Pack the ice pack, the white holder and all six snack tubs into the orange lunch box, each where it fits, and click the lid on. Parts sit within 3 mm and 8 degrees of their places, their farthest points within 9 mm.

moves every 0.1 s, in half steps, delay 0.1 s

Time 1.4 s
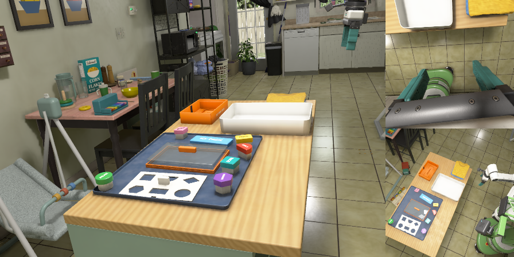C519 R641551574488599503523500597094e727524562

hold
R500494500
R500482500e500482500
R500466500e500466500
R500452500e500454500
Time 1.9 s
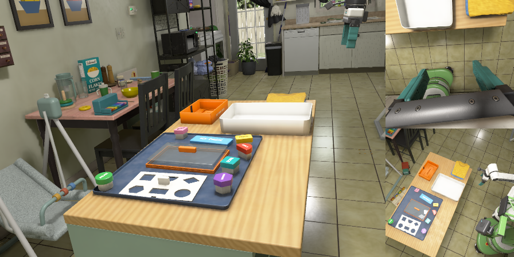C519 R641548574488599503523500597094e727523562

R500448500e498452501
R500450500e498452501
R500452500e500454500
R500456500e500456500
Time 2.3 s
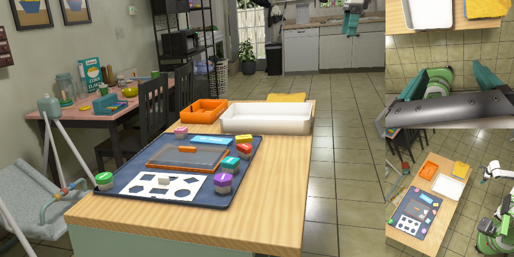C519 R641537574488599503523500597094e727513562

R500464500e502462499
R500480500e503476501
hold
hold
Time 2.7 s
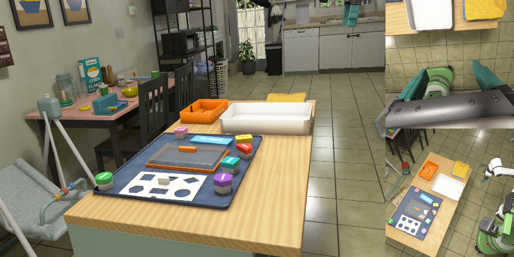C519 R641531574488599503523500597094e727505562

hold
hold
hold
R500500500
R498502504501504502500
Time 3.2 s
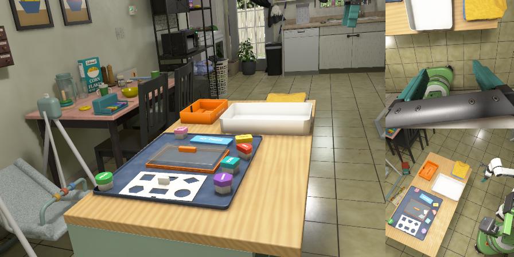C519 R641531574488599503523500597094e727505562

R493506511503510505500
R488512519504518507500e505504497
R484518528506526510500e504500495
R480520536507530515500e508500493
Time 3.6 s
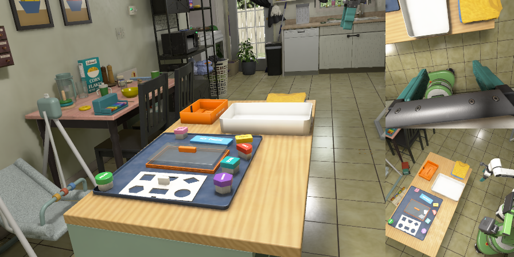C519 R638534578483598508535498594094e728506562

R476522542509534518500e509508495
R473526549510538520500e511512496
R472530554510542524500e510510494
R473530556512544528500e515512491
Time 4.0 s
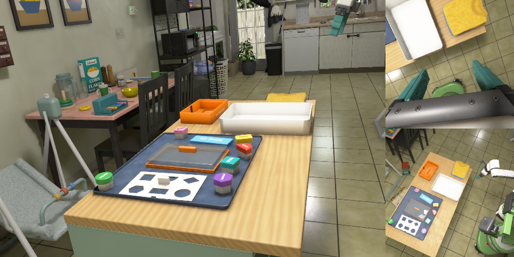C519 R634539586475595518556499583094e729507561

R473530556512542532500e519516489
R471528553512540535500e519514489
R470528546509536539500e521518488
R469526537507532543500e520516486
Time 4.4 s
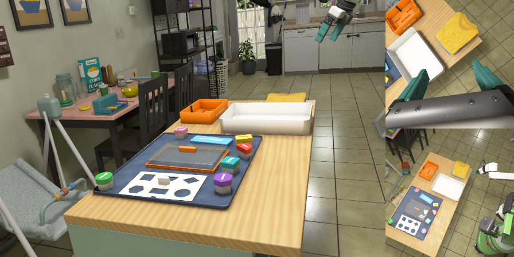C519 R627546599459583537579512560094e733510559

R469522526505528544500e520516486
R467522511504520545500e521518485
R465522496499512545500e521520485
R463522478493506546500e521522485
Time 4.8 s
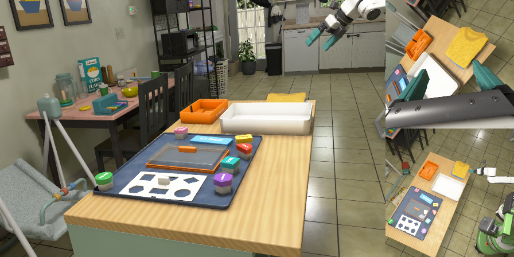C519 R620550603444569546581534548094e736513557

R457518460487498545500e516522488
R449508447486488543500e510518494
R444500438484480540500
R448498433481474535500e498514504
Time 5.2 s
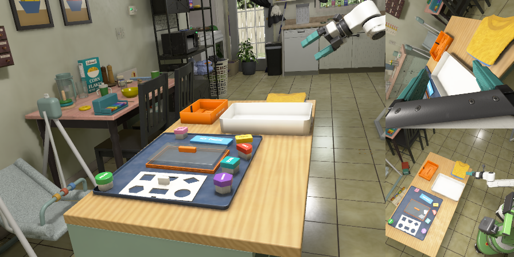C519 R611553593423551538564562546094e739517554

R457498428481472530500e494496506
R465504423481472523500e492496507
R474508422481472519500e494508506
R483508426480472514500e497506502
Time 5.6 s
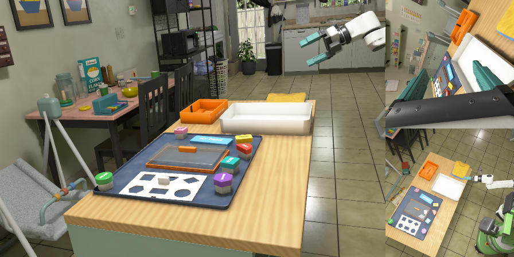C519 R601554578408537514540579546094e738520555

R492508432483474510500
R496510439485478507500
R500514449486482504500
R501506460489484502500
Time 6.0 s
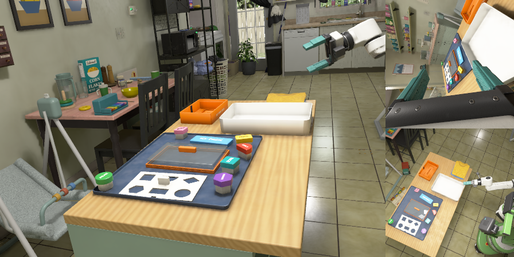C519 R600556562405531492525588541094e738521555

R502506473493488500500
R501504486496494500500
R501502495e500512500
hold
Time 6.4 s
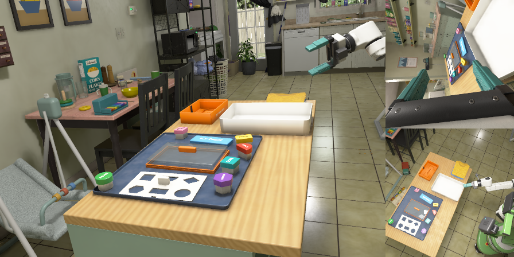C519 R600557558406530486523589539094e737521556

hold
hold
R499498498
R498498497502498499500
R494494490503494498500
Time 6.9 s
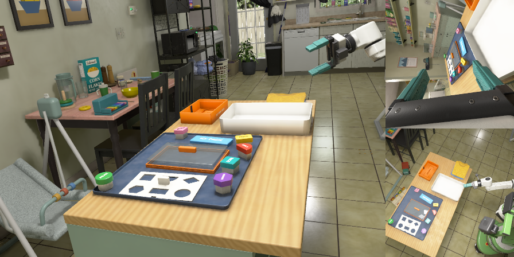C519 R600557558406530486523589539094e737522556

R489490481505490497500
R482488471507484496500e473476521
R478488460509478492500e464470529
R478492452512474488500e456456531
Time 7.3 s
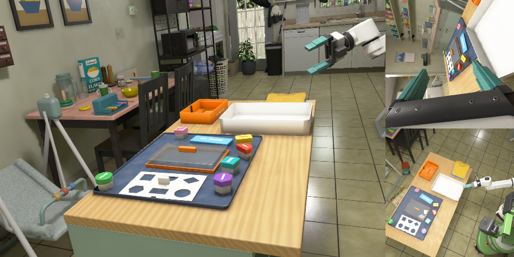C519 R598555554408533480522587543094e734517559

R480498444516470483500e445446533
R485506444518470480500e441442531
R489516451521470476500e430440528
R493522457524472474500e430440524
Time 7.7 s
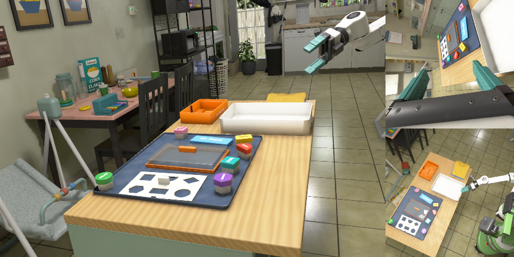C519 R594555543418546466521579557094e723507565

R496526470526476473500e430440519
R498528485528482474500e436442513
R499524498528486476500e441448507
R496520505525490480500e447458504
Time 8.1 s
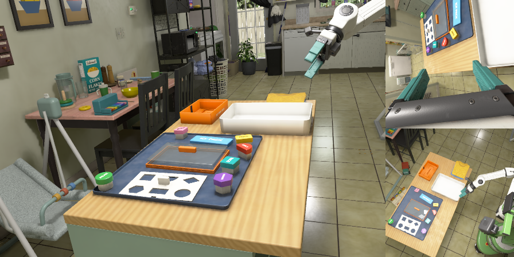C519 R592561537436567464523562575094e708494570

R495514510523494484500e454466502
R496508509518498487500e468474501
R498504508510500494500
hold
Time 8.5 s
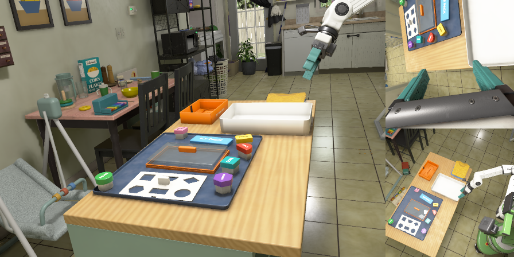C519 R591564538447581474526545585094e698486570

R501500502502500499500
hold
hold
hold
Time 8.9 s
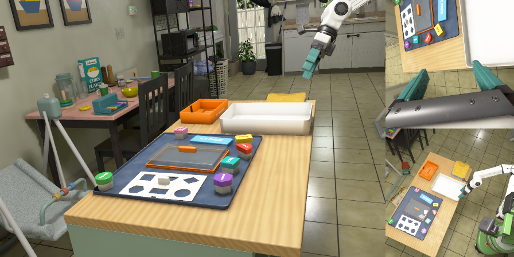C519 R591564539447581475527544586094e697486570

B502499500
B506496502
B511492503
B515489504
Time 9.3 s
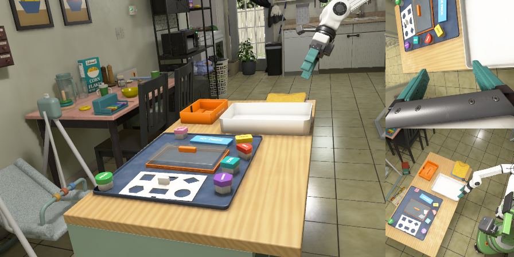C519 R590564540447581475526544586094e696486571

B520486505
B525483507
B528481508
B531478508
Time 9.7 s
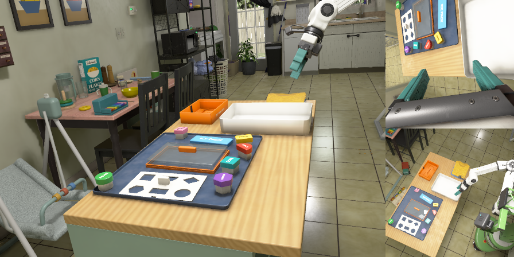C519 R581564546448581474525544586094e688486578

B535476509
B538474510
B539473511
B540473511
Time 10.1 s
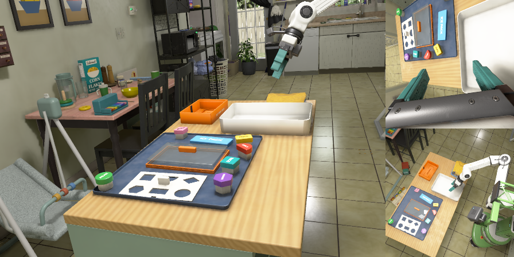C519 R566564556448581472522544587094e673486591

B541472511
B542471511
B542471511
B540472510
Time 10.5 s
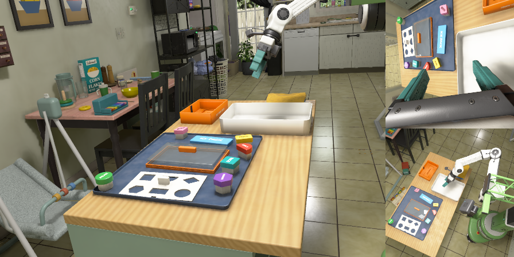C519 R547564568450581470519544588094e650486608

B538474510
B537475510
B534477509
B531479508
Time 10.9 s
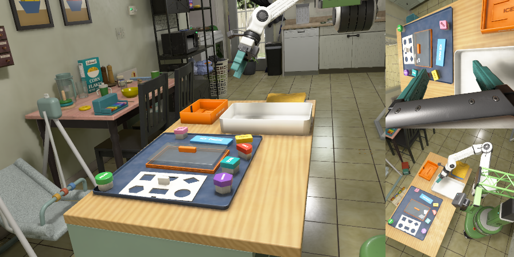C519 R533564576450581469516544588094e637486618

B527481507
B523484506
B519487505
B514490504
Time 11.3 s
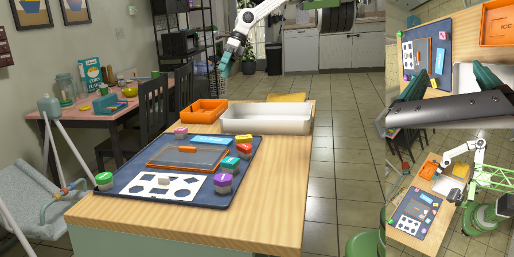C519 R522564582451581468515544589094e624486626

B509494503
B504497501
hold
hold
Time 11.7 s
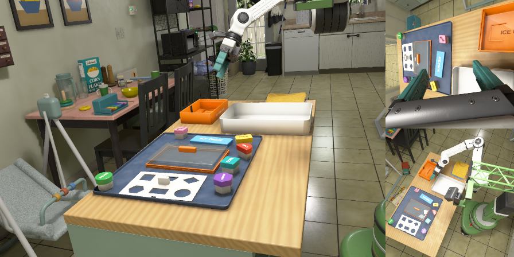C519 R519564584451581468514544589094e619486630

hold
hold
R493506490502502499486e483496501
R486516478506504500500e460486497
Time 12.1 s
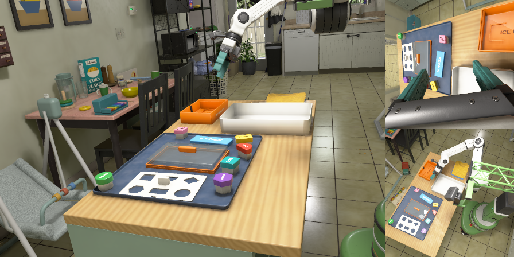C519 R518565583451581468515543589094e618485630

R473530462513508499500e418464487
R467538449516512497500e384446471
R469540442517512495500e372452465
R472538444516512496500e385490475
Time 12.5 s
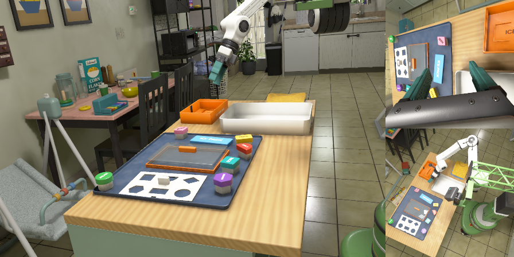C519 R513571574451584479520535591080e603479627

R474540444518514497500e395542492
R478546433521516498500e389586499
R485548424521518498500e372588480
R498548418520520496500
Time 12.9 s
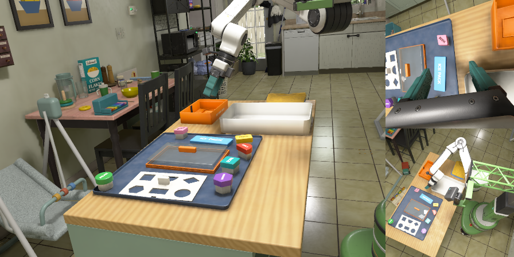C519 R508582559452588497532520593080e572491623

R511550417520518496500
R520552418520516496500
R522554423520516496500
R518558436516514496500e400562403
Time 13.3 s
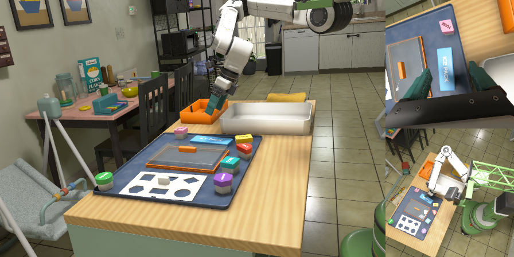C519 R510592543455588513542508590080e550500611

R509556455512510497500
R502546480507506497500
R498530494
R497514499
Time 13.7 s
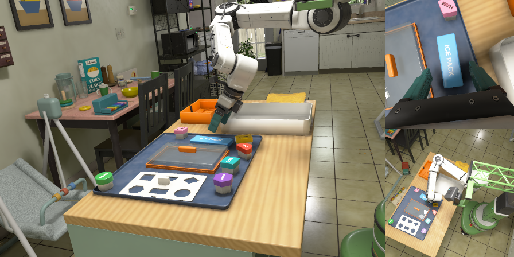C519 R512603535458588523548500588080e535512595

hold
hold
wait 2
R492508506
R481518512
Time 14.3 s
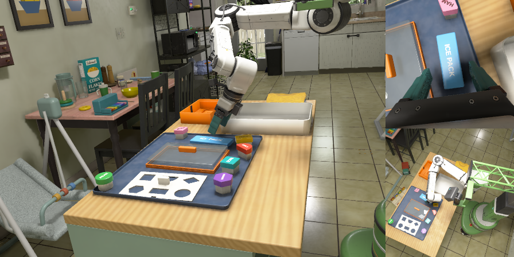C519 R511604535458588523548500588080e534514595

R476528515
R473532514
R479534511
R486532508500502500470
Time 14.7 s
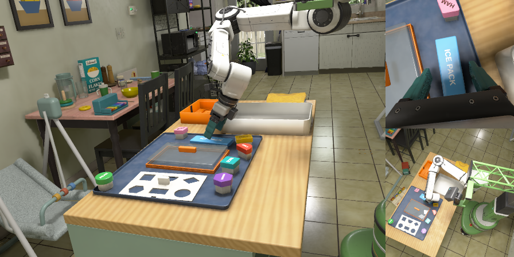C519 R507610538458588523548500588080e535517596

R492526506
R497524503
hold
R500504500
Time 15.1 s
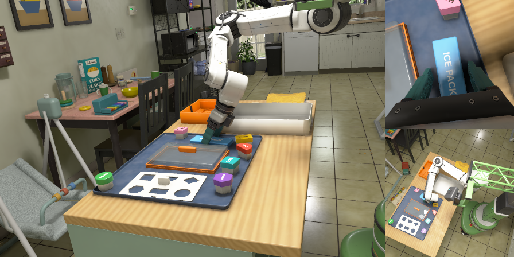C519 R505616539458588524549500587070e535521596

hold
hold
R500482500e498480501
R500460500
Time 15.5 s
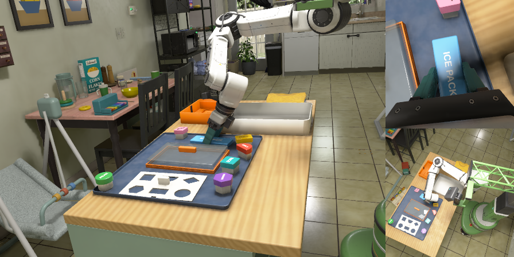C519 R504616539458588524549500587054e535521596

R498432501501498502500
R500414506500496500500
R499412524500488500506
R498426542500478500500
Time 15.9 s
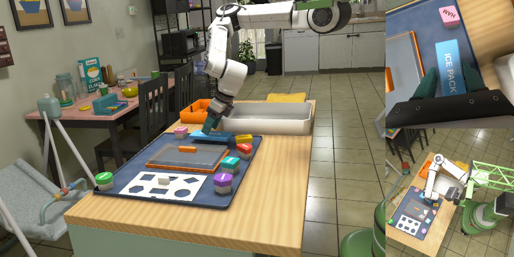C519 R504603540457588523547500588055e537511598

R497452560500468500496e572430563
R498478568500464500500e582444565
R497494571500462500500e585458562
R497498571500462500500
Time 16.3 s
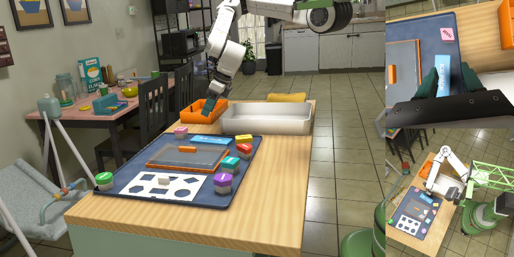C519 R504593553453588512524500597051e555495613

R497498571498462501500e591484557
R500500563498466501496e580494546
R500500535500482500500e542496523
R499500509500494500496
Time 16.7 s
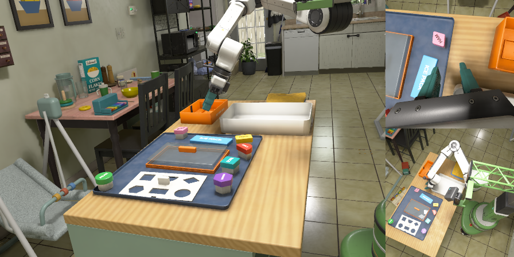C519 R503592566451587500501501600042e569492622

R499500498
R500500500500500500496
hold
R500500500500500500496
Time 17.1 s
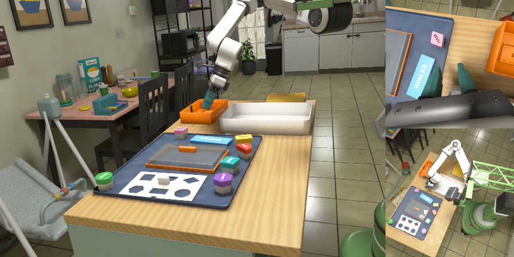C519 R503592567452587499498501600034e570492622

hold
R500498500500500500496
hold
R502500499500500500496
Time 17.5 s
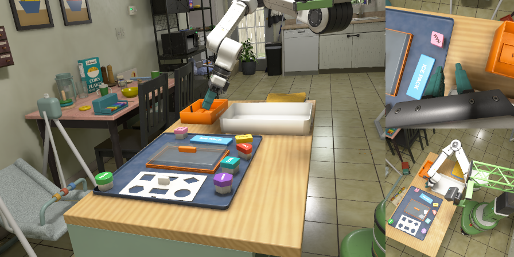C519 R503592567452587499498501600026e570492622

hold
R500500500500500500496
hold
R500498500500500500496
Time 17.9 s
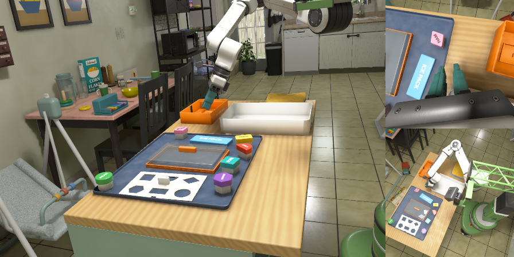C519 R503593567452587499498501600018e570492622

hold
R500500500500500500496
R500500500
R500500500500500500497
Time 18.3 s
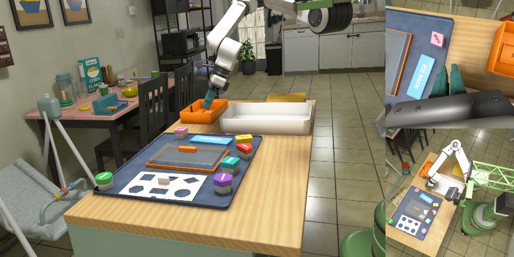C519 R503592567452587499498501600010e570492622

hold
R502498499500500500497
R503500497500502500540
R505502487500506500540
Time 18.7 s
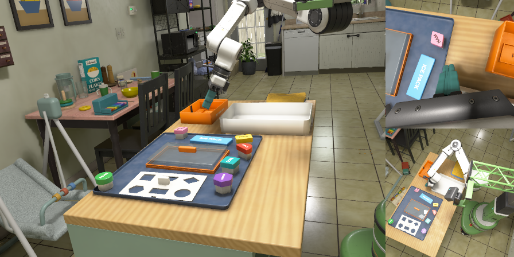C519 R503592567452588499498501600000e570492622

R507502471500512500540
R513504453500522500540
R518506440500528500540
R522508430500532500540e425544460
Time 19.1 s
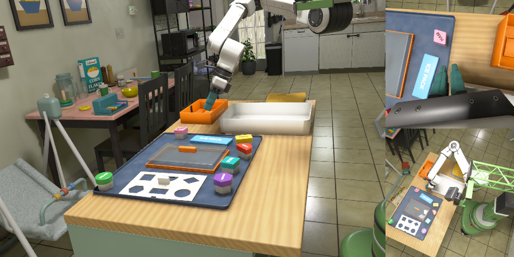C519 R505593561452588503508501600016e566496621

R523510427502534499540e410544442
R523512425502536499540
R521520430500534500538
R516530439500530500500
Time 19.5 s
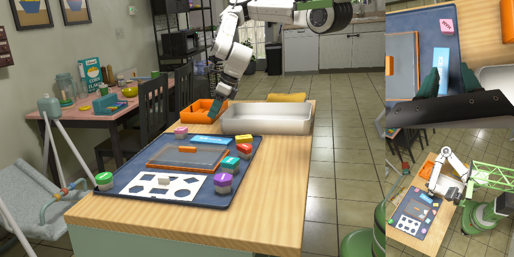C519 R510595546454588515532500595052e548507610

R507534454502524499500
R500532474502516499500
R496526491
hold
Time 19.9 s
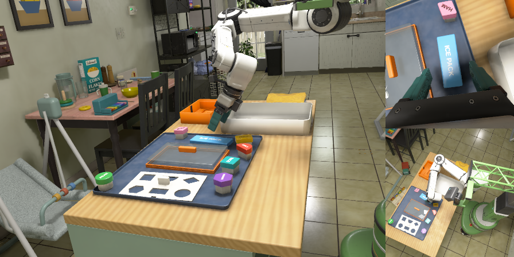C519 R512602536458588524549500587081e537518598

hold
hold
hold
R492510506
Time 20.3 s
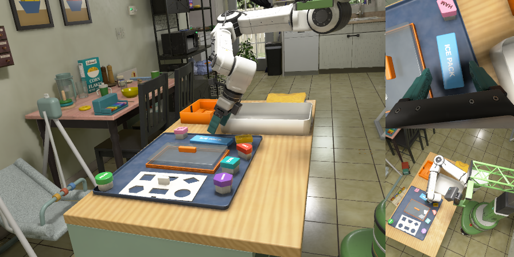C519 R511604536458588524549500587081e536520598

R483520511498500501500
R476528515
R476534515
R479536513
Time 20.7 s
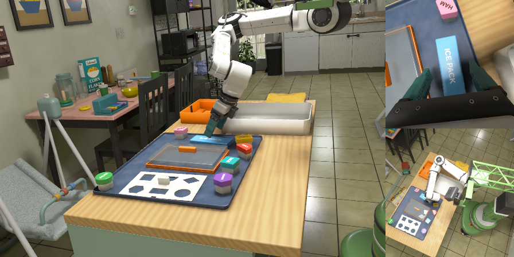C519 R507608538458588523549500587081e538521599

R486532508500500500470e500514500
R493528503e497514493
R496524502e498514496
R498514501e499508498
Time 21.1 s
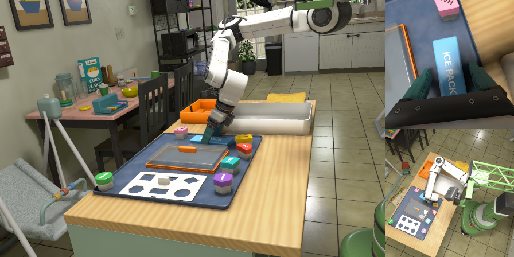C519 R504616540458588523549500587081e538525599

hold
hold
hold
hold
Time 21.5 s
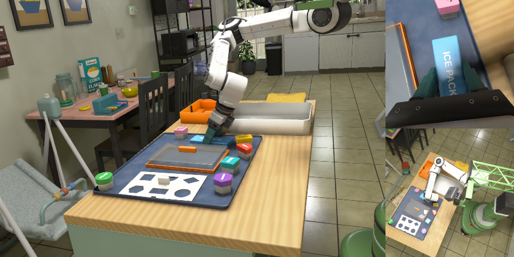C519 R504617540458588523549500587055e538526599

hold
R500498500500500500494
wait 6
R500478500500500500506
R500458500
R501432502
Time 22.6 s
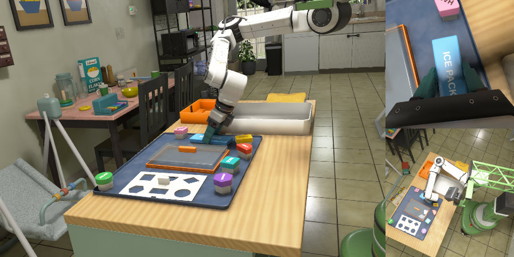C519 R504614540458588523549500587054e538525599

R502414506500498500500
R499412524500488500500
R498424542500476500500
R497450560500468500500e571430561
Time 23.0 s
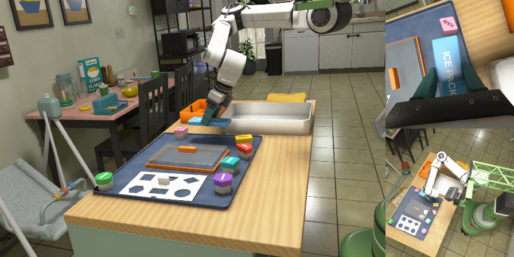C519 R504597543457588521543500590054e541513604

R498478566500464500500
R497494571500462500500
R498498572500462500500
R497498571500462500500e583462541
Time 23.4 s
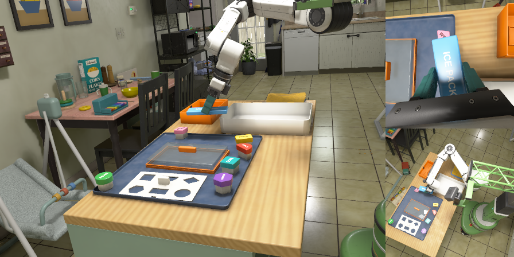C519 R504592558453588508518500598054e558501617

R499500570500462500500e576458531
R499498570500462500500e571466524
R501498569500462500500e575486529
R501500565498464501500e567492524
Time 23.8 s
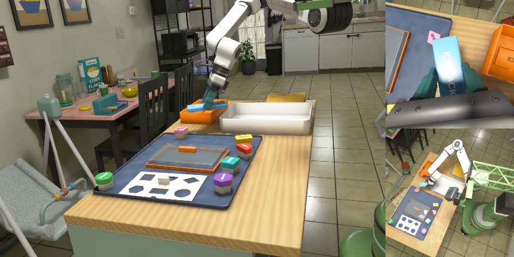C519 R503592574453588493486500599054e579493626

R500500561498466501500
R497498560501468502500e555520522
R499498559501468502500e568560532
R501498558500468500500e572578532
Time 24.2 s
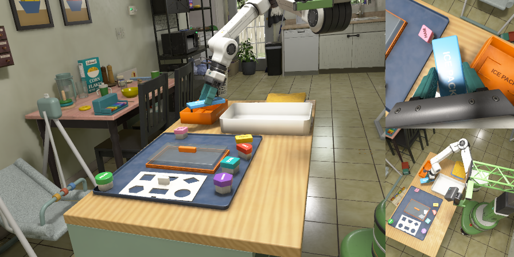C519 R503592588456588482463501593054e592498631

R501498565500464500500
R500498567501462502500
R503500568501460502500
R503500568501460502500
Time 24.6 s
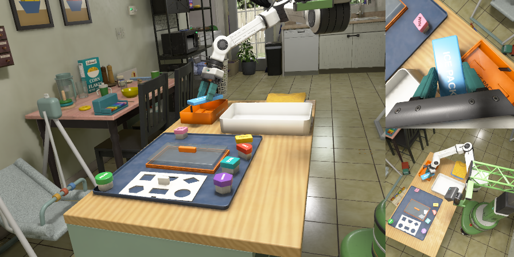C519 R503592600461588472443501582054e601511635

R502500571500460500500
R503500573500462500500
R502504571501462502500
R503510568501462502500
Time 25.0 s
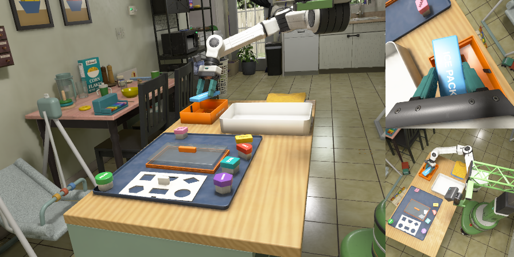C519 R504593618471587460420501560054e602524635

R501524565502466499500
R502534556502472499500
R501538532502482499500
R501532513503492501500
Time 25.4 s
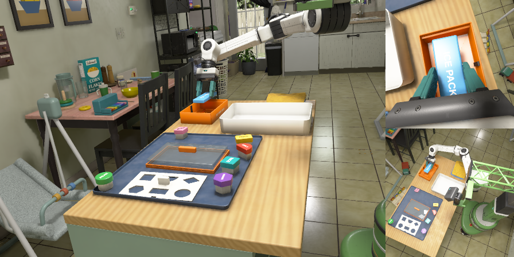C519 R504599629480587456409501542054e594530633

R502518504
R501504502500500500500
hold
hold
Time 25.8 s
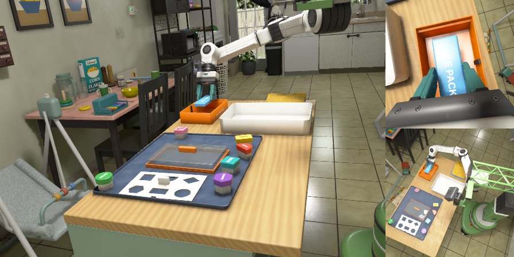C519 R504602629480588456409500541054e594531633

R498510494
R493524490
R492536486
R495542487501498502500
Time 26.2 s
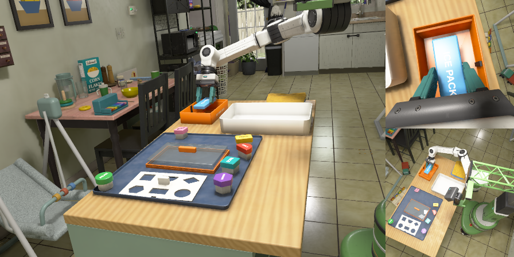C519 R503605628481588456409500541054e593533632

R496542491
R498536494
R499526498
R500518500
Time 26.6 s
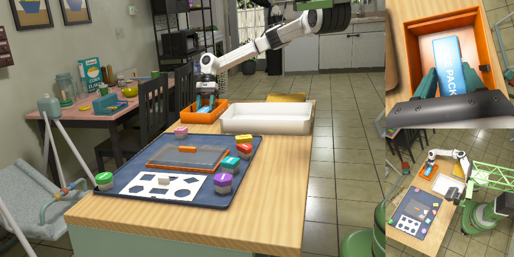C519 R503614626480588456408500540054e591539631

R500510500
R500506500500500500510
hold
hold
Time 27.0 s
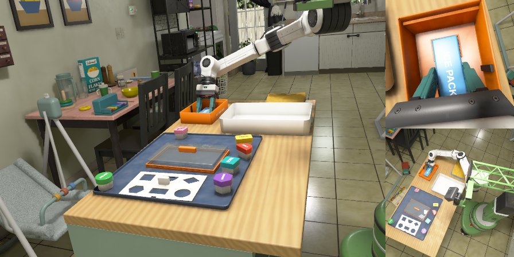C519 R502616626480588456408500540054e590540630

hold
hold
hold
R500482500
R499462498
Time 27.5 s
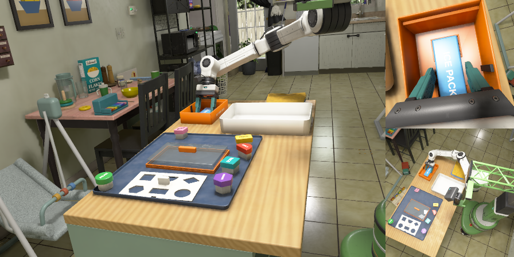C519 R502616626480588456408500540064e590540631

R499436492
R498424479500500500492
R490426452
R484442422498498501500e496458506
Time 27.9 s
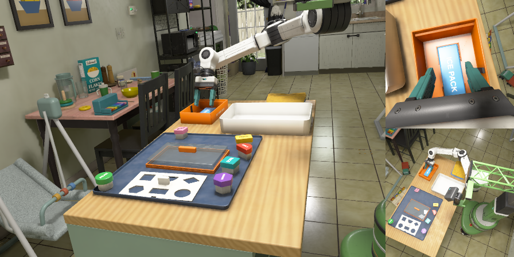C519 R502604624480588456409499540064e592533632

R479466400496498502500
R478488392496498502500
R477498390496498500500
R477498390
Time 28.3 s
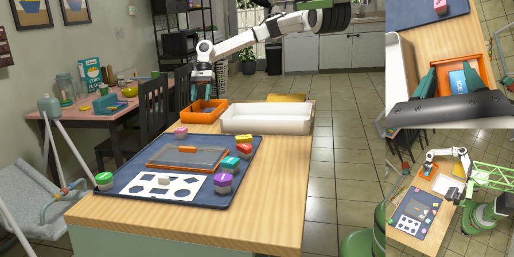C519 R498596605480587455408499539056e591527633

R477498390496498502500
R477498390
R477500390496498502500
R479498389
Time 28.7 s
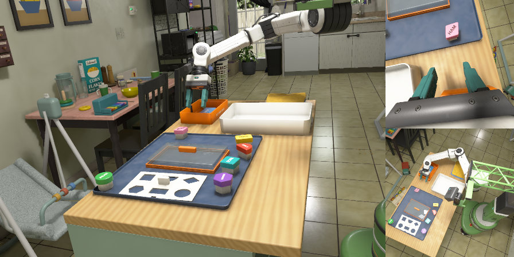C519 R492596578480586452408500538056e579527630

R480500391498498501500
R478498392496498502500
R478500392496498502500
R477498390e429490461
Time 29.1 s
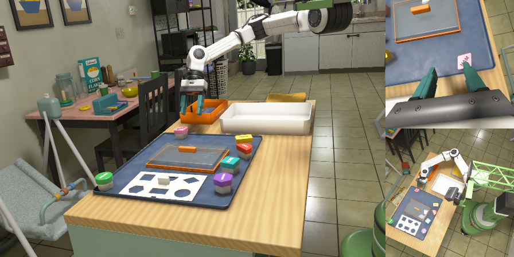C519 R488596557480585451407500537056e570527625

R477498390498498501500e427488455
R477498390496498502500e430492452
R478498392496498502500
R478498392
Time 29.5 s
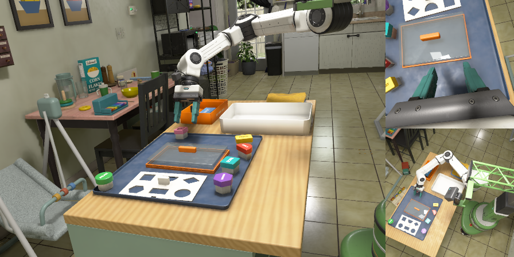C519 R483596534481584449407500536056e555525616

R478498392498498501500
R477498390496498502500
R477498390
R478500392497498503500
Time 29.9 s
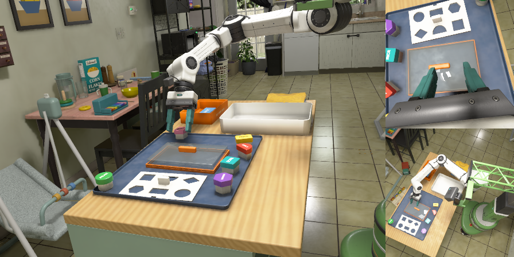C519 R479596510481583447406501534056e540524602

R478502392
R478504392496498502500
R479508398
R480514413
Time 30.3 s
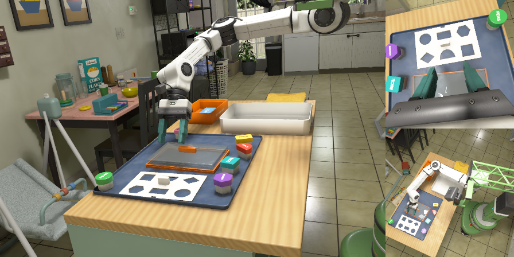C519 R474596486481581445406500533056e529526585

R485518435
R492518460498500501500
R495512483
hold
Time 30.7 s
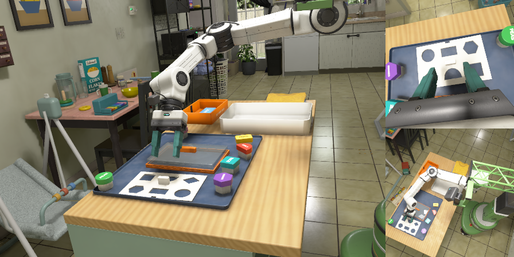C519 R470600472481581444405501532056e523529572

hold
hold
R498508490
R493520479501500502500
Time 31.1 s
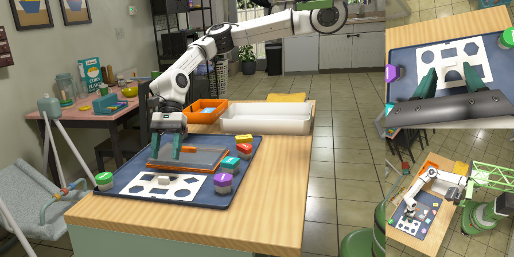C519 R470601471481581444405500533056e523530571

R492532471
R492536471
R494538476
R495534487500500500460
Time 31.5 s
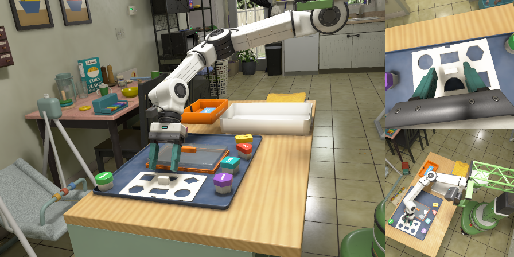C519 R468608465481581444405500532056e522534565

R498532494500500500460
R498526496500500500460
R501516497501500502460
R502504499501500502460
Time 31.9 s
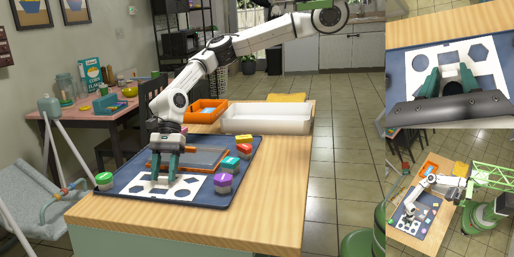C519 R468615464481581444405500532038e523540561

R500498500500500500466
hold
hold
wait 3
R500480500
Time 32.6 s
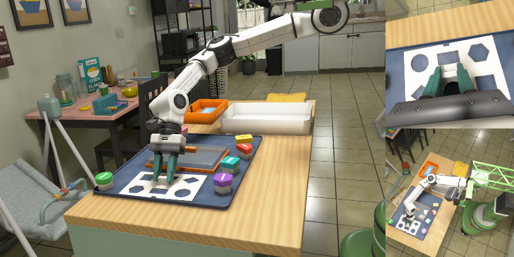C519 R468615463481581444405500532032e523540561

R500458500
R501432502
R502414506
R504406520500506500500
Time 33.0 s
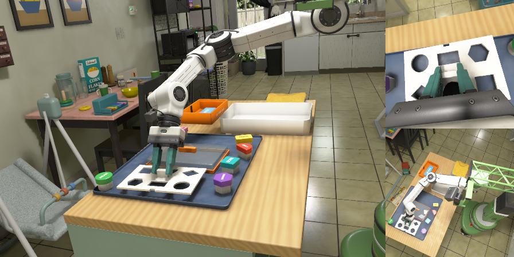C519 R468607464480581444405499532032e522534563

R508412540500512500500
R516438569500522500500
R522464593499528498500
R524484607499532498500e535426577
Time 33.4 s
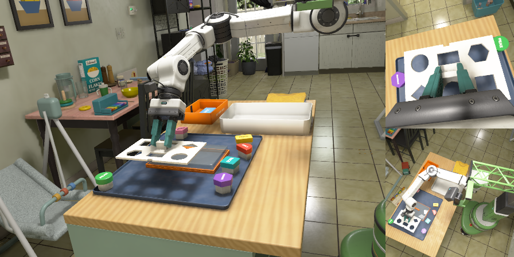C519 R470589472475581447409499541032e523518573

R525496611500532500500e536426565
R525500611500534500500e539428557
R524500609499534498500e543430549
R524500609499534498500e544444547
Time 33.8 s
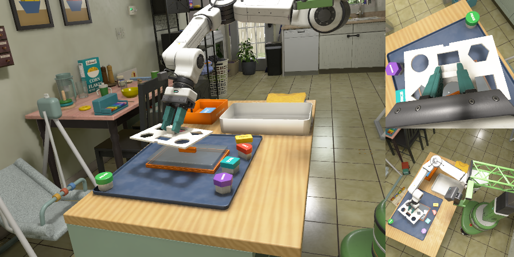C519 R475587496463580454422499562032e531502587

R525500611502534499500e551476565
R525498611502534499500e557496574
R525498611500534500500e559498568
R525498611500534500500e564490564
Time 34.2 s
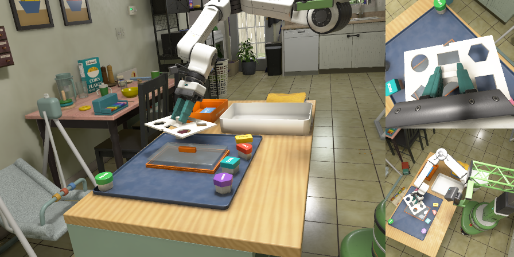C519 R480588520453581465440500580032e542495601

R525500611500534500500e564494558
R527500610500534500500e567498556
R527498610500532500500e569498551
R528500612500532500500e572498548
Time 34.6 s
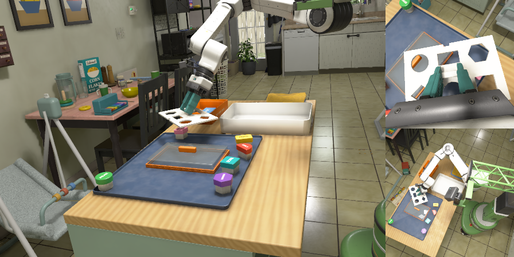C519 R486587546444580479464500593032e560494617

R526500613500534500500e573498543
R528498612500534500500e572498537
R528498612500534500500e572494532
R528498612500534500500e567494526
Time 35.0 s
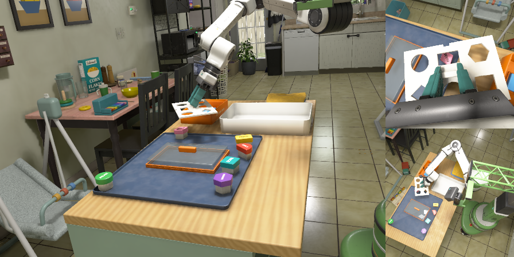C519 R491588568441580491485500599032e572494624

R528500612500534500500e567498524
R530500611500534500500e562496519
R530500611500532500500
R530502611502532499500
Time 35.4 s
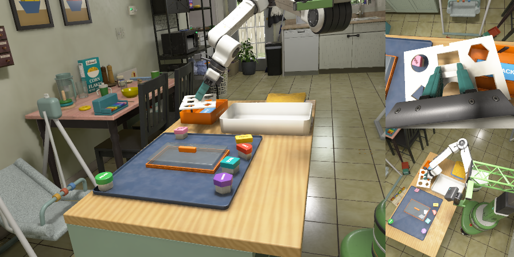C519 R498588592441580506511500599032e587493629

R529508609500532500500e548504510
R525520594500530500500
R519530577500524500500
R513536547500514500500
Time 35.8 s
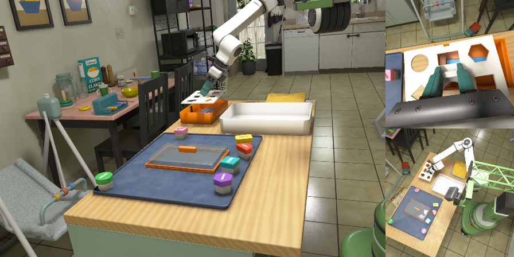C519 R504591616444581521535500593032e598496632

R508532523500506500500
R502518506
R500506500
hold
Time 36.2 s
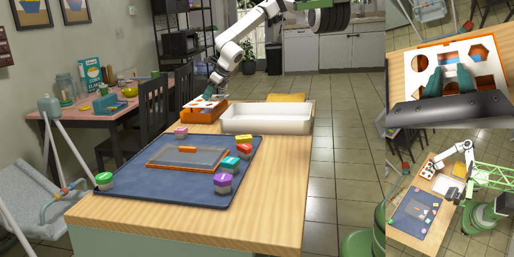C519 R505596621445581523540501592032e599500633

hold
R495504513502502499500
R488510527e488500498
R486514530e488502498
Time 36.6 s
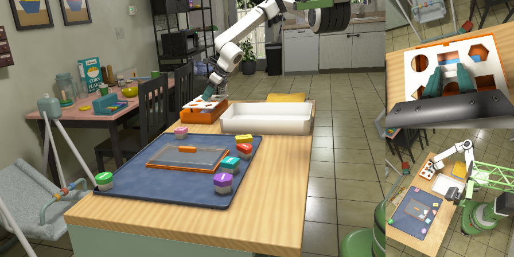C519 R504597623446581524540500591032e599501633

R491514525e491508499
R494516516e492514501
R497520508
R499520503
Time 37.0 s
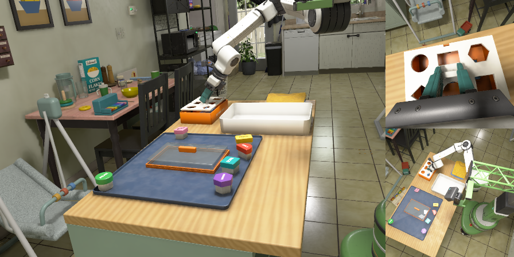C519 R502601628446581524540500591032e597502633

R500518500
R499514498
R500510500500500500510
hold
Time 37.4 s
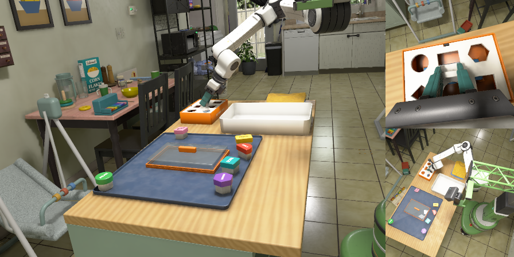C519 R502605628446581524540500591032e596506634

R502500499
hold
R500500500
hold
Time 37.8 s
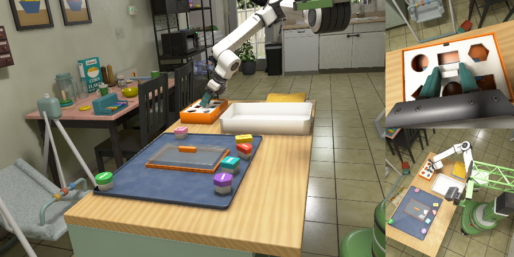C519 R502605628446581524540500591042e596506634

hold
hold
R500482500
R501466497
R505456487500494500500e506454493
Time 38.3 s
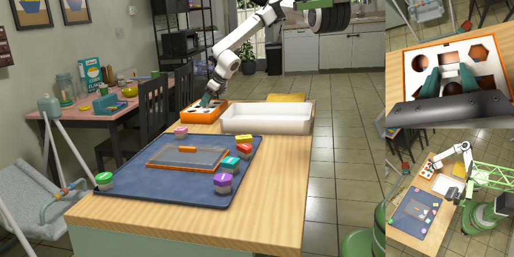C519 R502604628446581524540500591042e596506634

R508460473500486500538
R511472454499474498500
R514488440499466498500
R515498433499464498500e511492500
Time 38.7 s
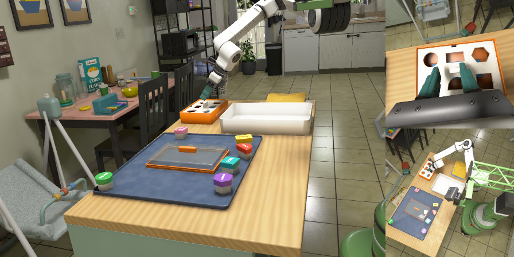C519 R504596622444581518531499595042e598496632

R517500432499462498500e512498502
R518498434499462498500e504494498
R518498434500462500500e506496500
R518500434500464500500e510508502
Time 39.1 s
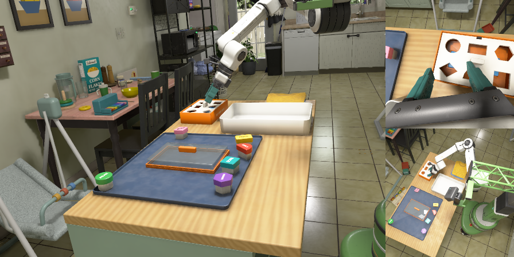C519 R507596608442582502503499600075e599495632

R518500434499464498500e511518506
R517500432499462498500e507516506
R518500434499462498500e499506503
R519500433499462498500e502516504
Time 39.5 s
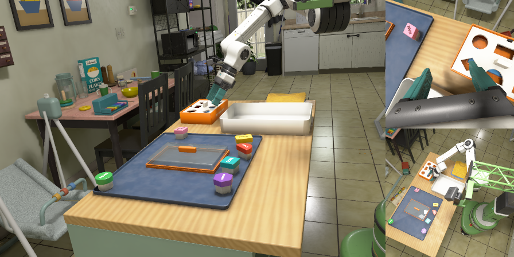C519 R511595594444582487476499597080e601497633

R519498433500462500500e504524505
R521500432500462500500e500524504
R521500432501462497500e493522503
R519500433501462497500e488524503
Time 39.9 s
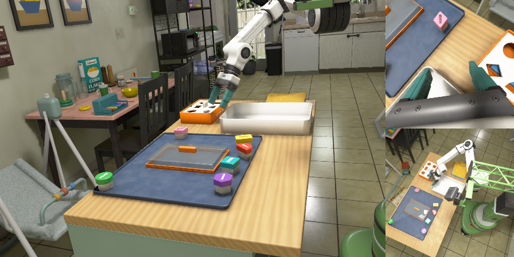C519 R515596579451582472450499587080e601501634

R519498433500462500500e488526503
R522498434500464500500
R523500436500464500500
R521500437501462497500
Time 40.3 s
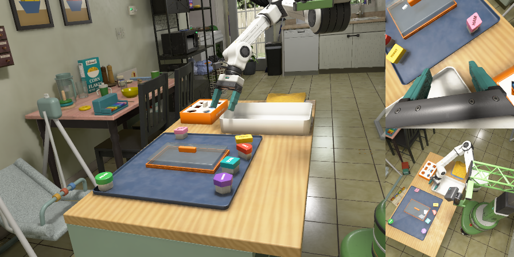C519 R520595565461583461428499570080e598505634

R520500435501462497500
R522500434500464500500
R523500436500464500500
R522498439502462499500
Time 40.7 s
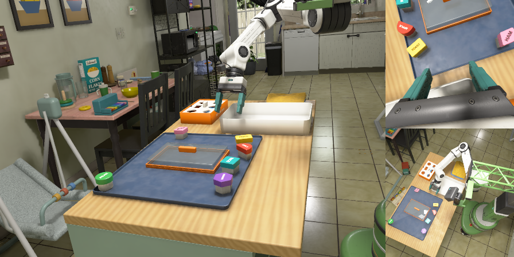C519 R525596550475584451410500544080e589511633

R522500439502462499500
R523502436502464499500
R522504434502464499500
R520508435502466499500
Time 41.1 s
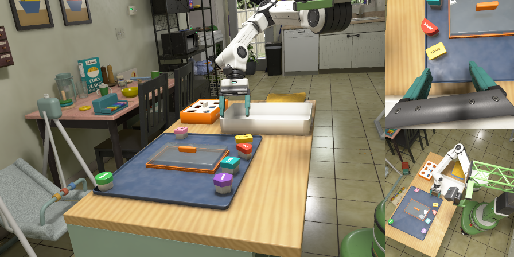C519 R529596538488584448402500521080e580513630

R520514439500468500500
R513520453500478500500
R507520471500490500500
R503512486500496500500
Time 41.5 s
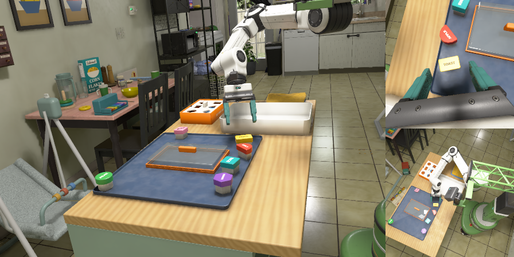C519 R533599525500585447400500499080e567518625

R502504495
hold
hold
R501510493
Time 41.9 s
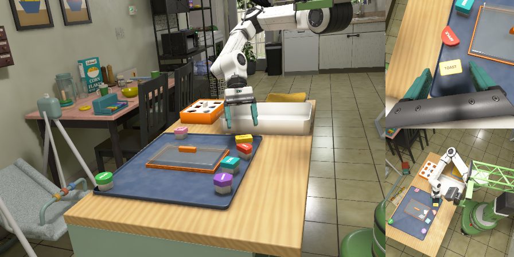C519 R533600523501585447400500497080e565519623

R500522485
R499532483
R501534487502500499473
R501532493
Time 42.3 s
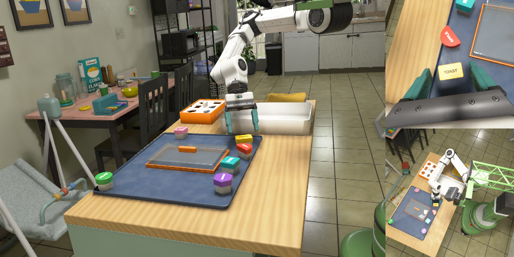C519 R533606520501585447400500497080e562522621

R500526494500500500500
R501514497
hold
hold
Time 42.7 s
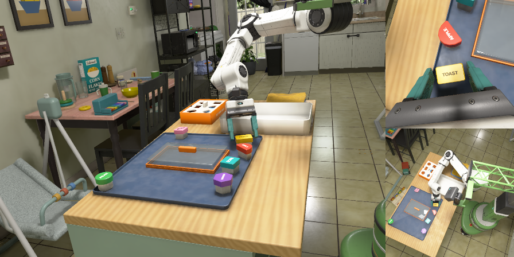C519 R533610519502585447400500497066e560525620

hold
R500500500500500500495
hold
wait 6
R500484500
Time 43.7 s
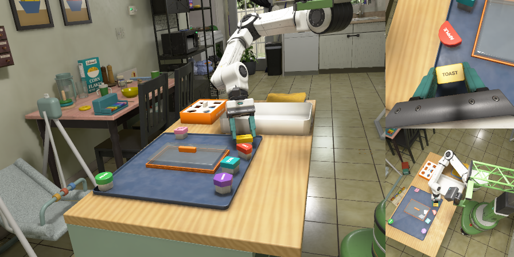C519 R533610519502585447400500497055e560525620

R498464501
R499438503500502500500
R497420508500504500500
R492414523500512500500
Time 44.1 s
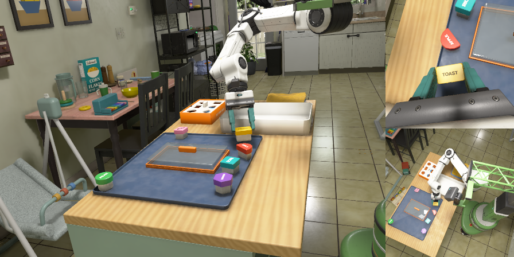C519 R533601520501585448400500498055e561520621

R484422539500522500500
R480446554500530500500
R475474563500534500500
R472492566498536501500
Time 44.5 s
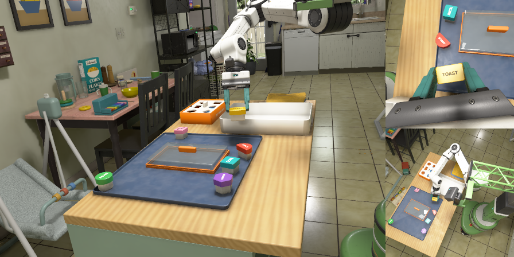C519 R529587529492585449401500516055e571508626

R472498568498536501500
R475500569500536500500
R472500568502536499500e544478512
R472500568500536500500e540474507
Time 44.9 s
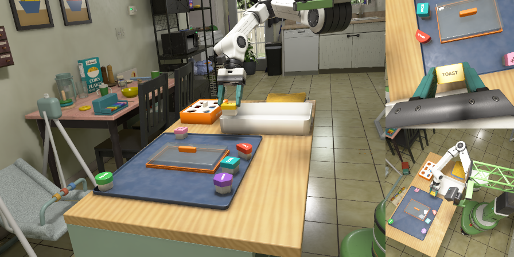C519 R524586544478585452409500542055e584505630

R473500570500536500500e537476506
R473498570500536500500
R475500569500536500500
R473500570501536502500
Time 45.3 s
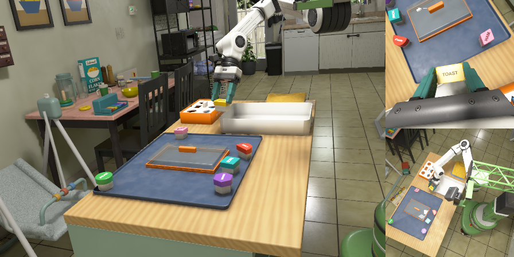C519 R518586559466585459423501564055e592500632

R474498572503536501500
R474498572500536500500
R476500571500536500500
R476500571500538500500
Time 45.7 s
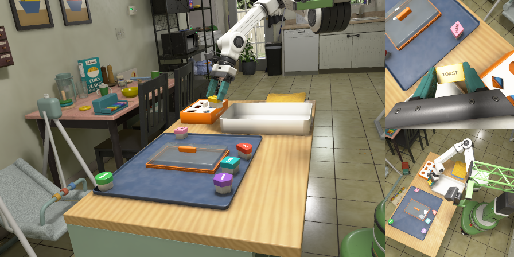C519 R512586575457585470444500583055e597496632

R475498569500536500500e507486497
R476498571500536500500e512502502
R476500571502536499500e504498500
R476498571502536499500
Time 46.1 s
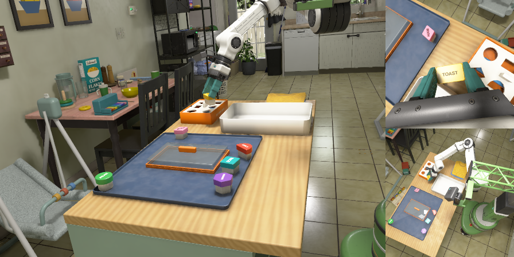C519 R506586592450585485471500596055e599493632

R478498570500536500500e500500500
R478500572501538502500e504516505
R478500572501538502500e499510503
R477498573500536500500
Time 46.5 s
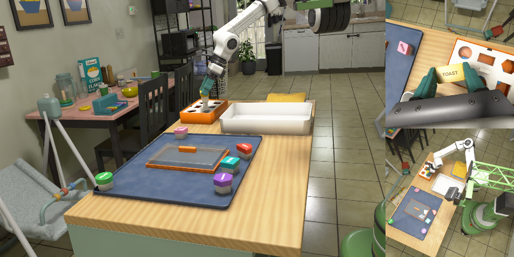C519 R502586605447585497495500600055e599494632

R478498572502536499500
R478502572502536499500
R480504571502536499500
R481514567500534500500
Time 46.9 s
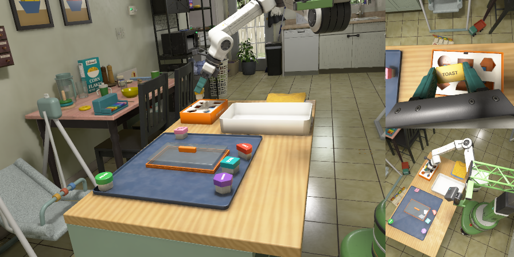C519 R497587621449585512522500598055e596494631

R483524557501530502500
R488530538501520502500
R495528519500510500500
R499516507
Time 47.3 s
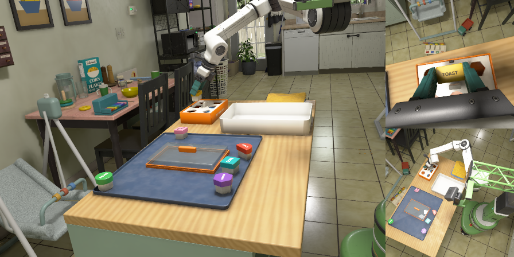C519 R494592631451585521540500592055e592498632

R500506500
hold
hold
R502510499
R502522499
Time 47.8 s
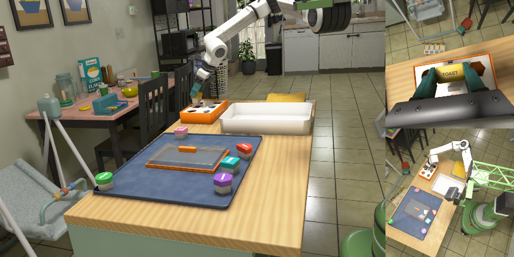C519 R494594632452585521540500592055e591500632

R502526499
R502522499
R500520500
R500520500
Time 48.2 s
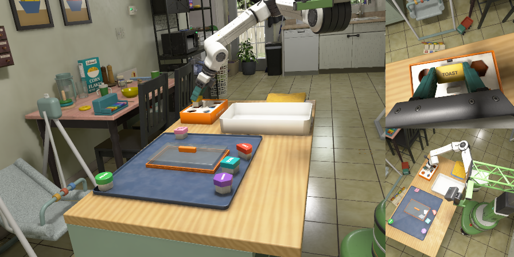C519 R494599632452585521540500592055e590503632

R502524499
R502524499e491512499
R500518500
R500508500502500499510
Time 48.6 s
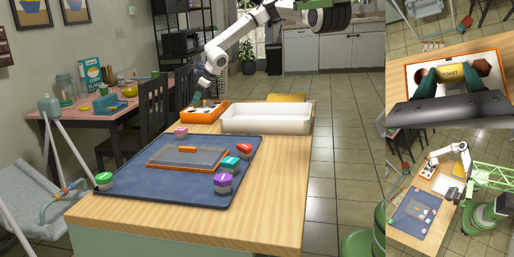C519 R494604631452585521540500592055e589507632

R500504500502500499509
R499500498500500500500
hold
hold
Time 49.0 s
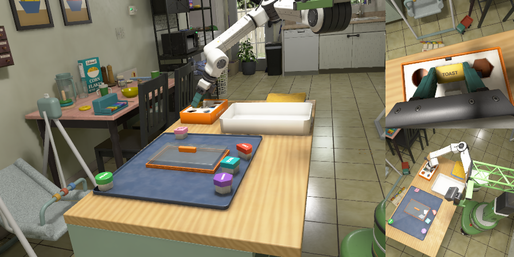C519 R494605632452585521540499592059e588507632

hold
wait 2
R500482500
R501466497
R507458480499498498500
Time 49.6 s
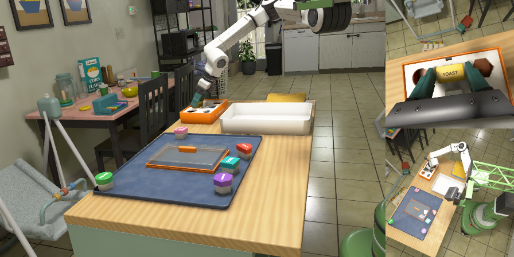C519 R494604631452585521540500592064e588506632

R514462455498496496516
R523474427498494494500
R532490406496494491500
R534498395495492489500e477476488
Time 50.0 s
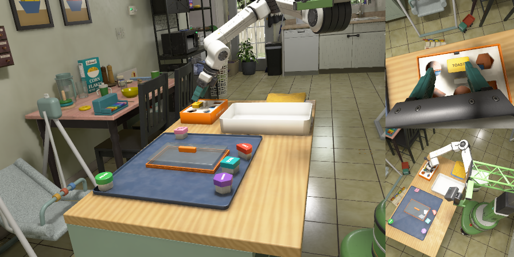C519 R497596622453586519538500593064e590499631

R533500393496492491500
R533500393496492491500
R533500393495492489500
R533502393497492488500
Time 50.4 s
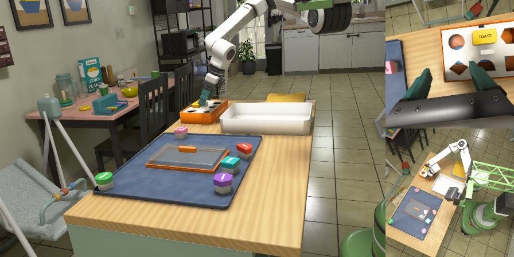C519 R504596600458590514532500595080e585496629

R535502392498492490500e448498481
R535500394496492491500e444500476
R534500395495492489500
R534500395497492488500
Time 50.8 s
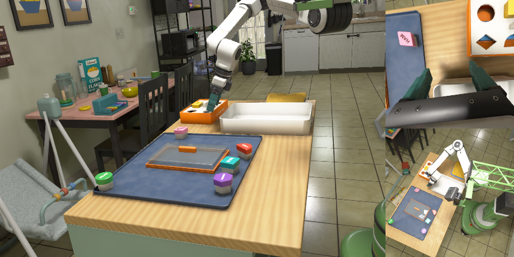C519 R511596577465593510527500596080e574496625

R533500393498492490500
R534500395498492490500
R534502395497492488500e422516448
R535500394497492488500
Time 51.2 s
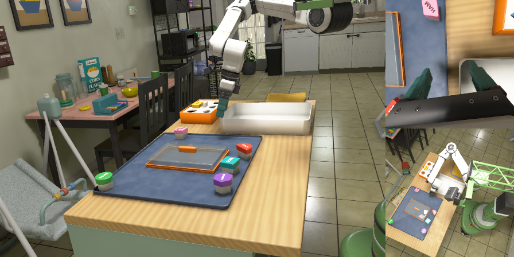C519 R518596554471596506521500598080e559499618

R535500394498492490500
R535500394498492490500
R534500395498492490500
R534502395498492490500
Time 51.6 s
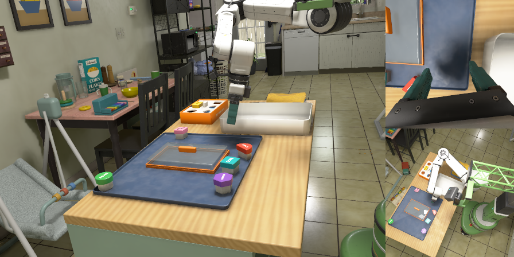C519 R526597531479598503515500599080e542504604

R532504395498492490500e435526408
R527508400498492490500e443524407
R519514412499492492500
R508520438500494494500
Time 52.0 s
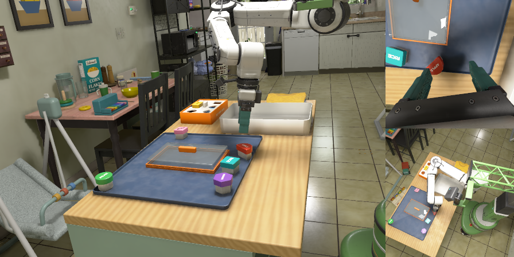C519 R533598506487599501508500600080e526511579

R498522464
R496514486499500498500
R498504496
hold
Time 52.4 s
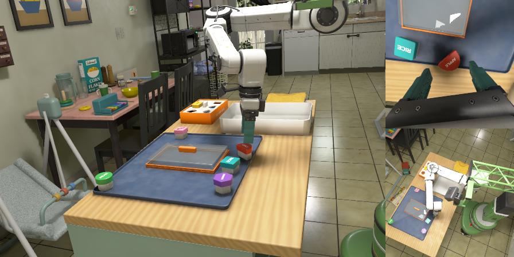C519 R533602499489599501507500600080e524515575

hold
R494510500500498500500
R487522499
R485528500
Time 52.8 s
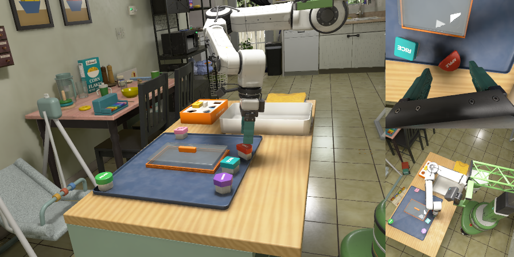C519 R533602499489599501506500600080e524515575

R486530502500498500472
R489528500
R494524500
R498514501
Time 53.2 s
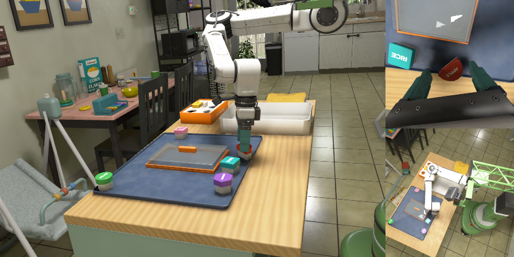C519 R530609499490599501505500600080e524519574

hold
hold
hold
hold
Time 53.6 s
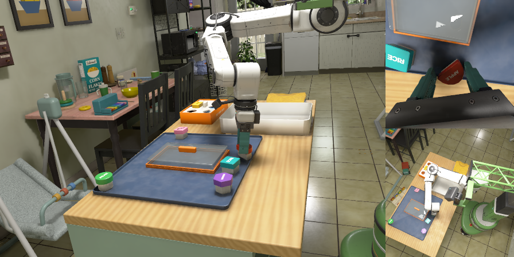C519 R529611500490599501505500600057e524520574

hold
hold
R500498500500500500496
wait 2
R500500500
R500490500
R500472500
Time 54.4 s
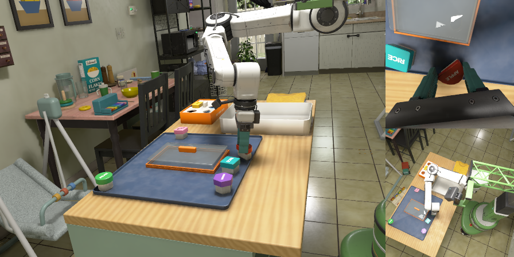C519 R529611500490599501505500600055e524520574

R501446502
R500424506500498500500
R499414518500490500500
R496416536499480498500
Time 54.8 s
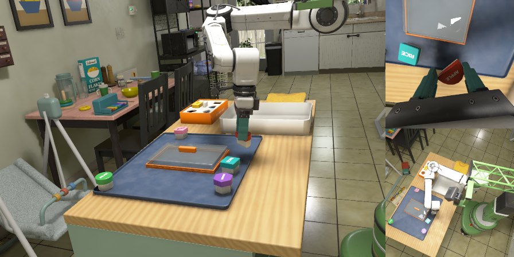C519 R529598500489599500503500600055e525513577

R492436553499472498500
R491466565500466500500
R492488569500464500500
R493496570500462500500
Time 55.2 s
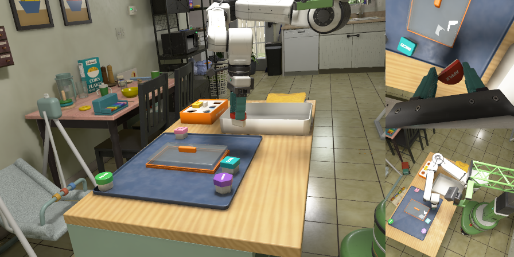C519 R527587514490599497478500598055e535502594

R491500571500462500500
R491500571500462500500
R491500571500462500500
R493500570500462500500
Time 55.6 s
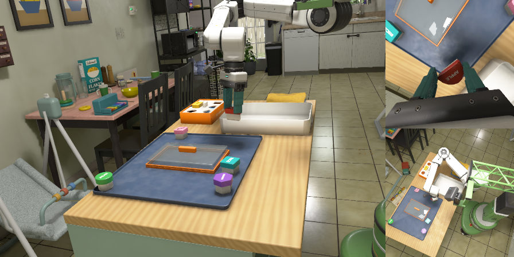C519 R525587530491599494452501588055e548501609

R491500571500462500500
R491498571500462500500
R491498571500462500500
R491500571500462500500
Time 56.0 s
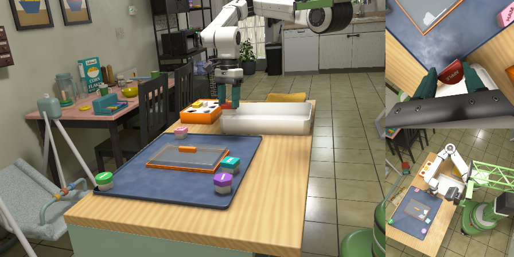C519 R524586543493599492432501573055e558501617

R493500570500462500500
R493500570501462502500
R493500570503462501500
R491500571502460499500
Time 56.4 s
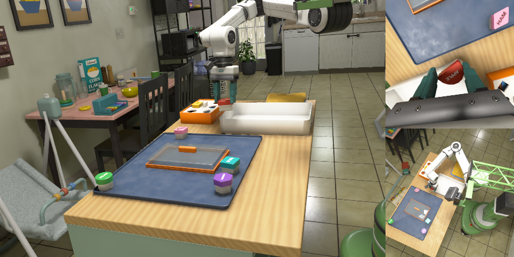C519 R522587560495599491412500548055e574502627

R491498571500460500500
R492498573500462500500
R493500570500462500500
R493500570500462500500
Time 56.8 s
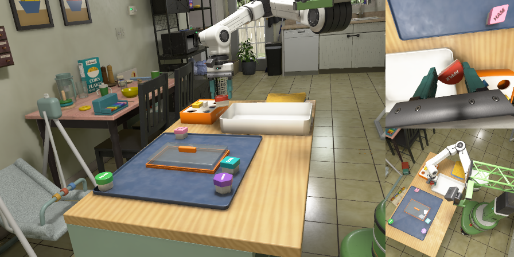C519 R520586574498599490403500525055e581504630

R493498570500462500500
R491498571500462500500
R491500571502462499500
R492500573503462501500
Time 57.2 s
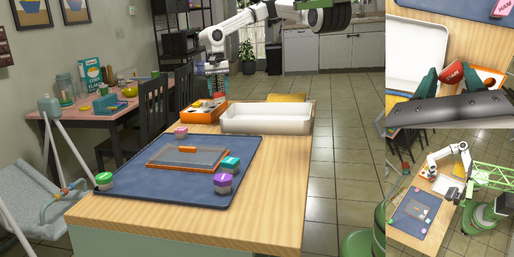C519 R518586589501599489400501497055e588506632

R494500572500462500500
R493500570500462500500
R491500571500462500500
R492502573500462500500
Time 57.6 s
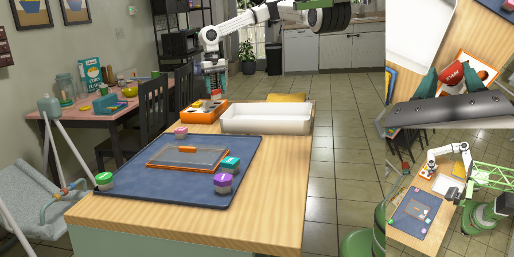C519 R517587605504599490405500469055e591509633

R493510570502462499500
R493520566503464501500
R493526551501472502500
R495530530500484500500
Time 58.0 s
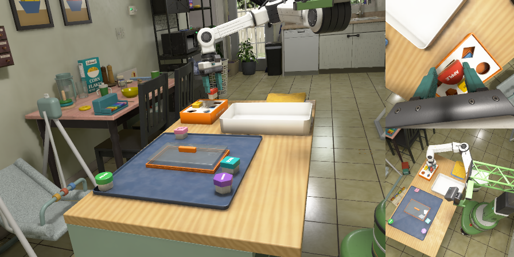C519 R515590619506599491416500445055e591512633

R497524514502492499500
R500512504
hold
hold
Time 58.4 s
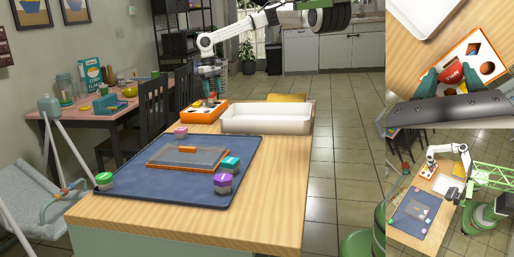C519 R515594622507599492419501441055e590515633

hold
R499512498498500501500
R499524498
R500528500499498503500
R500522500
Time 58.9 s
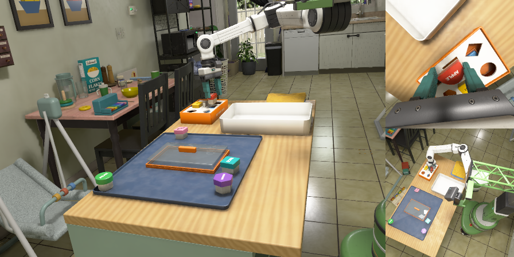C519 R514597622506599492420500441055e590518633

R500520500
R500520500
R500524500
R500526500
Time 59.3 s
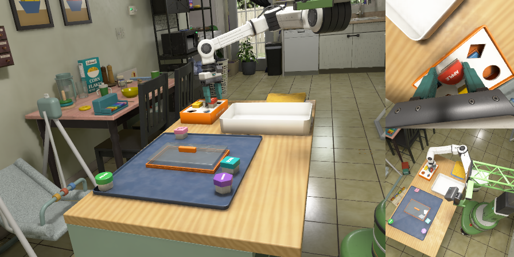C519 R514602622506599491420499440055e590521633

R500520500
R500510500500500500510
R500502500500500500509
hold
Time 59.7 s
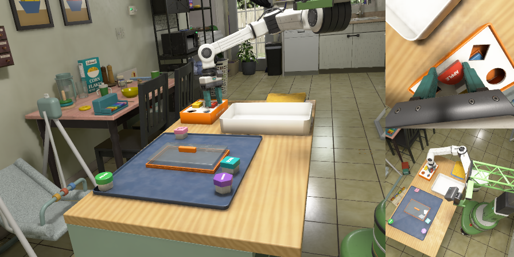C519 R514606622506599491420499440055e589522633

hold
hold
hold
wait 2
R500484500
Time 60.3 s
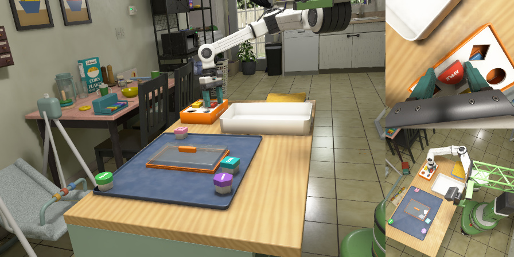C519 R514606622506599491420499440064e589522633

R500468496
R501460476497504499500
R501466452497508497507
R500478424494512496500
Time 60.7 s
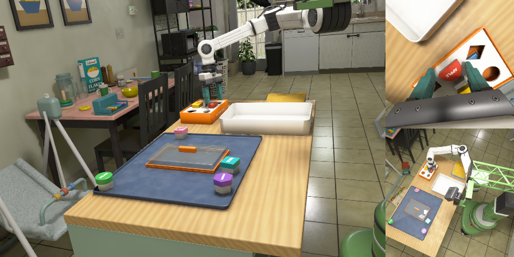C519 R514600619506599490419499442064e590518633

R500488402493516494500
R500496392491518495500
R499498390491518495500
R500498392491518495500
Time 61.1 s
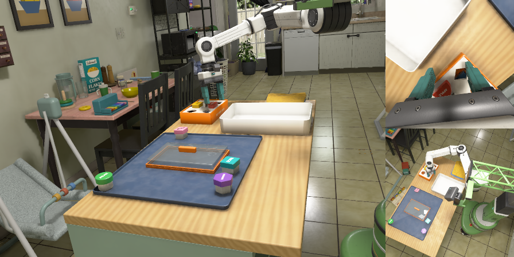C519 R514597601508599485413500450070e586518632

R500498392491516495500
R500498392490516496500
R500498392490518496500
R500498392490518498500
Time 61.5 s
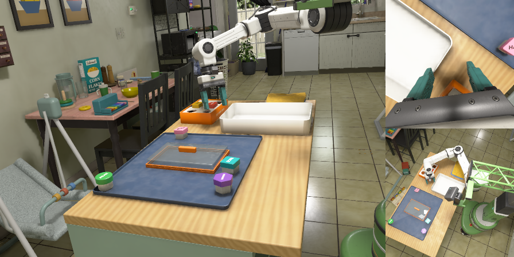C519 R514597577509597478408500462071e579520630

R498498392490516498500
R499498394490516498500
R499498394490518498500
R500498392490518498500
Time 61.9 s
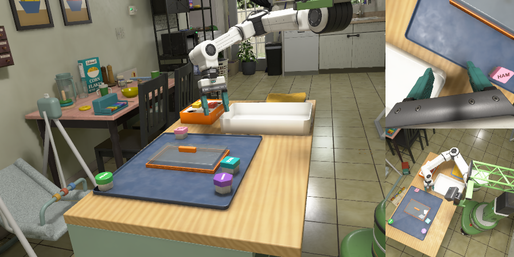C519 R514597551508595470403500475071e567524624

R497498390490518498500
R498496392489516500500
R498496392489516500500
R498498392489518500500
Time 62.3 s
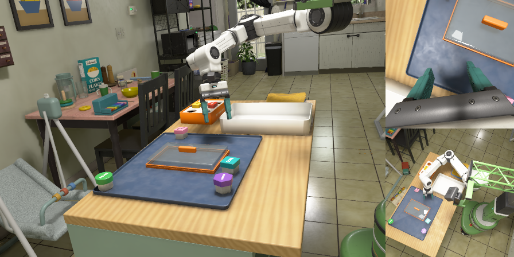C519 R513596528504592462401500488071e555527616

R498498392491518499500
R499496394489518500500
R498496392489518500500
R496498393489516500500
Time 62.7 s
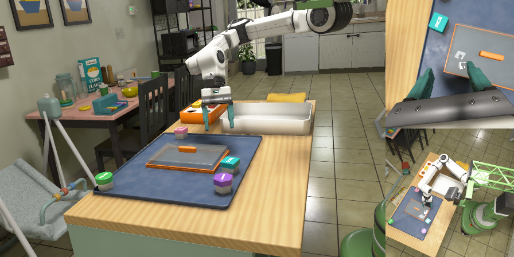C519 R513596508500590456400500500071e546529608

R496498393489516500500
R496498393490518502500
R496498393490518502500
R496500393490518502500
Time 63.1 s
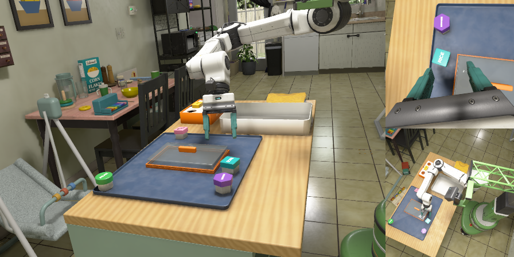C519 R512596484494586450401500512071e534531593

R498502397492516501500
R496506404492514501500
R495514417493512503500
R495518441494510502500
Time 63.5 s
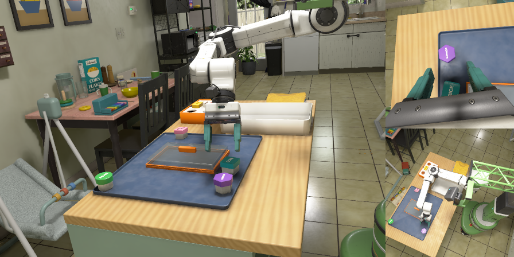C519 R511597460486583445403501525071e524535571

R495516463
R497510484
R500504496
hold
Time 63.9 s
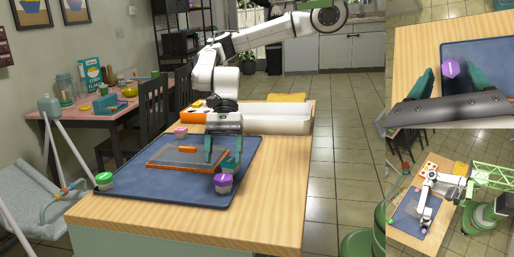C519 R510600453484582444404500528071e523537567

hold
R497512493
R496524486500502500500
R497532484
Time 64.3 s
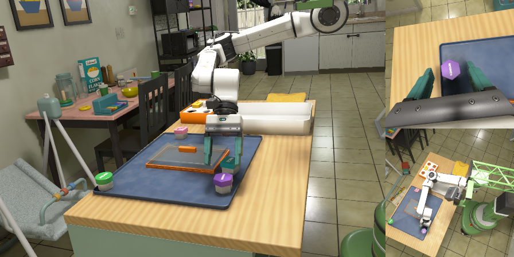C519 R510602452484581444404500528071e523538566

R497532488501500502473
R499532492
R498526496
R499516498
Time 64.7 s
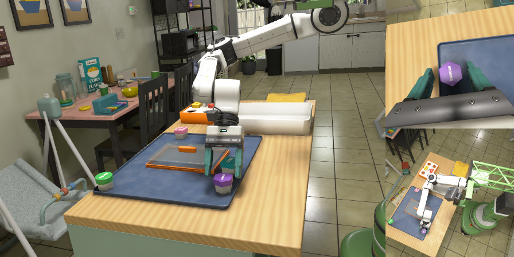C519 R509609449483582445404500528065e524542563

hold
hold
R500498500500502500494
hold
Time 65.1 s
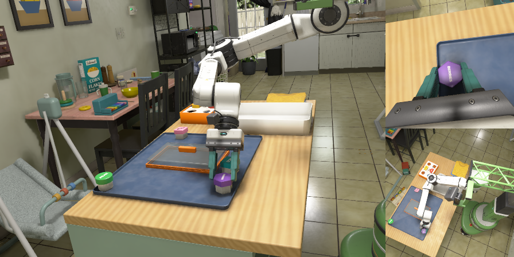C519 R509610449483582445404500529046e524543562

hold
R500482500500500500506
R501460502
R500434506
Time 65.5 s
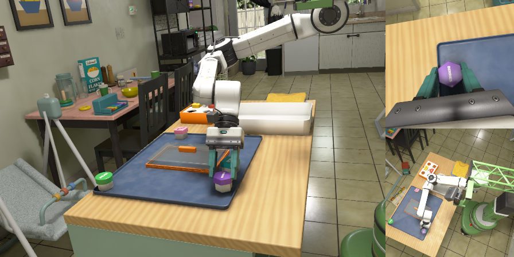C519 R509608449483582445404500529046e524543562

R499418513500502500500
R497414534500506500500
R496426558500510500500
R496450584500514500500
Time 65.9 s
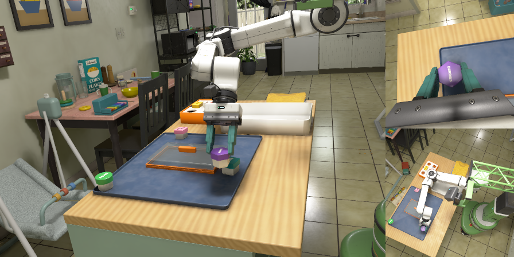C519 R509591455481581445405499532047e523533567

R496474599499516498500
R496490608499518498500
R494498609500518500500
R494500609500518500500
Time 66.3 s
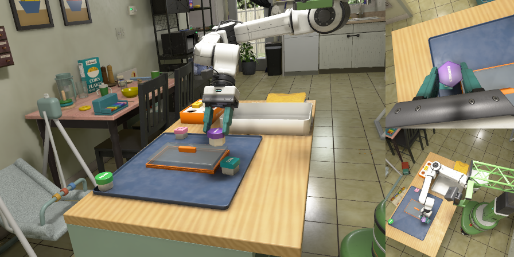C519 R508586479474581448411500545047e533529591

R494500609502518499500
R495500611502520499500
R495500611500520500500e574482582
R495500611500518500500e579486575
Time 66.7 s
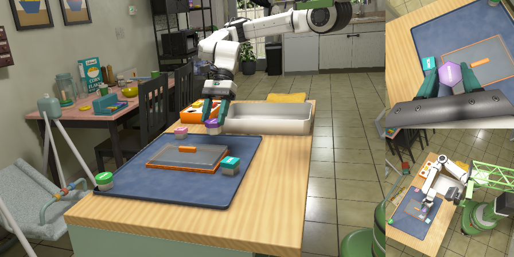C519 R506586503466581452418500558047e547526610

R494498609500518500500e583488569
R496500608500518500500
R495502611500518500500
R495498611500518500500
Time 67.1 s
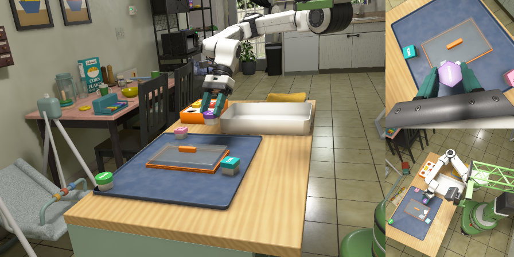C519 R506586524461581457426500567047e561525621

R495498611502520499500
R494500609502520499500
R495500611500518500500
R495500611500518500500
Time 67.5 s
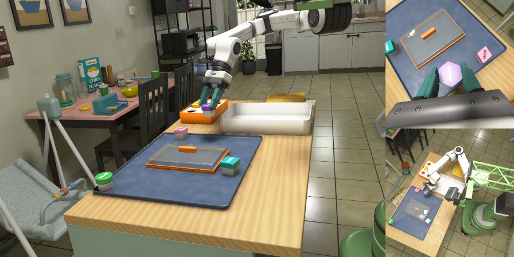C519 R504586547455582463436500577047e580522630

R495500611500520500500
R497500610500520500500
R497498610500518500500
R495500611500518500500
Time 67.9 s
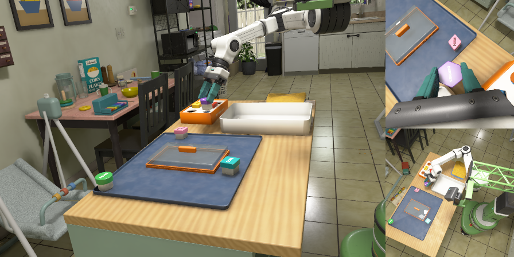C519 R503586572451581469447500585047e598522635

R495500611500520500500
R497500610500520500500
R497498610500518500500
R495500611501518502500
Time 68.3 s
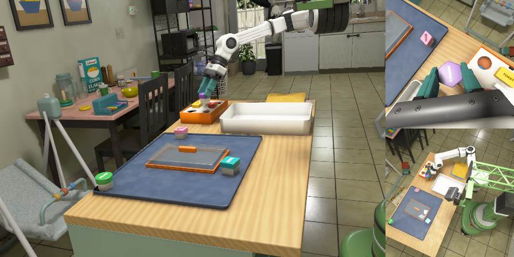C519 R502586598447581477461501592047e611524635

R495500611503520501500
R497498612502520499500
R497498610500520500500
R497502610500520500500
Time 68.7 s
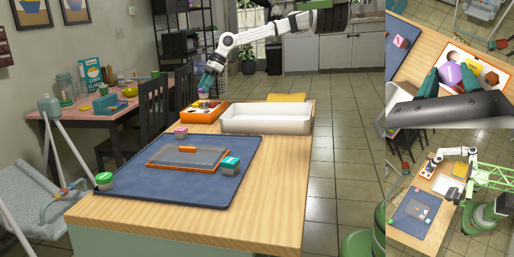C519 R502586619444582484473500596047e615525635

R496508608500518500500
R497516597500516500500
R497524580501514502500
R498528551503510501500
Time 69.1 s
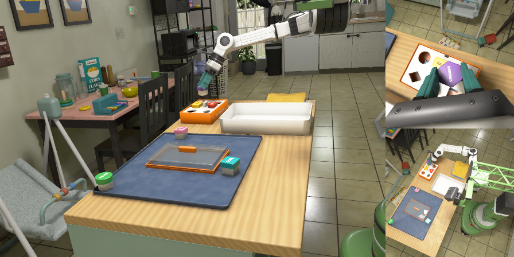C519 R501589641443581491486501599047e616529635

R499528529
R500518511500502500500
hold
hold
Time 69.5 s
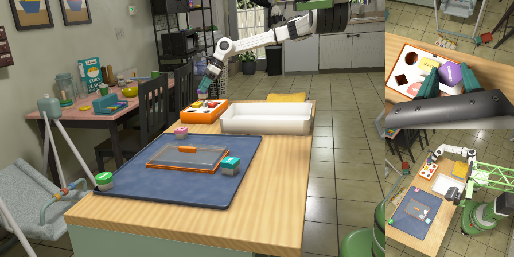C519 R501593647442581493489500599047e615533634

hold
hold
R499512498
R499524498
R499526498502502499500
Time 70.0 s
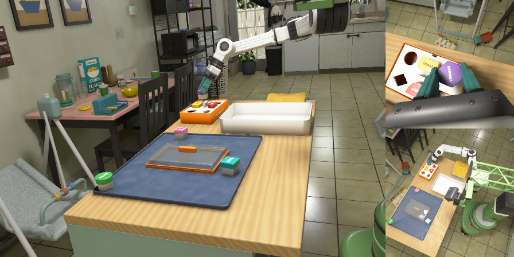C519 R501595647442581493489500599047e614533634

R502522499
R502522499
R500522500
R500522500
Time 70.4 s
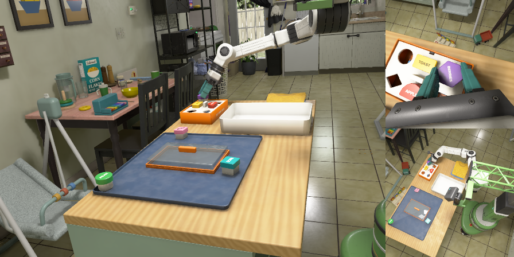C519 R501600647442582494490500599047e614536634

R500524500
R500520500
R500510500500500500510
R500504500500500500507
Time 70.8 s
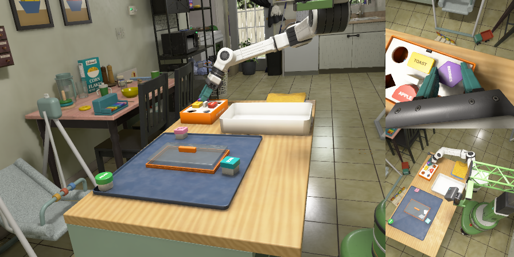C519 R501605647442582494490500599047e613539633

hold
hold
hold
hold
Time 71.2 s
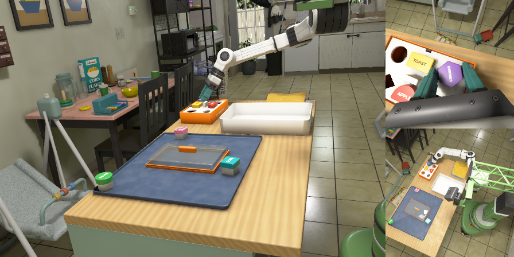C519 R501605647442582494490500599054e613539633

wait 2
R502482499
R500466496
R498458486500502500500
R493460468499504498508
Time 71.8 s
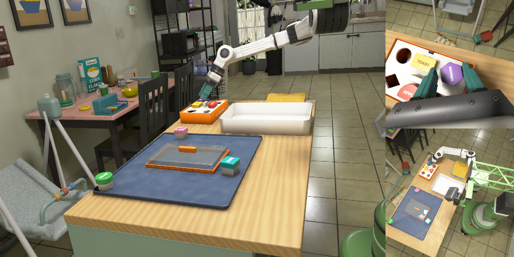C519 R501601646442582495490500600054e614537634

R488470440499508498500
R483486414500510500500
R479496400500512500500
R479498400499512498500
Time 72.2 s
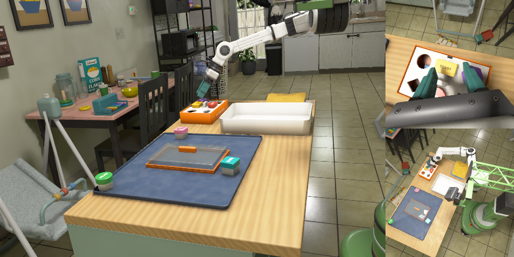C519 R498596632443582498496500600060e612528635

R479498400499512498500
R482498401499512498500
R482498401499514498500e446498495
R480498402500514500500e442512492
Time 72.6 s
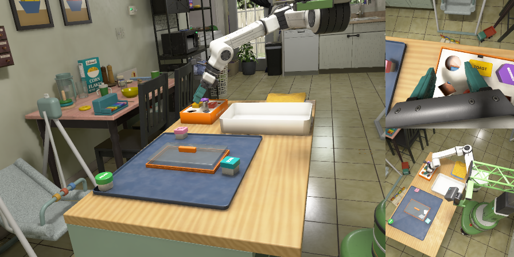C519 R493596610443582503505500600062e601519635

R479500400500514500500e432512488
R479500400499514498500
R480498402499512498500
R482498401497512499500
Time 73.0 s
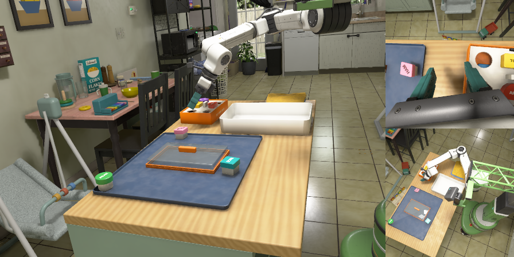C519 R489595589444583509515500599062e587522632

R479500400497512499500
R478504403500512500500
R477510410500512500500
R476514423499510498500
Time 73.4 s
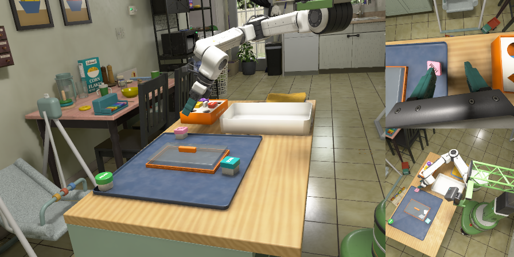C519 R484596568446583513523501597062e569528625

R479520450499508498500
R483520475
R490512491
hold
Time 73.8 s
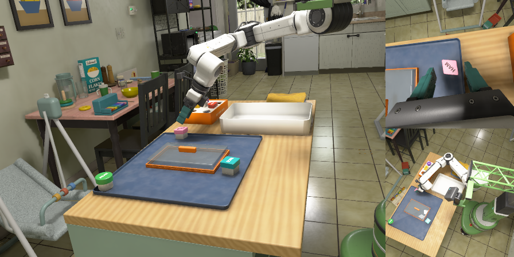C519 R480600558447583515528501596062e557533617

hold
hold
R493512503502502499500e494502496
R485524506503502501500e490506491
R484532504
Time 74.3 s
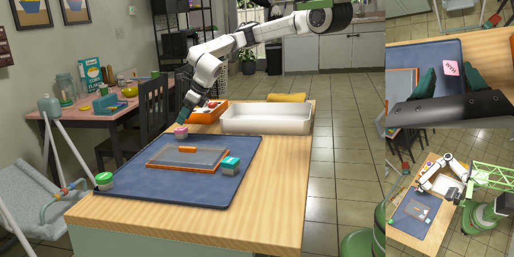C519 R479601559447583516529500596062e556533616

R488532503500502500472
R492532501
R494528502
R498516501
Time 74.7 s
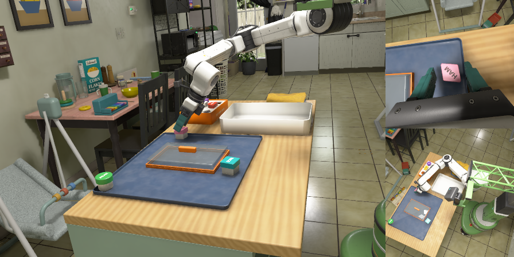C519 R476608559447583517530500595062e555537614

hold
hold
hold
hold
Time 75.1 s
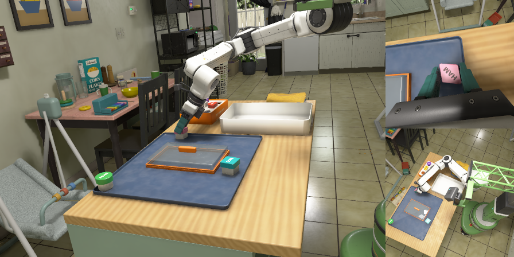C519 R476610560447583517530500595038e555538614

hold
hold
R500480500
R501460502
R502434504500498500500
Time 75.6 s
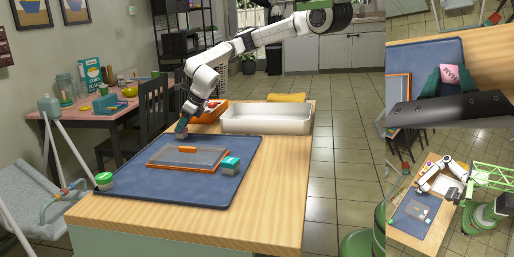C519 R476609560447583517530500595037e555538614

R506418508500494500500
R515412526500488500500
R525422544500478500500
R533450562500470500500
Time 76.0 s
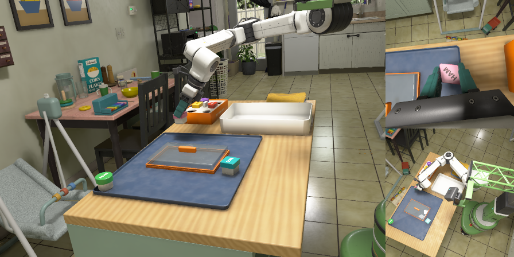C519 R478593562446583514525500597037e559528619

R539478572500466500500e601468553
R544494577500464500500e611476551
R544498577498462501500e610484540
R544500577498462501500
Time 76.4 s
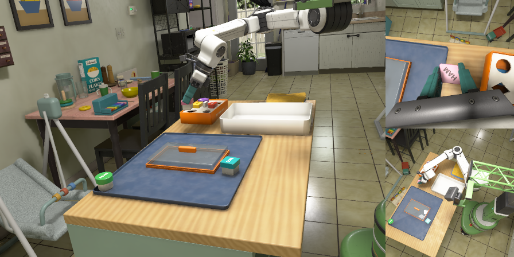C519 R486586577444583501501499600037e579520630

R544498577500462500500
R545502576500462500500
R545506575500462500500
R540516570500464500500
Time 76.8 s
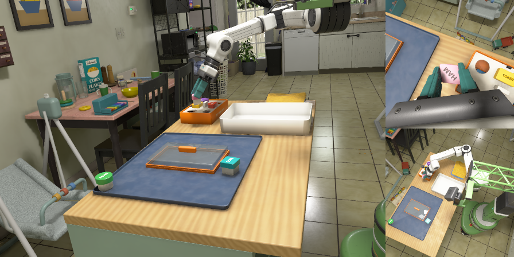C519 R495586593446583485474500597037e600519635

R536526559500468500500
R525530537501478502500
R512530519
R505520507502496499500
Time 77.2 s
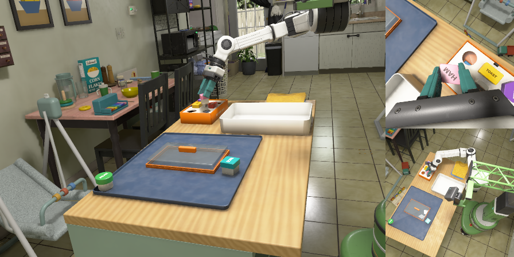C519 R503591606450583474454500589037e612529635

hold
hold
hold
hold
R500512500
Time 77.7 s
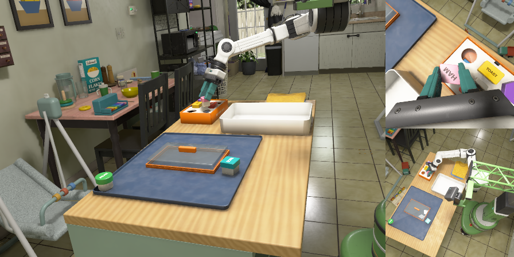C519 R503594607451583473452500588037e613531635

R500524500
R500526500
R500522500
R500522500
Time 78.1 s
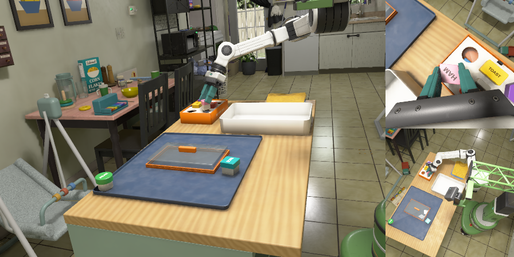C519 R503598607451583473452500588037e612534634

R500522500
R500524500
R500524500
R500518500
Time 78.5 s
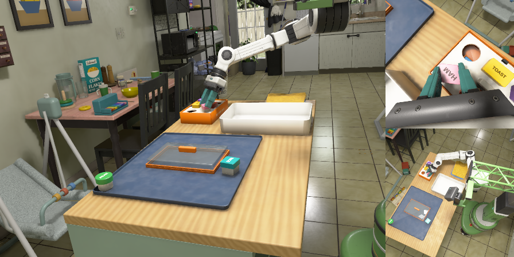C519 R503603607451583473452500588037e612536634

R500510500500500500510
R502504499500500500509
hold
hold
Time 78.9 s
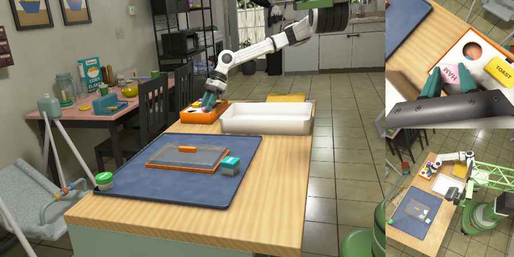C519 R503605607451583473452500588037e612538633

hold
hold
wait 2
R500482500
R499466498
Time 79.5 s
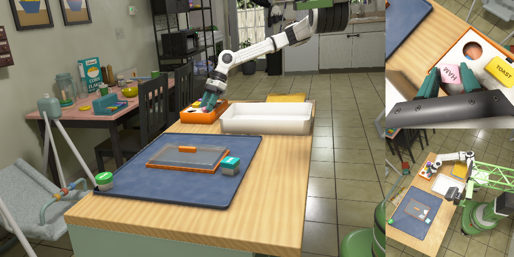C519 R503605607451583473452500588046e612538633

R491458484
R478460464500500500528
R465472437
R454488417498498501500
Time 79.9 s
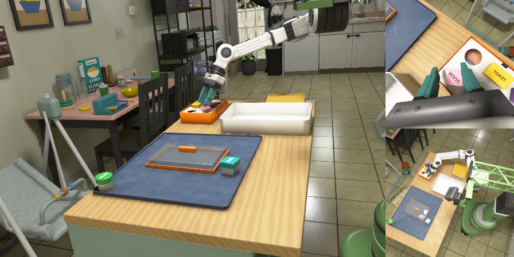C519 R501598603451583473452500588046e609533634

R449496404e425500493
R449498404499498503500e419496489
R449498404e415492484
R448498407
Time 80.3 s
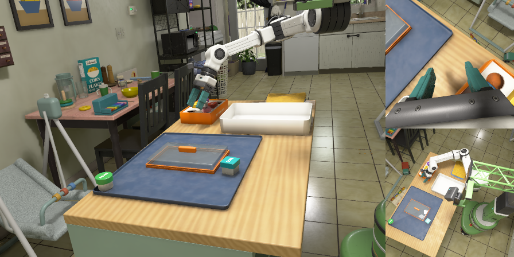C519 R491596584451582472451500587068e593530633

R448498407498498501500
R449498406499498503500
R449498406
R449498406499498503500
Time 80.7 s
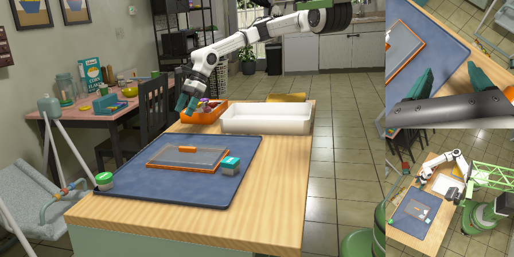C519 R479596564450582471450500587074e574529627

R449498406
R449498406
R448496407499498503500
R448498407
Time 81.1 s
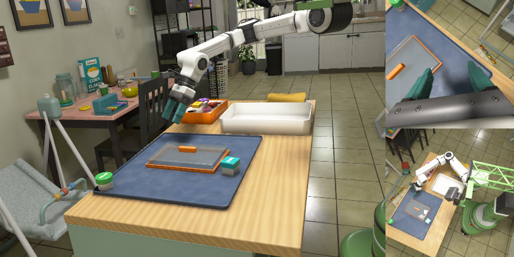C519 R468596543450581470449500586074e556530617

R449498406
R449498406499500503500
R450498408499498503500
R449498406499498503500
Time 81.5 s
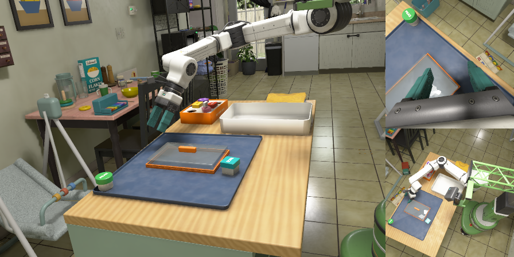C519 R457595523449580469448500586074e541531602

R449498406
R449498406499498503500
R448498407
R448498407
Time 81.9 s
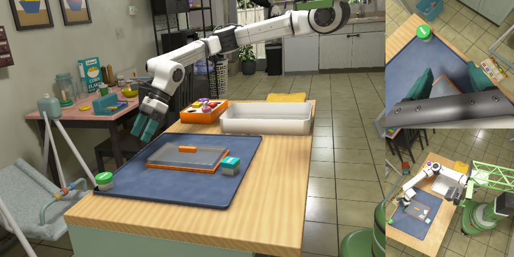C519 R446595503449580468447500585074e529533583

R448500407499498503500
R448504409
R450510417499500503500
R454514428499500503500
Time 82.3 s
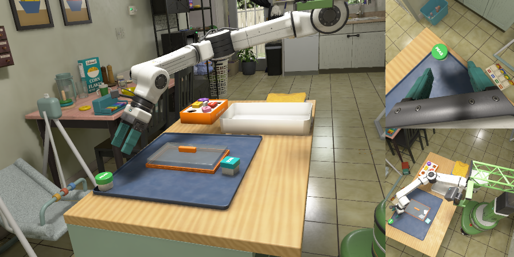C519 R435596483449579467446500584074e521535561

R464518450
R475516472499500503500
R489510489
hold
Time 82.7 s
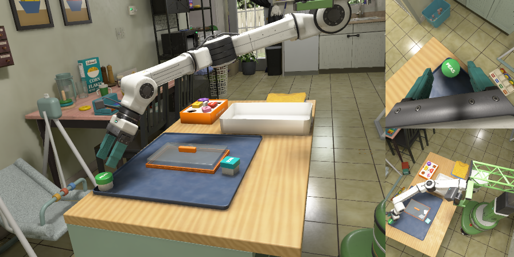C519 R427600471448578466446501584074e520538542

hold
hold
hold
R498498501
R498496501
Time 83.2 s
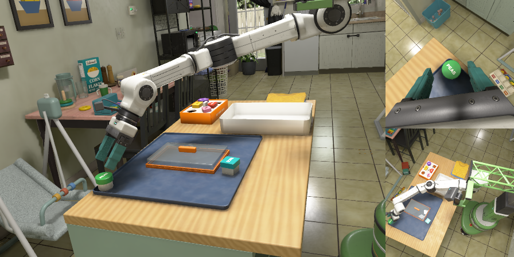C519 R427600471448578466446500584074e520539542

hold
hold
hold
R494512496
R488526492
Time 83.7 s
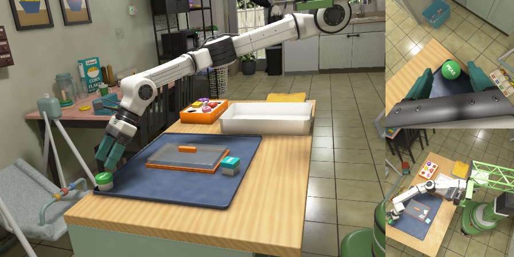C519 R426600471448578466446500584074e521539540

R486534488
R488534492501500502472
R491532495
R495528498
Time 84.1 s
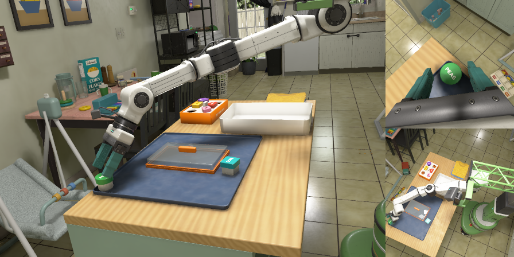C519 R423607469447578466446500584074e522543532

R499516498
hold
R500498500
hold
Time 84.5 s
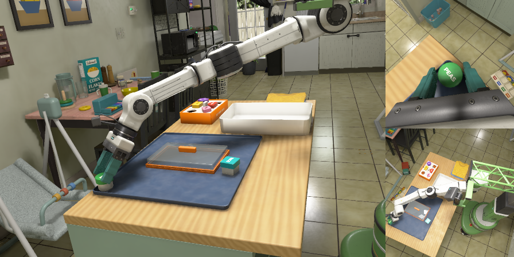C519 R423610469447578466446500584052e523545530

hold
hold
R500500500500500500496
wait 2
R500482500
R501462502
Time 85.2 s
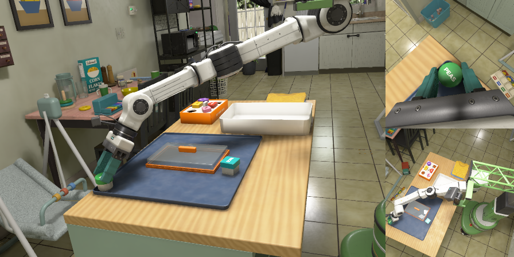C519 R423610469447578466446500584049e523545529

R502434506
R505418513
R512412529499506498500
R522424552499510498500
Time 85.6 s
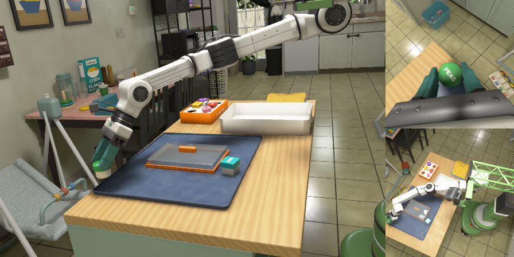C519 R423598470447578466446499584049e520538537

R533448577500514500500
R542472593500518500500
R544490599499520498500
R543498601499520498500
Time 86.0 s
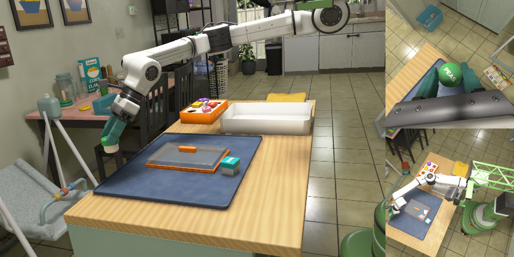C519 R431586487443577473457500590049e521526565

R544502603501520497500
R543500601502520499500
R543500601500520500500
R543500601499520498500
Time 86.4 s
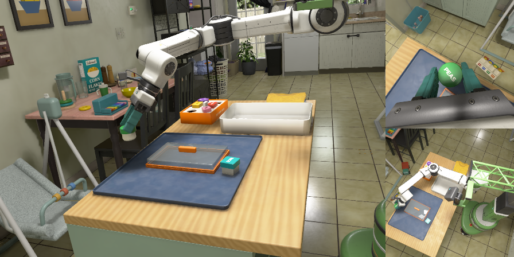C519 R439586506440578481469499595049e526523580

R544500603499520498500
R543500601500518500500
R543500601500518500500
R543500601500520500500
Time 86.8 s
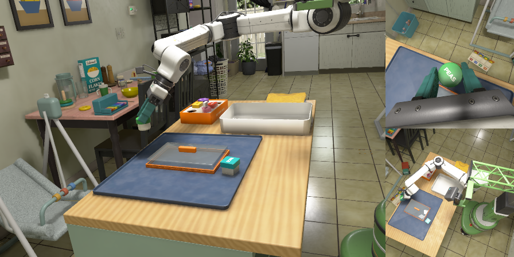C519 R448586528438578489483500598049e536521597

R543498601500520500500
R545498601501520497500e555482557
R544500599501520497500
R544500599500520500500
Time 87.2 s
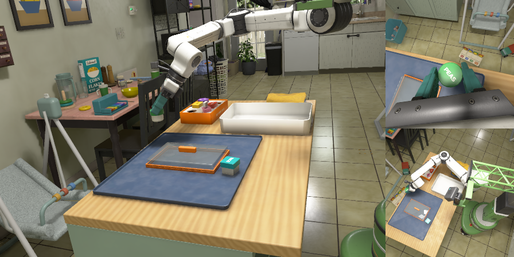C519 R458586550437578498497500600049e548518611

R544500603500520500500
R544498603500520500500
R545500601500520500500
R544500599500518500500e568486537
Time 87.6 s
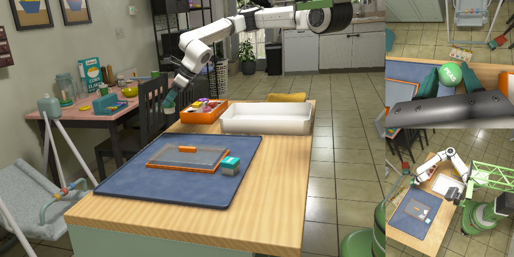C519 R467586572438578507512500599049e562517622

R545500601500518500500
R545500601500520500500
R545502601500520500500
R543506597502520499500
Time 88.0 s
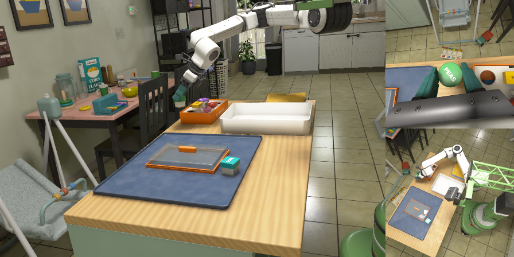C519 R477586594439578516526501597049e578515629

R539516588502518499500
R532524571500514500500e540506511
R520528548500510500500
R511526526
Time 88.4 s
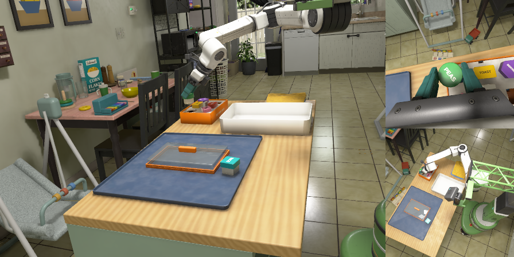C519 R485589612442578524538500592049e589516633

R503518507
hold
hold
R502498499
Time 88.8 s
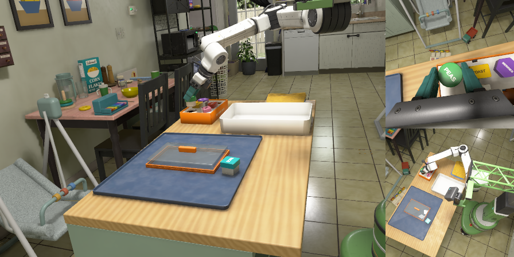C519 R486593616443578525540500592049e591518633

R502500499
R500512500
R500524500
R500526500
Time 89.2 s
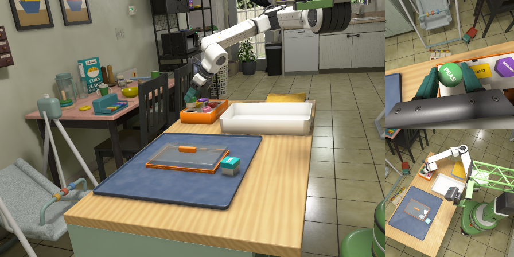C519 R486596616443578525540500592049e591520633

R502524499500502500500
R500522500
R500522500
R500524500
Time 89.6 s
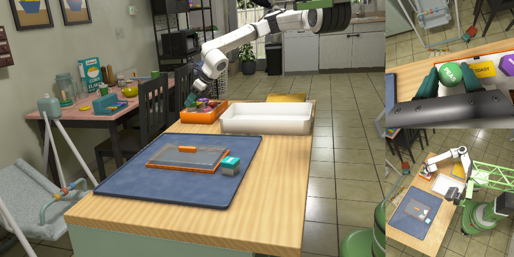C519 R486601616443578526541500591049e590524633

R502524499
R502518499
R500510500500500500510
R500504500500500500509
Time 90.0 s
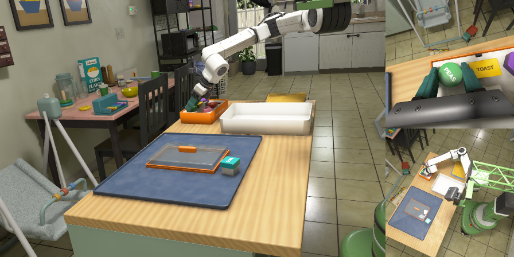C519 R486605616443578526541500591049e590527633

hold
hold
hold
hold
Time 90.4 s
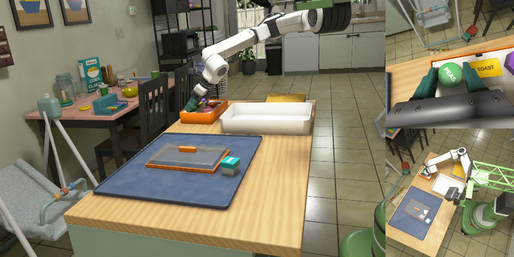C519 R486605616443578526541500591058e590527633

hold
hold
R500482500
R501464497
R505456481499494498500e504464505
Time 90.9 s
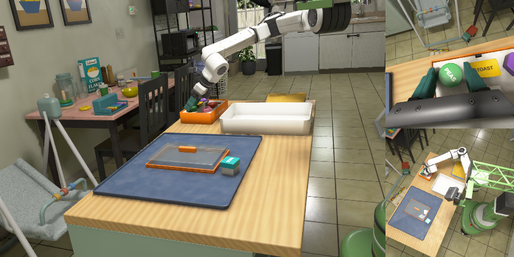C519 R486603616443578526541500591058e590526633

R509460459499486498508e504462505
R515472428499478498500e501476502
R521488402499472498500e496488502
R525496390499468498500e488492498
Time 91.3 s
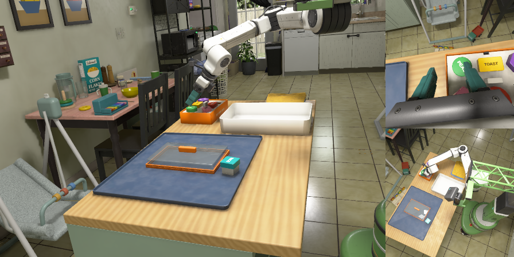C519 R489596604441579518529500596061e590520633

R526498387499466498500e481492497
R526500387499466498500e476496495
R524500388499466498500
R526500387498466496500
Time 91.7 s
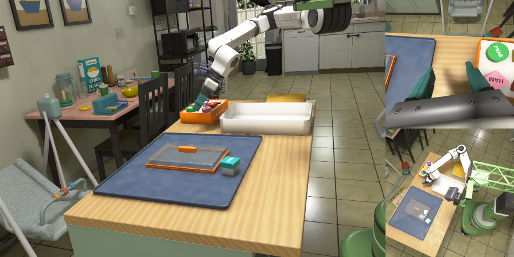C519 R494595580439579503505500600066e587519632

R527500389498468496500
R527498389501468497500e447498483
R529500388501466497500e443500478
R529500388501466497500e440504476
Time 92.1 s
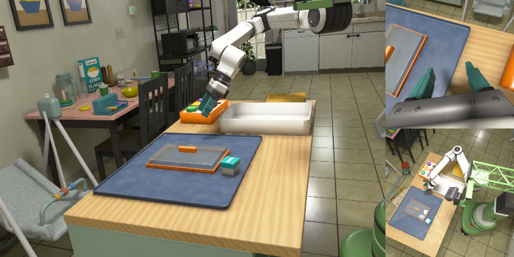C519 R500596556442581489480500598066e577520629

R529498388499466498500e436504466
R528500386499466498500
R527500389501466497500
R529500390501466497500e426508449
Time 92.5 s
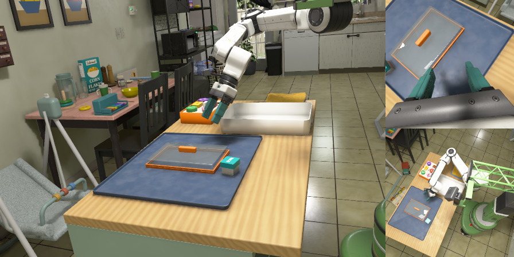C519 R506596532448582475456500590066e564521622

R529498390501468497500e424504443
R529498390501468497500e424506434
R529498390501466497500e427504431
R529500390501466497500e430508423
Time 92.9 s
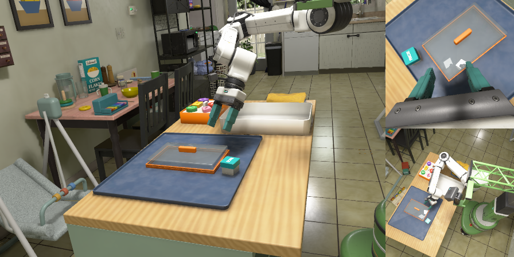C519 R512595508457583464436500577066e547522610

R528502391501468497500e433506420
R523510399499472498500e443510418
R517516412500476500500
R508520438500482500500
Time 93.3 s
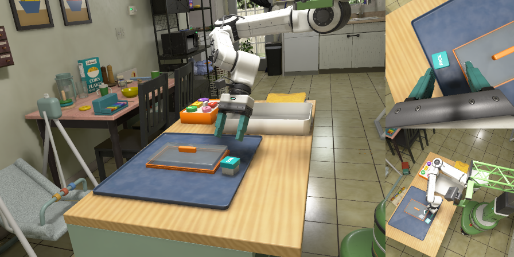C519 R518597486468584456420501560066e533524593

R501518462500490500500
R499512483
hold
hold
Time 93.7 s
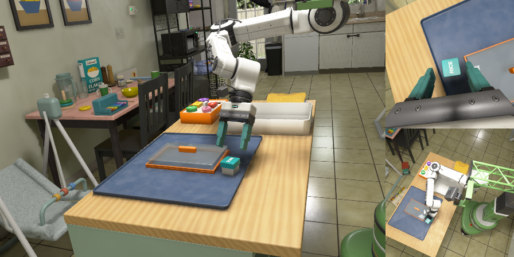C519 R518600478470584454416500555066e528527584

hold
R493510494
R489524489
R490532487
R493534490501502502475
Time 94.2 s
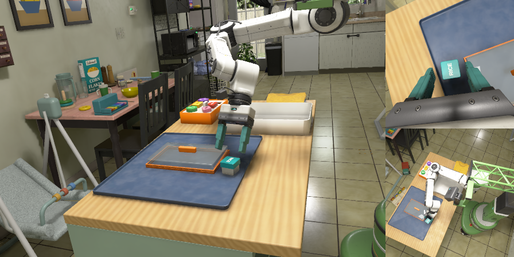C519 R517604477470584454416500555066e528530582

R495530493
R498526494500500500500
R499516498
hold
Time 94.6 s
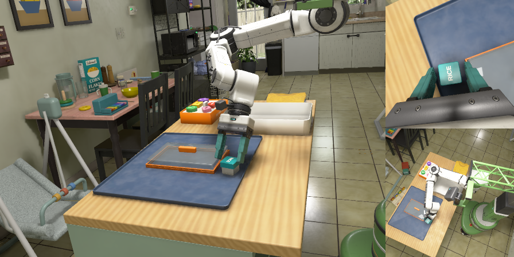C519 R516609475470584455417500556057e528534580

hold
hold
R500480500
R500458500500500500496e494466502
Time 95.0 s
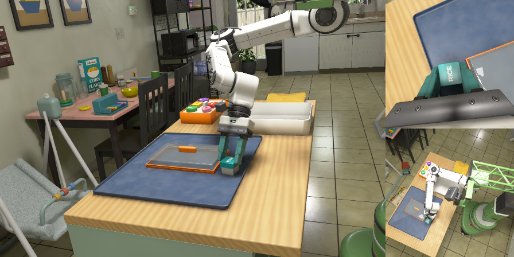C519 R516610475470584455417500555044e528534581

R500434504500502500500e495450509
R498416512500504500500e500440520
R495414535500508500500e512438538
R491426560500514500500e525442559
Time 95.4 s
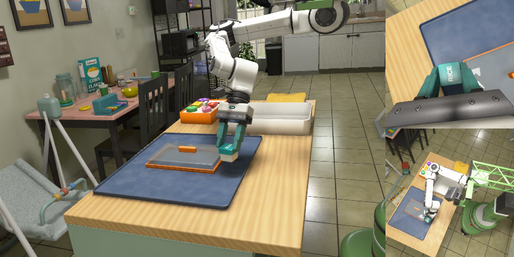C519 R516597476469584455418500557044e527525582

R488452585500520500500
R485474602500524500500
R484492611500526500500
R484498611500526500500e569486581
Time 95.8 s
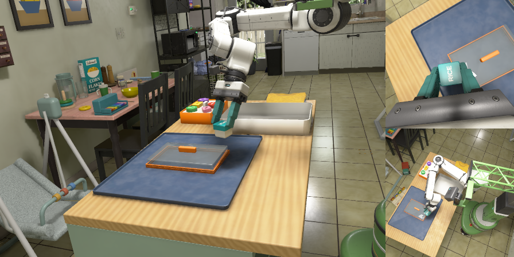C519 R513586494463584460426500567044e536516597

R487500612500526500500e577484578
R487500612500526500500e581488572
R489500613500526500500e584488564
R489498613500528500500e586484559
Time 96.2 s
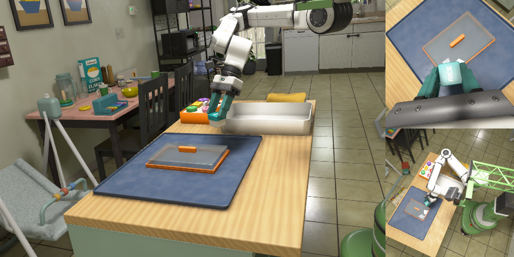C519 R510586521455584468442500582044e557513618

R492500614500528500500e587482552
R494500613500526500500
R497500612502526499500
R497500612502528499500
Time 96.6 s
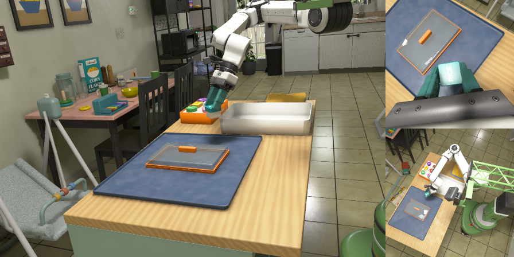C519 R508586542450584476458500591044e572510626

R500500613500528500500e583484526
R503500614500528500500e580484520
R504498613500528500500e579486517
R506498612501528502500e575488512
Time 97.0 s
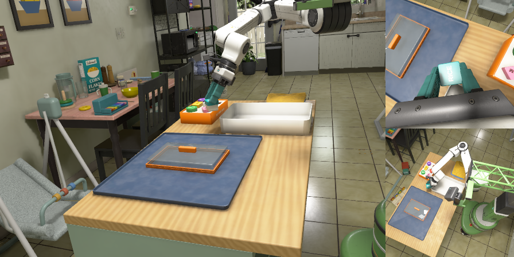C519 R508586567447584487477500597044e590507633

R507500614503528501500e569488510
R509500613500528500500e562490504
R512500615500530500500e560492503
R515498613500530500500e555494501
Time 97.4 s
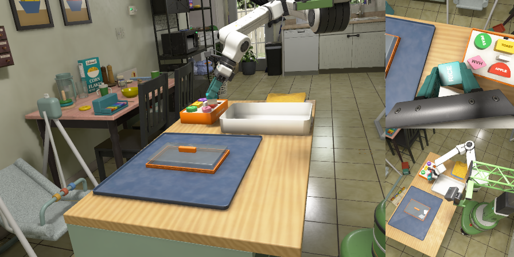C519 R510586591445584499498500600044e605505634

R517498612500528500500e549494499
R517500612500528500500e545496498
R519502611502530499500
R520506609502530499500
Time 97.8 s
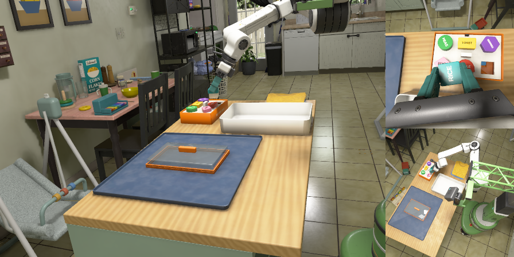C519 R513586616446584510520500598044e616504634

R517514597501526502500
R515522581501520502500
R511528552500514500500
R505530528
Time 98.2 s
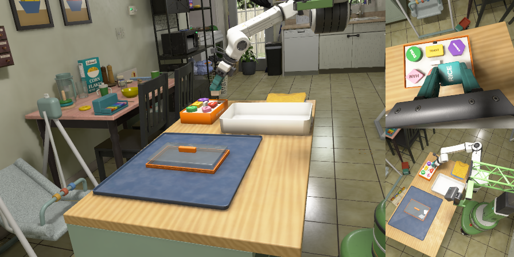C519 R517590638449584521539500592044e622508635

R502518510
hold
hold
hold
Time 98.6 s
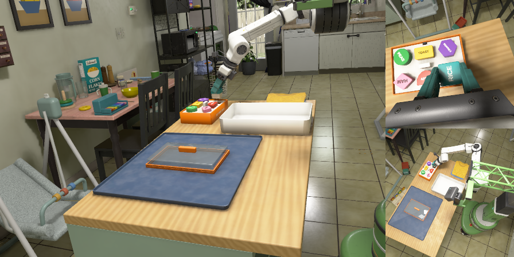C519 R518593640450584522541500591044e622510635

hold
hold
R499500498
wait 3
R500512500500502500500
R501524502
R501528502
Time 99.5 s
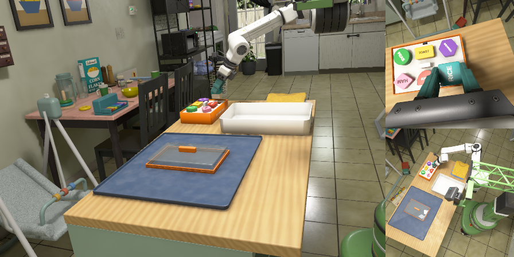C519 R517595640450584522541500591044e621512635

R500524500
R500520500e492510501
R500520500
R500524500
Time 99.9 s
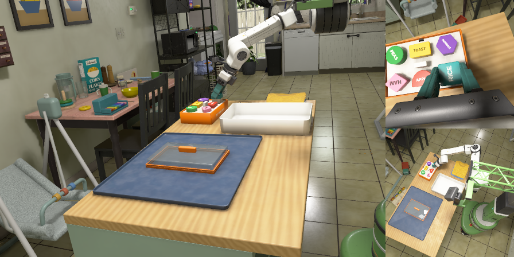C519 R517600640450584522541500591044e620514635

R500526500
R500518500
R502510499500500500510
R502504499500500500509
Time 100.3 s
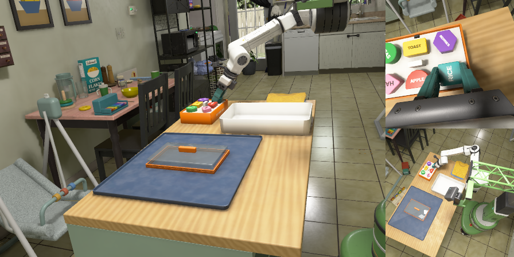C519 R517605640450584523541500591044e620518635

R500500500
hold
hold
hold
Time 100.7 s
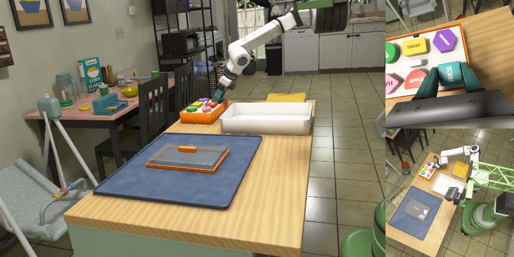C519 R517605640450584523541500591053e620518635

hold
hold
R500482500
R501466497
R499452487
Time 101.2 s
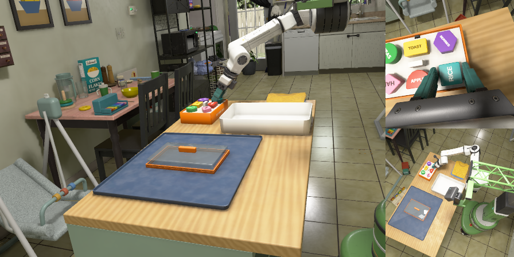C519 R517603640450584523541500591053e620517635

R496450471500500500487
R490460439499500498500
R484476411e466484501
R481490397e453496502
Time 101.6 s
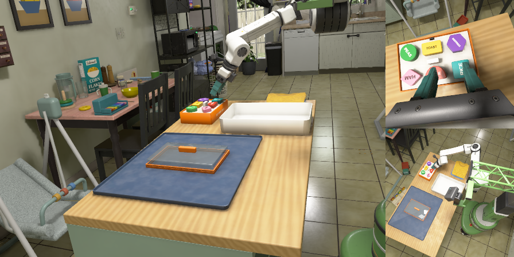C519 R515594628451584522541500591048e617510635

R482496397
R482496397499498498500
R482496397
R482498395
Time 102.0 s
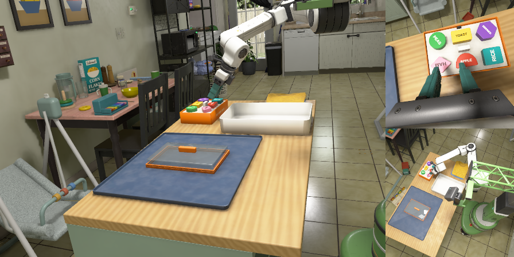C519 R512593608451584522541500591040e608512635

R482498395499500498500e415520490
R484498396e407516485
R482498397e404518478
R482498395e399520471
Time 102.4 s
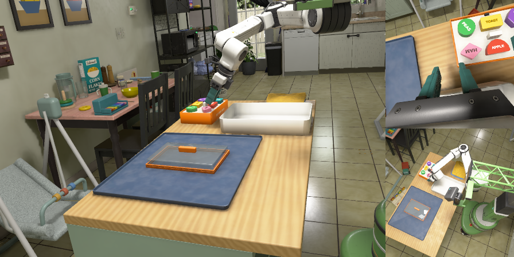C519 R508593583452585521541500591040e586517632

R482498395499498498500
R484496396
R484498396
R482498397499500498500
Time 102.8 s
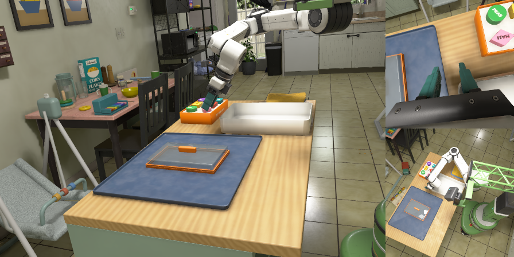C519 R504592561452585521540500592040e564523623

R482498397
R482498397
R482496395
R482496397499498498500e421512412
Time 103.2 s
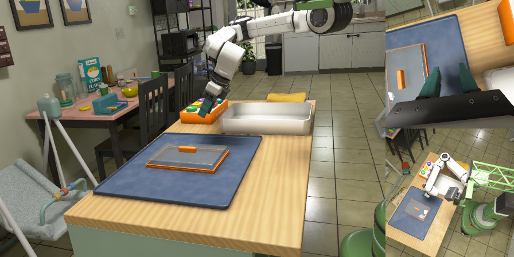C519 R501592541453586521540500592040e549526611

R482498397e429510409
R480500397e435508408
R480502397e443512407
R479506405
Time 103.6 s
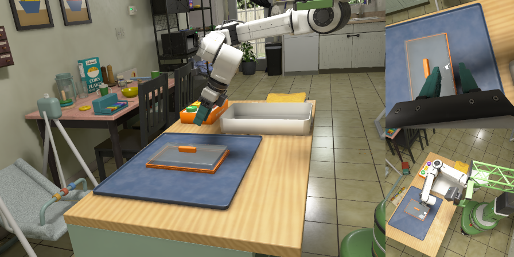C519 R496592519454586520539500592040e533529591

R478512416499500498500
R478518444
R484520472
R492512491
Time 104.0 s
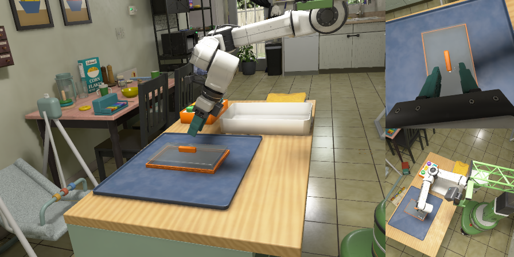C519 R492595504455587520539499592040e525532574

R497504497
hold
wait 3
R501500502
hold
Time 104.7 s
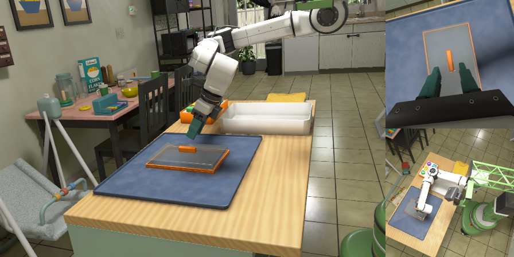C519 R491596503454587520539500592040e525533573

hold
hold
R492508506
R482518510
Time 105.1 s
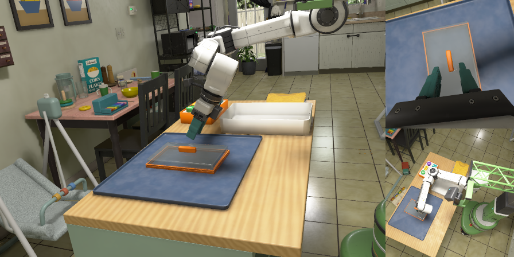C519 R491596503454587520539500592040e525533573

R474530511
R472536512499498503500
R478536509
R485532506500500500460
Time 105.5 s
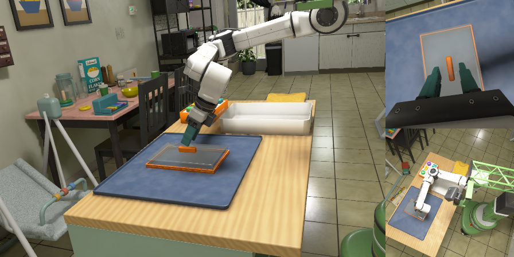C519 R486603506453586519539500592040e526536575

R493530503
R496526502
R500514500
hold
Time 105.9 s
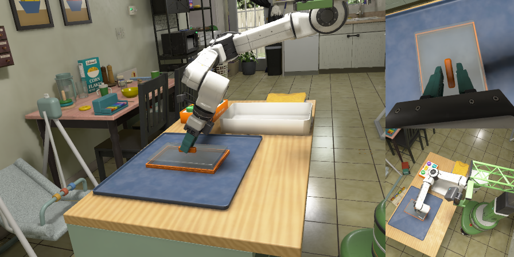C519 R484609506454587519539500592025e526539574

hold
hold
R500482500
R500460500
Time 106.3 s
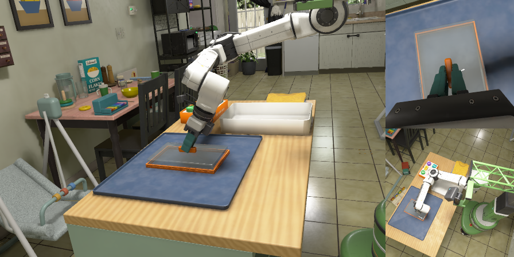C519 R484609506454587519539500592013e526540574

R501432502
R502414504500498500500
R503408516500494500500
R503414533500488500500
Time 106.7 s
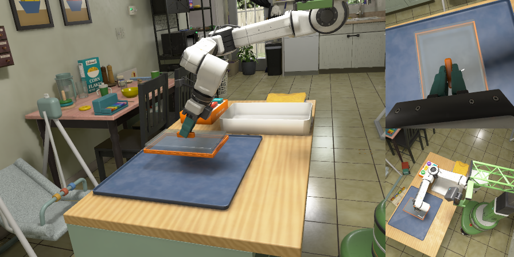C519 R484592508453587518537500593013e526530578

R507436562500478500500
R512460584500470500500
R513480597500464500500
R514494599500462500500
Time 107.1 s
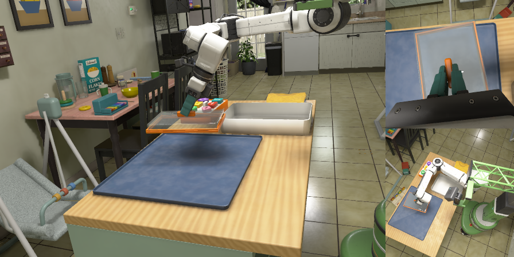C519 R486582521451587510520500598013e533523592

R514500600500464500500
R515500598500464500500
R515498598500464500500
R514498600500464500500
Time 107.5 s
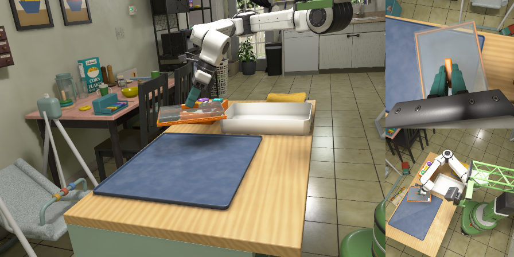C519 R489582542450586496492500600013e553521615

R514498600500462500500
R514500600500462500500
R516500600500462500500
R516500600500462500500
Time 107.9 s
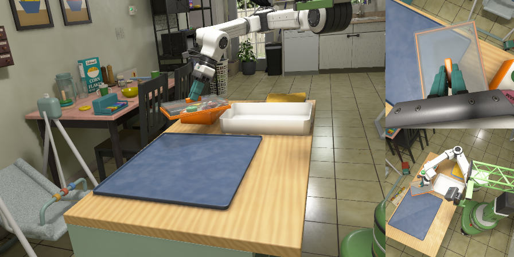C519 R492582564453587482465501594013e577521629

R516498600501462502500
R516498600501462502500
R516498600500462500500
R516500600502462499500
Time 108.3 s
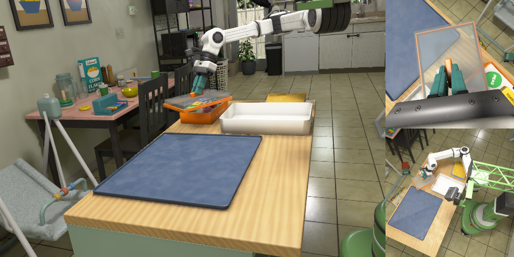C519 R496582586460586470441501581013e595525634

R518500599503462501500
R518500599501464502500
R519502601500464500500
R518506599502464499500
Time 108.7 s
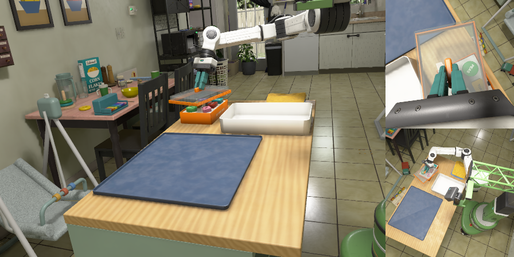C519 R499582607469586460421501562013e600531634

R515516587502466499500
R513526571501472502500
R508532544501482502500
R505530522502492499500
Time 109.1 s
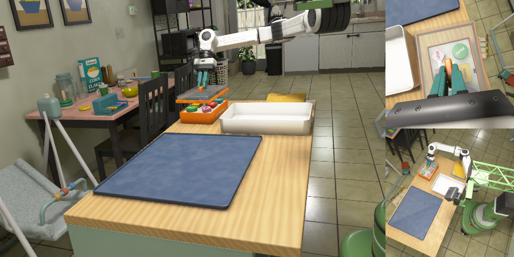C519 R503586625479586454409500543013e596533633

R500518506
hold
hold
hold
R500512500
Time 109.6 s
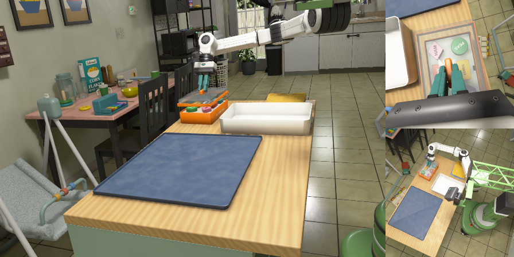C519 R503590626480587454409500541013e594535632

R499524498
R501526497501500502500
R502522499
R500518500
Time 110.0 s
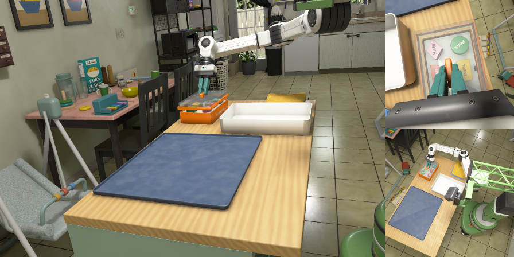C519 R503594626480587454409500541013e594537632

R500516500
R500514500
R500516500
R499518498
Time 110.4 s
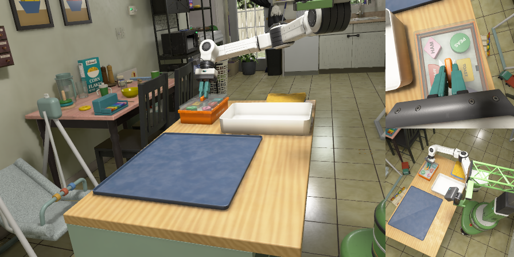C519 R503598626479587455409500541013e594540631

R499524498
R499532498
R501538497
R501540497
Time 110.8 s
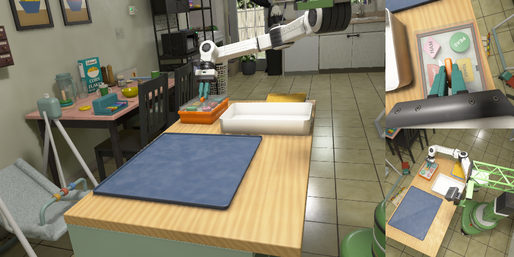C519 R503598626479586454409500541013e594540631

hold
hold
R501522497502500499500
R499508498500500500500
R500500500
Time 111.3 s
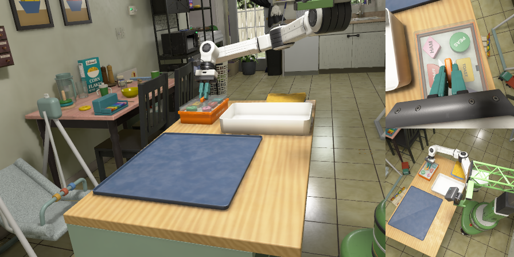C519 R503599626479586454409499541013e594540631

R500498500
R500496500
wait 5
R500498500500500500519
hold
hold
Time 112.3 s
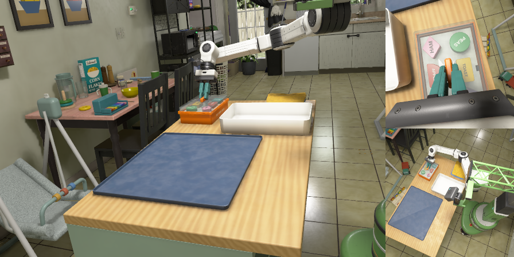C519 R503599626479586454409499541013e594540631

hold
hold
R502502499
R502500499
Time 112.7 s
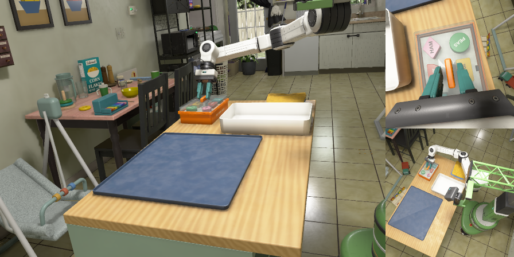C519 R502598626479586454409499541032e594540631

R503486503
R503468507
R508448518
R514436529500500500538
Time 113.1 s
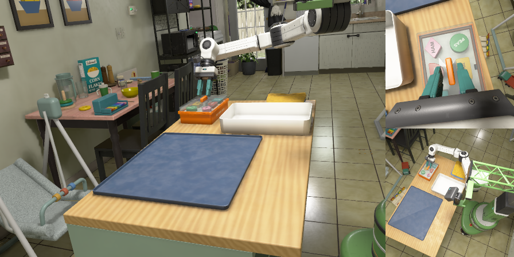C519 R503594627479586454409499541032e595538632

R519424540
R519418544
R519420546
R520428542
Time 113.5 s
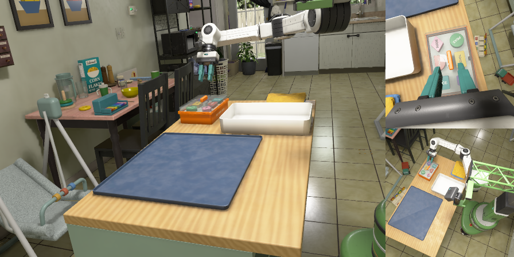C519 R507578636479586454409499541040e597530634

R515446531
R509466520
R504484509
hold
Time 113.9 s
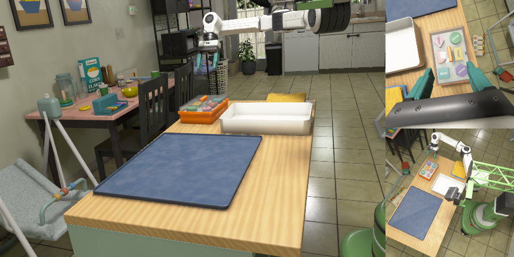C519 R510567642479586454409499541070e597523634

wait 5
R499500498
hold
R500500500
hold
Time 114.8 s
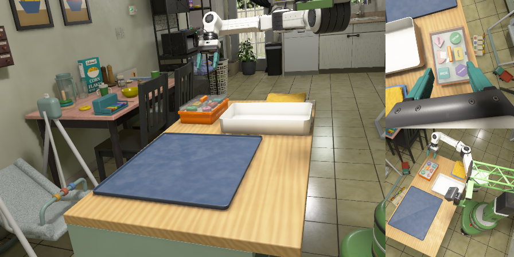C519 R510567642479586454409499541070e597523634

hold
hold
hold
hold
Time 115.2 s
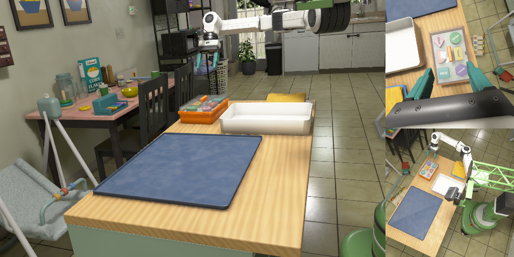C519 R510568642479586454409499541070e597523634

hold
hold
hold
hold
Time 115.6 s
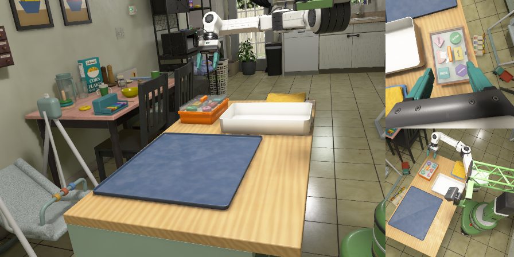C519 R510568642479586454409499541070e597523634

done
